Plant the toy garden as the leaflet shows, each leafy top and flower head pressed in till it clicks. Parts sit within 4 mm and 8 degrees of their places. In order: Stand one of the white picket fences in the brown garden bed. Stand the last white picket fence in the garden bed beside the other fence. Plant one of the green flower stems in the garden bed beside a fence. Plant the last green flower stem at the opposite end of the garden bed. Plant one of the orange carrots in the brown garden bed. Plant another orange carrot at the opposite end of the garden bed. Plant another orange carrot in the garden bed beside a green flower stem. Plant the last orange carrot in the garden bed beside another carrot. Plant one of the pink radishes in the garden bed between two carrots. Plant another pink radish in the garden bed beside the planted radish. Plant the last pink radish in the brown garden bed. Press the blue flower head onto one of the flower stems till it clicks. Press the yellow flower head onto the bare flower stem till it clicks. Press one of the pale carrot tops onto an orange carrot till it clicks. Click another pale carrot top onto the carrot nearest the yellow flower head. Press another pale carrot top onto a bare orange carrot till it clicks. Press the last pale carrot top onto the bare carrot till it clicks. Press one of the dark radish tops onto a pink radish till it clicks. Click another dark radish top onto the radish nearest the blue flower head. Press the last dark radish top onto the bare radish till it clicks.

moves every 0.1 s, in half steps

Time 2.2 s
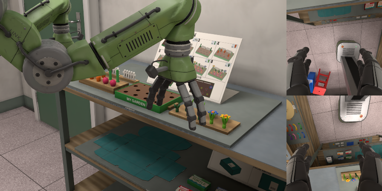C523 R518585427500600500434500575126t518426647i518574647m482574647r482426647e449548406 L422594543500600500565500424126t518574647i518426647m482426647r482574647e383550479

R499500498t500498499i500501499m500499500r500501500 L499500498
Rt500485492i500514493m500497500r500503500
Rt500478486i500517491m500482505r500518505
Rt500480487i500517491m500482505r500518505
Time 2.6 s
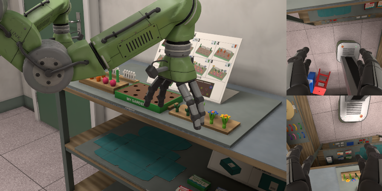C523 R518585427500600500434500575126t518409637i518587640m482564649r482436649e449548406 L422594543500600500565500424126t518574647i518426647m482426647r482574647e383550479

Ri500516489m500481504r500519504
Ri500513491m500486502r500514502
Rt500499499i500510492m500490501r500510501
Rm500492499r500508499
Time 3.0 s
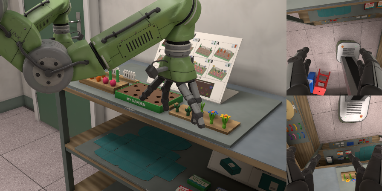C523 R518585427500600500434500575126t518402632i518602629m482547652r482453652e449548406 L422594543500600500566500424126t518574647i518426647m482426647r482574647e383550479

Rm500494499r500506499
Ri500503497m500494499r500506499
Rm500494499r500506499
Rm500494499r500506499
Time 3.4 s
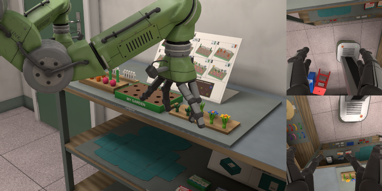C523 R518585427500600500434500575126t518402632i518602630m482539651r482461651e449548406 L422594543500600500566500424126t518574647i518426647m482426647r482574647e383550479

Rm500495498r500505498
Ri500503497m500495498r500505498
Rt500499499m500495498r500505498
Rm500495498r500505498
R496498498m500496498r500504498
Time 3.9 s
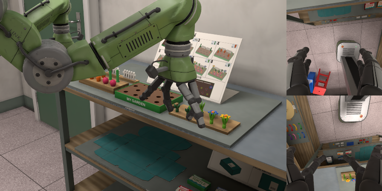C523 R518585427500600500434500575126t518401631i518602629m482531648r482469648e449548406 L422594543500600500566500424126t518574647i518426647m482426647r482574647e383550479

hold
R499498498
hold
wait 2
Le501506502
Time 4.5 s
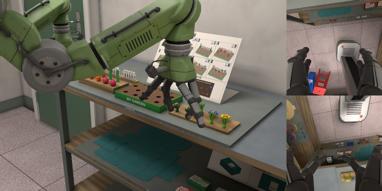C523 R518585427500600500434500575126t518401631i518602629m482529647r482471647e449548406 L422594543500600500566500424126t518574647i518426647m482426647r482574647e383550479

hold
hold
hold
hold
B501500500
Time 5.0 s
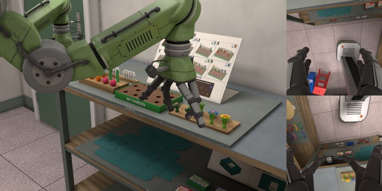C523 R518585427500600500434500575126t518401631i518603629m482529647r482471647e449548406 L422594543500600500566500424126t518574647i518426647m482426647r482574647e383550479

B507503502
B517507506
B529513510
L503504510 B539517514
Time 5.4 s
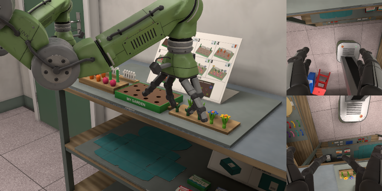C523 R522584436500600501433499574126t518401631i518603629m482529647r482471647e452548413 L423593550500600501567501426126t518574647i518426647m482426647r482574647e385550485

B547520516
B552523518
B555524519
B554524519
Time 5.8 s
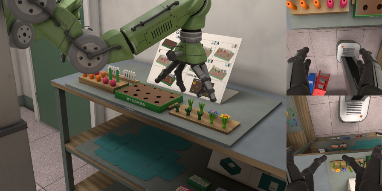C523 R531585462499600500429500571126t518401631i518603629m482529647r482471647e463548437 L427594572500600500570500429126t518574647i518426647m482426647r482574647e392550505

B551522518
B545520516
B537516513
B528512509
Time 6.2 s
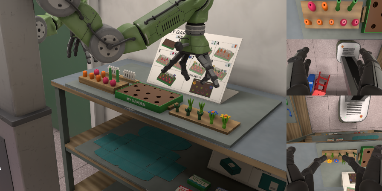C523 R539585490500600499426500567126t518401631i518603629m482529647r482471647e471548459 L429594594500600500574500433126t518574647i518426647m482426647r482574647e398550524

B518507506
hold
hold
hold
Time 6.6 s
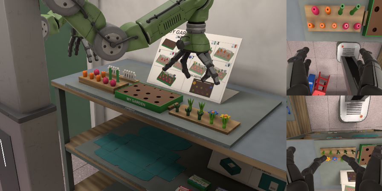C523 R539585493500600500425500567126t518401631i518603629m482529647r482471647e473548464 L430594596500600500574500433126t518574647i518426647m482426647r482574647e399550528

hold
hold
hold
hold
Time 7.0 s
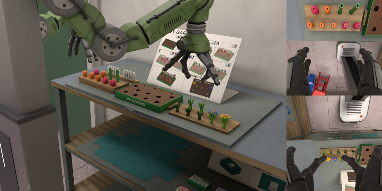C523 R540585493500600500425500567126t518401631i518603629m482529647r482471647e474548464 L430593596500600500574500433126t518574647i518426647m482426647r482574647e399550528

hold
hold
hold
R513504502 L508502514500508500500t500496500i500504500m500504500r500496500
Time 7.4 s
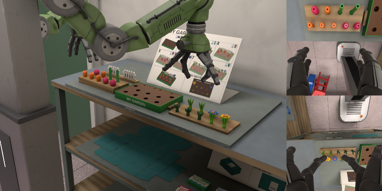C523 R540585493500600500425500567126t518401631i518603629m482529647r482471647e474548464 L430594596500600500574500433126t518574647i518426647m482426647r482574647e399550528

R530512510e526500512 L519508535500516500500t500490500i500510500m500510500r500490500
R547520521e538494517 L526510552500524500500t500488500i500512500m500512500r500488500
R559526525 L531512559500532500500t500490500i500511500m500511500r500489500
R569534529 L530512557502536499500t500493500i500511500m500511500r500489500
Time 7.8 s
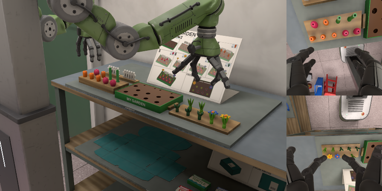C523 R550590498499600500425499567126t518401631i518603629m482529647r482471647e482548467 L436596607499600499559500419104t518560647i518440647m482440647r482560647e404552538

R577538531 L525510550502538499500t500495500i500511500m500511500r500489500
R578542528 L523510542502538499500t500495500i500511500m500511500r500489500
R574542526 L521508539502538499500t500494500i500511500m500511500r500489500
R566542524502500496500 L520508537502536499500t500493500i500511500m500511500r500489500
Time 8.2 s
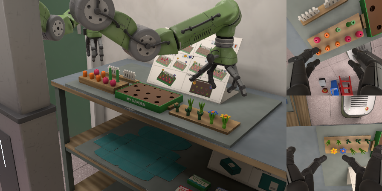C523 R567599504499600500425499567126t518401631i518603629m482529647r482471647e496551474 L441599617500600500535500406083t518553647i518454647m482454647r482546647e408553548

R556542523 L518508538502536499500t500492500i500511500m500511500r500489500
R544542518 L517510536500538500500t500491500i500512500m500512500r500488500
R532540514 L517510536500538500500t500491500i500512500m500512500r500488500
R519534508 L517510536502538499500t500491500i500512500m500512500r500488500
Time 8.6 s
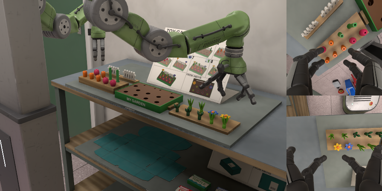C523 R576608508499600500426499567126t518401631i518603629m482529647r482471647e505552477 L445601625499600499508499400059t518542647i518467647m482467647r482533647e412553556

R508528502 L517508536502536499500t500490500i500513500m500513500r500487500
R502516499 L519508535502536499500t500488500i500512500m500512500r500488500
L519510535502538499500t500488500i500506500m500506500r500494500
L517512536502538499500t500487500i500505500m500505500r500495500
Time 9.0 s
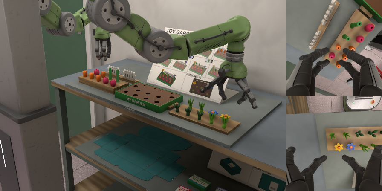C523 R577611508500600500425500567126t518401631i518603629m482529647r482471647e506553477 L449604633500600500480500402033t518528647i518479647m482479647r482521647e416552564

L518512538502536499500t500497499i500506498m500506498r500494498
L519512540500538500500t500489496i500520493m500520493r500481493
L521514543500538500500t500495500i500501500m500501500r500499500
L522518545502538499500t500493498i500506498m500506498r500494498
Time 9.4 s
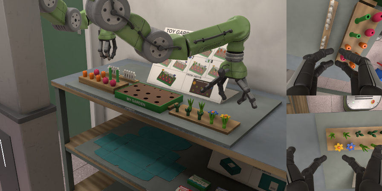C523 R577611508500600500425500567126t518401631i518603629m482529647r482471647e505553477 L454607643500600499454499411013t518518645i518489644m482489644r482511644e420549572

L525522546502536499500t500500502i500490503m500490503r500509503
L523524542502530499500i500493502m500493502
L519526535502524499500
L512524523502518499500
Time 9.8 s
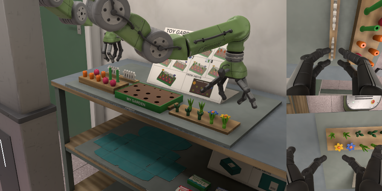C523 R577611508500600500425500567126t518401631i518603629m482529647r482471647e505553477 L459613651500600499436499423020t518518647i518482646m482482646r482517646e425544581

L505520513502512499500
hold
L497502499
hold
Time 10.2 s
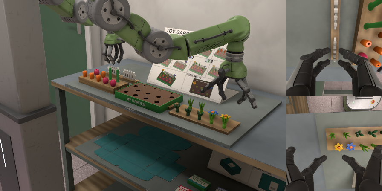C523 R577611508500600500425500567126t518401631i518603629m482529647r482471647e505553477 L459615653500600500434500425021t518518647i518482647m482482647r482518646e426542584

R499500498
hold
hold
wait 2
L498496497
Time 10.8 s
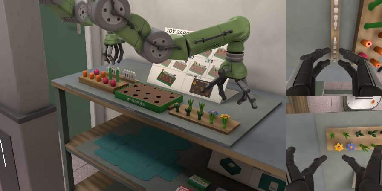C523 R577611508500600500425500567126t518401631i518603629m482529647r482471647e505553477 L459615653500600500434500425021t518518647i518482647m482482647r482518646e426542583

hold
hold
hold
L498516497
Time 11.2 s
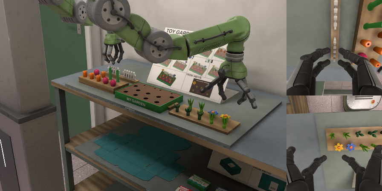C523 R577611508500600500425500567126t518401631i518603629m482529647r482471647e505553477 L459615652500600500434500425021t518518647i518482647m482482647r482518646e426542583

L496534498500498500500
L496542498
L497538499
L498530497
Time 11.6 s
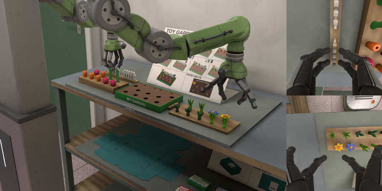C523 R577611508500600500425500567126t518401631i518603629m482529647r482471647e505553477 L459624652500600500434500425021t518518647i518482647m482482647r482518646e426542585

L498520497
L499510498
hold
hold
hold
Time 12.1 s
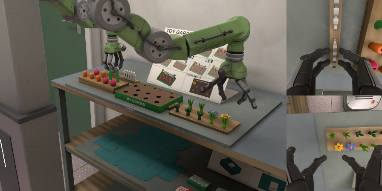C523 R577611508500600500425500567126t518401631i518603629m482529647r482471647e505553477 L459626652500600500434500425021t518518647i518482647m482482647r482518646e427541586

Lt500494500i500505500m500505500r500496500
hold
Lt500494500i500505500m500505500r500496500
L498498497t500494500i500505500m500505500r500495500
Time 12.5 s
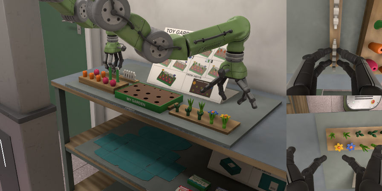C523 R577611508500600500425500567126t518401631i518603629m482529647r482471647e505553477 L459626652500600500434500425009t518512647i518487647m482487647r482514646e427541586

Lt500494500i500505500m500505500
Lt500499500i500505500m500505500r500495500
Li500500499m500500499r500495500
Lt500496499i500503499m500503499r500499500
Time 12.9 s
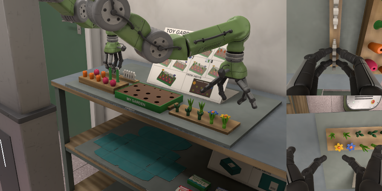C523 R577611508500600500425500567126t518401631i518603629m482529647r482471647e505553477 L459626652500600500434500425007t518511648i518488647m482488647r482511647e426542585

Lt500489495i500511495m500511495r500491495
Lt500484493i500520491m500520491r500483491
Lt500482490i500525487m500525487r500478488
Lt500483492m500524488
L499486498t500483491i500524488
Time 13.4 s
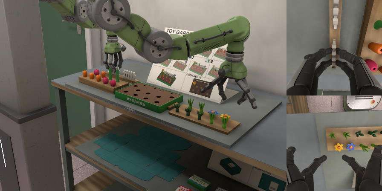C523 R577611508500600500425500567126t518401631i518603629m482529647r482471647e505553477 L459626652500600500434500425003t518509647i518489646m482490646r482509646e426542585

L499466498r500480490
L503446493
L508428486
L524428467
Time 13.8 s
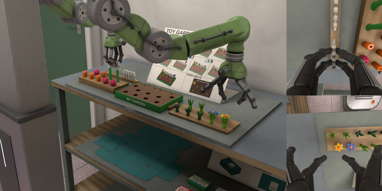C523 R577611508500600500425500567126t518401631i518603629m482529647r482471647e505553477 L460618652500600500434500425003t518508647i518489646m482490646r482509646e426543582

L547440442e512516462
L563462422e520520455
L571480416e522516454
L574490414e524512458
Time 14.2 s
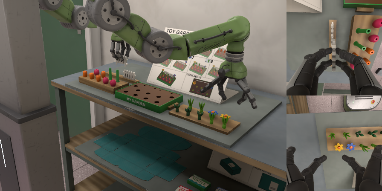C523 R577611508500600500425500567126t518401631i518603629m482529647r482471647e505553477 L472607637500600501434501425003t518508647i518489646m482490646r482509646e429547573

L572500415
L572504415
L571508413
L571508413
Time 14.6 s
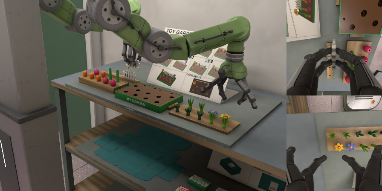C523 R577611508500600500425500567126t518401631i518603629m482529647r482471647e505553477 L488608619500600501434500425003t518508647i518489646m482490646r482509646e433549564

L570510414
L571508416499502498500
L572508417
L570508418
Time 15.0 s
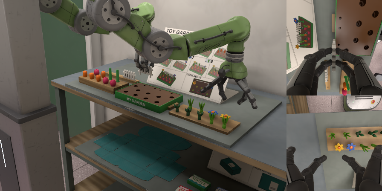C523 R577611508500600500425500567126t518401631i518603629m482529647r482471647e505553477 L503610601500600501434500425003t518508647i518489646m482490646r482509646e440549557

L565512419
L561512423
L557512431
L548512443
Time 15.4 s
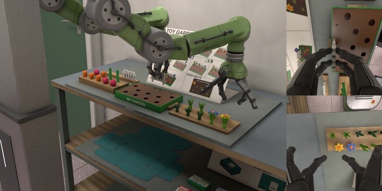C523 R577611508500600500425500567126t518401631i518603629m482529647r482471647e505553477 L517613585500600500434500425003t518508647i518489646m482490646r482509646e447546552

L538514454
L526514466
L514516477
L506512487
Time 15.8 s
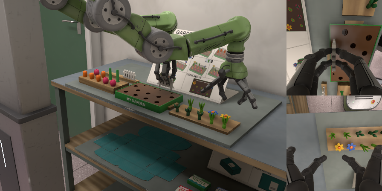C523 R577611508500600500425500567126t518401631i518603629m482529647r482471647e505553477 L524616577500600500434500425003t518508647i518489646m482490646r482509646e452544550

hold
hold
L497498499
hold
L497506499502500499500
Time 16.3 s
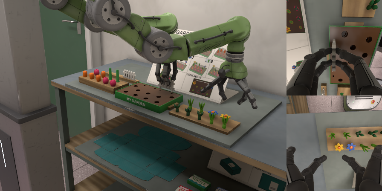C523 R577611508500600500425500567126t518401631i518603629m482529647r482471647e505553477 L525617576500600500434500425003t518508647i518489646m482490646r482509646e452544549

L497518502502502496500
L496524500502504496500
L496520500
L497512499
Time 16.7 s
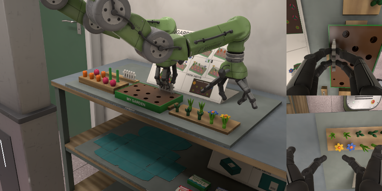C523 R577611508500600500425500567126t518401631i518603629m482529647r482471647e505553477 L524622577502600502432502426003t518508647i518489646m482490646r482509646e452546549

L497504499502500499500
L497500499
hold
hold
hold
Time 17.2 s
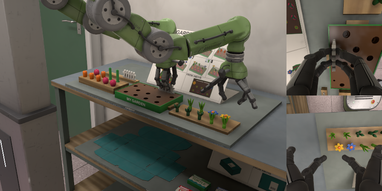C523 R577611508500600500425500567126t518401631i518603629m482529647r482471647e505553477 L524622577502600502432503426003t518508647i518489646m482490646r482509646e452546549

hold
L496498500
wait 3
Lt500492497i500513495m500512495r500489496
Lt499500500i500501500m500501500r500499500
Lt500501500i500499500m500499500r500501500
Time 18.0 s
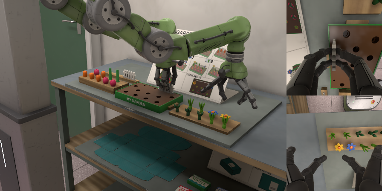C523 R577611508500600500425500567126t518401631i518603629m482529647r482471647e505553477 L524622577502600502432503426006t518510647i518488647m482489647r482511646e451546549

Lt500501500i500499500m500499500r500501500
Lt500501499i500498499m500498499r500502499
Lt500502499i500498499m500498499r500502499
Lt500509500i500493500m500493500r500508500
Lt500507500i500494500m500494500r500506501
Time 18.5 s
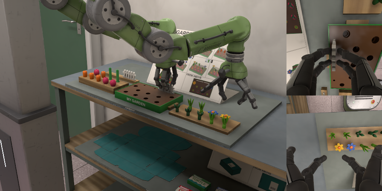C523 R577611508500600500425500567126t518401631i518603629m482529647r482471647e505553477 L524622577502600502432503426017t518516647i518483647m482484646r482516646e451546549

Li500497500m500496500
hold
L496488500
L496472500
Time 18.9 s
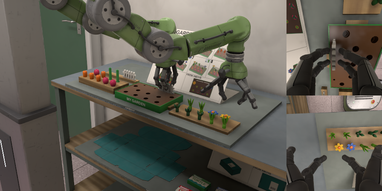C523 R577611508500600500425500567126t518401631i518603629m482529647r482471647e505553477 L524621577502600502433503426021t518518647i518482646m482482646r482518647e451546549

L492454507
L485442514e491500505
L469444535e485504514
L452462559498500501500e477506523
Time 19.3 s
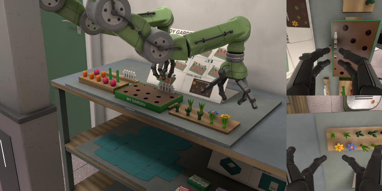C523 R577611508500600500425500567126t518401631i518603629m482529647r482471647e505553477 L522611580503600502433504426021t518518647i518482646m482482646r482518647e448547550

L438482575e474508530
L435494581498498501500e472508531
L435502581
L433506580499498503500
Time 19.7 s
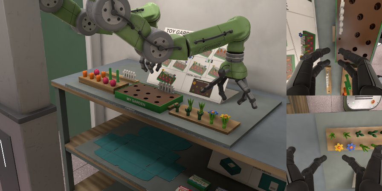C523 R577611508500600500425500567126t518401631i518603629m482529647r482471647e505553477 L507609599502600501433502426021t518518647i518482646m482482646r482518647e441549556

L433508580
L433510580
L435512579501498502500
L438510575
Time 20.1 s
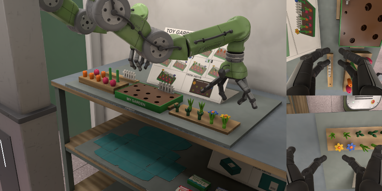C523 R577611508500600500425500567126t518401631i518603629m482529647r482471647e505553477 L494612616501600500434501425021t518518647i518482646m482482646r482518647e436549563

L443508569
L450508560500500500500
L458508551
L465508542
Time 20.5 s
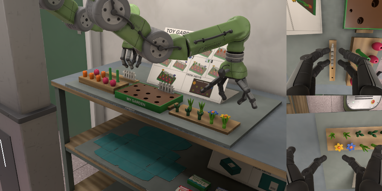C523 R577611508500600500425500567126t518401631i518603629m482529647r482471647e505553477 L484614629501600500434500425021t518518647i518482646m482482646r482518647e434548569

L472506531
L478506522
L486502515
hold
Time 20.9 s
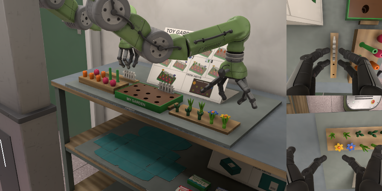C523 R577611508500600500425500567126t518401631i518603629m482529647r482471647e505553477 L480615633501600500434500425021t518518647i518482646m482482646r482518647e432547572

hold
hold
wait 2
L498500497
hold
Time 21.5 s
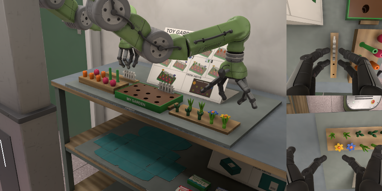C523 R577611508500600500425500567126t518401631i518603629m482529647r482471647e505553477 L480615633501600500434501425021t518518647i518482646m482482646r482518647e432547572

hold
L499498498
hold
L499500498
L500516500
L500532500
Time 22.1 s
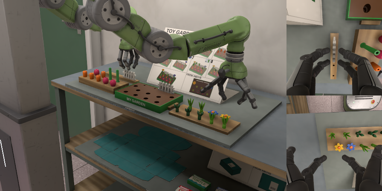C523 R577611508500600500425500567126t518401631i518603629m482529647r482471647e505553477 L480618633500600500434500425021t518518647i518482646m482482646r482518647e433547572

L502538499
L499536498
L499528498
L497520499
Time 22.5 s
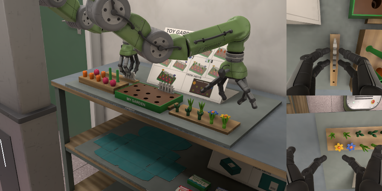C523 R577611508500600500425500567126t518401631i518603629m482529647r482471647e505553477 L481625633500600500434500425021t518518647i518482646m482482646r482518647e434547573

hold
L497500499
hold
hold
Lt500497500i500503500m500502500r500497500
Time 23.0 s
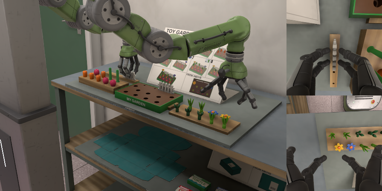C523 R577611508500600500425500567126t518401631i518603629m482529647r482471647e505553477 L481626633500600500434501425021t518518647i518482646m482482646r482518647e434547574

Lt500495500i500505500m500504500r500495500
Lt500495500m500504500r500495500
Lt500495500i500505500m500504500r500495500
Lt500495500i500505500m500504500r500495500
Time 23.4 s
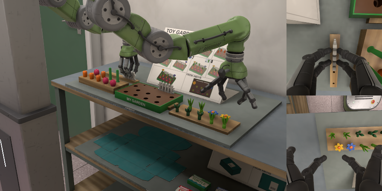C523 R577611508500600500425500567126t518401631i518603629m482529647r482471647e505553477 L481626633500600500434501425010t518513647i518486647m482485646r482513647e434547574

Lt500495500i500505500m500504500r500495500
Lt500499500i500501500m500504500r500495500
Lt500498499i500503499m500501500r500498499
Lt500492496i500511495m500509496r500490495
Lt500486493i500520490m500518491r500482490
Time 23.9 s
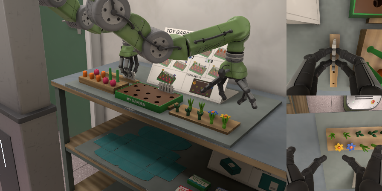C523 R577611508500600500425500567126t518401631i518603629m482529647r482471647e505553477 L481626633500600500434501425005t518510647i518488647m482488647r482510647e434547574

L499496498t500484492i500524488m500523489r500477488
L499482498m500522489
L500464496r500479489
L506450487m500521490
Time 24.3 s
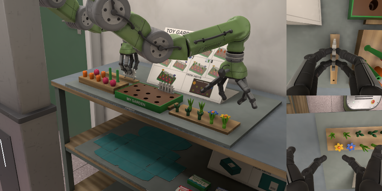C523 R577611508500600500425500567126t518401631i518603629m482529647r482471647e505553477 L481621633501600500434501425003t518509646i518490646m482489646r482509646e433547573

L515446470
L531456446
L545474427e513512464
L550492416e515514463
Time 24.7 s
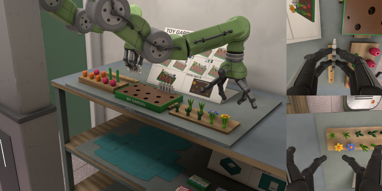C523 R577611508500600500425500567126t518401631i518603629m482529647r482471647e505553477 L489614621501600501434501425003t518509646i518490646m482489646r482509646e434549566

L552502415e516510465
L549506419e517506466
L545506424e517504471
L539506432e515502475
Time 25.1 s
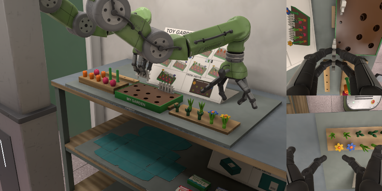C523 R577611508500600500425500567126t518401631i518603629m482529647r482471647e505553477 L499615604500600501434501425003t518509646i518490646m482489646r482509646e437551558

L533504443e515500482
L527504451e514500485
L523504461e512498488
L516504472e510498494
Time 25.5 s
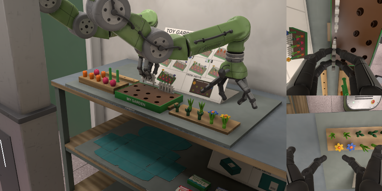C523 R577611508500600500425500567126t518401631i518603629m482529647r482471647e505553477 L505616594500600501434501425003t518509646i518490646m482489646r482509646e439551554

L509504480e509500495
L503502489e506500499
Le505498501
hold
hold
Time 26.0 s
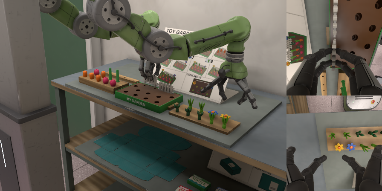C523 R577611508500600500425500567126t518401631i518603629m482529647r482471647e505553477 L507617592500600500434501425003t518509646i518490646m482489646r482509646e440551553

hold
hold
hold
L497498502
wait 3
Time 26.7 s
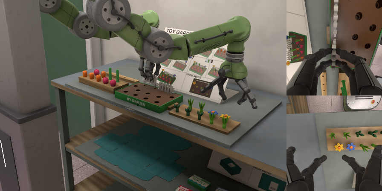C523 R577611508500600500425500567126t518401631i518603629m482529647r482471647e505553477 L506617593501600500434501425003t518509646i518490646m482489646r482509646e439551553

L496512498502498499500
L493524497502498496500
L493526497502498496500
L497520499
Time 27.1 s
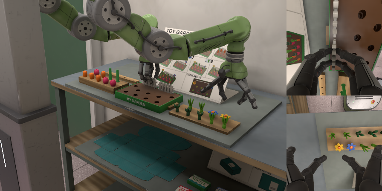C523 R577611508500600500425500567126t518401631i518603629m482529647r482471647e505553477 L506621593502600502435503424003t518509646i518490646m482489646r482509646e438553552

L499510498
L497502499
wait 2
Lt500492497i500512495m500511495r500489495
Lt500501500i500501500m500501500r500499500
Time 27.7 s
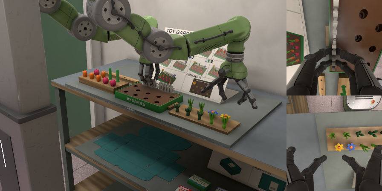C523 R577611508500600500425500567126t518401631i518603629m482529647r482471647e505553477 L506622593502600502435503424004t518509646i518490646m482489646r482509646e438553552

Li500499500m500499500r500501500
Lt500501500i500499500m500499500r500501500
Lt500501499i500498499m500498499r500501499
Lt500502499i500498499m500498499r500502499
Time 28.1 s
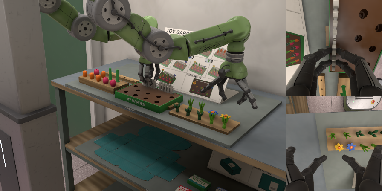C523 R577611508500600500425500567126t518401631i518603629m482529647r482471647e505553477 L506622593502600502435503424008t518512646i518487647m482487646r482511646e438553552

Lt500508500i500492500m500492500r500509500
Li500493501m500493501
Lm500496501
Li500498500
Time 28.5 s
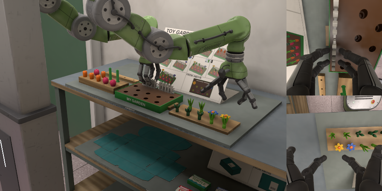C523 R577611508500600500425500567126t518401631i518603629m482529647r482471647e505553477 L506622593502600502435503424022t518519646i518481647m482480646r482519646e438553552

L497490499t500501500
L497470499500502500500
L494448501500508500500
L487430505500516500500m500499500
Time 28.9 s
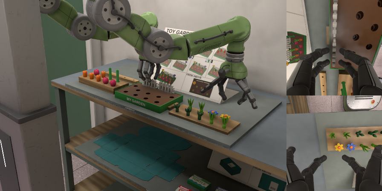C523 R577611508500600500425500567126t518401631i518603629m482529647r482471647e505553477 L506616593502600502433503426024t518520646i518480646m482481647r482520646e438552552

L474422515500524500500
L457424526498532501500
L442440535499536503500
L435460539499536503500e477504512
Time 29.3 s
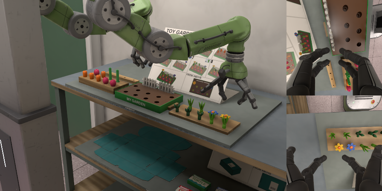C523 R577611508500600500425500567126t518401631i518603629m482529647r482471647e505553477 L498601597503600502419503442024t518520646i518480646m482480647r482520646e434551553

L432480543499536503500e474510511
Re503500501 L432492543499538503500e475512513
L434500542499538503500
L433506540499538503500
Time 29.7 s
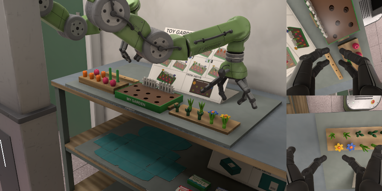C523 R577611508500600500425500567126t518401631i518603629m482529647r482471647e505553477 L485599607502600501406502466024t518520646i518480646m482480647r482520646e428554555

L431510541501538502500
L430512542501536502500
L429514545501534502500
L431516544501530502500
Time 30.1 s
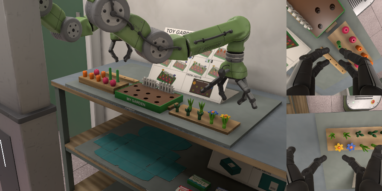C523 R577611508500600500425500567126t518401631i518603629m482529647r482471647e505553477 L470602616501600500400501492024t518520646i518480646m482480647r482520646e422556557

L438518537501524502500
L449518531501518502500
L462518523500514500500
L475520513500508500500
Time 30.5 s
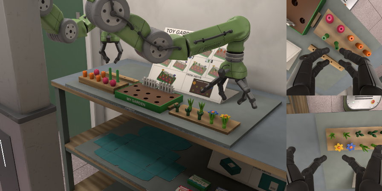C523 R577611508500600500425500567126t518401631i518603629m482529647r482471647e505553477 L459606623501600500400501507024t518520646i518480646m482480647r482520646e418558559

L487514505501504502500
L494506501
hold
hold
hold
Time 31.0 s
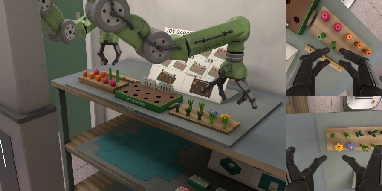C523 R577611508500600500425500567126t518401631i518603629m482529647r482471647e505553477 L458608624500600500400500509024t518520646i518480646m482480647r482520646e418558559

hold
hold
L501500497
hold
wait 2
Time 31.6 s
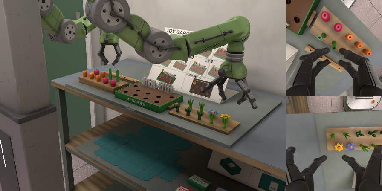C523 R577611508500600500425500567126t518401631i518603629m482529647r482471647e505553477 L458608624500600500400500509024t518520646i518480646m482480647r482520646e418558559

L500512500
L501526502
L498532501
L498530501
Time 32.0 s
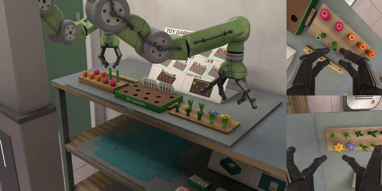C523 R577611508500600500425500567126t518401631i518603629m482529647r482471647e505553477 L458612624500600500400500509024t518520646i518480646m482480647r482520646e418559559

L496524498
L499516498
L499508498
hold
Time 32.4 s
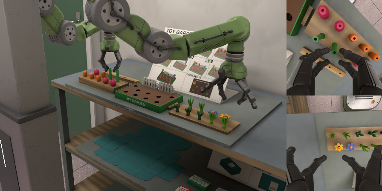C523 R577611508500600500425500567126t518401631i518603629m482529647r482471647e505553477 L458617624500600500400500509024t518520646i518480646m482480647r482520646e418560559

hold
Lt500495500i500505500m500505500r500495500
hold
Lt500495500i500505500m500505500r500495500
Lt500495500i500505500m500505500r500495500
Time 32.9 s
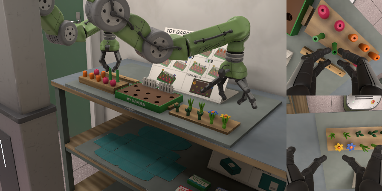C523 R577611508500600500425500567126t518401631i518603629m482529647r482471647e505553477 L458617624500600500400500509015t518515646i518484647m482484647r482516647e417560558

Lt500498499i500503499m500503499r500497499
Lt500494498i500509497m500510497r500491497
Lt500490495i500516493m500515493r500485493
Lt500487494i500519491m500517492r500483492
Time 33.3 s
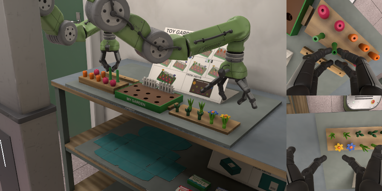C523 R577611508500600500425500567126t518401631i518603629m482529647r482471647e505553477 L458617624500600500400500509009t518512646i518488646m482493644r482507644e417560558

L499488498i500518492r500488494
L497470499
L499446498t500488495r500489495
L501426495500502500500
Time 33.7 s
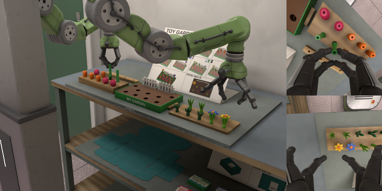C523 R577611508500600500425500567126t518401631i518603629m482529647r482471647e505553477 L458611624500600501400500509008t518512645i518488646m482494643r482506643e418559559

L513414487500504500500
L528410476498506501500
Re503498501 L549428461498508501500e528476504
L570462446498510501500
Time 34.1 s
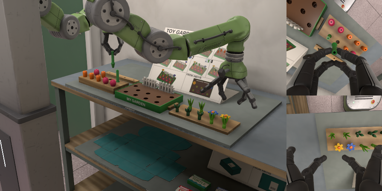C523 R577611508500600500425500567126t518401631i518603629m482529647r482471647e505553477 L464593619500600501401500513008t518512646i518488646m482494643r482505643e421554559

L582496439497510499500
L584520438499508498500
L574534444499508498500
R497498499 L564538452499508498500
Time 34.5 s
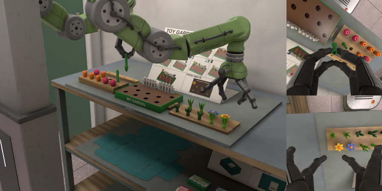C523 R577611508500600500425500567126t518401631i518603629m482529647r482471647e505553477 L482596607500600500402500519008t518512646i518488646m482494643r482505643e427554556

L549540461
L535540472500504500500
L522536482
L511530491501502497500
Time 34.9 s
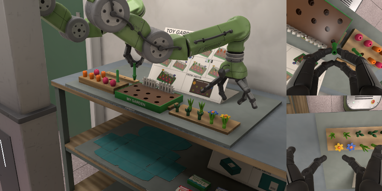C523 R577611508500600500425500567126t518401631i518603629m482529647r482471647e505553477 L490605601499600500402499522008t518512646i518488646m482494643r482505643e431555554

L501520495
L498508497
hold
hold
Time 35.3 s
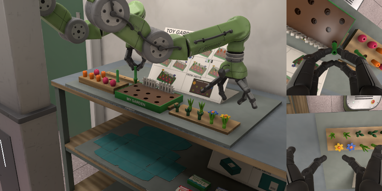C523 R577611508500600500425500567126t518401631i518603629m482529647r482471647e505553477 L491608600500600500403500523008t518512646i518488646m482494643r482505643e430556553

hold
L498512501
L499524503
L497532502
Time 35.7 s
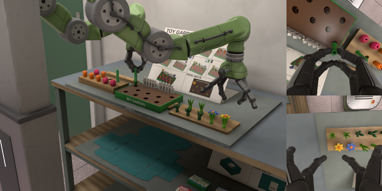C523 R577611508500600500425500567126t518401631i518603629m482529647r482471647e505553477 L491610600500600500403500523008t518512646i518488646m482494643r482505643e430556553

L498532501
L497528499
L497518499
L496510498
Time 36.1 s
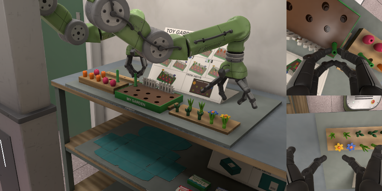C523 R577611508500600500425500567126t518401631i518603629m482529647r482471647e505553477 L491617601500600500403500523008t518512646i518488646m482494643r482505643e430557553

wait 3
Lt500494498i500509497m500505498r500495498
Lt500501500i500501500m500501500r500499500
Li500499500m500499500r500501500
Lt500501500i500499500m500499500r500502500
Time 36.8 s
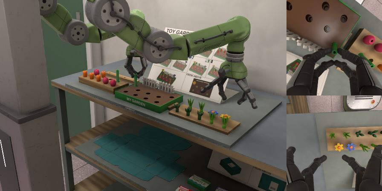C523 R577611508500600500425500567126t518401631i518603629m482529647r482471647e505553477 L491617600500600500403500523011t518514646i518487646m482493644r482507644e430558553

Lt500501500i500498500m500498500
Lt500502500i500498500m500497500r500502500
Lt500505500i500495500m500492501r500508501
Lm500491502r500510502
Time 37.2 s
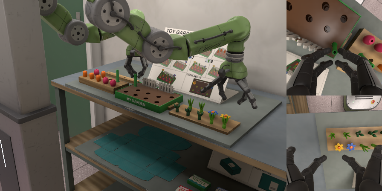C523 R577611508500600500425500567126t518401631i518603629m482529647r482471647e505553477 L491617600500600500403500523018t518517646i518483646m482488644r482512644e430558553

Li500496500m500492502r500509502
Lt500502500
L497490499m500497501r500503501
L497476499m500498501r500502501
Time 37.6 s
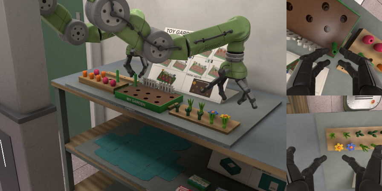C523 R577611508500600500425500567126t518401631i518603629m482529647r482471647e505553477 L491616601500600500403500523023t518520646i518480646m482482646r482518646e430558553

L496458500500506500500
L492442502500514500500
L485436509500522500500
L469442519500528500500
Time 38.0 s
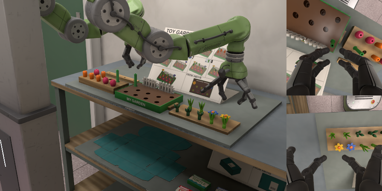C523 R577611508500600500425500567126t518401631i518603629m482529647r482471647e505553477 L489604602501600501406500534024t518520646i518480646m482481647r482520647e430556554

L456462528500532500500
L450490533498534501500
L446512535499532503500
L448522534501528502500
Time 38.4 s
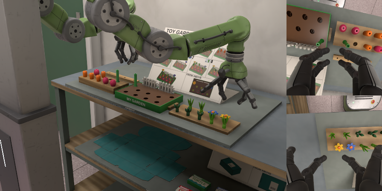C523 R577611508500600500425500567126t518401631i518603629m482529647r482471647e505553477 L479603609500600500417500555024t518520646i518480646m482481647r482520647e426556555

L455522530500524500500
L461520524500518500500
L468516517500512500500
L478514511
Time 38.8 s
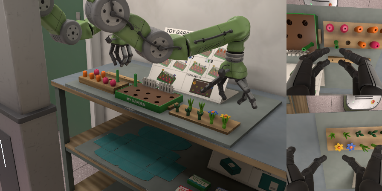C523 R577611508500600500425500567126t518401631i518603629m482529647r482471647e505553477 L471607614500600499424501565024t518520646i518480646m482481647r482520647e422558556

L488510507503504501500
L495504503
L497498499500500500500
hold
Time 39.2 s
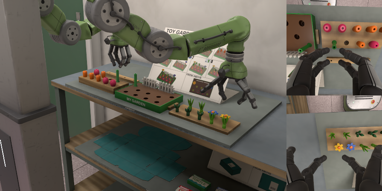C523 R577611508500600500425500567126t518401631i518603629m482529647r482471647e505553477 L471608614500600500425500566024t518520646i518480646m482481647r482520647e422559556

hold
L499514498
L499528498
L499534498
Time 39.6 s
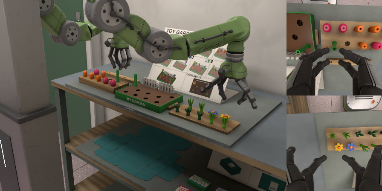C523 R577611508500600500425500567126t518401631i518603629m482529647r482471647e505553477 L471612614500600500424500566024t518520646i518480646m482481647r482520647e421559556

L497532499
L497526499
L499516498
L499506498
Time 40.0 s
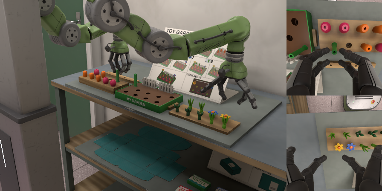C523 R577611508500600500425500567126t518401631i518603629m482529647r482471647e505553477 L471617614500600500424500566024t518520646i518480646m482481647r482520647e421560555

hold
hold
Lt500496500i500504500m500505500r500495500
L497500499
Lt500496500i500504500m500505500r500495500
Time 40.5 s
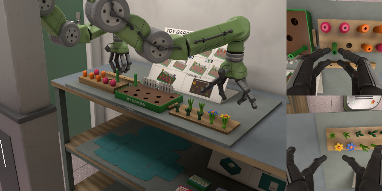C523 R577611508500600500425500567126t518401631i518603629m482529647r482471647e505553477 L471617614500600500425500566017t518517646i518483646m482484647r482516647e421560555

Lt500496500i500504500m500505500r500495500
Lt500496500i500504500
Lt500501500i500501500m500502499r500499499
Lt500496499i500507498m500507497r500493497
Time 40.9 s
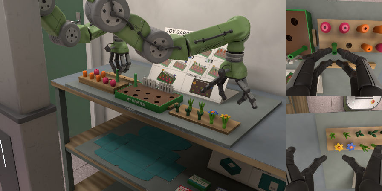C523 R577611508500600500425500567126t518401631i518603629m482529647r482471647e505553477 L471617614500600500424500566012t518514646i518486647m482489646r482512646e421560555

L499498498t500491496i500514494m500514494r500486494
Lt500486494i500519491m500519491r500481491
Lm500514493r500486493
L497488499t500488495r500487494
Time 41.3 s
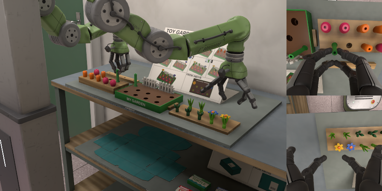C523 R577611508500600500425500567126t518401631i518603629m482529647r482471647e505553477 L471617614500600500425500566008t518512645i518488645m482495644r482506644e421560555

L497470499m500513494
L501446497
L505426492500504500500m500512494
L517418483500508500500t500489495i500516493r500488494
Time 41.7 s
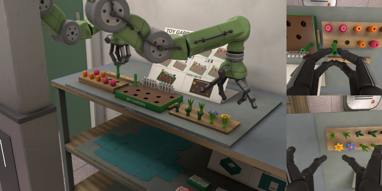C523 R577611508500600500425500567126t518401631i518603629m482529647r482471647e505553477 L471606614500600500425500566008t518512646i518488645m482495644r482506644e422558556

L539420467500510500500
L559434451498514501500t500490496m500511495r500489495
L572456438498516501500
L581480433500518500500
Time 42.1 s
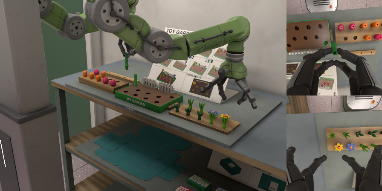C523 R577611508500600500425500567126t518401631i518603629m482529647r482471647e505553477 L485593603500600500433500574008t518512646i518488646m482495644r482506644e428553555

L584498431500520500500i500515494
L583508429500522500500
L582516430499522498500
L583520432499520498500i500514494m500510495r500490495
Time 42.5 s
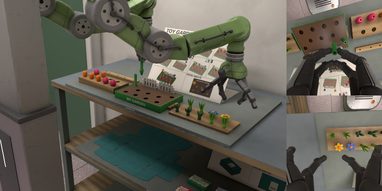C523 R577611508500600500425500567126t518401631i518603629m482529647r482471647e505553477 L503595588500600501446499584008t518512646i518488646m482495644r482506644e436551551

L581522433499520498500t500491496
Re503498501 L581522433499520498500r500491496e552494485
L578522435499518498500m500509496
L572522438499514498500
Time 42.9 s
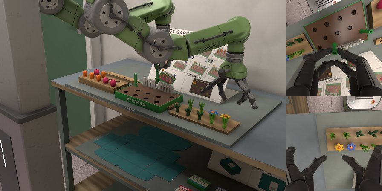C523 R577611508500600500425500567126t518401631i518603629m482529647r482471647e505553477 L521600574499600500457500590008t518512646i518488646m482495644r482506644e448549548

L565522445501512497500
L552522455501510497500
L542520465501506497500
L531520474499504498500
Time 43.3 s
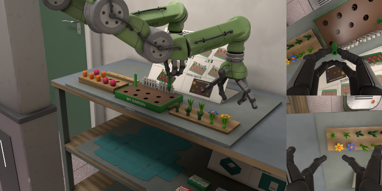C523 R577611508500600500425500567126t518401631i518603629m482529647r482471647e505553477 L532605564499600501463499593008t518512646i518488646m482494644r482506644e457544545

L519520484
L508514490501502497500
hold
hold
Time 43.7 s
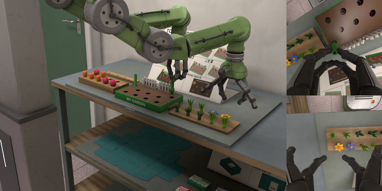C523 R577611508500600500425500567126t518401631i518603629m482529647r482471647e505553477 L534608563500600501464499593008t518512646i518488646m482494644r482506644e459543544

hold
hold
hold
L497498502
hold
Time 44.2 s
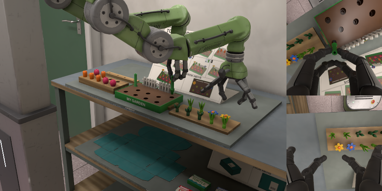C523 R577611508500600500425500567126t518401631i518603629m482529647r482471647e505553477 L534608563500600501464500593008t518512646i518488646m482494644r482506644e459543544

L496498500
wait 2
Re503488501 L496510498e505482501
L496524498e505482501
L496532498e505490501
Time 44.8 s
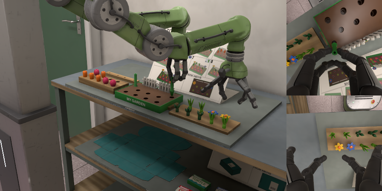C523 R577611508500600500426500567126t518401631i518603629m482529647r482471647e505551477 L534609563500600501464500593008t518512646i518488646m482494644r482506644e459541544

L495534499e505500501
L496526500e505498501
L497518499e505498501
L497508499e504498502
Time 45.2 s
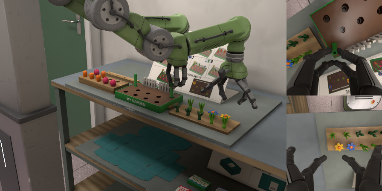C523 R577611508500600500425500567126t518401631i518603629m482529647r482471647e505552477 L534616563500600501464499593008t518512646i518488646m482494644r482506644e460541544

Le504498502
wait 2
Lt500495498i500507497m500505498r500495498
Lt500501500i500501500m500501500r500499500
Li500499500m500499500r500501500
Lt500501500i500498500m500498500r500502500
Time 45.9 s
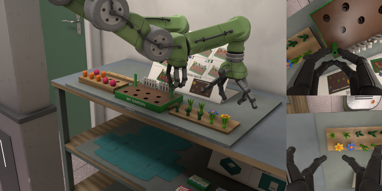C523 R577611508500600500425500567126t518401631i518603629m482529647r482471647e505552477 L534617563500600501464500593011t518514646i518487646m482493645r482507645e460541544

Lt500502500i500498500m500498500r500502500
Lt500503500i500497500m500497500r500503500
Lt500509500i500492500m500488501r500512501
Lt500507500i500492500m500487501r500513501
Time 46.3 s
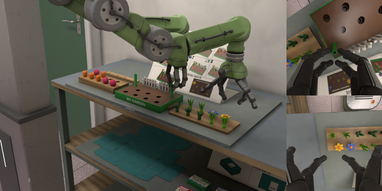C523 R577611508500600500425500567126t518401631i518603629m482529647r482471647e505552477 L534617563500600501464500593019t518518646i518483646m482489645r482512645e460541544

Lm500489501r500511501
Li500497500m500493501r500506501
L496488500r500503501
L496468500
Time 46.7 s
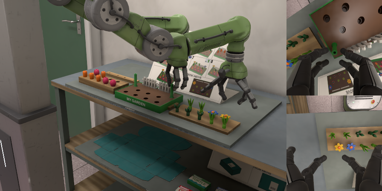C523 R577611508500600500425500567126t518401631i518603629m482529647r482471647e505552477 L534616563500600501464500593030t518523646i518477646m482477646r482522646e459541544

L487450505500498500500
L472440515498494501500i500499500
L446448530498488501500e461526509
L422466545500484500500e442538512
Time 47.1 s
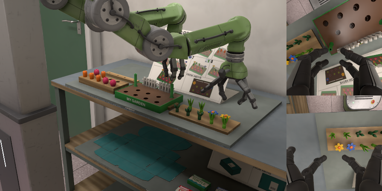C523 R577611508500600500425500567126t518401631i518603629m482529647r482471647e505552477 L529605566501600500460500592030t518523646i518477646m482477646r482523647e454544545

L405488555500480500500e433542512
L401498560498476501500e433536512
L401506560499472503500
L402510559499468503500
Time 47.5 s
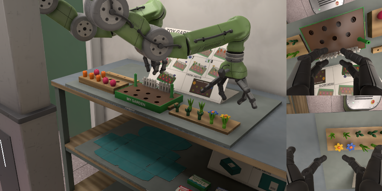C523 R577611508500600500425500567126t518401631i518603629m482529647r482471647e505551477 L511604576501600500448501585031t518523646i518476646m482477646r482523647e438553547

L401514557501468502500
L401514557501468502500
L401514557500466500500
L402512559500466500500
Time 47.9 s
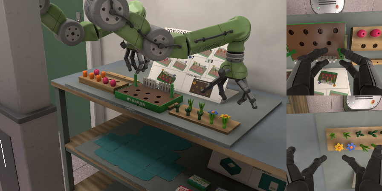C523 R577611508500600500425500567126t518401631i518603629m482529647r482471647e505551477 L489607590501600500427501568031t518523646i518476646m482477646r482523647e425557547

L402514559501466502500
L404514558501468502500
L405514555501472502500
L406512554501474502500
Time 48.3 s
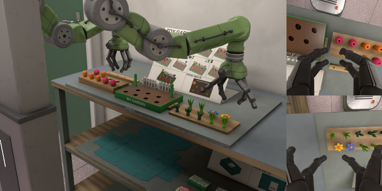C523 R577611508500600500425500567126t518401631i518603629m482529647r482471647e505551477 L468610603501600500413501549031t518523646i518476646m482477646r482523647e416559547

L412512551501476502500
L420512546500480500500
L433512540500486500500
L445510533501490502500
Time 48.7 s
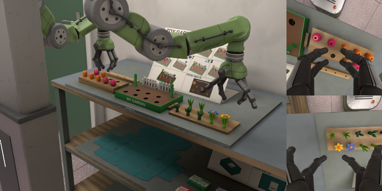C523 R577611508500600500425500567126t518401631i518603629m482529647r482471647e505551477 L452613613501600500407501536031t518523646i518476646m482477646r482523647e411560548

L459506525501494502500
L468506517501496502500
L480504510
L489502502
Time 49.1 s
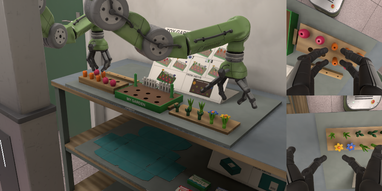C523 R577611508500600500425500567126t518401631i518603629m482529647r482471647e505551477 L445614617500600500405500533031t518523646i518476646m482477646r482523647e410561549

hold
hold
hold
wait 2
L502500499
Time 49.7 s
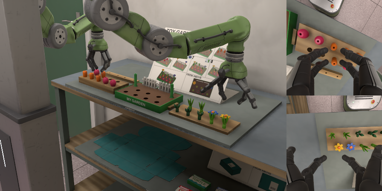C523 R577611508500600500425500567126t518401631i518603629m482529647r482471647e505551477 L445614617500600500405500533031t518523646i518476646m482477646r482523647e409561549

hold
hold
hold
L498512501
L499528503
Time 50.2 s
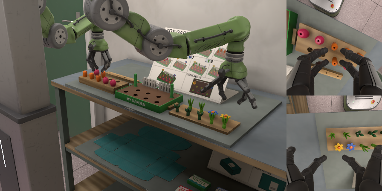C523 R577611508500600500425500567126t518401631i518603629m482529647r482471647e505551477 L445615617500600500405500533031t518523646i518476646m482477646r482523647e410561549

L500534500
L500530500
L497522499
L497516499
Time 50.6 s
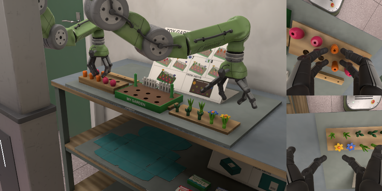C523 R577611508500600500425500567126t518401631i518603629m482529647r482471647e505551477 L445622618500600500405500533031t518523646i518476646m482477646r482523647e410562549

L499508498
hold
hold
hold
Lt500496500i500504500m500505500r500495500
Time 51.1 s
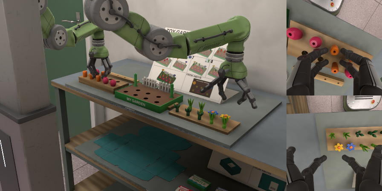C523 R577611508500600500425500567126t518401631i518603629m482529647r482471647e505551477 L445623617500600500405500533031t518523646i518476646m482477646r482523647e410562549

hold
Li500504500m500505500r500495500
Lt500497500i500504500m500504500r500497500
Lt500499500i500503499m500503499r500497499
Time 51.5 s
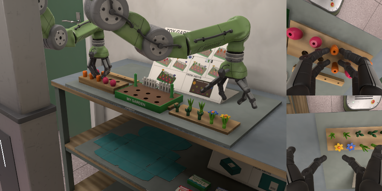C523 R577611508500600500425500567126t518401631i518603629m482529647r482471647e505551477 L445623617500600500405500533022t518519646i518481646m482482646r482518647e410562549

Lt500494498i500509497m500510496r500490496
Lt500489496i500516494m500516494r500483494
Lt500487495i500518493m500516493r500483493
L497488499t500487495i500518493m500511495
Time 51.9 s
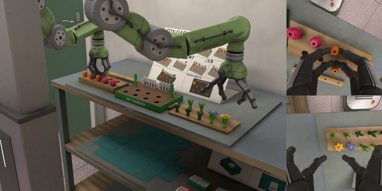C523 R577611508500600500425500567126t518401631i518603629m482529647r482471647e505551477 L445623617500600500405500533018t518517646i518483645m482494642r482506642e410562549

L497468499t500488496i500516494m500507497r500493497
L501446497t500490497i500514496m500505499r500495499e502496503
L505430492t500491497i500512496m500503499r500497499e505494504
L522432478t500493498i500510497m500501500r500499500e507492500
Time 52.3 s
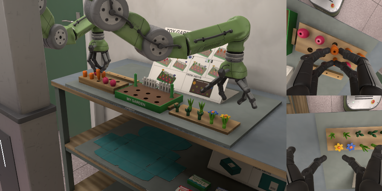C523 R577611508500600500425500567126t518401631i518603629m482529647r482471647e505552477 L446613617500600500405500533018t518517646i518483646m482493643r482506643e410561549

L548450452t500495499i500507498m500499501r500501501
L568470434t500496499i500505499m500497502r500503502
L577486426t500497499i500503499m500496502r500504502
L579498425i500503499m500495501r500505501
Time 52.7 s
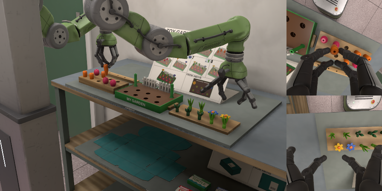C523 R577611508500600500425500567126t518401631i518603629m482529647r482471647e505551477 L459606605500600501405499533019t518517647i518482647m482491645r482509645e412560545

L577504426t500498499i500502499m500496501
L575506427m500496500r500504500
L575510427t500499500i500502500m500497501r500503501
L577510426t500498499i500503499m500499500r500501500
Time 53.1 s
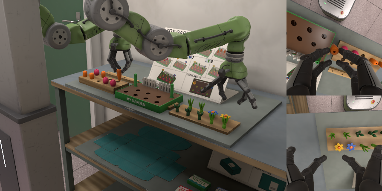C523 R577611508500600500425500567126t518401631i518603629m482529647r482471647e505551477 L475607589499600501405499533020t518517647i518481647m482486645r482513645e416559542

L577510426t500496498i500506498m500503499r500497499
L577510426
L577510426t500495499i500507498m500504499r500496499
L573510428t500494498i500509497m500505498r500495498
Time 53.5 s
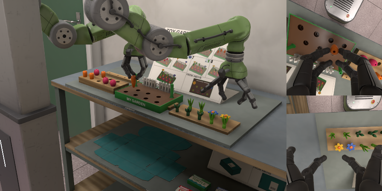C523 R577611508500600500425500567126t518401631i518603629m482529647r482471647e505551477 L492610573499600501405499533019t518517646i518482646m482489645r482511645e423557541

L570510430i500510497
L566510435t500495498i500508498m500502500r500498500e544496492
L559508443t500496499i500506498m500498501r500502501
L550508451t500497499i500505499m500497502r500503502
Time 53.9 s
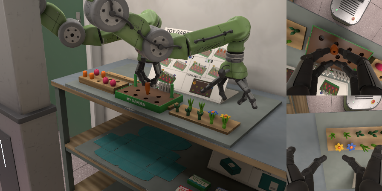C523 R577611508500600500426500567126t518401631i518603629m482529647r482471647e505552477 L505612561499600501405499533018t518517646i518482646m482492644r482508644e432556539

L541506459t500498499i500504499m500496501r500504501
L530506468i500503499m500496501r500504501
L521504476i500502499m500497501
L511502487
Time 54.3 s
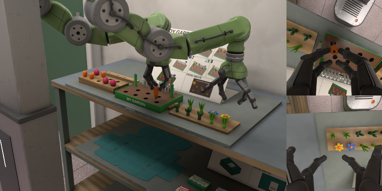C523 R577611508500600500425500567126t518401631i518603629m482529647r482471647e505552477 L514614552499600500405499533019t518517646i518482647m482487645r482512645e438554537

L501502495t500496499i500506498m500502499r500498499
Lt500495499i500508498m500504499r500496499
Lm500505499r500495499
Lm500503499r500497499
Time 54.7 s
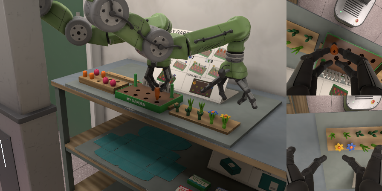C523 R577611508500600500425500567126t518401631i518603629m482529647r482471647e505552477 L515614552500600500405500533018t518517646i518482647m482490645r482509644e439554537

Lt500496499i500506498m500499500r500500501
Lt500497499i500504499r500503501
L497498502t500498499i500503499m500497501r500504501
Lm500497501
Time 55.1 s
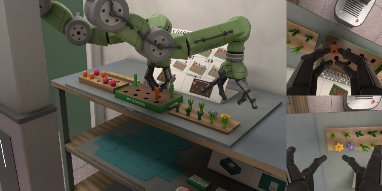C523 R577611508500600500425500567126t518401631i518603629m482529647r482471647e505552477 L515614552500600500405500533019t518517647i518482647m482489645r482511645e439554537

Lt500498499i500502499m500497501r500503501
L497498499
Lt500499500m500498501
L497500499m500499500
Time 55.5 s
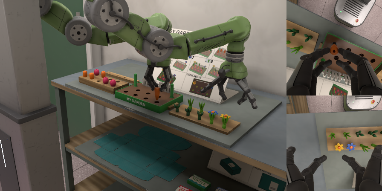C523 R577611508500600500425500567126t518401631i518603629m482529647r482471647e505552477 L515614552500600500405500533019t518517646i518482647m482487646r482513646e439554537

L496510500t500498499i500503499
L497522502499500498500
L497530502t500498499
L496530500t500497499i500504499m500502500r500498499
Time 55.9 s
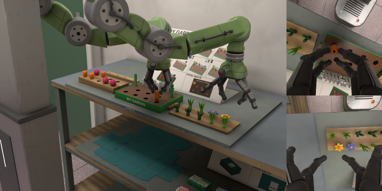C523 R577611508500600500425500567126t518401631i518603629m482529647r482471647e505552477 L515617552500600500405501533019t518517646i518482647m482486646r482513646e438555537

L497524499t500496499i500506498m500504499r500496499
L497518499i500507498
Li500506498
Lt500497499i500504499m500499500r500501500
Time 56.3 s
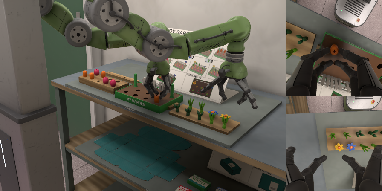C523 R577611508500600500425500567126t518401631i518603629m482529647r482471647e505552477 L514623552500600500405500533018t518517646i518483646m482489645r482510645e438555537

L497498499i500503499
Lt500498500m500498501r500503501
Li500502500r500502501
Lt500499500i500501500m500501500r500499500
Lt500500499i500499500m500501500
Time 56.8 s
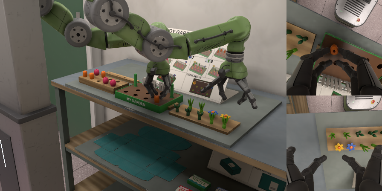C523 R577611508500600500425500567126t518401631i518603629m482529647r482471647e505552477 L514623552500600500405501533019t518517647i518482647m482488645r482512646e438555537

Lt500502499m500500499r500500499
Lt500502500i500498500m500498500r500502500
Lt500503500i500498500m500497500r500503500
Lt500505501i500495500m500491501r500510501
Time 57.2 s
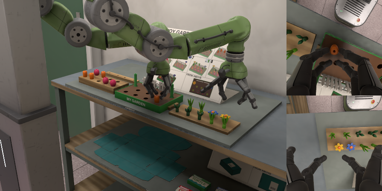C523 R577611508500600500425500567126t518401631i518603629m482529647r482471647e505552477 L514623552500600500405501533022t518519646i518480647m482488645r482512645e438555537

Lt500504500i500497500m500491501r500510501
Lm500492501
Lr500504501
L497496499r500502500
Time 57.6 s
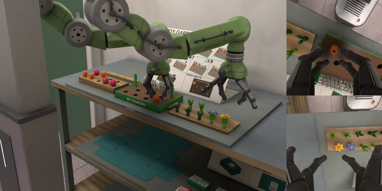C523 R577611508500600500425500567126t518401631i518603629m482529647r482471647e505552477 L514623552500600500405501533030t518523646i518477647m482478646r482522646e438555537

L498482501
L493466504r500501500
L476456519500498500500
L454458537500496500500m500499500
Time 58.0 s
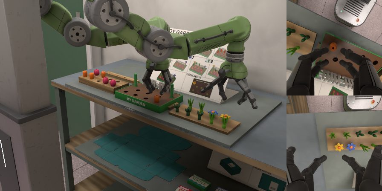C523 R577611508500600500425500567126t518401631i518603629m482529647r482471647e505552477 L513617554501600500405501532030t518523646i518477647m482477646r482523646e436555538

L437466554500494500500
L426478563500492500500
L420486569501490502500
L419492572501490502500
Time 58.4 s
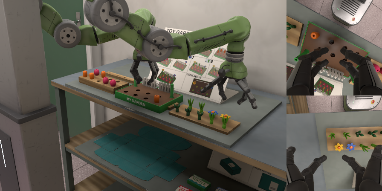C523 R577611508500600500425500567126t518401631i518603629m482529647r482471647e505552477 L498611567501600500404501527030t518523646i518477647m482477646r482523646e426557540

L421498571501490502500
L420500569501488502500
L418502570501488502500
L418502570501488502500
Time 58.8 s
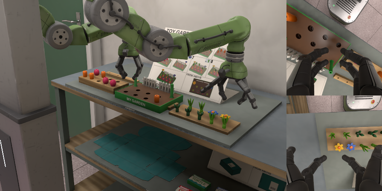C523 R577611508500600500425500567126t518401631i518603629m482529647r482471647e505552477 L482611582501600500402501519030t518523646i518477647m482476646r482523646e417559541

L419502572501486502500
L421502571500486500500
L421502571500488500500
L420502569501488502500
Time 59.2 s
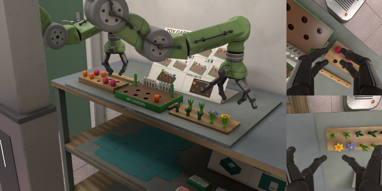C523 R577611508500600500425500567126t518401631i518603629m482529647r482471647e505552477 L465612597501600499400501510030t518523646i518477647m482476646r482523646e411559542

L420502569501488502500
L420502569503488501500
L420502569503488501500
L420502569501488502500
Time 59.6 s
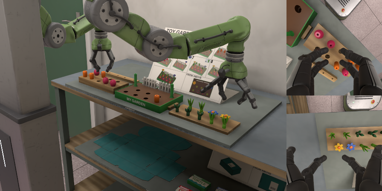C523 R577611508500600500425500567126t518401631i518603629m482529647r482471647e505552477 L448612612501600500400501501030t518523646i518477647m482476646r482523646e409559546

L424502567501490502500
L427502565501492502500
L435502558501492502500
L444502550503494501500
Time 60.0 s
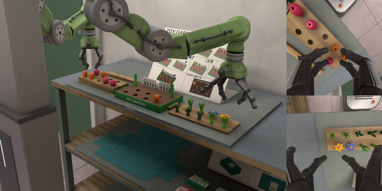C523 R577611508500600500425500567126t518401631i518603629m482529647r482471647e505552477 L433613626501600499400501494030t518523646i518477647m482476646r482523646e408558554

L452502540503496501500
L460502534
L471500525501498502500
L479502515
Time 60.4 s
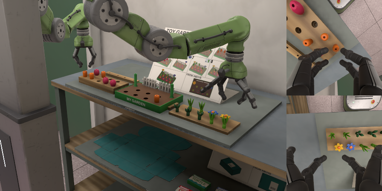C523 R577611508500600500425500567126t518401631i518603629m482529647r482471647e505552477 L425614633500600500400500492030t518523646i518477647m482476646r482523646e406557559

L488502507
hold
hold
hold
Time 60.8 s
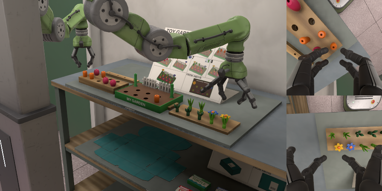C523 R577611508500600500425500567126t518401631i518603629m482529647r482471647e505552477 L423614635500600500400500491030t518523646i518477647m482476646r482523646e406557560

hold
hold
L501498497
hold
L501498497
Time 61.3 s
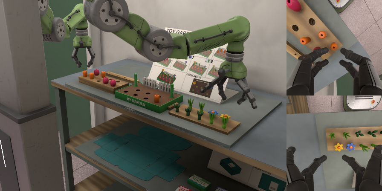C523 R577611508500600500425500567126t518401631i518603629m482529647r482471647e505552477 L423614634500600500400500491030t518523646i518477647m482476646r482523646e406557559

hold
hold
L500514500
L501528502
L501534502
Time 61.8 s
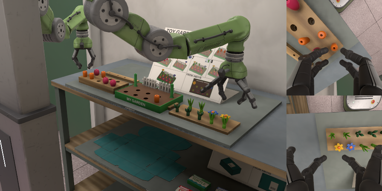C523 R577611508500600500425500567126t518401631i518603629m482529647r482471647e505552477 L424617635500600500400500491030t518523646i518477647m482476646r482523646e406557560

L500532500
L499524498
L499516498
L498510497
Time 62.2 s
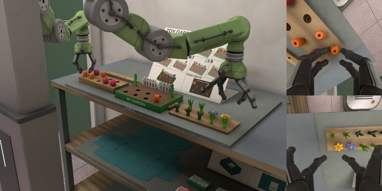C523 R577611508500600500425500567126t518401631i518603629m482529647r482471647e505552477 L424623635500600500400500491030t518523646i518477647m482476646r482523646e407558560

hold
hold
hold
Lt500495500i500506500m500504500r500495500
hold
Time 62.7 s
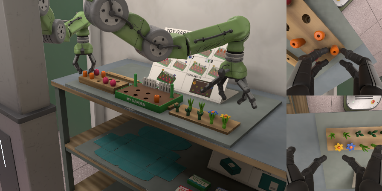C523 R577611508500600500425500567126t518401631i518603629m482529647r482471647e505552477 L424623635500600500400500491028t518522646i518478647m482477646r482522647e406559560

Lt500495500m500504500r500495500
Lt500497500m500504500r500497500
Lt500497499i500506498m500504499r500496499
Lt500492497i500514495m500510496r500489496
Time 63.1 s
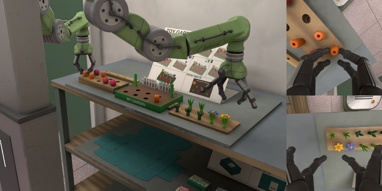C523 R577611508500600500425500567126t518401631i518603629m482529647r482471647e505552477 L424623635500600500400500491020t518518647i518482647m482483646r482516646e406559560

Lt500488495i500520492m500515494r500484493
Lt500489496i500517493m500511496r500488495
L500488500t500489496i500516494r500494498
L499470498t500490497i500514495m500501500r500499500
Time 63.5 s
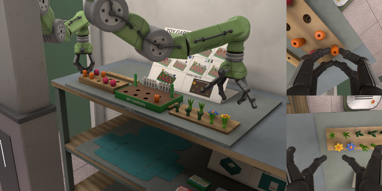C523 R577611508500600500425500567126t518401631i518603629m482529647r482471647e505552477 L424622635500600500400500491018t518518646i518484646m482492642r482506642e406558560

L502450496500502500500t500492497i500512496m500500501r500501501
L505434492500506500500t500493498i500510497m500498501r500502501
L520428479500512500500t500494498i500508498m500497502r500504502
L543434458500518500500t500495499i500507498m500496502r500504502
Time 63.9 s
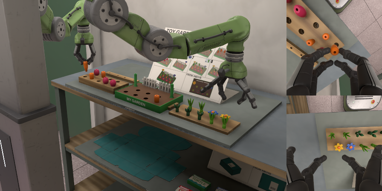C523 R577611508500600500425500567126t518401631i518603629m482529647r482471647e505552477 L427608632500600501400500497019t518518647i518483647m482490644r482509644e407556558

L562450440500524500500t500496499i500506498m500495502r500505502
L573470431497528499500i500505498m500495501r500504501
L575488427497532499500t500497499i500504499m500496501r500504501
L575498427498534501500i500503499m500497501r500503501
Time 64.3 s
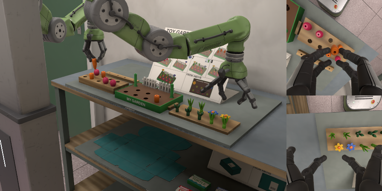C523 R577611508500600500425500567126t518401631i518603629m482529647r482471647e505552477 L442603618500600501402500519020t518518647i518483647m482485646r482513645e409555550

L575506427499536498500i500504499
L576510429499536498500t500496499i500506499m500500499r500499500
L574514430499536498500i500506498m500501499e511512479
L573516428497536499500
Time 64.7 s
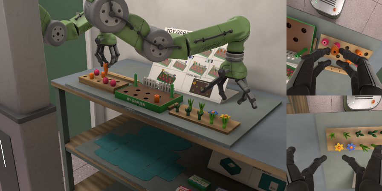C523 R577611508500600500425500567126t518401631i518603629m482529647r482471647e505552478 L459605603500600501410499544019t518518647i518483647m482485645r482513646e411557544

L573518428497534499500
L571516432499530498500i500505499r500501500
L565518438499526498500i500504499m500499501
L558518444499522498500
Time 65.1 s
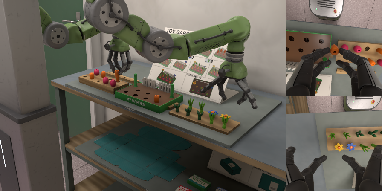C523 R577611508500600500425500567126t518401631i518603629m482529647r482471647e505553478 L474609589500600500421499562020t518518647i518482647m482484646r482514645e413558541

L547518453499516498500
L538516463499510498500t500497499r500501500
L527518472499508498500
L516518481i500504499m500499500
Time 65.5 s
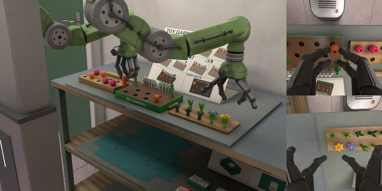C523 R577611508500600500425500567126t518401631i518603629m482529647r482471647e505553477 L481613581500600500426500568020t518518647i518482647m482484646r482515646e416559540

L507512489
hold
Lm500501499
L498498501i500505498
Lt500496498r500499500
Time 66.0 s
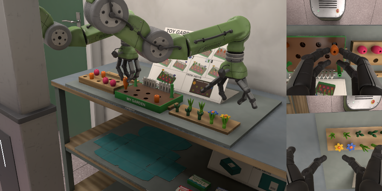C523 R577611508500600500425500567126t518401631i518603629m482529647r482471647e505553477 L482614581500600500427500568020t518518647i518482647m482484645r482515646e417559540

Re501486502 L498506501503502501500i500506498m500501500e502488499
L498518501t500495498i500507498m500502500r500497499e501492497
L499528498503500501500t500493498i500510497m500505499r500495498
L497534499i500511496m500506498r500494498
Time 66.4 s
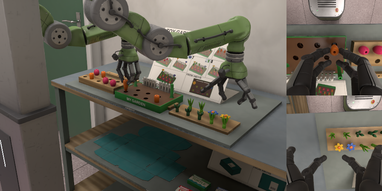C523 R577611508500600500425500567126t518401631i518603629m482529647r482471647e505551477 L482618581499600501427499568019t518518646i518483647m482486645r482512645e417558540

L498528501r500496499
L497522499502500499500t500494498i500509497m500501500r500499500
L497512499t500495498i500507498m500497501r500503501
L497504499t500496499i500505499m500495502r500504502
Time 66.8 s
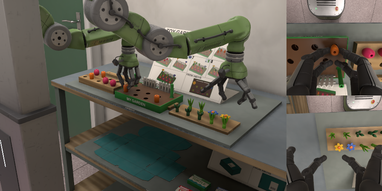C523 R577611508500600500425500567126t518401631i518603629m482529647r482471647e505551477 L482623581500600502427498568019t518518647i518483647m482489644r482509644e416559540

Lt500497499i500504499r500505502
Lm500496501r500504501
Lt500497499i500504499
L497500499t500498499r500502500
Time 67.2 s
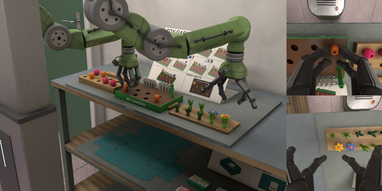C523 R577611508500600500425500567126t518401631i518603629m482529647r482471647e505551477 L482623581500600502427498568019t518518647i518483647m482484646r482514646e416559540

Li500503499
Lt500499500i500501500m500501500r500499500
Lt500501500i500499500m500501500r500499500
Li500499500m500499500r500501500
Lt500502500i500498500m500498500r500502500
Lt500502500i500497500m500496500r500503500
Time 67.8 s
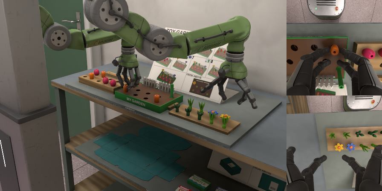C523 R577611508500600500425500567126t518401631i518603629m482529647r482471647e505551477 L482623581500600502427498568023t518520647i518481647m482483646r482515646e416559540

Lt500504500i500494500m500495500r500506500
Li500496500m500495501r500507501
Li500498499
Lm500497501
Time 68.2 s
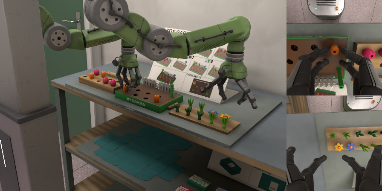C523 R577611508500600500425500567126t518401631i518603629m482529647r482471647e505551477 L482623581500600502427498568031t518524647i518477647m482478647r482522646e416559540

L497496499
L497480499m500499500r500501500
L496464505500502500500
L484452524500508500500
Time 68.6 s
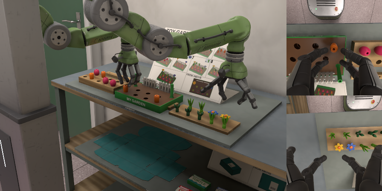C523 R577611508500600500425500567126t518401631i518603629m482529647r482471647e505551477 L482618582500600502428498569031t518524647i518477647m482477647r482523647e416559540

L469450546498514501500
L455460569498522501500
L444474585498530501500
L441486592500534500500
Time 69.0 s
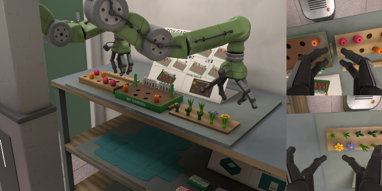C523 R577611508500600500425500567126t518401631i518603629m482529647r482471647e505551477 L472611597500600501441499581031t518524647i518477647m482477647r482523647e416557544

L439492593500534500500
L441496592500534500500
L445498587500532500500
L450502577501528502500
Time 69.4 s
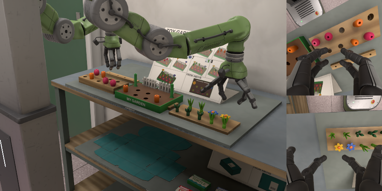C523 R577611508500600500425500567126t518401631i518603629m482529647r482471647e505551477 L462610614501600500460500592031t518524647i518477647m482477647r482523647e416556552

L455506569501522502500
L462508558500516500500
L469510546502510499500
L480512528503506501500
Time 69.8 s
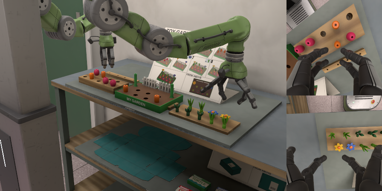C523 R577611508500600500425500567126t518401631i518603629m482529647r482471647e505551477 L454612627501600499472501596031t518524647i518477647m482477647r482523647e416555560

L488514514503504501500
L492508507
hold
L499498498500500500500
hold
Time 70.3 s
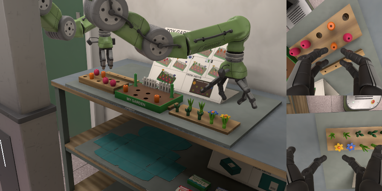C523 R577611508500600500425500567126t518401631i518603629m482529647r482471647e505551477 L452614629500600500474500597031t518524647i518477647m482477647r482523647e416555561

L499500498
L502512499
L502526496
L501534497
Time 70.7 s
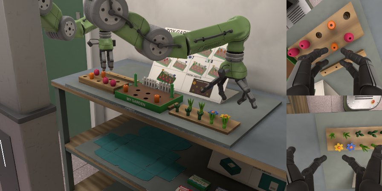C523 R577611508500600500425500567126t518401631i518603629m482529647r482471647e505551477 L453616629500600500474500597031t518524647i518477647m482477647r482523647e416556561

L498532497
L496524498
L497516499
L499508498
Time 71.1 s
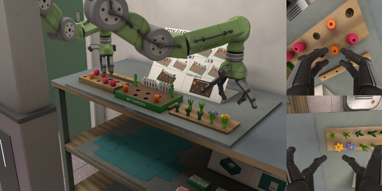C523 R577611508500600500425500567126t518401631i518603629m482529647r482471647e505551477 L453623629500600500474500597031t518524647i518477647m482477647r482523647e416557561

L499502498
hold
hold
Lt500494500i500505500m500505500r500495500
hold
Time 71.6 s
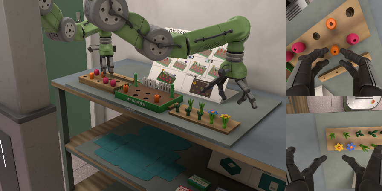C523 R577611508500600500425500567126t518401631i518603629m482529647r482471647e505551477 L453623629500600500474500597029t518522647i518477647m482478647r482522647e416557561

Lt500494500i500505500m500505500r500495500
Lt500497499i500503499m500503499r500497499
Lt500493497i500509497m500509497r500491497
Lt500490496i500515495m500514495r500486495
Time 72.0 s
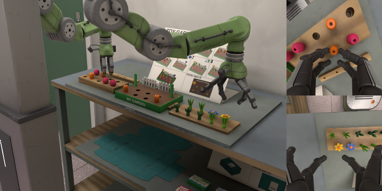C523 R577611508500600500425500567126t518401631i518603629m482529647r482471647e505551477 L453623629500600500474500597019t518516646i518482646m482486645r482514645e416557561

L499488498t500490496m500513495
L499470498i500515495m500508497
L501450497t500492498i500512496m500501500r500499500
L503436493500502500500t500493498i500510497m500499501r500501501
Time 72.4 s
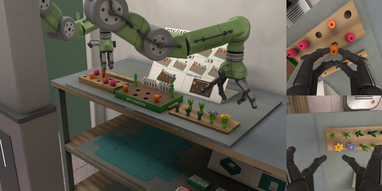C523 R577611508500600500425500567126t518401631i518603629m482529647r482471647e505551477 L453616629500600500474500597018t518516646i518483646m482493643r482507643e416556561

L518440475500510500500t500494498i500508497m500497501r500503501
L542454449500520500500t500496499i500506498m500496502r500504502
Re503498501 L558472430498528501500t500497499i500505499m500495502r500505502e514506473
L560486429498532501500t500498499i500504499m500495502r500505502
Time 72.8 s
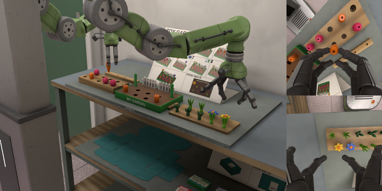C523 R577611508500600500425500567126t518401631i518603629m482529647r482471647e505551477 L462607618500600501490499599019t518517647i518482647m482489645r482512645e417555556

L556492434500534500500i500503499m500496501r500504501
L555494439499536498500t500498500i500503499m500496501r500503501
L551498441497536499500m500498500
L548500443498534501500t500497499i500505498m500501499r500499499
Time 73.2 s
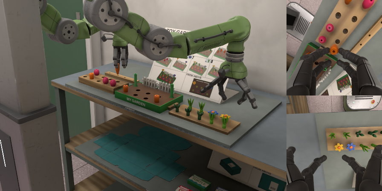C523 R577611508500600500425500567126t518401631i518603629m482529647r482471647e505551477 L474607605500600500516500599019t518517647i518482647m482485645r482515646e420556551

L545500443500534500500m500501500
L548500443499536498500i500503499r500501500
L548502441499536498500i500504499r500501500
L550504440499534498500t500496498i500506498m500502499r500498499
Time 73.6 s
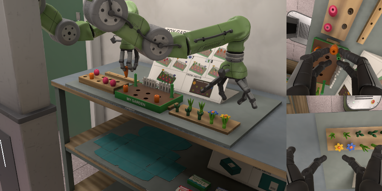C523 R577611508500600500425500567126t518401631i518603629m482529647r482471647e505551477 L483607594500600501538500593019t518517647i518482646m482486646r482514645e423557548

L550508440500532500500i500507498m500503499r500497499
L549512445500526500500t500495499i500508498
L541516452499520498500t500494498i500510497m500504499r500496499
L531520463499516498500t500493498m500504499r500496499
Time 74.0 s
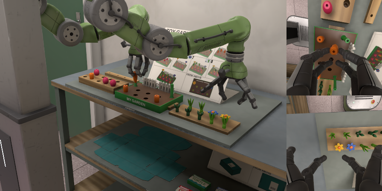C523 R577611508500600500425500567126t518401631i518603629m482529647r482471647e505551477 L495610582500600501556500583018t518517646i518482646m482490644r482511644e427557545

L520520474499510498500t500494498i500508497m500502499r500498500
L510520485499506498500t500496499i500506498m500498501r500502501
L503514493499504498500t500497499i500505498m500496501r500504501
L498508497i500504499m500495502r500504502
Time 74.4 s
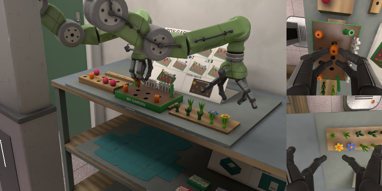C523 R577611508500600500425500567126t518401631i518603629m482529647r482471647e505551477 L497614579500600500560500580019t518517647i518482646m482489645r482511644e428557544

Lt500498499i500503499r500504501
Lm500497501r500503501
Li500503499
Li500504499
Lt500496499i500506498m500502499r500498499
Lt500495499i500507498m500504499r500496499
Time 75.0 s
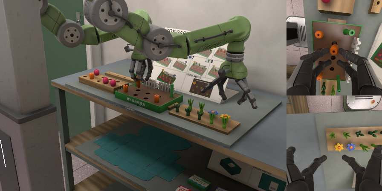C523 R577611508500600500425500567126t518401631i518603629m482529647r482471647e505551477 L497614579500600500560500580019t518517647i518482647m482485646r482515646e428557544

L496498500
hold
Lt500497499i500506498m500499500r500501500
Li500505499m500498501r500503501
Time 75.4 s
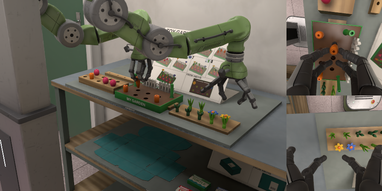C523 R577611508500600500425500567126t518401631i518603629m482529647r482471647e505551477 L497614579500600500560500580019t518517647i518482647m482489645r482511645e428557544

L498502501498500501500t500498499i500503499m500497501r500504501
L501512502492500507500m500497501
L502522503487500510500t500498499i500503499
L502530503490500506500m500498500r500502500
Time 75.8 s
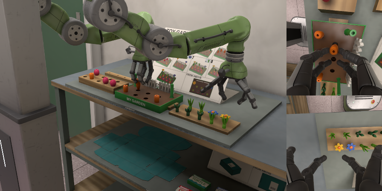C523 R577611508500600500425500567126t518401631i518603629m482529647r482471647e505551477 L497618579495600494560508580019t518517647i518482647m482485646r482515646e431556546

L499532503i500504499m500499500r500501500
L496526500t500497499i500505498m500501499r500498499
L495518499t500495499i500507498m500504499r500496499
L496508498i500508497m500505498r500495498
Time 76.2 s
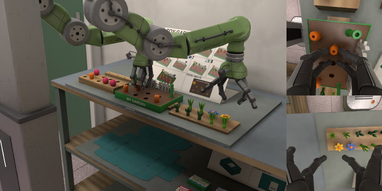C523 R577611508500600500425500567126t518401631i518603629m482529647r482471647e505551477 L497623579495600493560509580019t518517647i518482646m482487645r482513645e432557547

Lt500494498i500508497r500496499
Lt500496498i500507498m500501500r500499500
L498500501t500497499i500505499m500498501r500502501
Lt500498499i500503499r500502501
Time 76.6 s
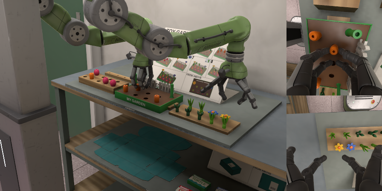C523 R577611508500600500425500567126t518401631i518603629m482529647r482471647e505551477 L497623579495600493560508579019t518517647i518482647m482488645r482512645e432557547

Lt500499500i500501500m500500499r500500499
Lt500501500i500500499m500501499r500499499
Li500499500m500500499r500500499
Lt500502500i500498500m500498500r500502500
Lt500502500i500498500m500497500r500503500
Lt500506500i500495500m500493501r500507501
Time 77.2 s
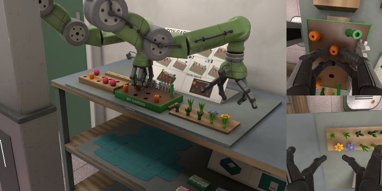C523 R577611508500600500425500567126t518401631i518603629m482529647r482471647e505551477 L497623579495600493560508580024t518520647i518479646m482487644r482514644e432557547

Lt500505500i500496500m500492502r500508502
Lt500503500i500498500m500492502r500507502
Lr500505502
L497496499m500497501r500503501
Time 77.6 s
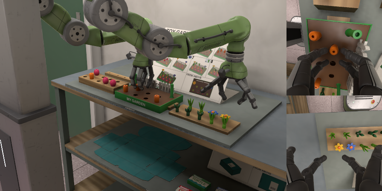C523 R577611508500600500425500567126t518401631i518603629m482529647r482471647e505551477 L497623579495600493560508580031t518524647i518476647m482478646r482522646e432557547

L497480499
L496462500500498500500m500499500
L486446508500494500500m500499500r500501500
L471438517501488502500
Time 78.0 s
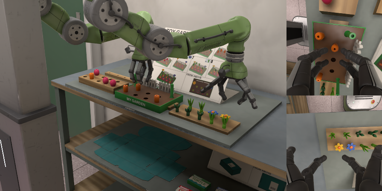C523 R577611508500600500425500567126t518401631i518603629m482529647r482471647e505551477 L496615581496600493558508581031t518524647i518476647m482477646r482523646e431556547

L450442533503482501500
L429456549503478501500
L416474558503474501500
L413490561504470500500
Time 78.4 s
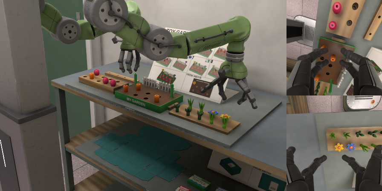C523 R577611508500600500425500567126t518401631i518603629m482529647r482471647e505551477 L481607591497600495543506590031t518524647i518476647m482477646r482523647e424555547

L412502560504468500500
L412508560504466500500
L414512559504466500500
L414516559504468500500
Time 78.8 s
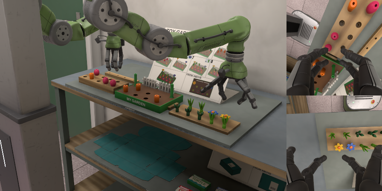C523 R577611508500600500425500567126t518401631i518603629m482529647r482471647e505551477 L463609604499600497519503598031t518524647i518476647m482477646r482523647e415557547

L417516557504470500500
L419514556504474500500
L427514549503478501500
L437512543503484501500
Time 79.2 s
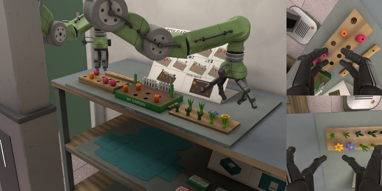C523 R577611508500600500425500567126t518401631i518603629m482529647r482471647e505551477 L447612615500600499501501600031t518524647i518476647m482477646r482523647e410558549

L449510535503488501500
L458510527503492501500
L469508519503494501500
L478506513
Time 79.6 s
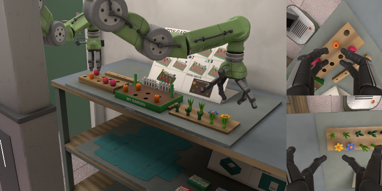C523 R577611508500600500425500567126t518401631i518603629m482529647r482471647e505551477 L439614621500600500495500600031t518524647i518476647m482477646r482523647e409559550

L488502507500498500500
hold
hold
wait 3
L499500498
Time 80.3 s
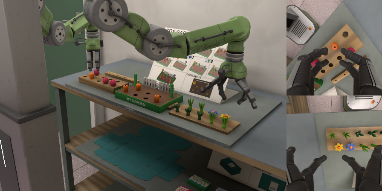C523 R577611508500600500425500567126t518401631i518603629m482529647r482471647e505551477 L438614622500600500495500600031t518524647i518476647m482477646r482523647e408559551

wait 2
L499498498
hold
L499500498
L500514500
L500526500
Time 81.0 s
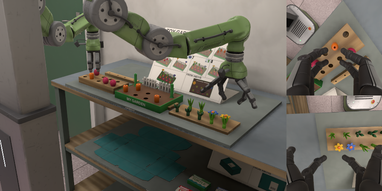C523 R577611508500600500425500567126t518401631i518603629m482529647r482471647e505551477 L439616622500600500495500600031t518524647i518476647m482477646r482523647e409559551

L500532500
L497532499
L499524498
L499516498
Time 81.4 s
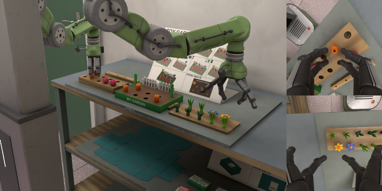C523 R577611508500600500425500567126t518401631i518603629m482529647r482471647e505551477 L439622622500600500495500600031t518524647i518476647m482477646r482523647e409560551

L499508498
hold
hold
Lt500496500i500503500m500502500r500497500
Lt500494500i500505500m500505500r500495500
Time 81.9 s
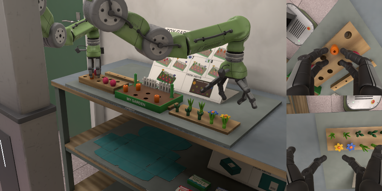C523 R577611508500600500425500567126t518401631i518603629m482529647r482471647e505551477 L439623622500600500495500600030t518523647i518477646m482477646r482523646e409560551

Lt500494500
Li500505500m500505500r500496500
Lt500496499i500504499m500504499r500496499
Lt500492497i500511497m500509497r500490497
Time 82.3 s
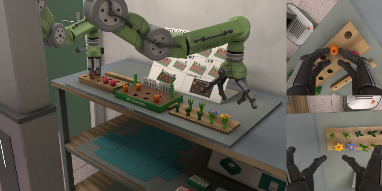C523 R577611508500600500425500567126t518401631i518603629m482529647r482471647e505551477 L439623622500600500495500600020t518517647i518481647m482484646r482517646e408560551

L499496498t500490496i500513495m500511495r500488495
L499478498t500492497i500511496m500507497r500492497
L499456498m500503500r500497500
L504436495t500494498i500509497m500498501r500502501
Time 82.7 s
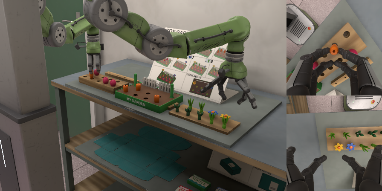C523 R577611508500600500425500567126t518401631i518603629m482529647r482471647e505551477 L439617622500600500495500600018t518516646i518482646m482492643r482508643e408560551

L513426487500496500500i500508498m500497502r500503502
L541436471500492500500t500496499i500506499m500496502r500504502
L569456452500488500500i500505499m500496502r500504502
L585474440498484501500t500497499i500504499m500496501r500504501
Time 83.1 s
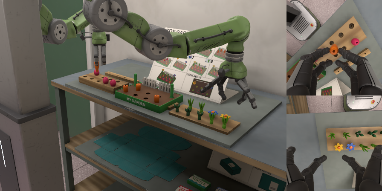C523 R577611508500600500425500567126t518401631i518603629m482529647r482471647e505551477 L449605614500600501488499599019t518517647i518481647m482487645r482512645e410556549

L590486437497480499500m500496501r500504501
L591494438499478498500t500498500i500503499
L590498439499476498500
L588502438499476498500r500502500
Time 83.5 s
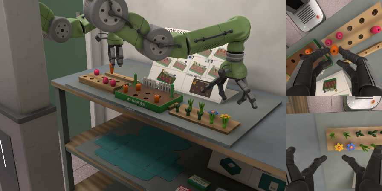C523 R577611508500600500425500567126t518401631i518603629m482529647r482471647e505551477 L466604603500600501474499596020t518517647i518481647m482484646r482515646e415554547

L588504438499476498500t500498499i500502499m500499500
L588504438499476498500
L588506438499476498500m500499500
L586508441499478498500i500504499
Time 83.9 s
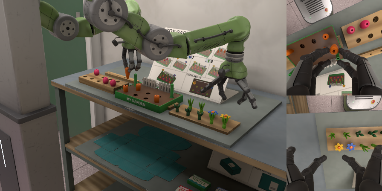C523 R577611508500600500425500567126t518401631i518603629m482529647r482471647e505551477 L486606590499600501457499590020t518517647i518481647m482484646r482516646e423552546

L583510443499480498500t500496499i500506498m500502499r500497499
Re503498501 L574512449499482498500i500507498m500504499r500496499e547496500
L564516455499486498500t500495498i500507498r500496499
L550520463499490498500
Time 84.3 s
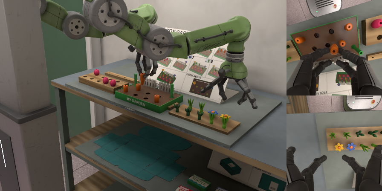C523 R577611508500600500425500567126t518401631i518603629m482529647r482471647e505551477 L504609578499600500445499583019t518516647i518481647m482487645r482513645e433550545

L537522473499494498500t500497499i500505499m500499500r500501500
L522522482i500504499
L511520491501498497500t500498500m500498501r500502501
L502514496i500504499m500498501r500502501
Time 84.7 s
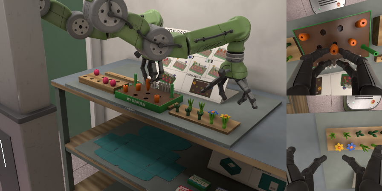C523 R577611508500600500425500567126t518401631i518603629m482529647r482471647e505551477 L508614574500600500443500582020t518517647i518481647m482486645r482514645e437550545

Lt500498499
Li500503499
Lm500499500r500501500
hold
Li500504499
L496498500t500496499i500505498m500502499r500498499
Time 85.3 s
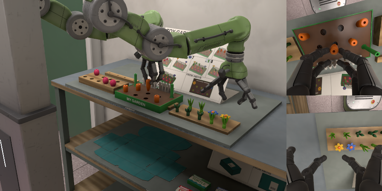C523 R577611508500600500425500567126t518401631i518603629m482529647r482471647e505551477 L509614574500600500443500582020t518517647i518481647m482484646r482516646e437550545

Li500506498m500503499r500497499
Lt500495499i500507498m500503499r500497499
hold
Lt500496498i500506498
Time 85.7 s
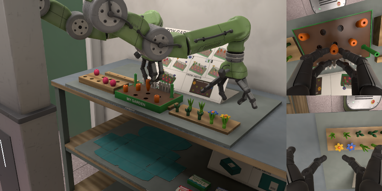C523 R577611508500600500425500567126t518401631i518603629m482529647r482471647e505551477 L508614574500600500443500582019t518516647i518481647m482487645r482513645e437550545

Lt500497499i500505499m500499501r500501501
Re501490502 L497506502499500498500t500498499i500503499m500498501r500502501e502490503
L496518505495500496500m500497501r500503501e499494505
L496526505e496502505
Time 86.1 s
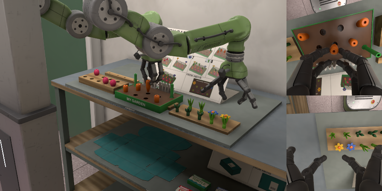C523 R577611508500600500426500567126t518401631i518603629m482529647r482471647e505550477 L508616575501600499443502582020t518517647i518481647m482485646r482514646e436549545

L495532503t500498499i500503499
L498530501501500497500
L497524499t500497499i500505499m500501500r500499500
L497514499t500496499i500507498m500503499r500497499
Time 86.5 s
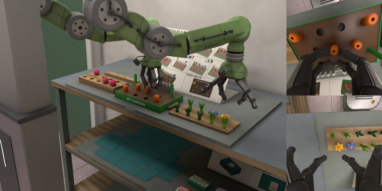C523 R577611508500600500425500567126t518401631i518603629m482529647r482471647e505550477 L508622575502600498443503582020t518517647i518481647m482484646r482515646e436551546

Lt500495499i500508498m500504499r500496499
Li500507498
Lt500496499i500505499m500501500r500499500
Lm500498500r500502500
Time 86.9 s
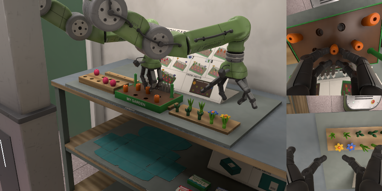C523 R577611508500600500425500567126t518401631i518603629m482529647r482471647e505550477 L508623575503600498443503582019t518517647i518482647m482487645r482512645e436551546

Lt500498499i500502499m500499500r500501500
Lt500501500i500501500m500501500r500499500
Li500499500m500499500r500501500
Lt500502500i500499500
Lt500502500i500498500m500497500r500503500
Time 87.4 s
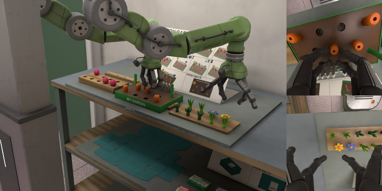C523 R577611508500600500425500567126t518401631i518603629m482529647r482471647e505550477 L508623575503600498443503582022t518518647i518480647m482486645r482513645e436551546

Lt500503500i500497500m500497500r500503500
Lt500505500i500495500m500493501r500507501
Li500497500m500493501r500507501
Lr500506501
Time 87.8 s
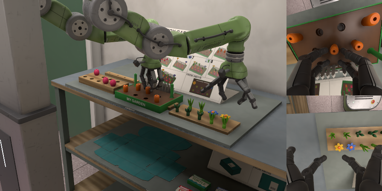C523 R577611508500600500425500567126t518401631i518603629m482529647r482471647e505550477 L508623575503600498443503582031t518523647i518476647m482480646r482519646e436551546

Lm500497501r500504501
L497488499
L496472500500502500500m500499500
L487458505500510500500m500499500
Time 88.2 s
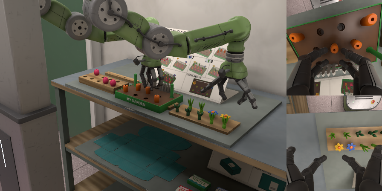C523 R577611508500600500425500567126t518401631i518603629m482529647r482471647e505550477 L508621575503600498443503582032t518524647i518476647m482477647r482523647e436551545

L466452513501520502500
L451456520501528502500
L443470525500534500500
L441482526500536500500
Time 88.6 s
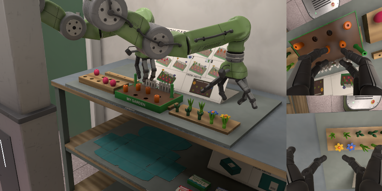C523 R577611508500600500425500567126t518401631i518603629m482529647r482471647e505550477 L500612579503600498460502592032t518524647i518476647m482477647r482523647e429551545

L444490524501536502500
L448494522501536502500
L451496523503536501500
L450498521503536501500
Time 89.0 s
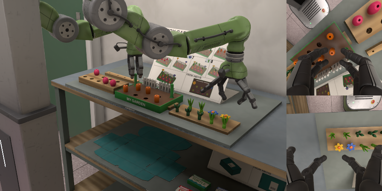C523 R577611508500600500425500567126t518401631i518603629m482529647r482471647e505550477 L489610584502600499486501599032t518524647i518476647m482477647r482523647e422553544

L448498522501536502500
L448498522501536502500
L449500524501536502500
L444504524501536502500
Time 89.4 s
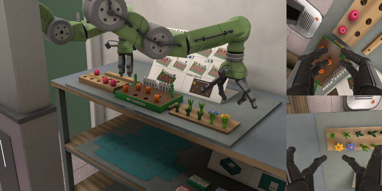C523 R577611508500600500425500567126t518401631i518603629m482529647r482471647e505550477 L478610589501600499512501599032t518524647i518476647m482477647r482523647e416555543

L441504526501534502500
L443508525501530502500
L448510522503524501500
L458514516503518501500
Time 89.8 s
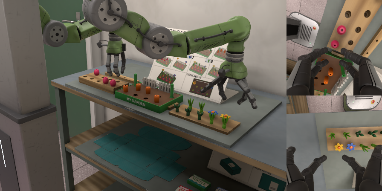C523 R577611508500600500425500567126t518401631i518603629m482529647r482471647e505550477 L467612594500600500534500594032t518524647i518476647m482477647r482523647e411557541

L474516511500512500500
L487512505500506500500
hold
hold
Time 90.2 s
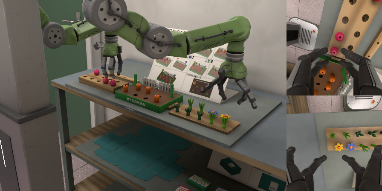C523 R577611508500600500425500567126t518401631i518603629m482529647r482471647e505550477 L463615596500600500539500592032t518524647i518476647m482477647r482523647e410558540

hold
hold
L499516498
L499532498
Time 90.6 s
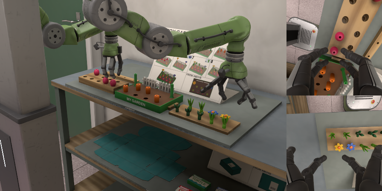C523 R577611508500600500425500567126t518401631i518603629m482529647r482471647e505550477 L463616596500600500539500592032t518524647i518476647m482477647r482523647e410558540

L499538498
L499534498
L497528499
L497518499
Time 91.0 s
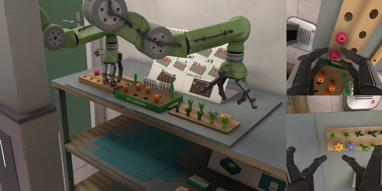C523 R577611508500600500425500567126t518401631i518603629m482529647r482471647e505550477 L463623596500600500539500592032t518524647i518476647m482477647r482523647e410560540

L497510499
L499502498
hold
hold
Lt500496500i500504500m500503500r500497500
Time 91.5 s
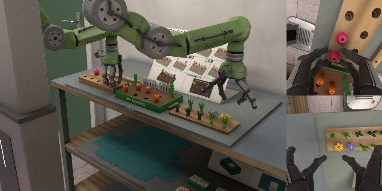C523 R577611508500600500425500567126t518401631i518603629m482529647r482471647e505550477 L463625596500600500539500592032t518524647i518476647m482477647r482523647e410560540

Lt500494500i500506500m500505500r500495500
Lt500493500i500506500m500505500r500495500
Lt500494500i500506500m500505500r500495500
Lt500494500i500506500m500505500r500495500
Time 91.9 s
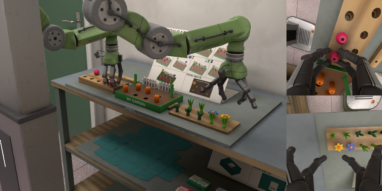C523 R577611508500600500425500567126t518401631i518603629m482529647r482471647e505550477 L463625596500600500539500592016t518516647i518483647m482482647r482517647e410560540

Lt500494500i500506500m500505500r500495500
Lt500494500i500506500m500505500r500494500
Lt500494499i500506499m500505500r500494500
Lt500493499i500507499m500505500r500494500
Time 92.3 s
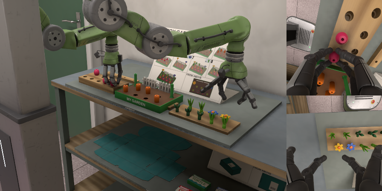C523 R577611508500600500425500567126t518401631i518603629m482529647r482471647e505550477 L463625596500600500539500592004t518509647i518489647m482487647r482512647e410560540

Li500501499m500506499r500499499
Lm500506499r500500499
Lm500507499
hold
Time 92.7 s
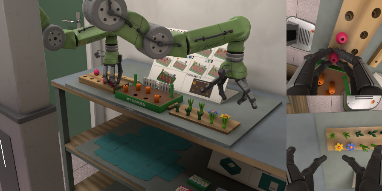C523 R577611508500600500425500567126t518401631i518603629m482529647r482471647e505550477 L463625596500600500539500592003t519507647i518488647m482489647r482512647e410560540

Li500503499m500504498r500497499
Lt500492496i500510496m500510495r500490496
Lt499488494i500516493m500516492r500484493
L497496499t499487493i500517492m500518491r500484492
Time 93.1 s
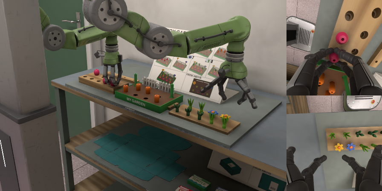C523 R577611508500600500425500567126t518401631i518603629m482529647r482471647e505550477 L463625596500600500539500592000t519505646i518491646m482492646r482508645e410560540

L497478499t499488494i500515493m500516492
L499456498r500487494
L505434497500498500500
L514424489
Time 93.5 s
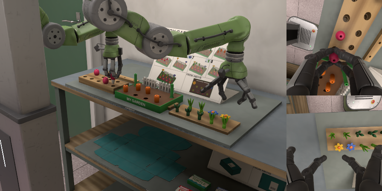C523 R577611508500600500425500567126t518401631i518603629m482529647r482471647e505550477 L464614595501600500539500592000t520504646i518491646m482493646r482507645e410558540

Re501498502 L544434472500494500500e521486508
L572454452498490501500
L587474443498488501500
L592488440500486500500
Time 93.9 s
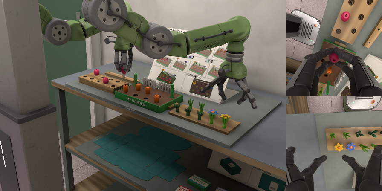C523 R577611508500600500425500567126t518401631i518603629m482529647r482471647e505550477 L480606585500600500532500595000t520504646i518491646m482493646r482507645e416555542

L591500438500484500500
L591504438499484498500
L588506440499484498500
L587510443499484498500
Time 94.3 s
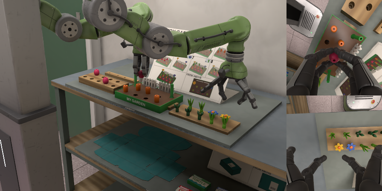C523 R577611508500600500425500567126t518401631i518603629m482529647r482471647e505550477 L499607573499600501520500598000t520504646i518491646m482493646r482507645e427552542

L579516448499488498500
L567518455499490498500
L551522465499492498500
L538524475
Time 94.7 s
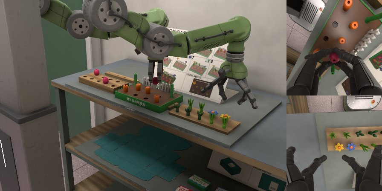C523 R577611508500600500425500567126t518401631i518603629m482529647r482471647e505550477 L513612564499600500513500599000t520504646i518491646m482493646r482507645e439549542

L523526484501498497500
L509522492501498497500
L501512497
L497504499
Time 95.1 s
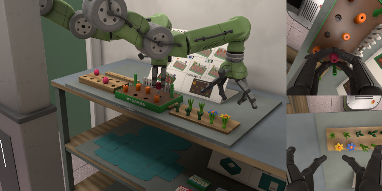C523 R577611508500600500425500567126t518401631i518603629m482529647r482471647e505550477 L516616562500600500512500599000t520504646i518491646m482493646r482507645e441549541

hold
hold
L496510500497500490500
L494524501494500483500
L491532501496500486500
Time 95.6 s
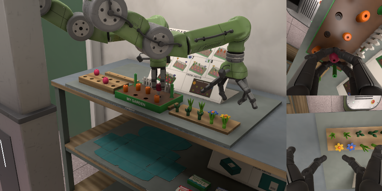C523 R577611508500600500425500567126t518401631i518603629m482529647r482471647e505550477 L516618562506600498512501599000t520504646i518491646m482493646r482507645e438551541

L494532501
L496528500
L500520500
L499510498
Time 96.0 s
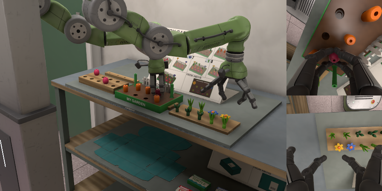C523 R577611508500600500425500567126t518401631i518603629m482529647r482471647e505550477 L515624562508600498513501599000t520504646i518491646m482493646r482507645e437553541

hold
hold
hold
hold
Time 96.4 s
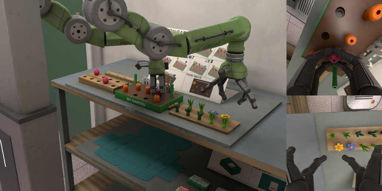C523 R577611508500600500425500567126t518401631i518603629m482529647r482471647e505550477 L515625562508600498512501599000t520504646i518491646m482493646r482507645e437553541

Lt499495497i500509496m500508496r500493497
Lt499506499i500498499m500497499r500503500
Lt499513501i500490501m500489501r500510502
Lt499514501i500489501m500488501r500511502
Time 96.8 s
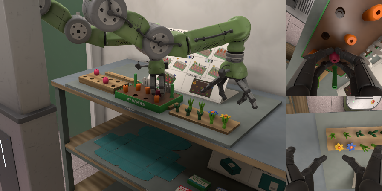C523 R577611508500600500425500567126t518401631i518603629m482529647r482471647e505550477 L515625562508600498512501599005t519510646i518489645m482490645r482511645e437553541

Lt499512501i500489502m500488502r500511502
Lt499505500i500496501m500495501r500505501
Lt499500500i500499500m500499500r500501500
L498496501t500498500
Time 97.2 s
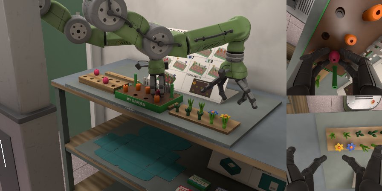C523 R577611508500600500425500567126t518401631i518603629m482529647r482471647e505550477 L515625562508600498512501599025t518521647i518480647m482480647r482520647e437553541

L498482501
L495464503500498500500
L482448513500494500500
L465444528498490501500
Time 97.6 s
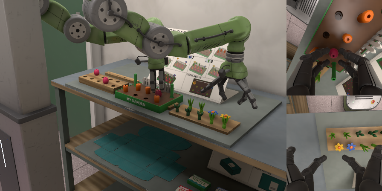C523 R577611508500600500425500567126t518401631i518603629m482529647r482471647e505550477 L514618563508600498510501599022t518519647i518481646m482480647r482519647e435552541

L449450547498486501500
L434462561499482503500
L425476569499478503500
L422486572498476504500
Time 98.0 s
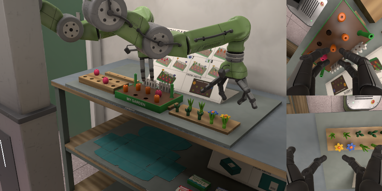C523 R577611508500600500425500567126t518401631i518603629m482529647r482471647e505550477 L502610575508600498498502600022t518519647i518481646m482480647r482519647e427552543

L422492572498474504500
L424494571500472504500
L423498570500470504500
L424500571500470504500
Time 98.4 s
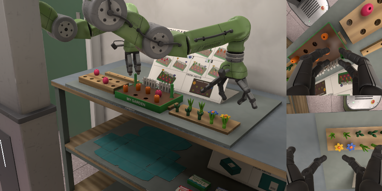C523 R577611508500600500425500567126t518401631i518603629m482529647r482471647e505550477 L486609591506600498477503597022t518519647i518481646m482480647r482519647e420553545

L422502572500470504500
L422502572500470504500
L422502572500470504500
L424500571500470504500
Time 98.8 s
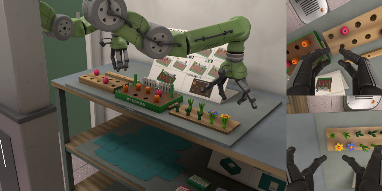C523 R577611508500600500425500567126t518401631i518603629m482529647r482471647e505550477 L469609606504600499456503590022t518519647i518481646m482480647r482519647e416552549

L424500571502472503500
L423502570502472503500
L425504566502476503500
L430504566502478503500
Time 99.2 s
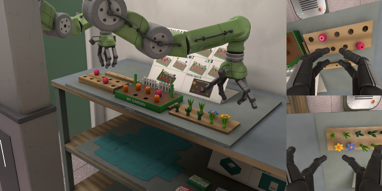C523 R577611508500600500425500567126t518401631i518603629m482529647r482471647e505550477 L453610621502600499439502579022t518519647i518481646m482480647r482519647e414551555

L437506559501482502500
L445508549501488502500
L455510541501492502500
L463510532501492502500
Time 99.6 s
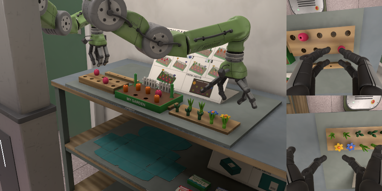C523 R577611508500600500425500567126t518401631i518603629m482529647r482471647e505550477 L443612632501600499432501573022t518519647i518481646m482480647r482519647e412550562

L474512523
L484512512503498501500
L491508505
hold
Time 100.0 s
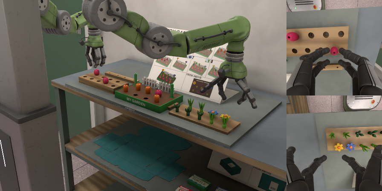C523 R577611508500600500425500567126t518401631i518603629m482529647r482471647e505550477 L438615636500600500430500571022t518519647i518481646m482480647r482519647e412551564

L499498498
hold
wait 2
L501498497
hold
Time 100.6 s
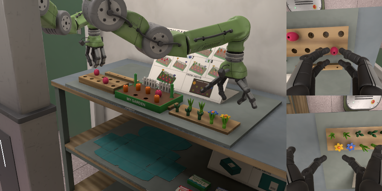C523 R577611508500600500425500567126t518401631i518603629m482529647r482471647e505550477 L438615636500600500430500571022t518519647i518481646m482480647r482519647e412551564

hold
hold
L500516500
L503532501
L502538499
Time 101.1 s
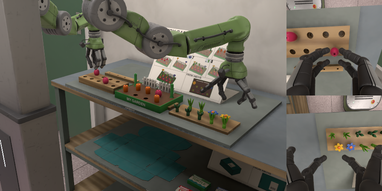C523 R577611508500600500425500567126t518401631i518603629m482529647r482471647e505550477 L438618636500600500430500571022t518519647i518481646m482480647r482519647e412551564

L500534500
L497528499
L497518499
L499508498
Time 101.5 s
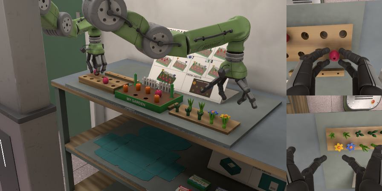C523 R577611508500600500425500567126t518401631i518603629m482529647r482471647e505550477 L439624637500600500430500571022t518519647i518481646m482480647r482519647e412552564

hold
hold
hold
Lt500495500i500505500m500505500r500494500
hold
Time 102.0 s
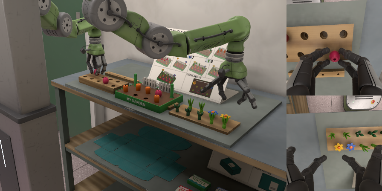C523 R577611508500600500425500567126t518401631i518603629m482529647r482471647e505550477 L439625637500600500430500571020t518518647i518482647m482481647r482518647e412553564

Lt500495500i500505500m500505500r500494500
Lt500495500i500505500m500505500r500494500
Lt500495500i500505500m500505500r500494500
Lt500495500i500505500m500505500r500494500
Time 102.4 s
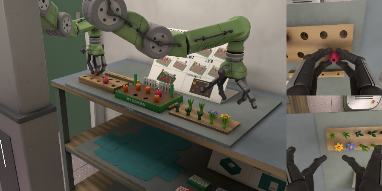C523 R577611508500600500425500567126t518401631i518603629m482529647r482471647e505550477 L439625637500600500430500571008t518511647i518488647m482487647r482511647e412553564

Lt500499500i500501500m500505500r500499500
Lt500497498i500505498m500505498r500494497
Lt500493496i500511495m500510495r500488494
Lt500488495i500517492m500515492r500482491
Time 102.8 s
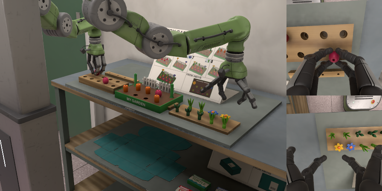C523 R577611508500600500425500567126t518401631i518603629m482529647r482471647e505550477 L439625637500600500430500571004t519509646i518489646m482490646r482509647e412553564

L499488498
L499466498m500514493
L501444495500498500500t499492496m500514494r500485493
L507426489i500515493
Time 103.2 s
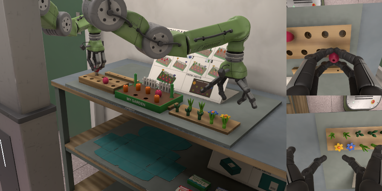C523 R577611508500600500425500567126t518401631i518603629m482529647r482471647e505550477 L439618636500600500429500571000t519506645i518492645m482493645r482507646e412551563

L524430469r500484493
L546450440
L561474419
L568490410498498501500
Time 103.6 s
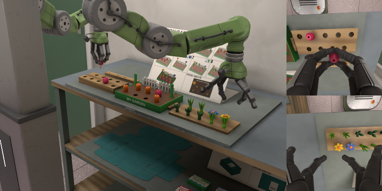C523 R577611508500600500425500567126t518401631i518603629m482529647r482471647e505550477 L447608626500600501429499571000t519506645i518492645m482493645r482507646e413550556

L572500410497496499500
L570504411
L569508412499498498500
L568510410499498498500
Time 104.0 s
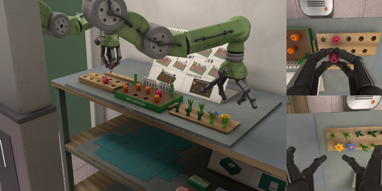C523 R577611508500600500425500567126t518401631i518603629m482529647r482471647e505550477 L460608609500600501428499569000t519506645i518492645m482493645r482507646e414550547

L569512409499496498500
L569512409
L569512412497498499500
L569512412497498499500
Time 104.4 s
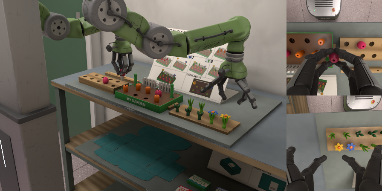C523 R577611508500600500425500567126t518401631i518603629m482529647r482471647e505550477 L477611588500600501426499568000t519506645i518492645m482493645r482507646e415550542

L567510413
L565510414499498498500
L561510419
L555510428499498498500
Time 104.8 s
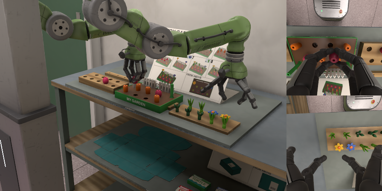C523 R577611508500600500425500567126t518401631i518603629m482529647r482471647e505550477 L490613572500600501425499567000t519506645i518492645m482493645r482507646e421550539

L547508439
L537508450
L528506462
L519506473
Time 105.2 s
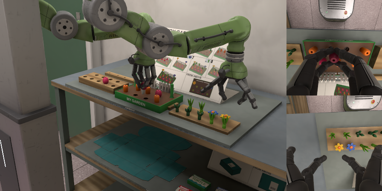C523 R577611508500600500425500567126t518401631i518603629m482529647r482471647e505550477 L500615559500600501425499566000t519506645i518492645m482493645r482507646e426549537

L510504482
hold
hold
hold
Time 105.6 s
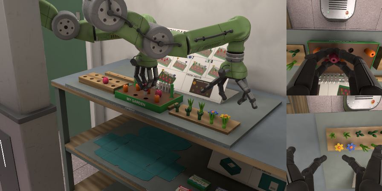C523 R577611508500600500425500567126t518401631i518603629m482529647r482471647e505550477 L502616557500600500425500566000t519506645i518492645m482493645r482507646e427549537

hold
hold
L497498502500498500500
hold
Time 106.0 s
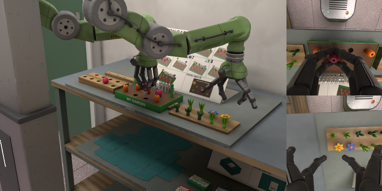C523 R577611508500600500425500567126t518401631i518603629m482529647r482471647e505550477 L502616557500600500424500565000t519506645i518492645m482493645r482507646e427549537

hold
hold
L494512501502500487500
L492524502504500479500
L492532502504500484500
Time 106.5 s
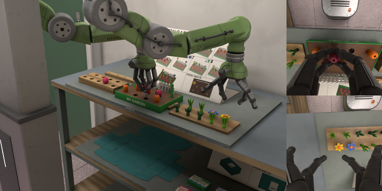C523 R577611508500600500425500567126t518401631i518603629m482529647r482471647e505550477 L502618557507600501424505565000t519506645i518492645m482493645r482507646e422551536

L497534502
L498530501
L498520501
L499510498
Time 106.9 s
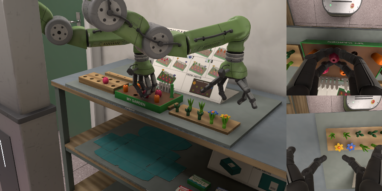C523 R577611508500600500425500567126t518401631i518603629m482529647r482471647e505550477 L501624558510599502425506565000t519506645i518492645m482493645r482507646e421553536

hold
hold
L496498500
Li500514494
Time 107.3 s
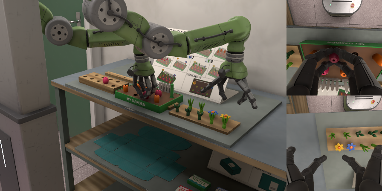C523 R577611508500600500425500567126t518401631i518603629m482529647r482471647e505550477 L501625558510599502425506565000t519506645i518492645m482493645r482507646e421554536

Lt499497498i500509496m500508496r500491495
Lt499506501i500498500m500497500r500503499
Lt499512501i500490501m500489501r500511500
Lt499512502i500488502m500488502r500512501
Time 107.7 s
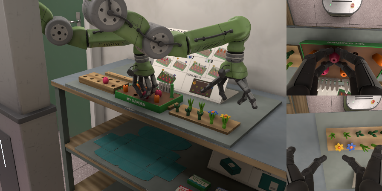C523 R577611508500600500425500567126t518401631i518603629m482529647r482471647e505550477 L501625558510599502425506565006t519511646i518489646m482490645r482510645e421554536

Lt499510501i500489501m500488502r500512501
Lt500503501i500495501m500494501r500505501
Li500499500m500499500r500501500
L497496499t500499500i500501500r500499500
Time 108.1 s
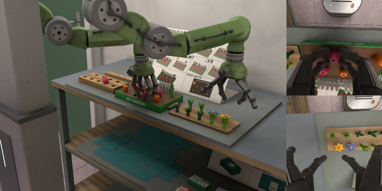C523 R577611508500600500425500567126t518401631i518603629m482529647r482471647e505550477 L501625558510599502425506565024t518520647i518480647m482480647r482520647e421554536

L497480499
L493464504r500499500
L477456521
L459456536499500503500
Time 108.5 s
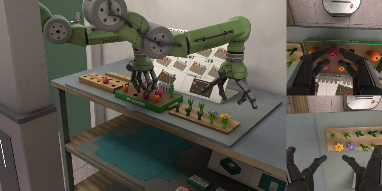C523 R577611508500600500425500567126t518401631i518603629m482529647r482471647e505550477 L500619559510599502425506565023t518519647i518480647m482480647r482519647e419552536

L441464554
L429476568499500505500
L423486574499500505500
L423492574499500505500
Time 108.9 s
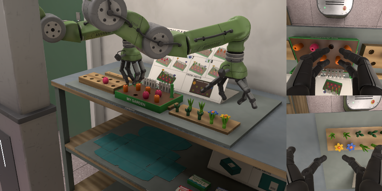C523 R577611508500600500425500567126t518401631i518603629m482529647r482471647e505550477 L486613573508600501425505565023t518519647i518481647m482480647r482519647e413551536

L421498575500500507500
L423500574500500507500
L424502571501500506500
L427502569501500506500
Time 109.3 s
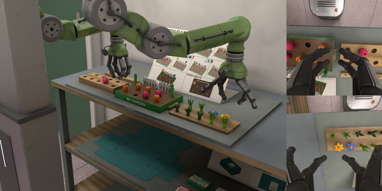C523 R577611508500600500425500567126t518401631i518603629m482529647r482471647e505550477 L470613589504600500425503566023t518519647i518481647m482480647r482519647e409551538

L434504561
L443502553500500504500
L452502545
L462502537
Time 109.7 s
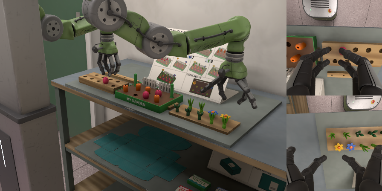C523 R577611508500600500425500567126t518401631i518603629m482529647r482471647e505550477 L458614600501600500425501566023t518519647i518481647m482480647r482519647e408551540

L472504526501500502500
L480504517
L488502507501500502500
hold
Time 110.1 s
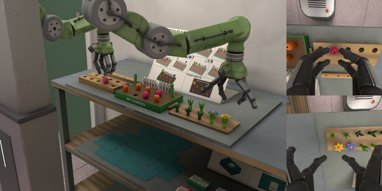C523 R577611508500600500425500567126t518401631i518603629m482529647r482471647e505550477 L453615605500600500425500566023t518519647i518481647m482480647r482519647e408552542

hold
hold
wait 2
L500498500
hold
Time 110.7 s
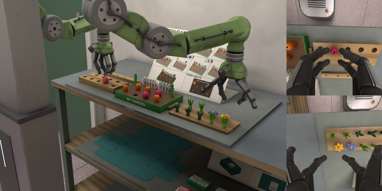C523 R577611508500600500425500567126t518401631i518603629m482529647r482471647e505550477 L453615605500600500425500566023t518519647i518481647m482480647r482519647e408552542

hold
hold
L499516498
L499532498
L499538498
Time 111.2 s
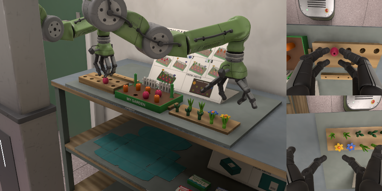C523 R577611508500600500425500567126t518401631i518603629m482529647r482471647e505550477 L454618605500600500425500566023t518519647i518481647m482480647r482519647e408553542

L500536500
L499528498
L497518499
L497508499
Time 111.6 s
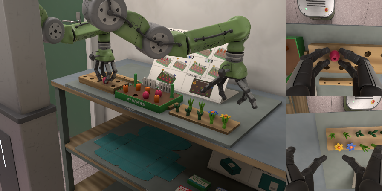C523 R577611508500600500425500567126t518401631i518603629m482529647r482471647e505550477 L454624605500600500425500566023t518519647i518481647m482480647r482519647e409554542

hold
L499500498
hold
Lt500496500i500503500m500503500r500497500
Lt500494500i500506500m500505500r500495500
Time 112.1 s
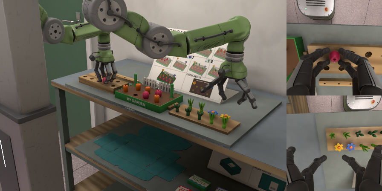C523 R577611508500600500425500567126t518401631i518603629m482529647r482471647e505550477 L454625605500600500425500566019t518517647i518482647m482482647r482518647e409554542

Lt500494500m500505500r500495500
Lt500494500i500506500m500506500r500495500
Lt500494500i500506500m500506500r500495500
Lt500494500i500506500m500506500r500495500
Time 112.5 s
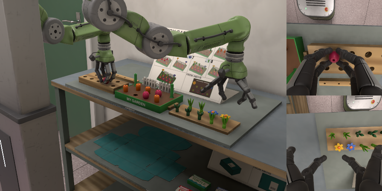C523 R577611508500600500425500567126t518401631i518603629m482529647r482471647e505550477 L454625605500600500425500566006t518510647i518488647m482488647r482512647e409554542

Lt500494500i500503500m500506500r500495500
Li500501499m500507499r500500499
Lt500497498i500504498m500504498r500497498
Lt500493496i500511495m500510495r500491496
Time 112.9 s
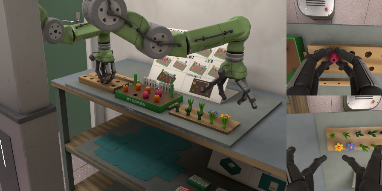C523 R577611508500600500425500567126t518401631i518603629m482529647r482471647e505550477 L454625605500600500425500566002t519508647i518489647m482490647r482512646e409554542

Lt500489494i500517493m500515492r500484494
Lt499487494i500518492m500518492r500482493
L497496499m500517492r500484493
L497482499
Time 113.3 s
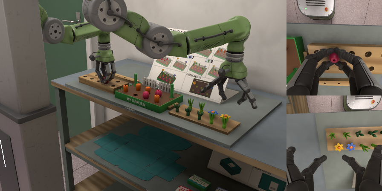C523 R577611508500600500425500567126t518401631i518603629m482529647r482471647e505550477 L454624605500600500425500566000t519505646i518492646m482493646r482508646e409554542

L499464498
L501444495
L509434488
L528436469
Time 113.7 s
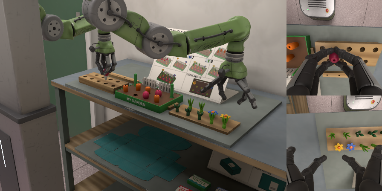C523 R577611508500600500425500567126t518401631i518603629m482529647r482471647e505550477 L455614604500600500425500566000t519505646i518492646m482493646r482508646e408552541

L549446450
L561464435e511490491
L567482429e515496493
L569494428
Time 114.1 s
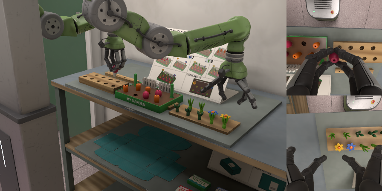C523 R577611508500600500425500567126t518401631i518603629m482529647r482471647e505550477 L469606589500600501425499566000t519505646i518492646m482493646r482508646e410549539

L570502430
L567508432
L561512435
L552516443
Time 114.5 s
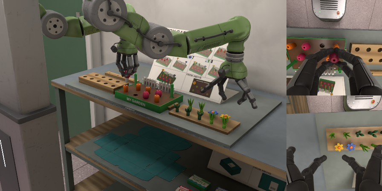C523 R577611508500600500425500567126t518401631i518603629m482529647r482471647e505550477 L483608575500600501425499566000t519505646i518492646m482493646r482508646e414548538

L546520452
L536524462
L526524473
L513524483
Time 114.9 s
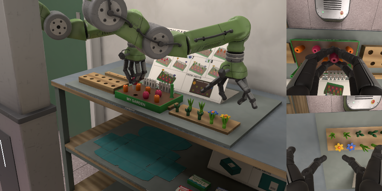C523 R577611508500600500425500567126t518401631i518603629m482529647r482471647e505550477 L490613568500600500425500566000t519505646i518492646m482493646r482508646e419549538

L507520491
L499512498
hold
L496500500
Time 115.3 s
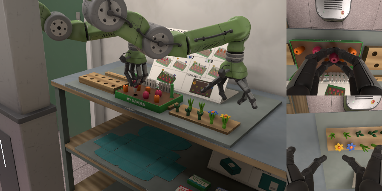C523 R577611508500600500425500567126t518401631i518603629m482529647r482471647e505550477 L491616567500600500425500566000t519505646i518492646m482493646r482508646e419550538

hold
hold
hold
L496512498504500491500
L495524499509500483500
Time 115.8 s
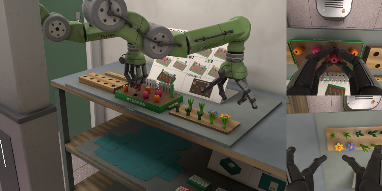C523 R577611508500600500425500567126t518401631i518603629m482529647r482471647e505550477 L491618567504600502425502566000t519505646i518492646m482493646r482508646e418551537

L492532498506500487500
L496532500
L498528501
L500520500
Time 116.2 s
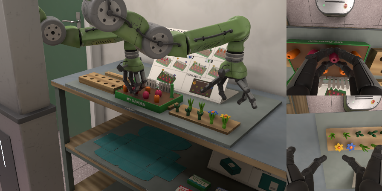C523 R577611508500600500426500567126t518401631i518603629m482529647r482471647e505550477 L490623567508600504425504566000t519505646i518492646m482493646r482508646e414554536

L499510498
hold
hold
hold
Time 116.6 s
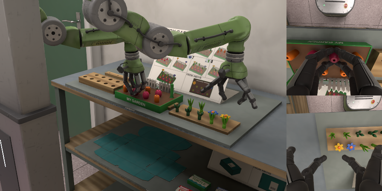C523 R577611508500600500425500567126t518401631i518603629m482529647r482471647e505550477 L490625567508600504425504566000t519505646i518492646m482493646r482508646e414554536

hold
Lt499489495m500515493
Lt499495496i500510495m500509495r500491495
Lt499505499i500498499m500497499r500503499
Lt499512501i500490501m500489501r500510501
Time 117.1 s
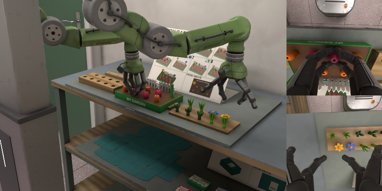C523 R577611508500600500425500567126t518401631i518603629m482529647r482471647e505550477 L490625567508600504425504566000t519507646i518492646m482492645r482509645e414554536

Lt499513501i500488501m500488501r500511501
Lt499511501i500488501m500488501r500511501
Lt500504500i500495501m500495501r500505501
Li500499500m500499500r500501500
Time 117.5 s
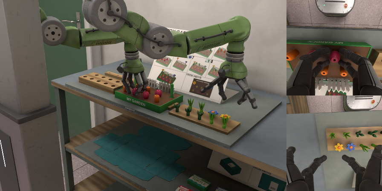C523 R577611508500600500425500567126t518401631i518603629m482529647r482471647e505550477 L490625567508600504425504566025t518520647i518480647m482480646r482520646e414554536

R497498502500498500500 L498496501t500499500r500499500
R489500509500488500500 L498482501t500499500
R481502519500478500500 L495466503
R478502522500470500500 L481456519
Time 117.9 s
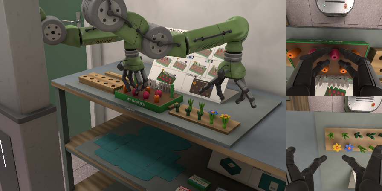C523 R575612510500600500420500560126t518401631i518603629m482529647r482471647e504550478 L490621568508600504425504566023t519519647i518480647m482481646r482520646e414553536

R480502521499466498500 L466452537
R483504517499466498500 L451458555499500503500
R483504515500466500500 L442470570
R483506515501466502500 L437480578498500504500
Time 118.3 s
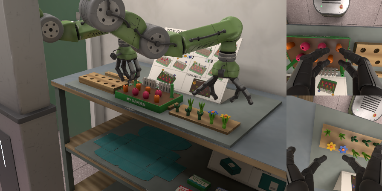C523 R572612514500600500408500539126t518401631i518603629m482529647r482471647e503550479 L481613579507600503425503566023t519519647i518480647m482481646r482519646e411551536

R486506515500464500500 L433488580499500505500
R488508514500464500500 L433492580
R487510513500466500500 L433494580500500504500
R486516511500466500500 L433496580499500505500
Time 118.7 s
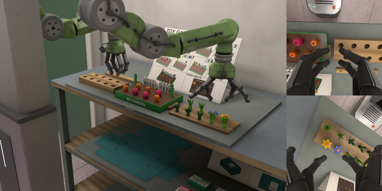C523 R569615517500600500401500513126t518401631i518603629m482529647r482471647e502550480 L467611596505600502425502566023t519519647i518480647m482481646r482519646e410550540

R487520510502468499500 L433496580
R491520508502472499500 L434498577500500504500
R495518503500480500500e498500501 L436500576500500504500e505504539
R497512502500490500500 L440500571500500504500e506502541
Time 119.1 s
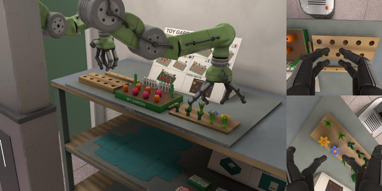C523 R567618519500600500400500494126t518401631i518603629m482529647r482471647e501551480 L455611610502600501425501566023t519519647i518480647m482481646r482519646e411550547

Re501498502 L445498563e503500540
R499498498 L453498554501500502500
L461500544
L469500535501500502500
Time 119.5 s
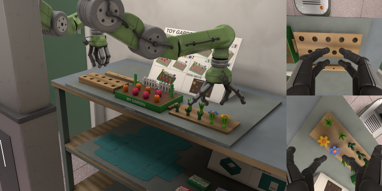C523 R567620519500600500400500492126t518401631i518603629m482529647r482471647e501551480 L444611625501600500425501566023t519519647i518480647m482481646r482519646e411550554

L476502526
L488500514
hold
hold
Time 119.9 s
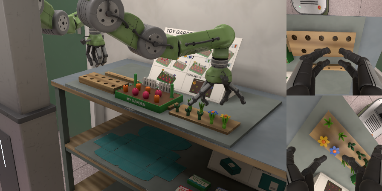C523 R567620519500600500400500492126t518401631i518603629m482529647r482471647e501551480 L441611629500600500425500566023t519519647i518480647m482481646r482519646e411550557

hold
hold
R497516499
R497534499
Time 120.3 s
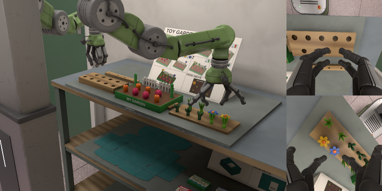C523 R567621519500600500400500492126t518401631i518603629m482529647r482471647e501551480 L441611628500600500425500566023t519519647i518480647m482481646r482519646e411550557

R497542499
R500540500
R499532498
R499520498
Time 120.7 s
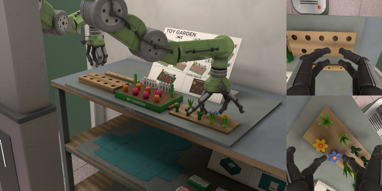C523 R567629519500600500400500492126t518401631i518603629m482529647r482471647e501553480 L441611628500600500425500566023t519519647i518480647m482481646r482519646e411550557

R499510498
hold
hold
hold
Rm500492502r500508502
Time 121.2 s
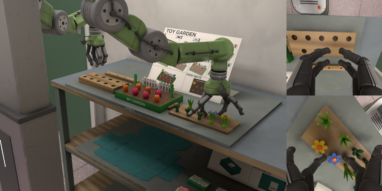C523 R567631519500600500400500492126t518401631i518603629m482529647r482471647e502554480 L441611628500600500425500566023t519519647i518480647m482481646r482519646e411550557

Rm500486498r500514498
Rm500485497r500515497
Rm500484495r500516495
Rm500486496r500514496
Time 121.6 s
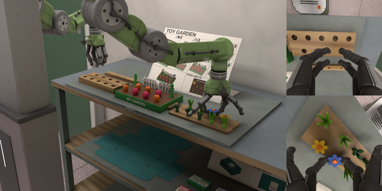C523 R567631519500600500400500492126t518401631i518603629m482514645r482486645e502554480 L441611628500600500425500566023t519519647i518480647m482481646r482519646e411550557

Rm500488496r500512496
Rm500487495r500513495
Rm500487495r500513495
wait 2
R497480499
R496460500
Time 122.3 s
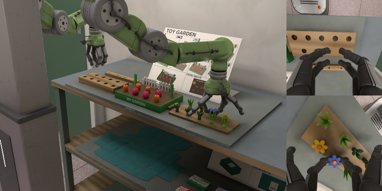C523 R567630519500600500400500492126t518401631i518603629m482511644r482489644e501553480 L441611628500600500425500566023t519519647i518480647m482481646r482519646e411550557

R486442511498504501500
R472432524497508499500
R453434542496512500500
R437444559496514500500 L497500499
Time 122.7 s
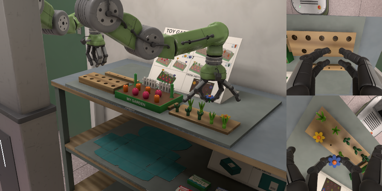C523 R562617524501600499400500497126t518401631i518603629m482511644r482489644e498551481 L441611628500600500425500566023t519519647i518480647m482481646r482519646e411550557

R429454568496516500500
R424466571495516503500
R424474571495516503500
R427478569496516500500
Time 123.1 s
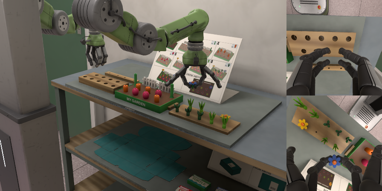C523 R546609539500600495400500509126t518401631i518603629m482511644r482489644e494549486 L440611629500600500425500566023t519519647i518480647m482481646r482519646e411550557

R434482561496514500500
R441484554498510501500
R451488543499508503500
R461492535499506503500
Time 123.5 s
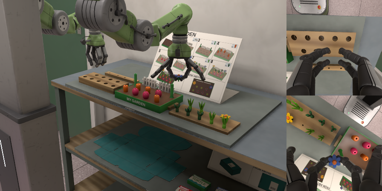C523 R534606551500600492401501517126t518401631i518603629m482511644r482489644e491548492 L440611629500600500425500566023t519519647i518480647m482481646r482519646e411550557

R472494526
R480498517500502500500
R488498507
hold
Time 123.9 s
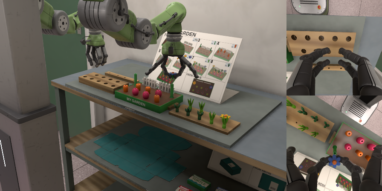C523 R529605556499600491402501519126t518401631i518603629m482511644r482489644e491548494 L440611629500600500425500566023t519519647i518480647m482481646r482519646e411550557

hold
R501500497
R501500497498500501500
R499494494485500502500
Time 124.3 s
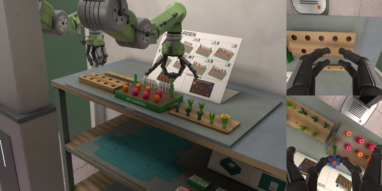C523 R529605556499599490402501519126t518401631i518603629m482511644r482489644e491548495 L440611628500600500425500566023t519519647i518480647m482481646r482519646e411550557

R498490492472502500500
R497496495479502501500
R498508497491500501500
R500514496
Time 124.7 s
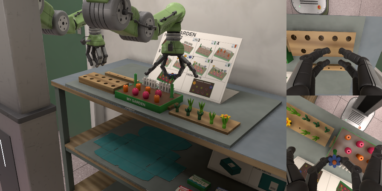C523 R528606555498597477402502519126t518401631i518603629m482511644r482489644e493544500 L441612629500600500425500566023t519519647i518480647m482481646r482519646e411550557

R500512496
R500510496
R499510498
R500510500
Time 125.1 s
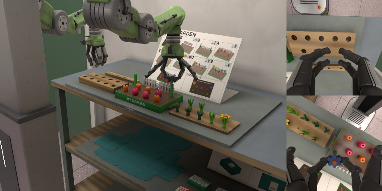C523 R528608555498597477402502519126t518401631i518603629m482512645r482488645e493545500 L440611628500600500425500566023t519519647i518480647m482481646r482519646e411550557

R500508500
R500508496
R500504496
hold
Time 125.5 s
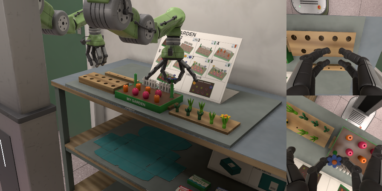C523 R529610555498597477402502519126t518401631i518603629m482512645r482488645e493546500 L440611629500600500425500566023t519519647i518480647m482481646r482519646e411550557

R499500498
hold
hold
R499486498
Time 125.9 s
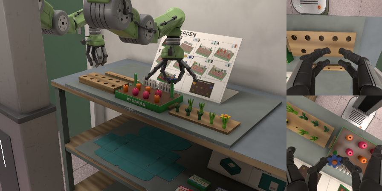C523 R528610555498597478402502519126t518401631i518603629m482512645r482488645e493546500 L440611629500600500425500566023t519519647i518480647m482481646r482519646e411550557

R501474497
R500472496
R498480497
R499488498
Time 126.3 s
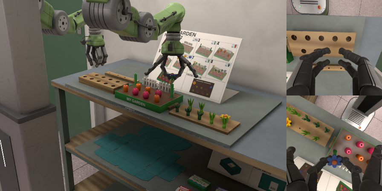C523 R528605554498597478402502519126t518401631i518603629m482512645r482488645e493544500 L440611629500600500425500566023t519519647i518480647m482481646r482519646e411550557

hold
hold
hold
R500502500513500499500
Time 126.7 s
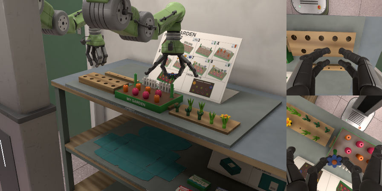C523 R529605555498598478402502519126t518401631i518603629m482512645r482488645e493544500 L441611629500600500425500566023t519519647i518480647m482481646r482519646e411550557

R501504502526500496500
R502504499531500498500
R503502501529500499500
R500502500518500499500
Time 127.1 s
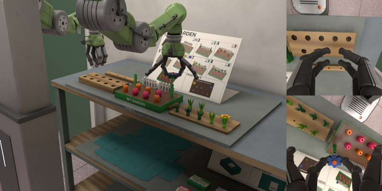C523 R529606556500600499402500520126t518401631i518603629m482512645r482488645e490550492 L440611628500600500425500566023t519519647i518480647m482481646r482519646e411550557

hold
hold
hold
R500510500
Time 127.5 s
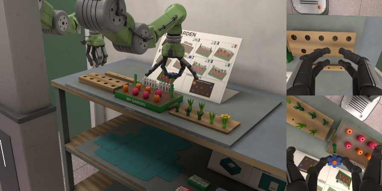C523 R529606556500600500402500520126t518401631i518603629m482512645r482488645e489551490 L441611629500600500425500566023t519519647i518480647m482481646r482519646e411550557

R499520498501500497500
R498520497
R498516497
R499512498
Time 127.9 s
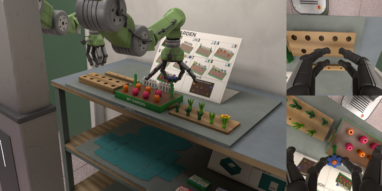C523 R529610556501600500402501520126t518401631i518603629m482512645r482488645e489552490 L440611628500600500425500566023t519519647i518480647m482481646r482519646e411550557

R502510499
R501510497
R499508498
R499506498
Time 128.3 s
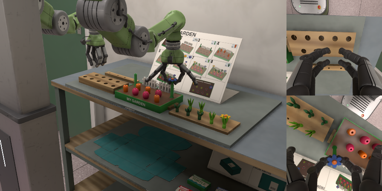C523 R529613557501600500402501520126t518401631i518603629m482512645r482488645e489553490 L441611629500600500425500566023t519519647i518480647m482481646r482519646e411550557

R499504498
hold
hold
R501500497
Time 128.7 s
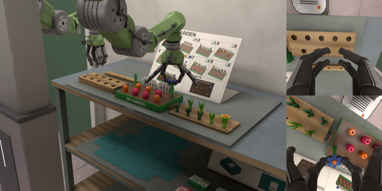C523 R529613557501600500402501520126t518401631i518603629m482512645r482488645e489553490 L440611629500600500425500566023t519519647i518480647m482481646r482519646e411550557

hold
Rm500507500r500493500
Rm500507498r500493498
Rm500507498r500493498
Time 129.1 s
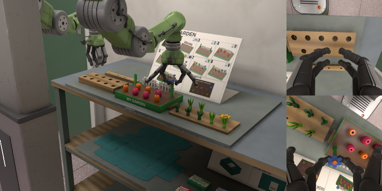C523 R529613557501600500402501520126t518401631i518603629m482517644r482483644e489553490 L440611629500600500425500566023t519519647i518480647m482481646r482519646e411550557

Rm500510499r500490499
Rm500513502r500487502
Rm500510503r500490503
hold
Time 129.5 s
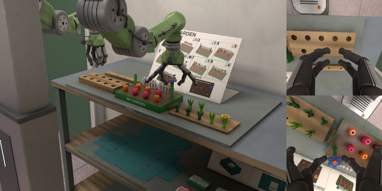C523 R529613557501600500402501520126t518401631i518603629m482529645r482471645e489553490 L440611629500600500425500566023t519519647i518480647m482481646r482519646e411550557

hold
Rm500500501r500500501
hold
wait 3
R499486498
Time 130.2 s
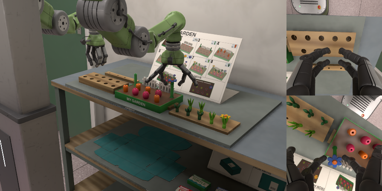C523 R529613556501600500402501520126t518401631i518603629m482529647r482471647e489553490 L440611629500600500425500566023t519519647i518480647m482481646r482519646e411550557

R499474498
R499466498
R499466498501498502500
R497472499
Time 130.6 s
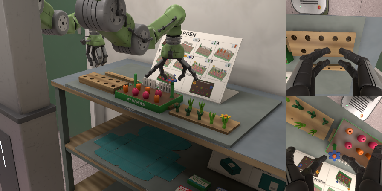C523 R529606557501600501402501519126t518401631i518603629m482529647r482471647e489551490 L440611629500600500425500566023t519519647i518480647m482481646r482519646e411550557

R499480498
R499488498
hold
R499500498
hold
Rm500490500r500508500
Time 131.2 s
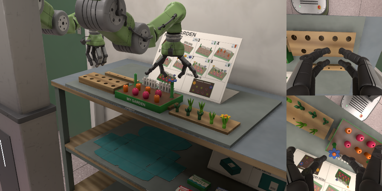C523 R529605557501600500402500519126t518401631i518603629m482529647r482471647e489551490 L441611629500600500425500566023t519519647i518480647m482481646r482519646e411550557

Rm500486498r500513499
Rm500486497r500514497
Rm500486497r500514497
Rm500488497r500513496
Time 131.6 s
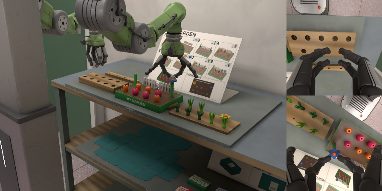C523 R529605557500600500402500519126t518401631i518603629m482514644r482485644e489551490 L440611629500600500425500566023t519519647i518480647m482481646r482519646e411550557

Rm500488497r500512497
Rm500489497r500512497
hold
hold
hold
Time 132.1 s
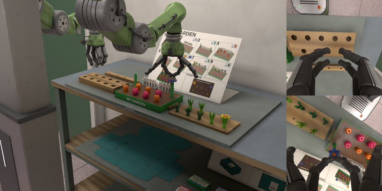C523 R529605557500600500402500519126t518401631i518603629m482506644r482494644e489551490 L440611629500600500425500566023t519519647i518480647m482481646r482519646e411550557

R501506497
R501514497
R501514497
R501510497
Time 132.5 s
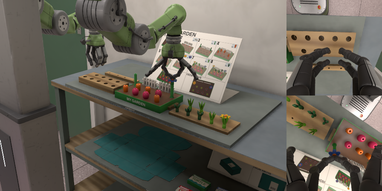C523 R529607557501600501402500519126t518401631i518603629m482506643r482494643e489551490 L440611629500600500425500566023t519519647i518480647m482481646r482519646e411550557

R498512497
R498516497m500491496
R498518497m500486493r500512494
R500520496m500485492r500515492
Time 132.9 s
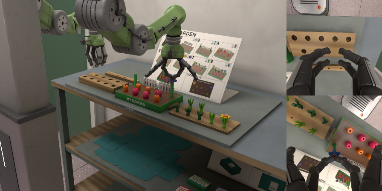C523 R529607557501600502402501519126t518401631i518603629m482506643r482494643e489552490 L440611628501600500425500566023t519519647i518480647m482481646r482519646e411550557

R500522496497500502500m500485492
R500520496m500488494r500513494
R499514494
R499506494
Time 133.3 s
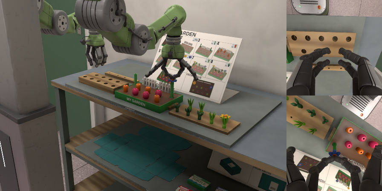C523 R529607557501600502402500519126t518401631i518603629m482506642r482494642e489552490 L440611628500600500425500566023t519519647i518480647m482481646r482519646e411550557

R499498494
R497490495
R497490495
R498492497
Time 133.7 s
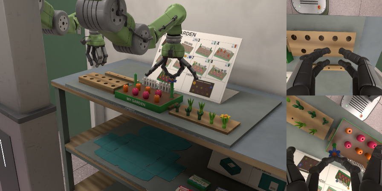C523 R529606557500600500402500519126t518401631i518603629m482506642r482495643e489551490 L441611629500600500425500566023t519519647i518480647m482481646r482519646e411550557

hold
hold
hold
Rm500507504r500492504
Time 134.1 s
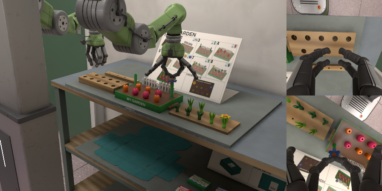C523 R529606557500600500402500519126t518401631i518603629m482506643r482495643e489551491 L440611629500600500425500566023t519519647i518480647m482481646r482519646e411550557

Rm500513503r500487503
Rm500513503
Rm500512501r500489501
Rm500512501r500488501
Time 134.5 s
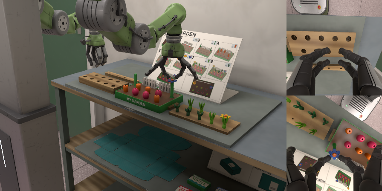C523 R529606557500600500402500519126t518401631i518603629m482520646r482481646e489551491 L440611629500600500425500566023t519519647i518480647m482481646r482519646e411550557

Rm500511501r500488501
hold
hold
Rm500501500
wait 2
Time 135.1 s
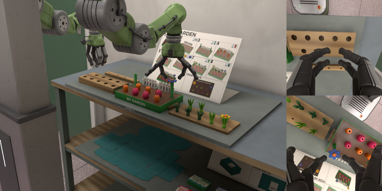C523 R529606557500600500402500519126t518401631i518603629m482529647r482471647e489551491 L441611629500600500425500566023t519519647i518480647m482481646r482519646e411550557

R511490487500502500500
R524484474500506500500
R539490456500512500500
R555504439500516500500
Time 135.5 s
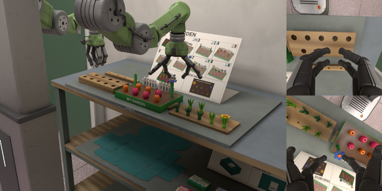C523 R534604552500600500403500523126t518401631i518603629m482529647r482471647e490551488 L440611629500600500425500566023t519519647i518480647m482481646r482519646e411550557

R567514429500522500500e512500474
R573522423500526500500
R575528422500530500500
R575530422499532498500
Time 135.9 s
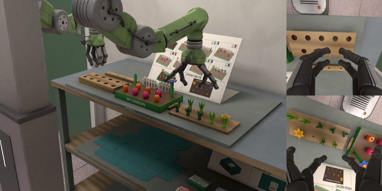C523 R549609537499600501409499541126t518401631i518603629m482529647r482471647e493552483 L441611628501600500425500566023t519519647i518480647m482481646r482519646e411549557

R573528423499532498500
R570528426499528498500
R565526433499524498500
R556524441499520498500
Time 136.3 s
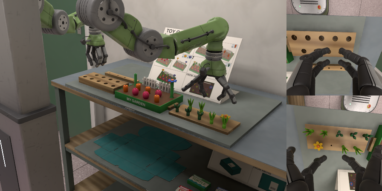C523 R562614523500600500418500557126t518401631i518603629m482529647r482471647e499553480 L441611628500600500425500566023t519519647i518480647m482481646r482519646e411549557

R546520452499514498500
R536518460499510498500
R525514471
R518510480501504497500
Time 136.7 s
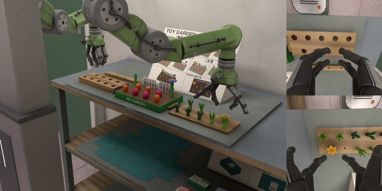C523 R572619513500600500424500565126t518401631i518603629m482529647r482471647e503553478 L441611628500600500425500566023t519519647i518480647m482481646r482519646e411549557

R508504490
R501500495500500500500
hold
hold
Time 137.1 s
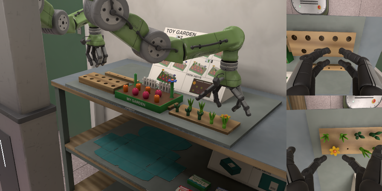C523 R574620511500600500425500566126t518401631i518603629m482529647r482471647e504553478 L441611628500600500425500566023t519519647i518480647m482481646r482519646e411549557

R498516501
R498534504
R497542502
R500538500
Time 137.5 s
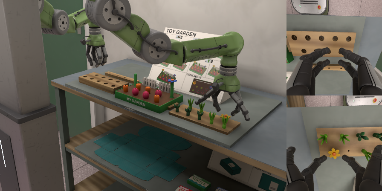C523 R573626512500600500425500566126t518401631i518603629m482529647r482471647e504554479 L441611628500600500425500566023t519519647i518480647m482481646r482519646e411549557

R499532498
R499520498
R496510498
hold
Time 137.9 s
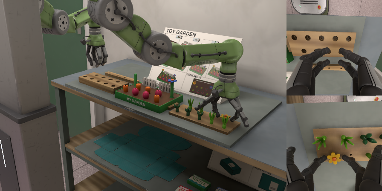C523 R573631512500600500425500566126t518401631i518603629m482529647r482471647e505555479 L441611628500600500425500566023t519519647i518480647m482481646r482519646e411549557

hold
hold
Rm500490500r500510500
Rm500486498r500514498
Rm500485497r500514497
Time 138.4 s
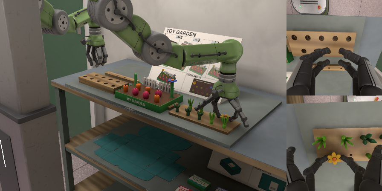C523 R573631512500600500425500566126t518401631i518603629m482522647r482478646e504555479 L441611628500600500425500566023t519519647i518480647m482481646r482519646e411549557

Rm500485495r500514496
Rm500486496r500513497
Rm500488496r500512497
Rm500488497r500512497
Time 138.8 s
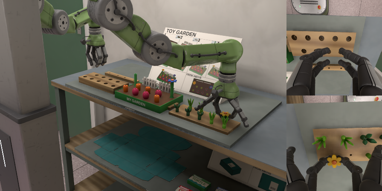C523 R573631512500600500425500566126t518401631i518603629m482512644r482488645e504555479 L441611628500600500425500566023t519519647i518480647m482481646r482519646e411549557

Rm500487496r500513496
hold
hold
R498482501
R495462503500502500500
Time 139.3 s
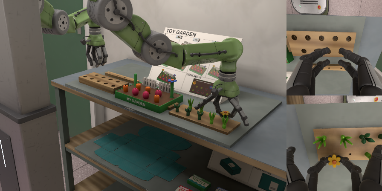C523 R573628512500600500425500566126t518401631i518603629m482511645r482488645e504555479 L441611628500600500425500566023t519519647i518480647m482481646r482519646e411549557

R482444513500504500500
R467436527500504500500
R449438547500506500500
R434446561500510500500
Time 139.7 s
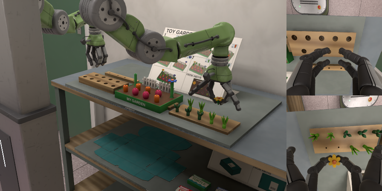C523 R565616520501600500428500569126t518401631i518603629m482511645r482488645e500554479 L441611628500600500425500566023t519519647i518480647m482481646r482519646e411549557

R425456569500512500500
R421466571500512500500
R422472572501512502500
R422476572501514502500
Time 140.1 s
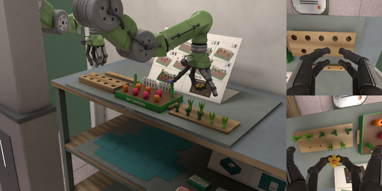C523 R549609535501600500434501575126t518401631i518603629m482511645r482489645e493554481 L441611629500600500425500566023t519519647i518480647m482481646r482519646e411549557

R422478572501514502500
R419480572501514502500
R419480572502516499500
R419480572502516499500
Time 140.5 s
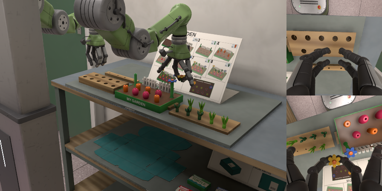C523 R532605551502600500444502582126t518401631i518603629m482511645r482489645e489554486 L441611629500600500425500566023t519519647i518480647m482481646r482519646e411549557

R421482571501516502500
R419482572501516502500e491486543
R422480572503514501500e488482542 Le502506503
R421480571503514501500
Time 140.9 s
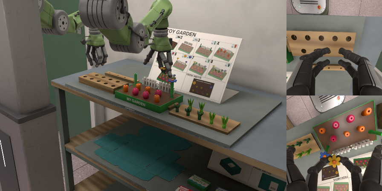C523 R515601566502600500453501588126t518401631i518603629m482511645r482489645e486551494 L440611629500600500425500566023t519519647i518480647m482481646r482519646e411549557

R421482571501514502500
R421484571501514502500
R423490570503512501500
R425494569503510501500
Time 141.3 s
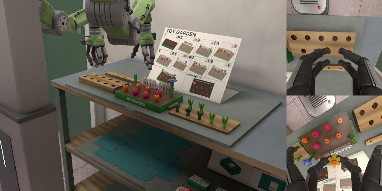C523 R499599582502600499462502593126t518401631i518603629m482511645r482489645e482548506 L440611629500600500425500566023t519519647i518480647m482481646r482519646e411550557

R432502562503508501500
R442508551503506501500
R455518538503506501500
R468526528
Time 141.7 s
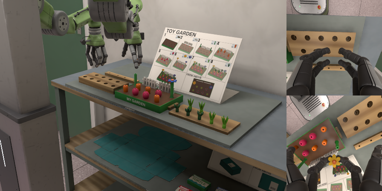C523 R487602593503600500467501594126t518401631i518603629m482511645r482489645e478545515 L440611629500600500425500566023t519519647i518480647m482481646r482519646e411550557

R481528516501502502500
R491524505
R497514499
R501504497502500499500
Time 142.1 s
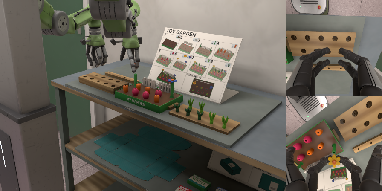C523 R485606595502600499468501595126t518401631i518603629m482511645r482488645e478545518 L440611629500600500425500566023t519519647i518480647m482481646r482519646e411550557

R501498497
hold
hold
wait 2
R502498496
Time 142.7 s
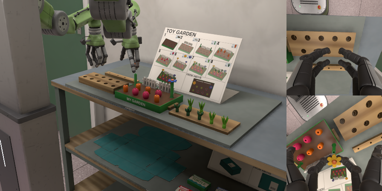C523 R485606595502600500468501595126t518401631i518603629m482512645r482488646e477545517 L440611629500600500425500566023t519519647i518480647m482481646r482519646e411550557

hold
hold
hold
R500508496499500503500
R501518495499500505500
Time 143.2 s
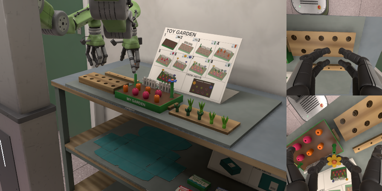C523 R485607594501600499468501595126t518401631i518603629m482512645r482488646e478545517 L440611629500600500425500566023t519519647i518480647m482481646r482519646e411550557

R502520496
R501516497
R501512497
R500510496
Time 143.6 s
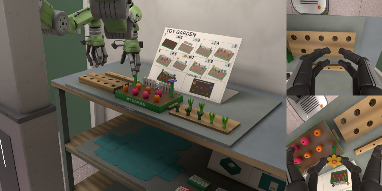C523 R486611594500600499468501595126t518401631i518603629m482512645r482488646e478546518 L440611629500600500425500566023t519519647i518480647m482481646r482519646e411550557

R500508496
R501508497
R501506497
R501504497
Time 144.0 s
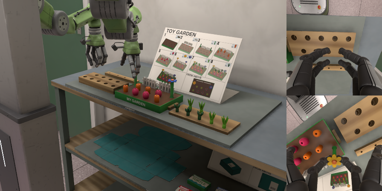C523 R485613594500600499468501595126t518401631i518603629m482512645r482488646e478546518 L440611629500600500425500566023t519519647i518480647m482481646r482519646e411550557

hold
hold
hold
Rm500508499r500491499
Rm500507498r500493498
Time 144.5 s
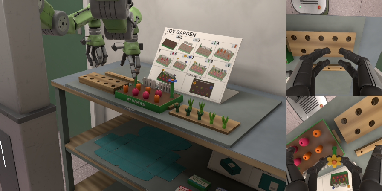C523 R485613594500600499468501595126t518401631i518603629m482514645r482485645e478546518 L440611629500600500425500566023t519519647i518480647m482481646r482519646e411550557

Rm500507498r500493498
Rm500511500r500489500
Rm500513502r500488502
Rm500510503r500491503
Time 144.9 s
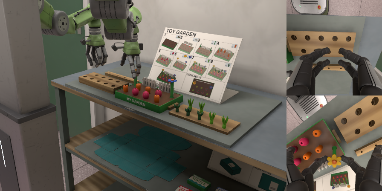C523 R485613594500600499468501595126t518401631i518603629m482527645r482473645e478546518 L440611629500600500425500566023t519519647i518480647m482481646r482519646e411550557

hold
Rr500499501
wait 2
R501486497
R501474497
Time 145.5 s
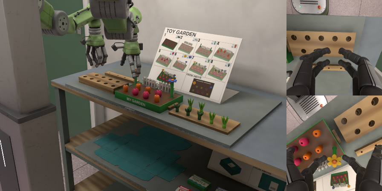C523 R485612594500600499468501595126t518401631i518603629m482530646r482470647e478546518 L440611629500600500425500566023t519519647i518480647m482481646r482519646e411550557

R501468497
R500468496
R501472497502500499500
R501480497
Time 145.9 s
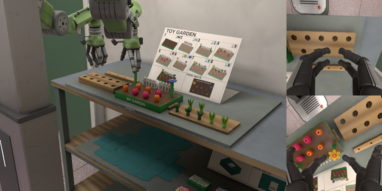C523 R486606594500600500468500595126t518401631i518603629m482530646r482470647e478545517 L440611629500600500425500566023t519519647i518480647m482481646r482519646e411550557

R501488497
hold
hold
Rm500491500r500508500
Rm500488499r500513499
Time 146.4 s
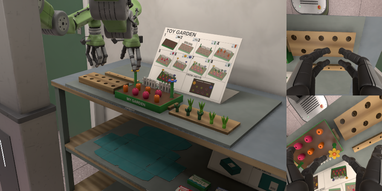C523 R486605594501600500468500595126t518401631i518603629m482528647r482472647e478545517 L440611629500600500425500566023t519519647i518480647m482481646r482519646e411550557

Rm500486498r500514498
Rm500486497r500514497
Rm500487497r500513497
Rm500488497r500513497
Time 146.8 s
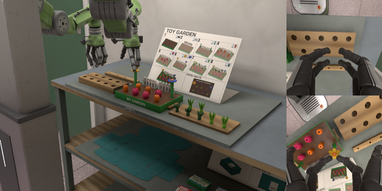C523 R486605594501600500468500595126t518401631i518603629m482511644r482489644e478545517 L440611629500600500425500566023t519519647i518480647m482481646r482519646e411550557

Rm500488496r500512496
Rm500491497
hold
hold
R501506497
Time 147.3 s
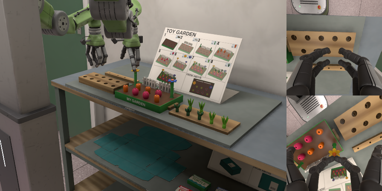C523 R486605594501600500468500595126t518401631i518603629m482506643r482494643e478545517 L440611629500600500425500566023t519519647i518480647m482481646r482519646e411550557

R501514497
R501514497
R501510497
R500512496
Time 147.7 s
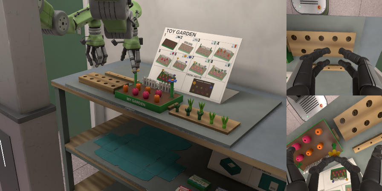C523 R486607595501600500468500595126t518401631i518603629m482506643r482494643e478545517 L440611629500600500425500566023t519519647i518480647m482481646r482519646e411550557

R499514494
R500518493m500489496r500512495
R500520493m500487494r500513494
R500520493m500486493
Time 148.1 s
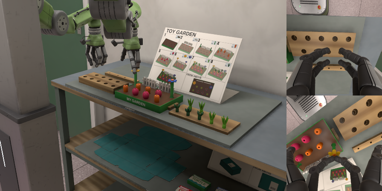C523 R486607595502600501468499595126t518401631i518603629m482506643r482494642e478545517 L440611628501600500425500566023t519519647i518480647m482481646r482519646e411550557

hold
R499512491m500489495r500511496
R499506491
R500498493
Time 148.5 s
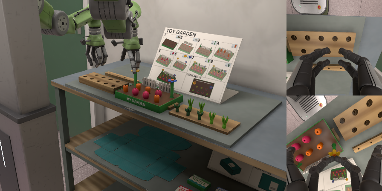C523 R486607595501600501468500595126t518401631i518603629m482506643r482495643e478545517 L440612629500600500425500566023t519519647i518480647m482481646r482519646e411550557

R500490493
R499490494
R500492496
hold
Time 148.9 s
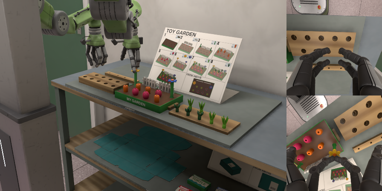C523 R486606594501600500468500595126t518402632i518603629m482506643r482495643e478545517 L440611629500600500425500566023t519519647i518480647m482481646r482519646e411550557

Rt500500501
hold
Rt500499500m500508504r500492504
Rt500496497m500513503r500488502
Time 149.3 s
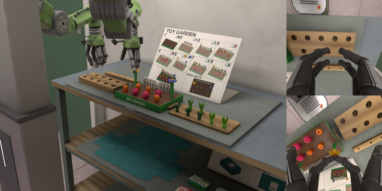C523 R486606594501600500468500595126t518401632i518603629m482509645r482492645e478545517 L440611629500600500425500566023t519519647i518480647m482481646r482519646e411550557

Rt500495496r500489502
Rm500511501r500489501
Rm500512501r500488501
Rr500489501
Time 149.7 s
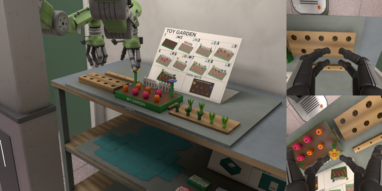C523 R486606594501600500468500595126t518396628i518603629m482522646r482480646e478545517 L440611629500600500425500566023t519519647i518480647m482481646r482519646e411550557

Rt500501500
Rt500501501
Rt500502501
Rt500503502
Rt500502501
Rt500501501
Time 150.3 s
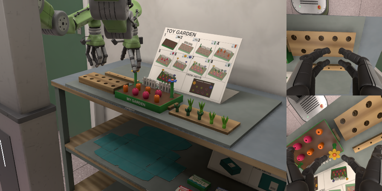C523 R486606594501600500468500595126t518400630i518603629m482528647r482473647e478545517 L440611629500600500425500566023t519519647i518480647m482481646r482519646e411550557

hold
hold
R509488488t500500499
R522476478
R539474460t500501500
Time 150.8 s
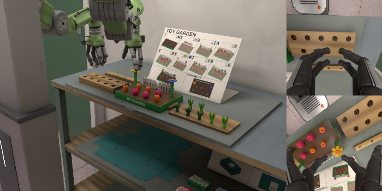C523 R489603592501600500468500595126t518400630i518603629m482528647r482473647e479546515 L440612629501600500425500566023t519519647i518480647m482481646r482519646e411550557

R555478444500502500500
R568482431t500501501
R577486426498504501500
R583490420498504501500
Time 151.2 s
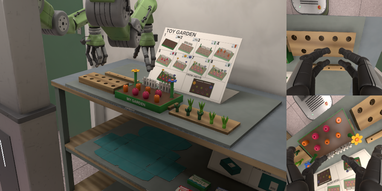C523 R504600577500600501470499595126t518401631i518603629m482528647r482473647e483550505 L440611628501600500425500566023t519519647i518480647m482481646r482519646e411550557

R583492420499504498500
R581494421499504498500
R581496421497504499500
R583498420497504499500
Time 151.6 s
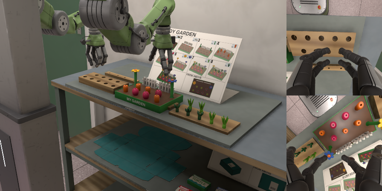C523 R521598561500600500472500596126t518401631i518603629m482528647r482473647e487552494 L440611629501600500425500566023t519519647i518480647m482481646r482519646e411550557

R584500422499504498500e517496462 Le501502502
R581506421500504500500
R581512421500504500500
R579522422499504498500
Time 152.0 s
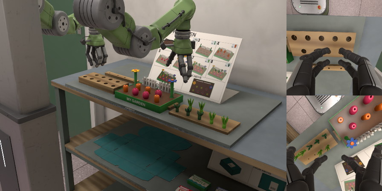C523 R538600545499600501475499597126t518401631i518603629m482528647r482473647e490552486 L440611628500600500425500566023t519519647i518480647m482481646r482519646e411550557

R574532430499504498500
R562546440497504499500
R548554452
R532556467499502498500
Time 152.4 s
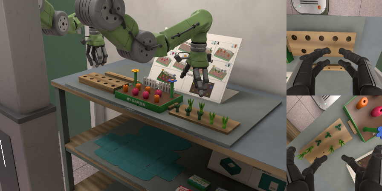C523 R551610533499600500477500597126t518401631i518603629m482528647r482472647e493555482 L441611628500600500425500566023t519519647i518480647m482481646r482519646e411550557

R518554480
R508546490
R502534496
R501518497
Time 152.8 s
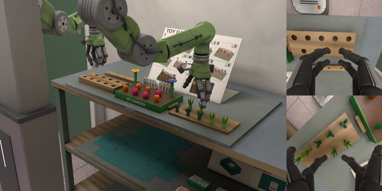C523 R553619531500600500477500597126t518401631i518603629m482528647r482472647e494557481 L441611628500600500425500566023t519519647i518480647m482481646r482519646e411550557

hold
hold
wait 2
R497500499
hold
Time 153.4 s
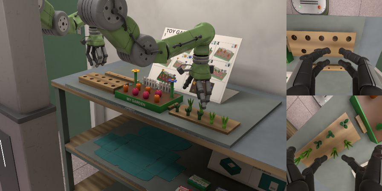C523 R552620531500600500477500597126t518401631i518603629m482528647r482472647e494557481 L441611628500600500425500566023t519519647i518480647m482481646r482519646e411550557

hold
hold
R499516498
R497534499
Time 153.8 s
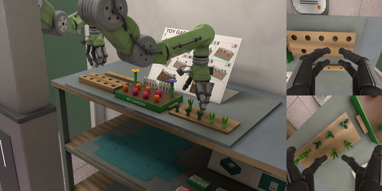C523 R552621531500600500477500597126t518401631i518603629m482528647r482472647e493558481 L441611628500600500425500566023t519519647i518480647m482481646r482519646e411550557

R497542499
R500536500
R499530498
R498520497
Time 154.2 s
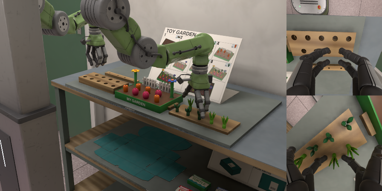C523 R552629531500600500477500597126t518401631i518603629m482528647r482472647e494559481 L441611629500600500425500566023t519519647i518480647m482481646r482519646e411550557

R499510498
hold
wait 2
Rm500492502r500508502
Rm500486497r500514497
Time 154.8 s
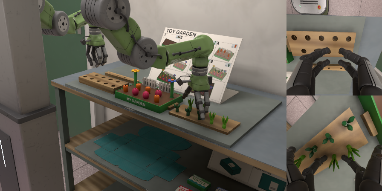C523 R552631531500600500477500597126t518401631i518603629m482527647r482474647e494559481 L441611628500600500425500566023t519519647i518480647m482481646r482519646e411550557

Rm500485496r500515496
Rm500484495r500516495
Rm500487497r500513497
Rm500488497r500512497
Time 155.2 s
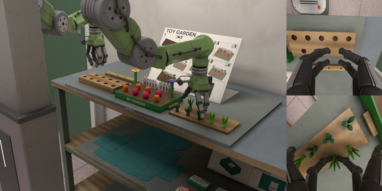C523 R552631531500600500477500597126t518401631i518603629m482513644r482488644e494559481 L441611628500600500425500566023t519519647i518480647m482481646r482519646e411550557

Rm500487496r500513495
hold
Rr500513494
Rm500488495
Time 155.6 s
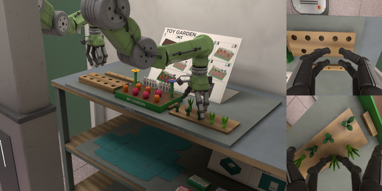C523 R552631532500600500477500597126t518401631i518603629m482512645r482488645e494559481 L440611628500600500425500566023t519519647i518480647m482481646r482519646e411550557

hold
hold
R499478498
R499454498
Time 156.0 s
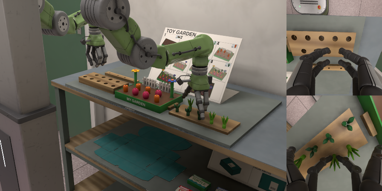C523 R552629531500600500478500597126t518401631i518603629m482512645r482488645e494559481 L441611629500600500425500566023t519519647i518480647m482481646r482519646e411550557

R499432498
R494418501500498500500
R481406511500494500500
R465406523500488500500
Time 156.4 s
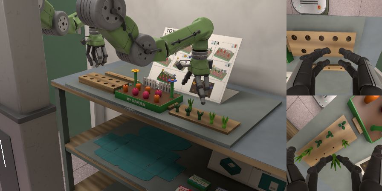C523 R551613533501600501476500597126t518401631i518603629m482512645r482488645e492556481 L441611628500600500425500566023t519519647i518480647m482481646r482519646e411550557

R444422538498484501500
R426446551498482501500
R415470560498480501500
R410488563501478502500
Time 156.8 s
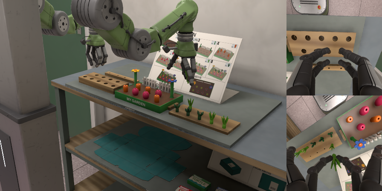C523 R536601543501600500463501593126t518401631i518603629m482512645r482488645e489553483 L441611628500600500425500566023t519519647i518480647m482481646r482519646e411550557

R410502563501478502500
R412510562501480502500
R415516560501480502500
R417520559501482502500
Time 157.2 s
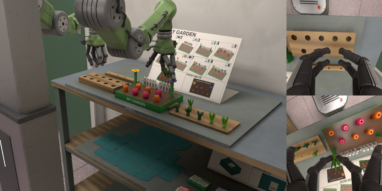C523 R518602557501600500449501586126t518401631i518603629m482512645r482488645e485554488 L440611629500600500425500566023t519519647i518480647m482481646r482519646e411550557

R424522552501484502500
R433524545501488502500
R449528535503492501500
R462528525503494501500
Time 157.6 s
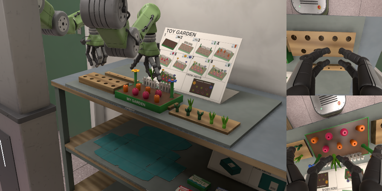C523 R504608567501600499442501581126t518401631i518603629m482512645r482488645e482555493 L440611629500600500425500566023t519519647i518480647m482481646r482519646e411550557

R476526514
R488522507501496502500
R496514500
hold
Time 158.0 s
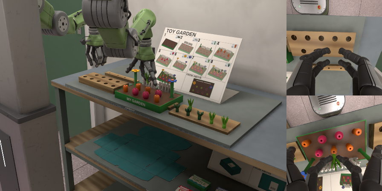C523 R500613569500600500440500580126t518401631i518603629m482512645r482488645e481556495 L440611629500600500425500566023t519519647i518480647m482481646r482519646e411550557

hold
hold
hold
R502500496
hold
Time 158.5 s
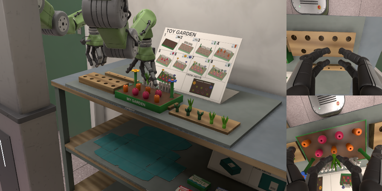C523 R500613569500600500440500580126t518401631i518603629m482512645r482488645e481556495 L440611629500600500425500566023t519519647i518480647m482481646r482519646e411550557

hold
R501498497
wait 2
R501502495513502506500
R502504492524504513500
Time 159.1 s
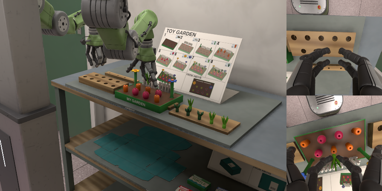C523 R500613569497600506440493580126t518401631i518603629m482512645r482488645e481557493 L440612629500600500425500566023t519519647i518480647m482481646r482519646e411550557

R501508490519502512500
R500512496
R499514498
R500512500
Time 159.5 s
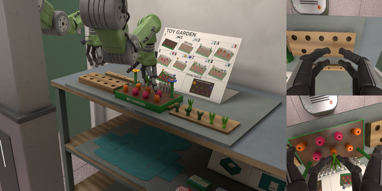C523 R500616569493599511441487580126t518401631i518603629m482512645r482488645e481559488 L440611628500600500425500566023t519519647i518480647m482481646r482519646e411550557

R499512498
R499510498
R500510496
R501510497
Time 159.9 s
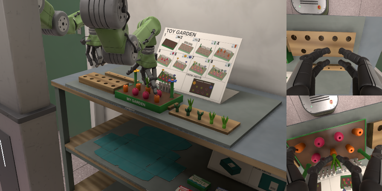C523 R500618569493599511441487580126t518401631i518603629m482512645r482489645e481559488 L440611629500600500425500566023t519519647i518480647m482481646r482519646e411550557

R501512497
R500512496
hold
hold
R498502497
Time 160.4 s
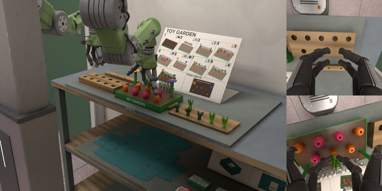C523 R501619569494599512441486580126t518401631i518603629m482513645r482489644e481560488 L440611628500600500425500566023t519519647i518480647m482481646r482519646e411550557

R498496497
hold
R500498496
hold
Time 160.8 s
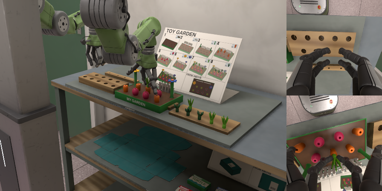C523 R500618569493599511441487580126t518401631i518603629m482512645r482489644e481560488 L441611629500600500425500566023t519519647i518480647m482481646r482519646e411550557

hold
Rm500507500r500493500
Rm500507498r500493498
Rm500507498r500493498
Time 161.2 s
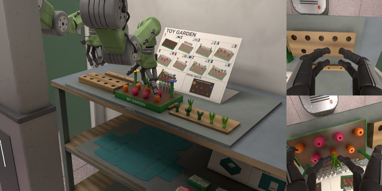C523 R500618569493599511441487580126t518401631i518603629m482517644r482484643e481560488 L440611629500600500425500566023t519519647i518480647m482481646r482519646e411550557

Rm500510500r500491500
Rm500511502r500487502
Rm500508502r500490503
Rm500504502r500495503
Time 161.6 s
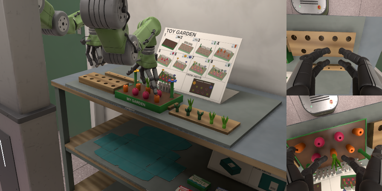C523 R500618569493599511441487580126t518401631i518603629m482527646r482472645e481559488 L440611629500600500425500566023t519519647i518480647m482481646r482519646e411550557

Rm500501501
hold
hold
R499478498
R499454498
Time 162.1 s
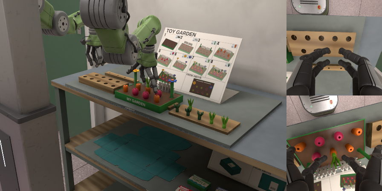C523 R500615569493599511441487580126t518401631i518603629m482528646r482472646e481559488 L440611629500600500425500566023t519519647i518480647m482481646r482519646e411550557

R501432497502498499500
R507420491499494498500
R531424474498484497500
R557440459498474497500
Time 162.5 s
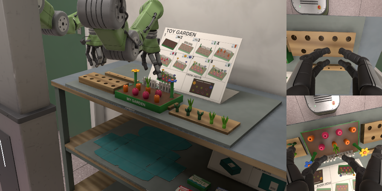C523 R503602567494599511437487576126t518401631i518603629m482528646r482472646e482556488 L440611629500600500425500566023t519519647i518480647m482481646r482519646e411550557

R571472448497468495500
R575498446496464493500
R571516448496462493500
R568522450494462494500
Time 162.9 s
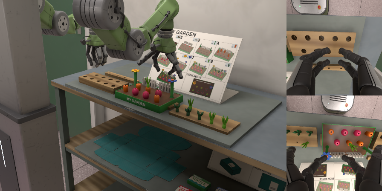C523 R518600556495600508419491558126t518401631i518603629m482528646r482472646e485554485 L441611629500600500425500566023t519519647i518480647m482481646r482519646e411550557

R564524452494464494500
R563528453496464493500
R563532453496464493500
R563534453496464493500
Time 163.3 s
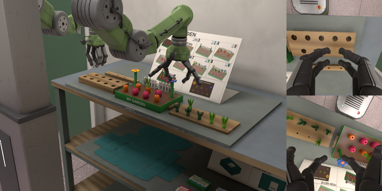C523 R534607545497600504405497531126t518401631i518603629m482528646r482472646e488554483 L440611629500600500425500566023t519519647i518480647m482481646r482519646e411550557

R562536456496468493500
R557540459495472496500
R545540466496478498500
R532536476498484497500
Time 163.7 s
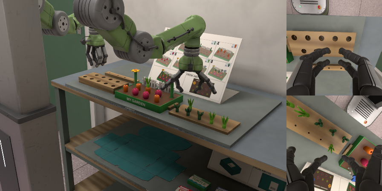C523 R545615537499600501401499512126t518401631i518603629m482528646r482472646e491555482 L441611628500600500425500566023t519519647i518480647m482481646r482519646e411550557

R519532484
R508524490499496498500
R502514496
R502504499501498497500
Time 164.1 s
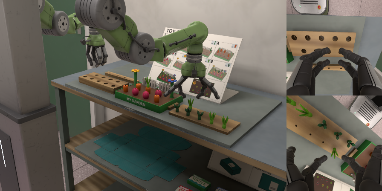C523 R547620536500600500400500509126t518401631i518603629m482528646r482472646e492556482 L441611628500600500425500566023t519519647i518480647m482481646r482519646e411550557

R499500498
hold
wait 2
R497498499
hold
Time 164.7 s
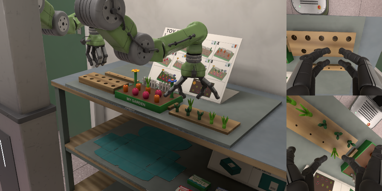C523 R547620536501600500400501509126t518401631i518603629m482528646r482472646e491556482 L441611628500600500425500566023t519519647i518480647m482481646r482519646e411550557

hold
hold
R499518498
R499536498
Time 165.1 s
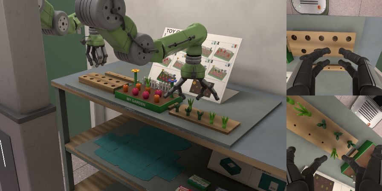C523 R547623536500600500400500509126t518401631i518603629m482528646r482472646e491557482 L440611628500600500425500566023t519519647i518480647m482481646r482519646e411550557

R499542498
R499540498
R499532498
R499520498
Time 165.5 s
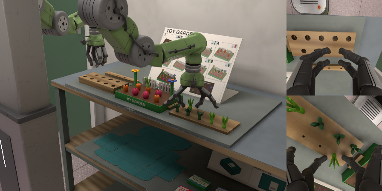C523 R547630536500600500400500509126t518401631i518603629m482528646r482472646e492558482 L441611629500600500425500566023t519519647i518480647m482481646r482519646e411550557

R499510498
hold
hold
hold
Rm500492502r500507502
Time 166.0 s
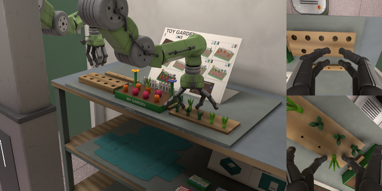C523 R547631536501600500400501509126t518401631i518603629m482528646r482472647e492558482 L441611628500600500425500566023t519519647i518480647m482481646r482519646e411550557

Rm500487498r500514498
Rm500486497r500515497
Rm500485495r500516495
Rm500487497r500513496
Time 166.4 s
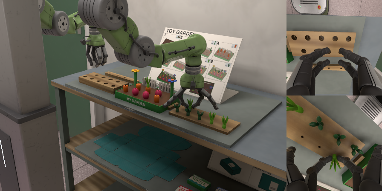C523 R547631536501600500400501509126t518401631i518603629m482513644r482488644e492558482 L441611629500600500425500566023t519519647i518480647m482481646r482519646e411550557

Rm500488497r500513496
Rm500487496r500513495
Rr500513495
hold
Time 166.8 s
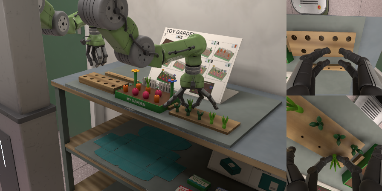C523 R547631536501600500400501509126t518401631i518603629m482512645r482488645e492558482 L441611628500600500425500566023t519519647i518480647m482481646r482519646e411550557

hold
R499482498
R499462498
R496440500500498500500
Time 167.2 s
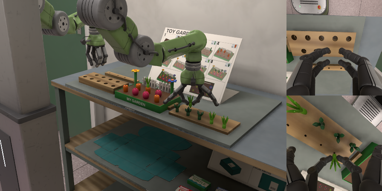C523 R547627536501600500400501509126t518401631i518603629m482512645r482488645e491558482 L441611629500600500425500566023t519519647i518480647m482481646r482519646e411550557

R490426503500496500500
R479414512500494500500
R468412521499492503500
R453420535499490503500
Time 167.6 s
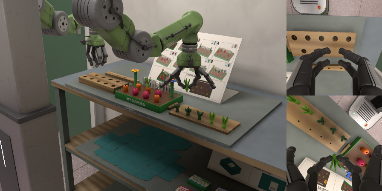C523 R542608540500600501400500504126t518401631i518603629m482512645r482488645e490555482 L440611628500600500425500566023t519519647i518480647m482481646r482519646e411550557

R441432545498490501500
R430450554500488500500
R423468558500488500500
R418486558499488503500
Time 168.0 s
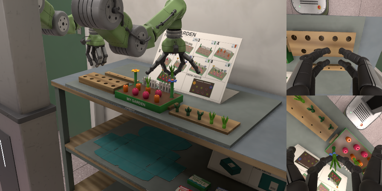C523 R529600550501600500400501497126t518401631i518603629m482512645r482488645e487552486 L441611629500600500425500566023t519519647i518480647m482481646r482519646e411550557

R416496562499488503500
R418504561501488502500
R419510560503490501500
R422516556501490502500
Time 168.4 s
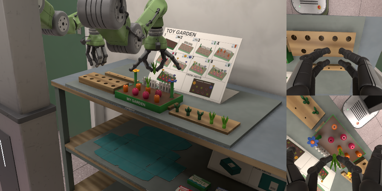C523 R509601565500600500401500487126t518401631i518603629m482512645r482488645e484551492 L440611629500600500425500566023t519519647i518480647m482481646r482519646e411550557

R425520554501490502500
R437524547503492501500
R447530539503494501500
R461534528
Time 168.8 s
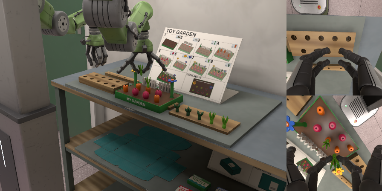C523 R496607575500600500402500482126t518401631i518603629m482512645r482488645e481552499 L440611629500600500425500566023t519519647i518480647m482481646r482519646e411550557

R474536518501498502500
R486530508
R494524501502498499500
R499514498
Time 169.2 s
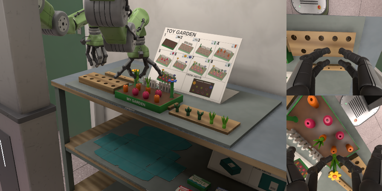C523 R493613577501600500402500481126t518401631i518603629m482512645r482488645e480553501 L440611629500600500425500566023t519519647i518480647m482481646r482519646e411550557

hold
hold
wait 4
R502498496
hold
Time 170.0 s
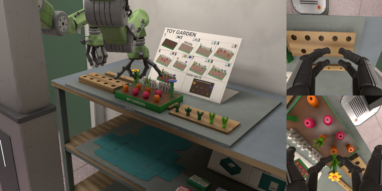C523 R494613577501600500402501481126t518401631i518603629m482512645r482488645e480553501 L440611629500600500425500566023t519519647i518480647m482481646r482519646e411550557

hold
hold
R500508496500508504500
R502516496501514509500
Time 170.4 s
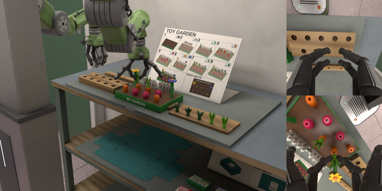C523 R494615577499600500401499484126t518401631i518603629m482512645r482488645e480553501 L440611629500600500425500566023t519519647i518480647m482481646r482519646e411550557

R502518496
R501514497501504502500
R498510497
R501510497
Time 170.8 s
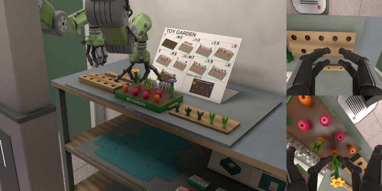C523 R494618577497600500401497487126t518401631i518603629m482512645r482488645e481554501 L440611629500600500425500566023t519519647i518480647m482481646r482519646e411550557

R501510497
R501512497
R501512497
R500512496
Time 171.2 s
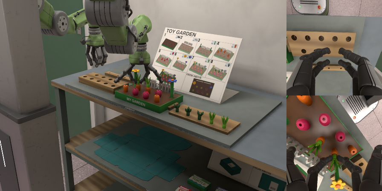C523 R494619577497600501401497487126t518401631i518603629m482512645r482489645e481554501 L440611628501600500425500566023t519519647i518480647m482481646r482519646e411550557

R500512496498500501500
R500510496
R501504495
R500498493
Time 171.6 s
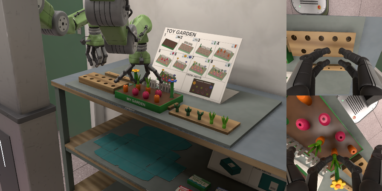C523 R494619578496600501401496488126t518401631i518603629m482513645r482489644e481554501 L440611628500600500425500566023t519519647i518480647m482481646r482519646e411550557

R499498494
R500498496
hold
hold
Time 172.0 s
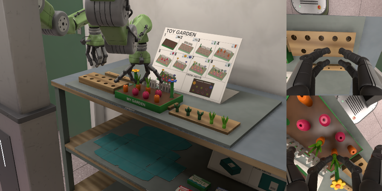C523 R494619577496600500401496487126t518401631i518603629m482513645r482489645e481554501 L440611629500600500425500566023t519519647i518480647m482481646r482519646e411550557

Rm500507500r500493500
Rm500507498r500493498
Rm500507498r500493498
Rm500510500r500490500
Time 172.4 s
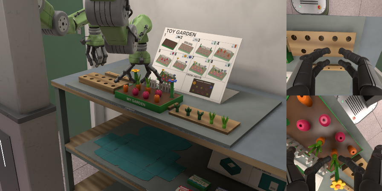C523 R494619577496600500401496487126t518401631i518603629m482519644r482482643e481554501 L440611629500600500425500566023t519519647i518480647m482481646r482519646e411550557

Rm500511502r500488502
Rm500508502r500491503
Rm500503502
hold
Rm500500501r500500501
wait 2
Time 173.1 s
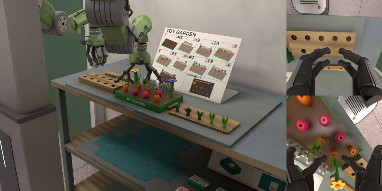C523 R494619577496600500401496487126t518401631i518603629m482528647r482472646e481554501 L440611629500600500425500566023t519519647i518480647m482481646r482519646e411550557

R499480498
R501458497
R501436495
R506428487
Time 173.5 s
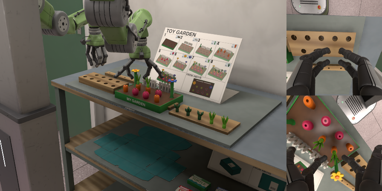C523 R494611577496600501401497487126t518401631i518603629m482528647r482472647e481553501 L440611629500600500425500566023t519519647i518480647m482481646r482519646e411550557

R529438466
R554458442500502500500
R569478424499504498500
R573494419499504498500
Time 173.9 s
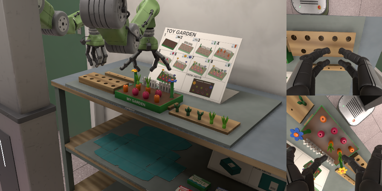C523 R501602569497600501401497488126t518401631i518603629m482528647r482472647e482552493 L440612629501600500425500566023t519519647i518480647m482481646r482519646e411550557

R574504421497504499500
R574508421497506499500
R572512422499506498500
R572514422499504498500
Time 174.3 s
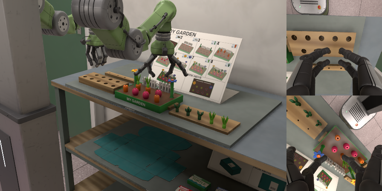C523 R519603551497600501400497492126t518401631i518603629m482528647r482472647e484554483 L441611629500600500425500566023t519519647i518480647m482481646r482519646e411550557

R571514420498504497500
R571514420498506497500
R572514422498506497500
R572516422499506498500
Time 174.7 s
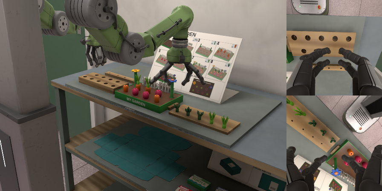C523 R534606534498600501400498496126t518401631i518603629m482528647r482472647e484555477 L440611628501600500425500566023t519519647i518480647m482481646r482519646e411550557

R570516423499506498500
R569518424498504497500
R568520427498504497500
R564522431
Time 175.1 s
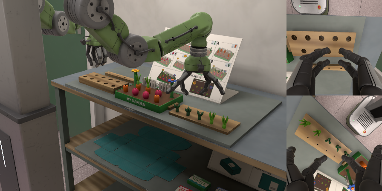C523 R547609520499600501400499499126t518401631i518603629m482528647r482472647e487556474 L441611628500600500425500566023t519519647i518480647m482481646r482519646e411550557

R558524437499504498500
R549526445
R537524457
R527526467
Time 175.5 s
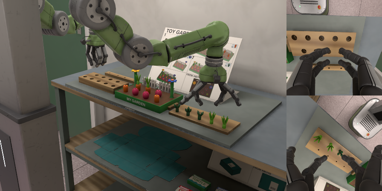C523 R560616507499600500400499501126t518401631i518603629m482528647r482472647e491557473 L441611628500600500425500566023t519519647i518480647m482481646r482519646e411550557

R518524480501502497500
R509520488
R501512495
hold
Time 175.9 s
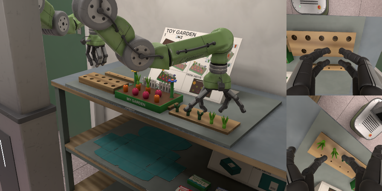C523 R562620504500600501400500502126t518401631i518603629m482528647r482472647e492558472 L441611628500600500425500566023t519519647i518480647m482481646r482519646e411550557

R499498498499500498500
hold
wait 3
R497500499
hold
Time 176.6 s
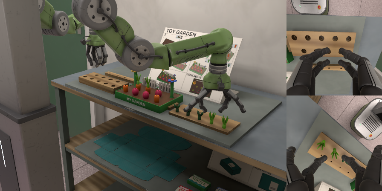C523 R562620504500600500400500502126t518401631i518603629m482528647r482472647e492558472 L441611628500600500425500566023t519519647i518480647m482481646r482519646e411550557

hold
hold
R498516501
R498534504
R497542502
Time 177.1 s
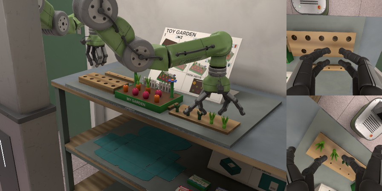C523 R562624504500600500400500502126t518401631i518603629m482528647r482472647e492558472 L441611628500600500425500566023t519519647i518480647m482481646r482519646e411550557

R500538500
R499530498
R498520497
R499508498
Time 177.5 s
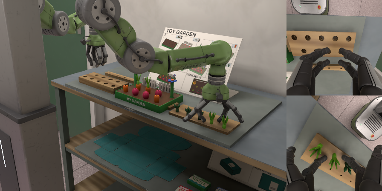C523 R562631504500600500400500502126t518401631i518603629m482528647r482472647e492560472 L441611628500600500425500566023t519519647i518480647m482481646r482519646e411550557

hold
hold
hold
Rm500492502r500508502
Rm500486498r500514498
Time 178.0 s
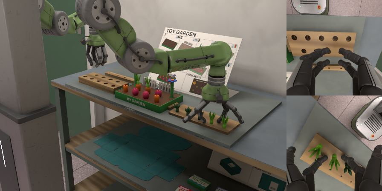C523 R562631504500600500400500502126t518401631i518603629m482525648r482475648e492560472 L441611628500600500425500566023t519519647i518480647m482481646r482519646e411550557

Rm500485497r500515497
Rm500484495r500516495
Rm500486496r500514496
Rm500487496r500513496
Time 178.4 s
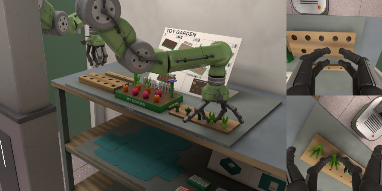C523 R562631504500600500400500502126t518401631i518603629m482512645r482488645e492560472 L441611628500600500425500566023t519519647i518480647m482481646r482519646e411550557

Rm500485494r500515494
hold
hold
R497482499
R494462501
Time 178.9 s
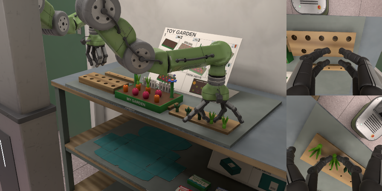C523 R562630504500600500400500502126t518401631i518603629m482512645r482488645e492560472 L441611628500600500425500566023t519519647i518480647m482481646r482519646e411550557

R483446510500502500500
R469440523
R449444540500504500500
R431454553501506502500
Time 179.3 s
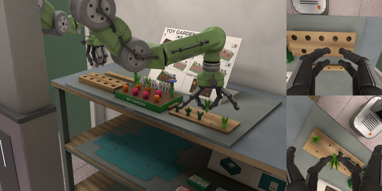C523 R556618510501600500400501504126t518401631i518603629m482512645r482488645e488558472 L441611628500600500425500566023t519519647i518480647m482481646r482519646e411550557

R422468561499506503500
R418480566499508503500
R416488567501508502500
R417492564501508502500
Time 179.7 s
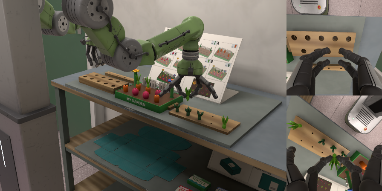C523 R539613523501600500400501509126t518401631i518603629m482512645r482488645e482558472 L441611629500600500425500566023t519519647i518480647m482481646r482519646e411550557

R417496564501508502500
R415498565501510502500
R416498567503510501500
R416500567503510501500
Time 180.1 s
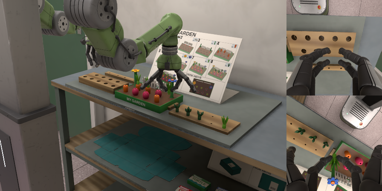C523 R522612537501600500401501516126t518401631i518603629m482512645r482488645e479559473 L441611628500600500425500566023t519519647i518480647m482481646r482519646e411550557

R416498567501510502500
R418498566501508502500
R416498567501508502500
R415500565501508502500
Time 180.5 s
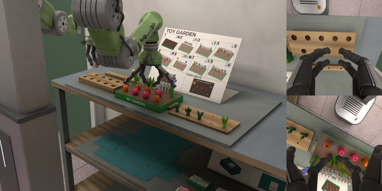C523 R504612551501600499403501523126t518401631i518603629m482512645r482488645e479559479 L441611629500600500425500566023t519519647i518480647m482481646r482519646e411550557

R419500563502508503500
R422500561502506503500
R431498556503504501500
R442500547503504501500
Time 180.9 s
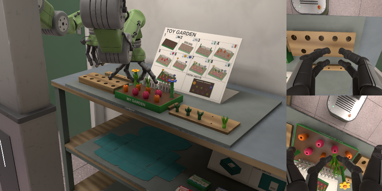C523 R489612563500600499404501527126t518401631i518603629m482512645r482488645e477558489 L440611629500600500425500566023t519519647i518480647m482481646r482519646e411550557

R453500538501504502500
R460500531
R469500523
R479502515
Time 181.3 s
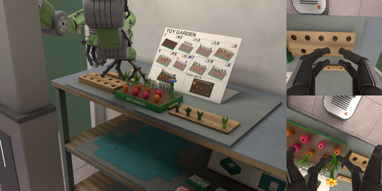C523 R479613572500600500404500529126t518401631i518603629m482512645r482488645e475557495 L440611629500600500425500566023t519519647i518480647m482481646r482519646e411550557

R489502504
hold
hold
hold
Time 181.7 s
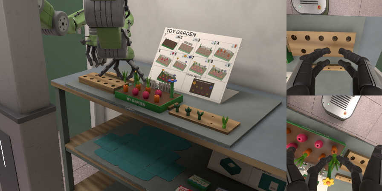C523 R477613573500600500404500529126t518401631i518603629m482512645r482488645e474557496 L440611629500600500425500566023t519519647i518480647m482481646r482519646e411550557

hold
hold
R502498499
hold
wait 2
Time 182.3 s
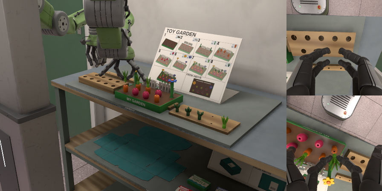C523 R478613573500600500404500529126t518401631i518603629m482512645r482488645e474557496 L440611629500600500425500566023t519519647i518480647m482481646r482519646e411550557

R500508496501504497500
R499518494501508497500
R500518496
R501514497
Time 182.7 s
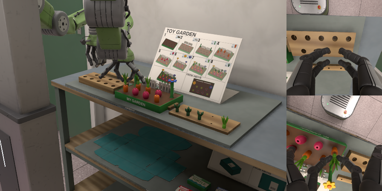C523 R478616573501600500405501532126t518401631i518603629m482512645r482488645e474557496 L440611629500600500425500566023t519519647i518480647m482481646r482519646e411550557

R501510497502500499500
R501510497
R501512497
R501512497
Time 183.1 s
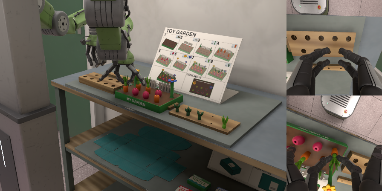C523 R478618573502600501405501532126t518401631i518603629m482512645r482488645e474558495 L440611629500600500425500566023t519519647i518480647m482481646r482519646e411550557

R500510496
R500512496
hold
hold
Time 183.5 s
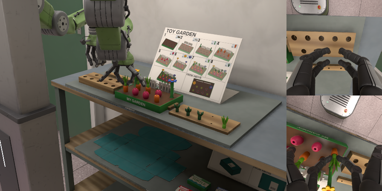C523 R478619573502600501405501532126t518401631i518603629m482512645r482488645e474558495 L440611628500600500425500566023t519519647i518480647m482481646r482519646e411550557

R501502495
R501498495
R500498496
R500498496
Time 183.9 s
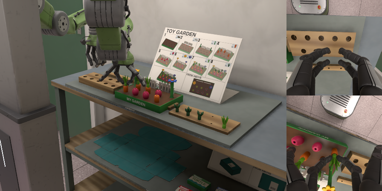C523 R478619573502600501405501532126t518401631i518603629m482512645r482488645e474558495 L440612629500600500425500566023t519519647i518480647m482481646r482519646e411550557

hold
hold
Rm500506500r500495500
Rm500507498r500493498
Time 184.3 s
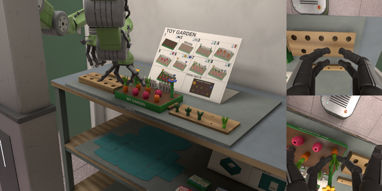C523 R478619573502600501405501532126t518401631i518603629m482514645r482487645e474558495 L440611629500600500425500566023t519519647i518480647m482481646r482519646e411550557

Rm500507498r500493498
Rm500509499r500491499
Rm500512502r500488502
Rm500509503r500491503
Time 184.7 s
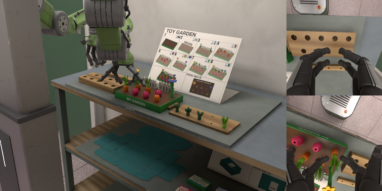C523 R478619573502600500405501532126t518401631i518603629m482525644r482475644e474558495 L440611629500600500425500566023t519519647i518480647m482481646r482519646e411550557

hold
hold
Rm500500501
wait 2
R501478497
R501456497
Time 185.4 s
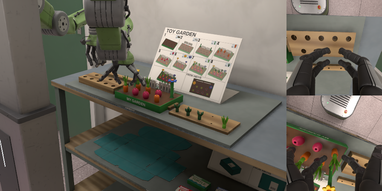C523 R478617573502600501405501532126t518401631i518603629m482528647r482472646e474558495 L440611629500600500425500566023t519519647i518480647m482481646r482519646e411550557

R501436497
R505424492
R525422476500502500500
R549432457498506501500
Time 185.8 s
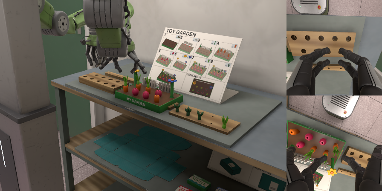C523 R480602571502600501405501533126t518401631i518603629m482528647r482472646e475555494 L440611629501600500425500566023t519519647i518480647m482481646r482519646e411550557

R567454441498508501500
R578474435498508501500
R582492430497508499500e513490452 Le501502502
R582502430499508498500
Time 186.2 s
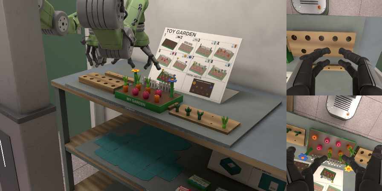C523 R493596560501600501407500537126t518401631i518603629m482528647r482472646e478554485 L440611629501600500425500566023t519519647i518480647m482481646r482519646e411550557

R582508430499510498500
R582512430497512499500
R582512430498512501500
R582514430500510500500
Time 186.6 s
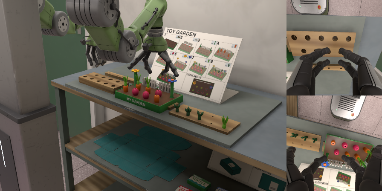C523 R512598544500600501411500545126t518401631i518603629m482528647r482472646e479554476 L440611629501600500425500566023t519519647i518480647m482481646r482519646e411550557

R583514429499512498500
R581516428499512498500
R582516430499512498500
R582516430499512498500
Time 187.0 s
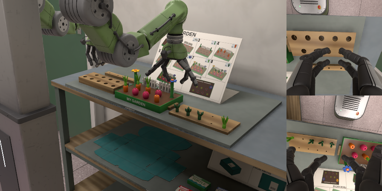C523 R530601530500600501415499552126t518401631i518603629m482528647r482472646e480555472 L441611628501600500425500566023t519519647i518480647m482481646r482519646e411550557

R582514430499512498500
R580514431499510498500
R580518431497510499500
R580522431497510499500
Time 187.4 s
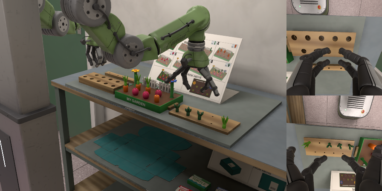C523 R547604515500600501419499559126t518401631i518603629m482528647r482472646e485556472 L441611628500600500425500566023t519519647i518480647m482481646r482519646e411550557

R578524435499510498500
R572528438499508498500
R563532446499506498500
R552534455499506498500
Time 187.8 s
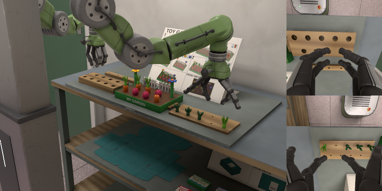C523 R562611502499600500423499564126t518401631i518603629m482528647r482472646e492556472 L441611628500600500425500566023t519519647i518480647m482481646r482519646e411550557

R539536465
R527536475
R514532485499502498500
R505526492
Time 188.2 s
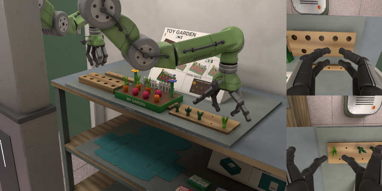C523 R569618497499600500424499565126t518401631i518603629m482528647r482472646e496557472 L441611628500600500425500566023t519519647i518480647m482481646r482519646e411550557

R502514496
hold
hold
R497498499
hold
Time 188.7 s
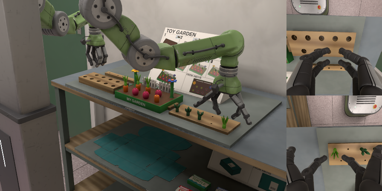C523 R569620496500600500425500566126t518401631i518603629m482528647r482472646e496557472 L441611628500600500425500566023t519519647i518480647m482481646r482519646e411550557

hold
hold
R497498499
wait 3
R498516501
R498534504
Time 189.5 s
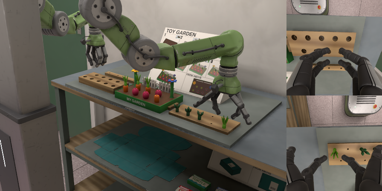C523 R569621497500600500425500566126t518401631i518603629m482528647r482472646e496558472 L441611628500600500425500566023t519519647i518480647m482481646r482519646e411550557

R497542502
R498538501
R499530498
R499522498
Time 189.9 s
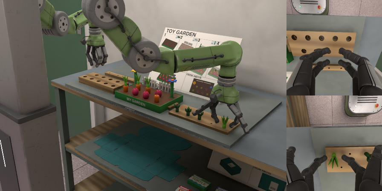C523 R569629497500600500425500566126t518401631i518603629m482528647r482472646e496559472 L441611628500600500425500566023t519519647i518480647m482481646r482519646e411550557

hold
R497502499
hold
hold
Rm500491500r500509501
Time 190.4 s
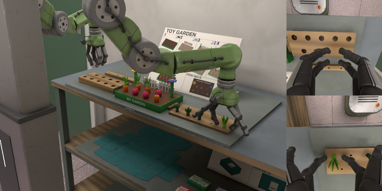C523 R569631497500600500425500566126t518401631i518603629m482528647r482472646e496559472 L441611628500600500425500566023t519519647i518480647m482481646r482519646e411550557

Rm500486497r500513498
Rm500486497r500514498
Rm500486497r500514497
Rm500488497r500513497
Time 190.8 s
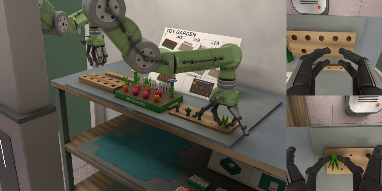C523 R569631497500600500425500566126t518401631i518603629m482513644r482486645e496559472 L441611628500600500425500566023t519519647i518480647m482481646r482519646e411550557

Rm500488497r500513496
Rm500487496r500514495
Rm500487495
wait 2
R497484499
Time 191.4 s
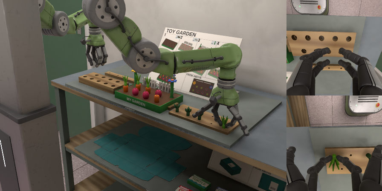C523 R569631497500600500425500566126t518401631i518603629m482512645r482488645e496559472 L441611628500600500425500566023t519519647i518480647m482481646r482519646e411550557

R490466503
R474458518
R453460535
R437464550
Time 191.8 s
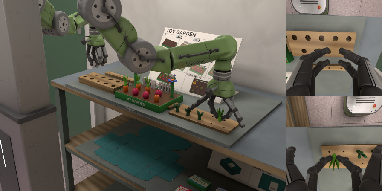C523 R564624501500600500425500566126t518401631i518603629m482512645r482488645e492559472 L441611628500600500425500566023t519519647i518480647m482481646r482519646e411550557

R425468557
R419472560
R420476562
R421480563
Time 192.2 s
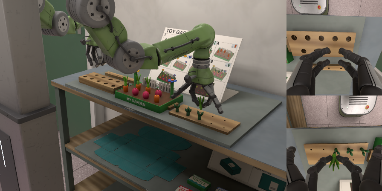C523 R550618512501600499425501566126t518401631i518603629m482512645r482488645e483559471 L440611628500600500425500566023t519519647i518480647m482481646r482519646e411550557

R419480563
R417482564
R420482562
R422484561
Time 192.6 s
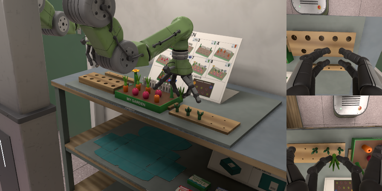C523 R531614528501600499425501566126t518401631i518603629m482512645r482488645e479559471 L441611628500600500425500566023t519519647i518480647m482481646r482519646e411550557

R426486559
R433490552
R441494545
R451498539
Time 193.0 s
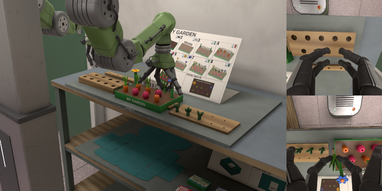C523 R518612538501600499425501566126t518401631i518603629m482512645r482488645e478559473 L440611629500600500425500566023t519519647i518480647m482481646r482519646e411550557

R460502531
R473506521
R481510511
hold
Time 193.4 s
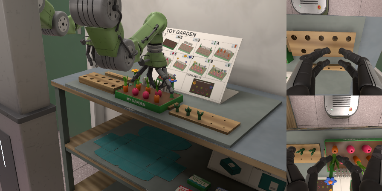C523 R510613544500600499425501566126t518401631i518603629m482512645r482488645e478560475 L440611629500600500425500566023t519519647i518480647m482481646r482519646e411550557

R497502499503500501500
hold
hold
hold
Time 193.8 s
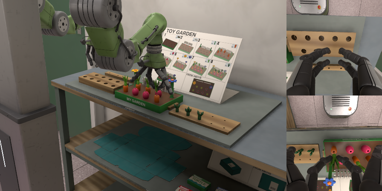C523 R510613545500600500425500566126t518401631i518603629m482512645r482488645e478560474 L440611628500600500425500566023t519519647i518480647m482481646r482519646e411550557

hold
hold
R501498497
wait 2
R501500497
hold
R501504497501500502500
R501514497502500503500
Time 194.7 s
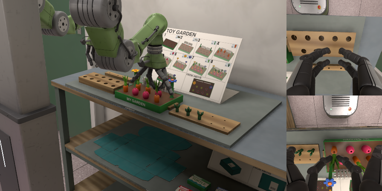C523 R510614544499600501425499566126t518401631i518603629m482512645r482488645e478560474 L440611629500600500425500566023t519519647i518480647m482481646r482519646e411550557

R501518497504500502500
R501516497
R498512497
R499510498
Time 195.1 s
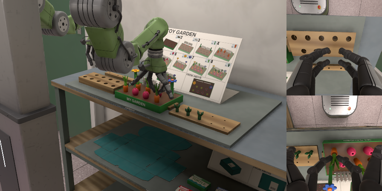C523 R510617544499600502425498566126t518401631i518603629m482512645r482488645e478561473 L441611629500600500425500566023t519519647i518480647m482481646r482519646e411550557

R499510498
R499512498
R501512497
R500514496
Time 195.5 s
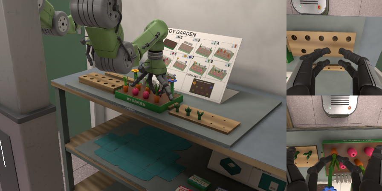C523 R510619545499600503425498566126t518401631i518603629m482512645r482488645e478561473 L440611628500600500425500566023t519519647i518480647m482481646r482519646e411550557

hold
R497512495
R497508495
R499500494
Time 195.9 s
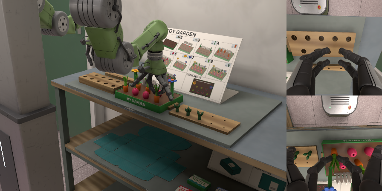C523 R510619545499600503425498566126t518401631i518603629m482512645r482488645e478561473 L440611628500600500425500566023t519519647i518480647m482481646r482519646e411550557

R500498496
hold
R498500497
hold
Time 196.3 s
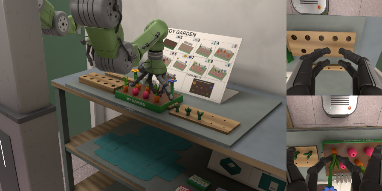C523 R510619545499600502425498566126t518401631i518603629m482512645r482488645e478561473 L441611629500600500425500566023t519519647i518480647m482481646r482519646e411550557

hold
Rm500508499r500492499
Rm500507498r500493498
Rm500507498r500493498
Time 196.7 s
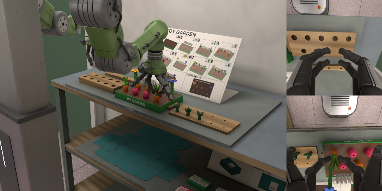C523 R510619544499600502425498566126t518401631i518603629m482516644r482484644e478561473 L440611629500600500425500566023t519519647i518480647m482481646r482519646e411550557

Rm500511500r500489500
Rm500511502r500489502
Rm500508503r500492503
hold
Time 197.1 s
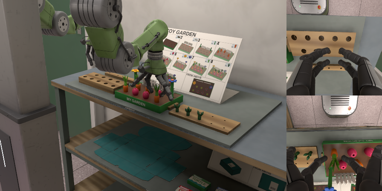C523 R510619544499600502425498566126t518401631i518603629m482527645r482473645e478561473 L440611629500600500425500566023t519519647i518480647m482481646r482519646e411550557

Rm500501502
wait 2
R499480498
R501458497500498500500
R502436496500490500500
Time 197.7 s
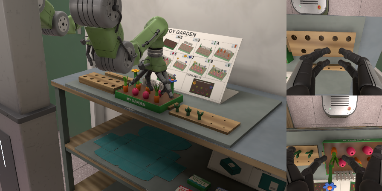C523 R510615544499600502424498565126t518401631i518603629m482528647r482472646e478561473 L441611629500600500425500566023t519519647i518480647m482481646r482519646e411550557

R506424494500482500500
R514430489500472500500
R526446482499466498500
R538476475497464499500
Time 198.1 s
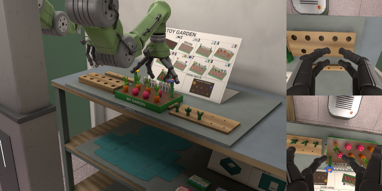C523 R513601542499600502413498550126t518401631i518603629m482528647r482472646e479556474 L440611629500600500425500566023t519519647i518480647m482481646r482519646e411550557

R543504474497464499500
R543522474499462498500
R538532475501462497500
R535536477499464498500
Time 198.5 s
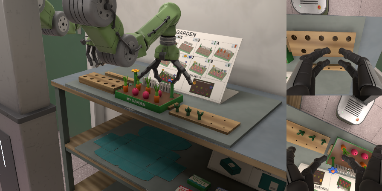C523 R522605537499600501403498525126t518401631i518603629m482528647r482472646e480556473 L441611629500600500425500566023t519519647i518480647m482481646r482519646e411550557

R533536478499464498500
R535540477501462497500
R537544476501464497500
R533544478499470498500
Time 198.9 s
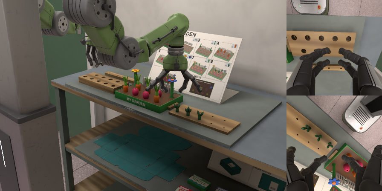C523 R529612533499600501400499501126t518401631i518603629m482528647r482472646e481557473 L440611629500600500425500566023t519519647i518480647m482481646r482519646e411550557

R527538484499478498500
R516532488501486497500
R508524493501492497500
R502512496
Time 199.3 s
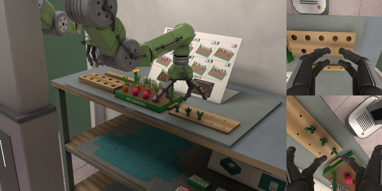C523 R534621530500600500401500485126t518401631i518603629m482528647r482472646e482559473 L441611629500600500425500566023t519519647i518480647m482481646r482519646e411550557

R501504497500498500500
hold
hold
R496514498
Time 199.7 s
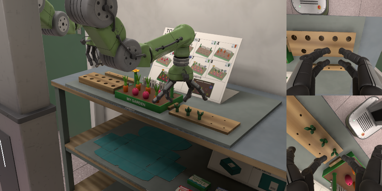C523 R534621530500600500401500484126t518401631i518603629m482528647r482472646e482559473 L440611628500600500425500566023t519519647i518480647m482481646r482519646e411550557

R496530498
R497538499
R500534500
R499526498
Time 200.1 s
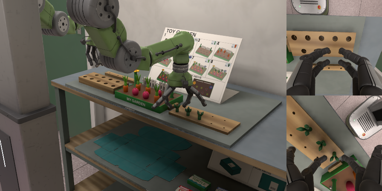C523 R534628530500600500401500484126t518401631i518603629m482528647r482472646e482560473 L441611628500600500425500566023t519519647i518480647m482481646r482519646e411550557

R499518498
R499508498
R499502498
hold
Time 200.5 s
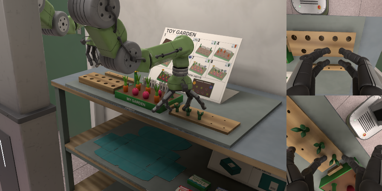C523 R534631530500600500401500484126t518401631i518603629m482528647r482472646e482561473 L441611628500600500425500566023t519519647i518480647m482481646r482519646e411550557

hold
Rm500491500r500509501
Rm500486497r500513498
Rm500486497r500514498
Rm500486497r500514497
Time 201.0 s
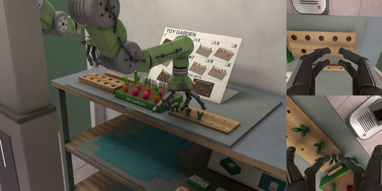C523 R534631530500600500401500484126t518401631i518603629m482517645r482483645e482561473 L441611629500600500425500566023t519519647i518480647m482481646r482519646e411550557

Rm500488497r500513497
Rm500488497r500513496
Rm500487496r500514495
hold
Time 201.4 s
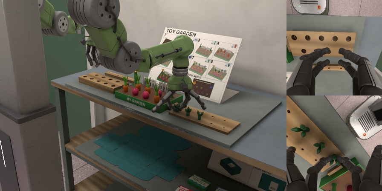C523 R534631530500600500401500484126t518401631i518603629m482512645r482488645e482561473 L440611628500600500425500566023t519519647i518480647m482481646r482519646e411550557

Rm500487495
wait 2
R499480498
R499458498500498500500
R496434500500490500500
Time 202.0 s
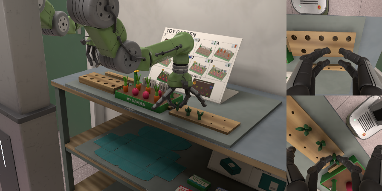C523 R534627530500600500401500484126t518401631i518603629m482512645r482488645e481560473 L441611629500600500425500566023t519519647i518480647m482481646r482519646e411550557

R490422503500484500500
R480410517500478500500
R465408528500472500500
R449424543498466501500
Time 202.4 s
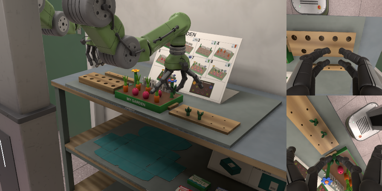C523 R530609533501600501405501469126t518401631i518603629m482512645r482488645e481556473 L441611628500600500425500566023t519519647i518480647m482481646r482519646e411550557

R434448554498464501500
R425476561500462500500
R422498565500462500500
R421516566501464502500
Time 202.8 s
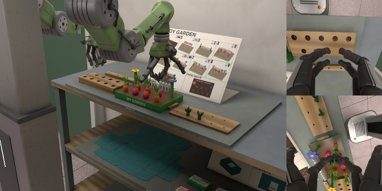C523 R515603546501600500417501444126t518401631i518603629m482512645r482488645e480554478 L440611629500600500425500566023t519519647i518480647m482481646r482519646e411550557

R423522562501466502500
R431524556501472502500
R440524548501478502500
R451524539501484502500
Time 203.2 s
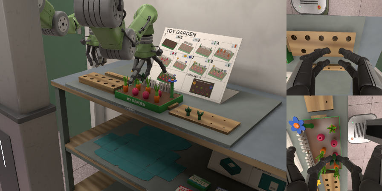C523 R500608559501600499431500428126t518401631i518603629m482512645r482488645e479554485 L440611629500600500425500566023t519519647i518480647m482481646r482519646e411550557

R462524530503490501500
R475524520503494501500
R486520511503496501500
R495510503
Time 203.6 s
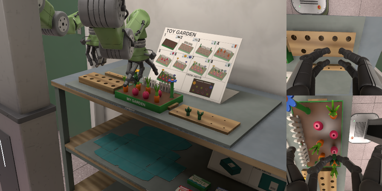C523 R494613564500600500435500424126t518401631i518603629m482512645r482488645e478555488 L440611629500600500425500566023t519519647i518480647m482481646r482519646e411550557

hold
hold
R501498497500500500500
R499498498
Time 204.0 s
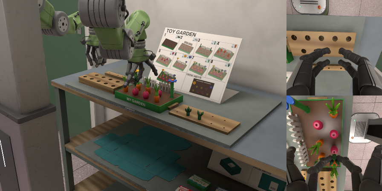C523 R494613564500600500435500424126t518401631i518603629m482512645r482488645e478555488 L440611629500600500425500566023t519519647i518480647m482481646r482519646e411550557

R499500498
R499508498497504499500
R501516497496506500500
R501516497496506500500
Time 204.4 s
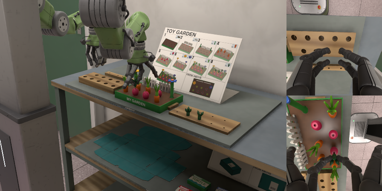C523 R494615564500600498433499425126t518401631i518603629m482512645r482488645e478555489 L440611629500600500425500566023t519519647i518480647m482481646r482519646e411550557

R501514497
R499512498500500500500
R499510498
R499510498
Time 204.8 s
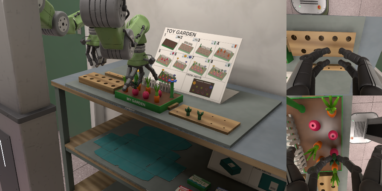C523 R494618564500600497433498426126t518401631i518603629m482512645r482488645e478556490 L440611629500600500425500566023t519519647i518480647m482481646r482519646e411550557

R501512497
R501512497
R500514496
hold
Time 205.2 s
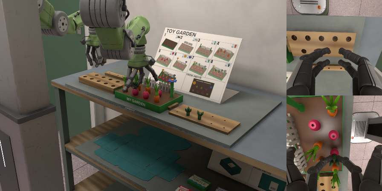C523 R494619565500600498433499426126t518401631i518603629m482512645r482488645e478556490 L440611628500600500425500566023t519519647i518480647m482481646r482519646e411550557

R500510496
R500504496
R499498494
R499498494
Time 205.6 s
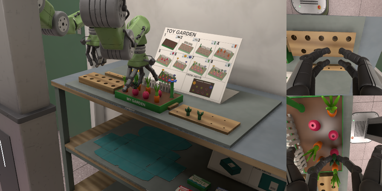C523 R494619564500600498432498426126t518401631i518603629m482512645r482488645e479556490 L440612629500600500425500566023t519519647i518480647m482481646r482519646e411550557

hold
hold
Rm500508499r500492499
Rm500507498r500493498
R499500498m500507498r500493498
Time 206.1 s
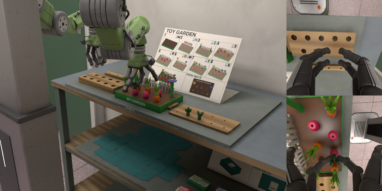C523 R494619564500600497432498426126t518401631i518603629m482516644r482484644e478556490 L440611629500600500425500566023t519519647i518480647m482481646r482519646e411551557

Rm500511500r500490500
Rm500511502r500489502
Rm500508503r500492503
hold
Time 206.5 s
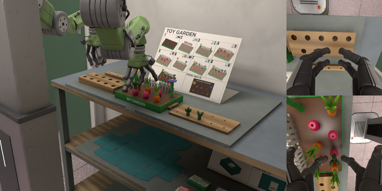C523 R494619564500600497433498426126t518401631i518603629m482527645r482473645e478556490 L440611629500600500425500566023t519519647i518480647m482481646r482519646e411550557

hold
Rr500500501
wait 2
R501480497
R502460496
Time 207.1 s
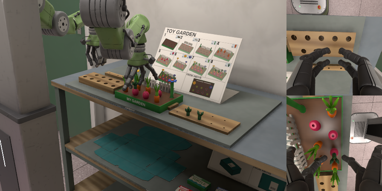C523 R494616564500600498433498426126t518401631i518603629m482528646r482472647e478556490 L440611629500600500425500566023t519519647i518480647m482481646r482519646e411550557

R507442491
R516436484
R540446466500502500500
R564464448500502500500
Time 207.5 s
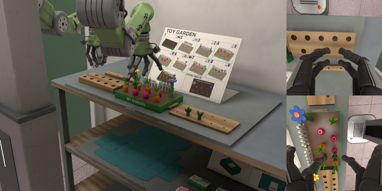C523 R500605560500600498432499427126t518401631i518603629m482528646r482472647e479553488 L440611629501600500425500566023t519519647i518480647m482481646r482519646e411550557

R578488435500502500500
R581504433500502500500
R581516433
R580522435502502499500
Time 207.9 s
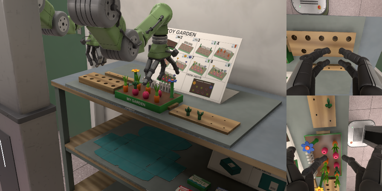C523 R517606546499600499431499427126t518401631i518603629m482528646r482472647e481554480 L441611628500600500425500566023t519519647i518480647m482481646r482519646e411550557

R579526437
R576528436499502498500
R575528439499504498500
R570528442
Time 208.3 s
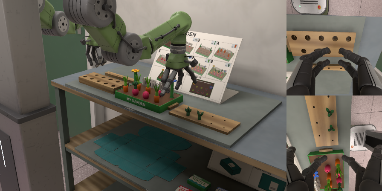C523 R533612533499600500430499429126t518401631i518603629m482528646r482472647e483555475 L440611629501600500425500566023t519519647i518480647m482481646r482519646e411550557

R562528449
R553528456501500497500
R542528465
R532524472
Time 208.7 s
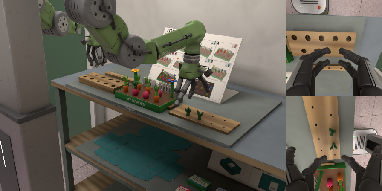C523 R544618525500600500430500429126t518401631i518603629m482528646r482472647e485556474 L441611628500600500425500566023t519519647i518480647m482481646r482519646e411550557

R521522480500502500500
R512518488
R504510495
R499502498
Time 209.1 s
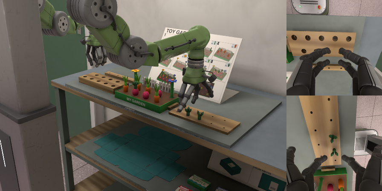C523 R546621523499600500429500430126t518401631i518603629m482528646r482472647e486557474 L441611628500600500425500566023t519519647i518480647m482481646r482519646e411550557

hold
hold
hold
hold
R501516497
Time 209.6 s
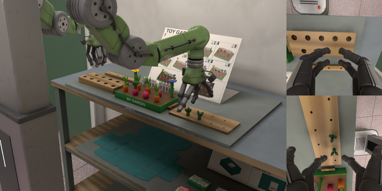C523 R546621523500600500429500430126t518401631i518603629m482528646r482472647e486557474 L441611628500600500425500566023t519519647i518480647m482481646r482519646e411550557

R501532497
R499538498
R500534500
R499528498
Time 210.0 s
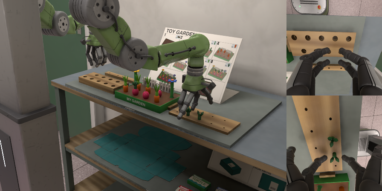C523 R546629523499600500429499429126t518401631i518603629m482528646r482472647e487558475 L441611629500600500425500566023t519519647i518480647m482481646r482519646e411550557

R499518498
R499508498
hold
R499500498
hold
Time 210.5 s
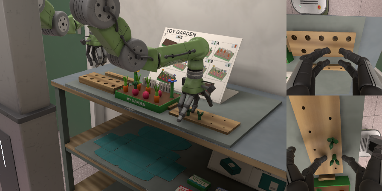C523 R546631523500600500429500430126t518401631i518603629m482528646r482472647e487559475 L441611628500600500425500566023t519519647i518480647m482481646r482519646e411550557

Rm500491500r500508500
Rm500487498r500514497
Rm500487498r500514497
Rm500487497r500514497
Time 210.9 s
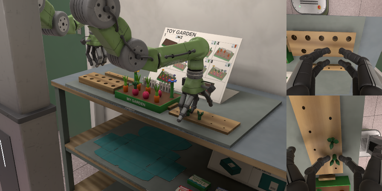C523 R546631523500600500429500430126t518401631i518603629m482517645r482484645e487559475 L441611628500600500425500566023t519519647i518480647m482481646r482519646e411550557

Rm500488497r500512497
Rm500488497r500512497
Rm500487496r500513496
hold
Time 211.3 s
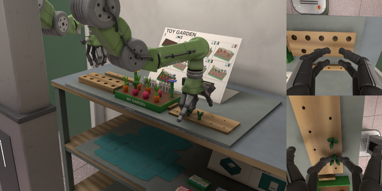C523 R546631523500600500429500430126t518401631i518603629m482513645r482489645e487559475 L441611628500600500425500566023t519519647i518480647m482481646r482519646e411550557

hold
hold
R497482499
R495464503
R485450518
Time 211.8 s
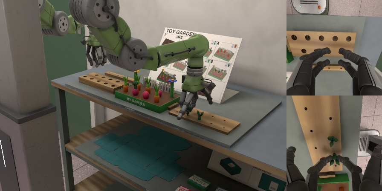C523 R546628523500600500429500430126t518401631i518603629m482513645r482489645e486558474 L441611629500600500425500566023t519519647i518480647m482481646r482519646e411550557

R471442534
R458438551
R451440562500500500500
R446442570
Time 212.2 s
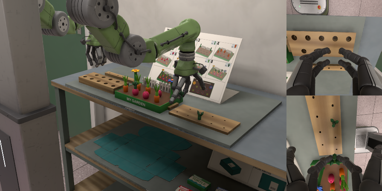C523 R538615533500600500429500430126t518401631i518603629m482513645r482489645e485556477 L440611628500600500425500566023t519519647i518480647m482481646r482519646e411550557

R444446571
R444454571
R444462571
R449480566
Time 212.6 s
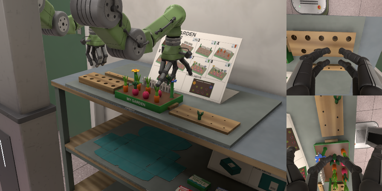C523 R526605549501600500429500430126t518401631i518603629m482513645r482489645e486553484 L441611629500600500425500566023t519519647i518480647m482481646r482519646e411550557

R454502556
R469524537
R480536521
R491536508
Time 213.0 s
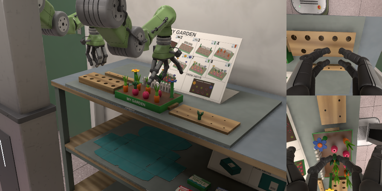C523 R519609558500600499429500430126t518401631i518603629m482513645r482489645e485553489 L440611629500600500425500566023t519519647i518480647m482481646r482519646e411550557

R497528502
R501516497
R501504497
hold
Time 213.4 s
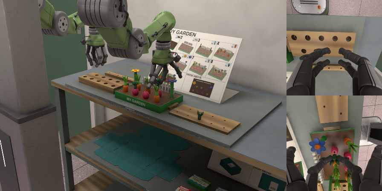C523 R519613559500600500429500430126t518401631i518603629m482513645r482489645e485554489 L440611629500600500425500566023t519519647i518480647m482481646r482519646e411550557

hold
R499506498501496497500
R500514500501492495500
R499516498
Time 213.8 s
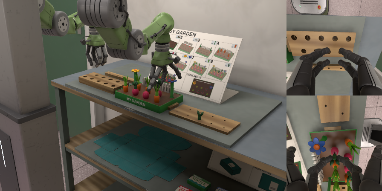C523 R519615559502600500432502427126t518401631i518603629m482513645r482489645e485555489 L440611629500600500425500566023t519519647i518480647m482481646r482519646e411550557

R501512497
R501512497
R501512497
R499510498
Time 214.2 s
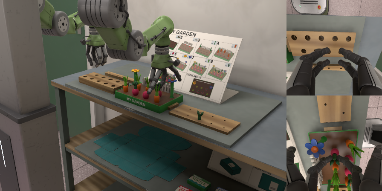C523 R519618559502600500432502427126t518401631i518603629m482513645r482489645e485556489 L440611629500600500425500566023t519519647i518480647m482481646r482519646e411550557

R499510498
R498512497
R500514496
hold
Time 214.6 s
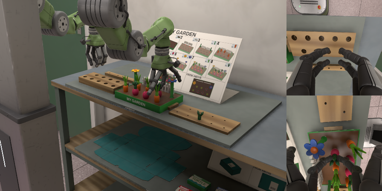C523 R519619559502600501432502427126t518401631i518603629m482512645r482489645e485556489 L440611628500600500425500566023t519519647i518480647m482481646r482519646e411550557

hold
R498504497
R498498497
R500498496
hold
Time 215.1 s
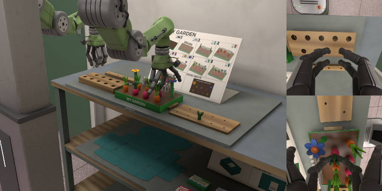C523 R519619559502600501432502427126t518401631i518603629m482512645r482488645e485556489 L441611629500600500425500566023t519519647i518480647m482481646r482519646e411551557

hold
hold
R498500497m500508499r500492499
Rm500507498r500493498
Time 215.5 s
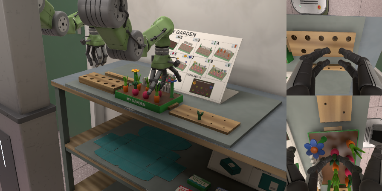C523 R519619559502600500432502427126t518401631i518603629m482513645r482488645e485556488 L440611629500600500425500566023t519519647i518480647m482481646r482519646e411550557

Rm500507498r500493498
Rm500511500r500489500
Rm500511502r500488502
Rm500508503r500492503
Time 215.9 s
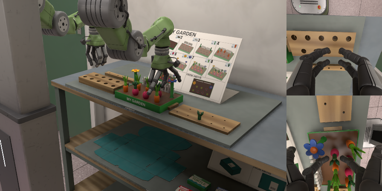C523 R519619559502600500432502427126t518401631i518603629m482525644r482476644e485556488 L441611629500600500425500566023t519519647i518480647m482481646r482519646e411550557

hold
Rm500500501
Rm500499501
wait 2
R499478498
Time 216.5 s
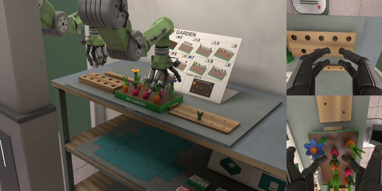C523 R519619559502600500432502427126t518401631i518603629m482528647r482472646e485556488 L440611629500600500425500566023t519519647i518480647m482481646r482519646e411550557

R501454497
R501434495
R508426486500502500500
R529444459498508501500
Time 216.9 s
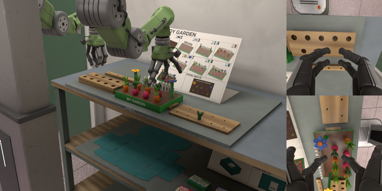C523 R519606558503600501431503427126t518401631i518603629m482528647r482472646e485553488 L440611629500600500425500566023t519519647i518480647m482481646r482519646e411550557

R552472431499514503500
R564500417499518503500
R565518414498520501500
R565528414500522500500
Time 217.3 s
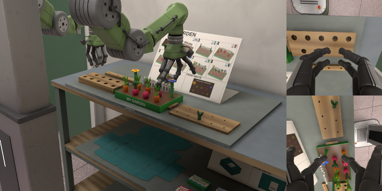C523 R532605542501600501423501436126t518401631i518603629m482528647r482472646e486554481 L440611628501600500425500566023t519519647i518480647m482481646r482519646e411550557

R564532417500524500500
R561534419498522501500
R557534424498520501500
R552532431499518498500
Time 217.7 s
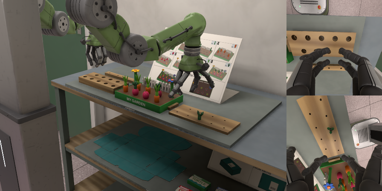C523 R545612526500600501414500450126t518401631i518603629m482528647r482472646e486556475 L441611628500600500425500566023t519519647i518480647m482481646r482519646e411550557

R546530440499514498500
R536528451499510498500
R527526463500506500500
R518524475499504498500
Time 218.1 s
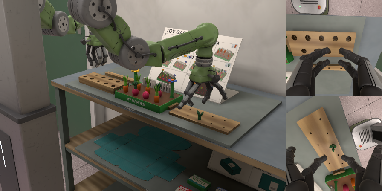C523 R553618515500600501410500457126t518401631i518603629m482528647r482472646e488557473 L441611628500600500425500566023t519519647i518480647m482481646r482519646e411550557

R510520485499504498500
R502512492
hold
hold
hold
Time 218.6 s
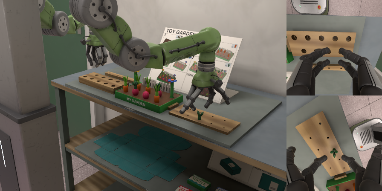C523 R554621513500600500409500458126t518401631i518603629m482528647r482472646e488558473 L441611628500600500425500566023t519519647i518480647m482481646r482519646e411550557

hold
R500514500
R500532500
R500538500
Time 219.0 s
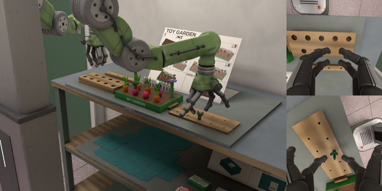C523 R555625513500600500409500458126t518401631i518603629m482528647r482472646e488559473 L441611628500600500425500566023t519519647i518480647m482481646r482519646e411550557

R499534498
R499528498
R499518498
R499508498
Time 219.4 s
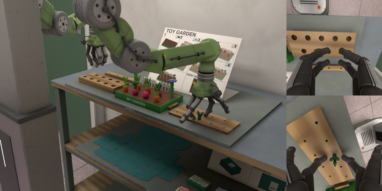C523 R555631513500600500409500458126t518401631i518603629m482528647r482472646e489560473 L441611628500600500425500566023t519519647i518480647m482481646r482519646e411550557

hold
R499500498
hold
Rm500490500r500508500
Rm500486497r500513498
Rm500486497r500514498
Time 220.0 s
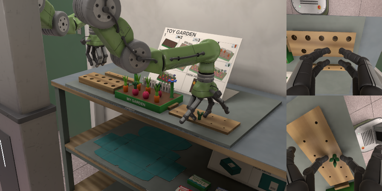C523 R555631513500600500409500458126t518401631i518603629m482520646r482478646e489560473 L441611628500600500425500566023t519519647i518480647m482481646r482519646e411550557

Rm500486496r500513497
Rm500488497r500513497
Rm500488497r500513496
Rm500487496r500514495
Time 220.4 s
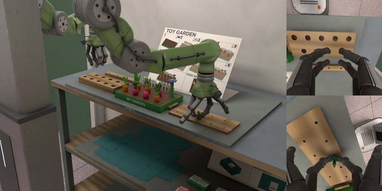C523 R555631513500600500409500458126t518401631i518603629m482512645r482487645e489560473 L441611628500600500425500566023t519519647i518480647m482481646r482519646e411550557

Rr500513495
hold
hold
R497482499
R492464502500502500500
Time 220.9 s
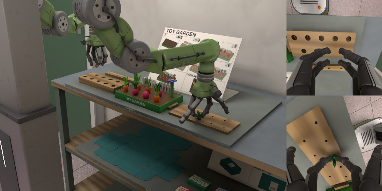C523 R555631513500600500409500458126t518401631i518603629m482512645r482488645e489560473 L441611628500600500425500566023t519519647i518480647m482481646r482519646e411550557

R474450515500506500500 L499498498
R457446530500510500500
R441444542500518500500
R431444548501522502500
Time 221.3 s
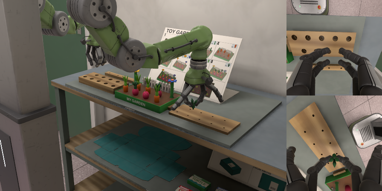C523 R547619519501600500406501466126t518401631i518603629m482512645r482488645e484558472 L441611628500600500425500566023t519519647i518480647m482481646r482519646e411550557

R424446552501526502500
R422450554501530502500
R422452556501532502500
R422456556501532502500
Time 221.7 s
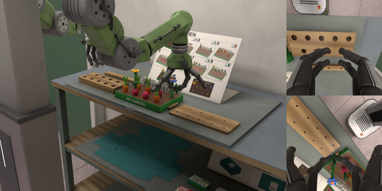C523 R530608531501600500401501486126t518401631i518603629m482512645r482488645e480557472 L441611628500600500425500566023t519519647i518480647m482481646r482519646e411550557

R419458556499532503500
R419464556499532503500
R418474558501530502500
R420488557501526502500
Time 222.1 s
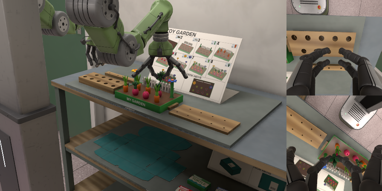C523 R513601543501600500400501509126t518401631i518603629m482512645r482488645e479556476 L441611629500600500425500566023t519519647i518480647m482481646r482519646e411550557

R431510548501522502500
R444532538501518502500
R463544524501514502500
R479546512501510502500
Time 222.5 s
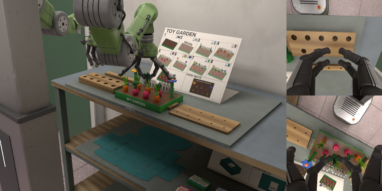C523 R501606552501600499403501523126t518401631i518603629m482512645r482488645e478558480 L440611629500600500425500566023t519519647i518480647m482481646r482519646e411550557

R493540504
R497530499503502501500
R499518498503502501500
hold
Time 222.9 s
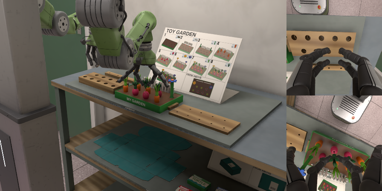C523 R500613553500600500403500526126t518401631i518603629m482512645r482488645e478560480 L441611629500600500425500566023t519519647i518480647m482481646r482519646e411550557

hold
R501498497
R501500497
R501508497500496500500
R502516496503492501500
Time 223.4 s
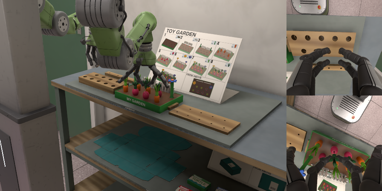C523 R500613553500600500403500526126t518401631i518603629m482512645r482488645e478561480 L440611629500600500425500566023t519519647i518480647m482481646r482519646e411550557

R502518496
R500514496
R501510497
R499512498
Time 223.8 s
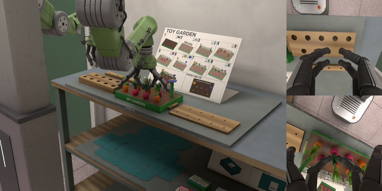C523 R501617553500600501403499523126t518401631i518603629m482512645r482488645e478561479 L441611629500600500425500566023t519519647i518480647m482481646r482519646e411550557

R499512498
R499512498
R501510497
R500512496
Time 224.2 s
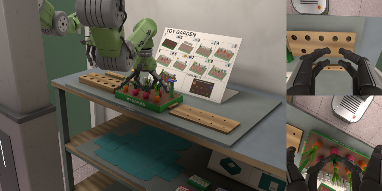C523 R501619553500600502403500523126t518401631i518603629m482511645r482488645e478562479 L440611628500600500425500566023t519519647i518480647m482481646r482519646e411550557

hold
hold
R499502494
R499496494
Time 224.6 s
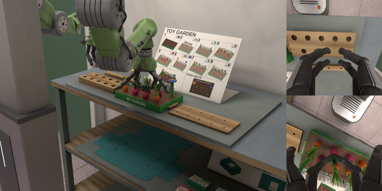C523 R501619553500600502403500523126t518401631i518603629m482511645r482488645e478562478 L440611629500600500425500566023t519519647i518480647m482481646r482519646e411550557

hold
R501498497
hold
hold
Rm500507500r500493500
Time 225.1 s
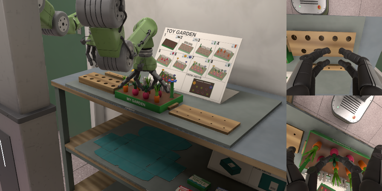C523 R501619553500600501403500523126t518401631i518603629m482511645r482488645e478562478 L441611629500600500425500566023t519519647i518480647m482481646r482519646e411550557

Rm500507498r500493498
Rm500507498r500493498
Rm500509499r500491499
Rm500512502r500489502
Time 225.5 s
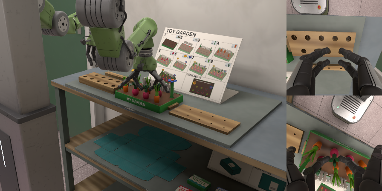C523 R501619553500600501403500523126t518401631i518603629m482519643r482480643e478562478 L441611629500600500425500566023t519519647i518480647m482481646r482519646e411550557

Rm500509503r500492503
hold
hold
hold
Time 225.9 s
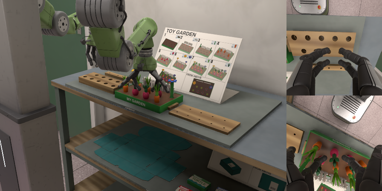C523 R501619553500600501403500523126t518401631i518603629m482528646r482472646e478562478 L440611629500600500425500566023t519519647i518480647m482481646r482519646e411550557

R499478498
R499456498
R502436496
R513426490
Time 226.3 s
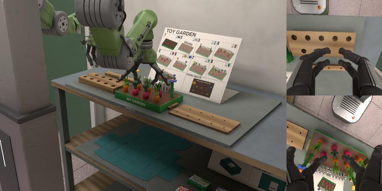C523 R501608553500600502403500523126t518401631i518603629m482528646r482472646e478560479 L441611629500600500425500566023t519519647i518480647m482481646r482519646e411550557

R542438473
R572462457
R589484446497500499500
R594496443
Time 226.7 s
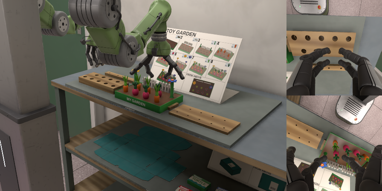C523 R514601545500600502403499522126t518401631i518603629m482528646r482472646e480558477 L440611629501600500425500566023t519519647i518480647m482481646r482519646e411550557

R594506443
R593510444
R593512444
R594514446
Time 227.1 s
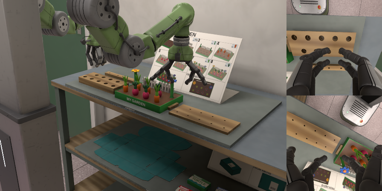C523 R534603534499600501403499522126t518401631i518603629m482528646r482472646e484557476 L441611629500600500425500566023t519519647i518480647m482481646r482519646e411550557

R594514446
R593514444
R593516444
R591516445499500498500
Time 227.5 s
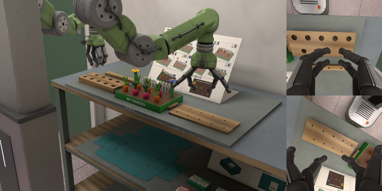C523 R556607521499600501403499522126t518401631i518603629m482528646r482472646e492556477 L441611629500600500425500566023t519519647i518480647m482481646r482519646e411550557

R584514450
R575512455
R565512461
R555510467
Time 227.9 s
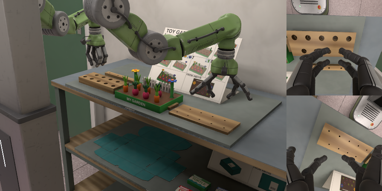C523 R571610512499600501403499522126t518401631i518603629m482528646r482472646e501555478 L441611628500600500425500566023t519519647i518480647m482481646r482519646e411550557

R543508474
R531508481499500498500
R516504488
hold
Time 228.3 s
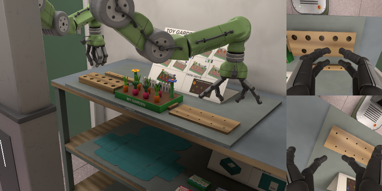C523 R577612509500600500403499522126t518401631i518603629m482528646r482472646e506553478 L441611628500600500425500566023t519519647i518480647m482481646r482519646e411550557

hold
hold
hold
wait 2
R498498501
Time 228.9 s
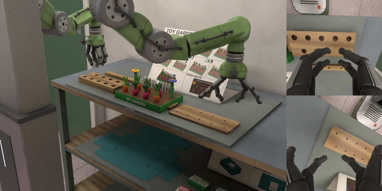C523 R577611509500600500403500522126t518401631i518603629m482528646r482472646e506553478 L441611628500600500425500566023t519519647i518480647m482481646r482519646e411550557

hold
hold
hold
hold
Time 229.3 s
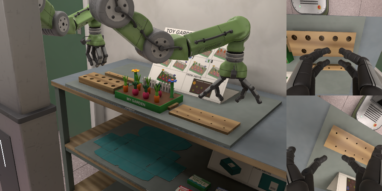C523 R577611509500600500403500522126t518401631i518603629m482528646r482472646e506553478 L441611628500600500425500566023t519519647i518480647m482481646r482519646e411550557

hold
hold
hold
hold
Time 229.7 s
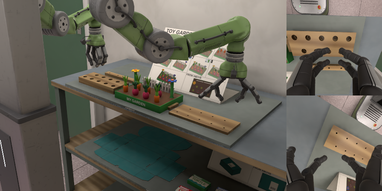C523 R577611509500600500403500522126t518401631i518603629m482528646r482472646e506553478 L441611628500600500425500566023t519519647i518480647m482481646r482519646e411550557

done
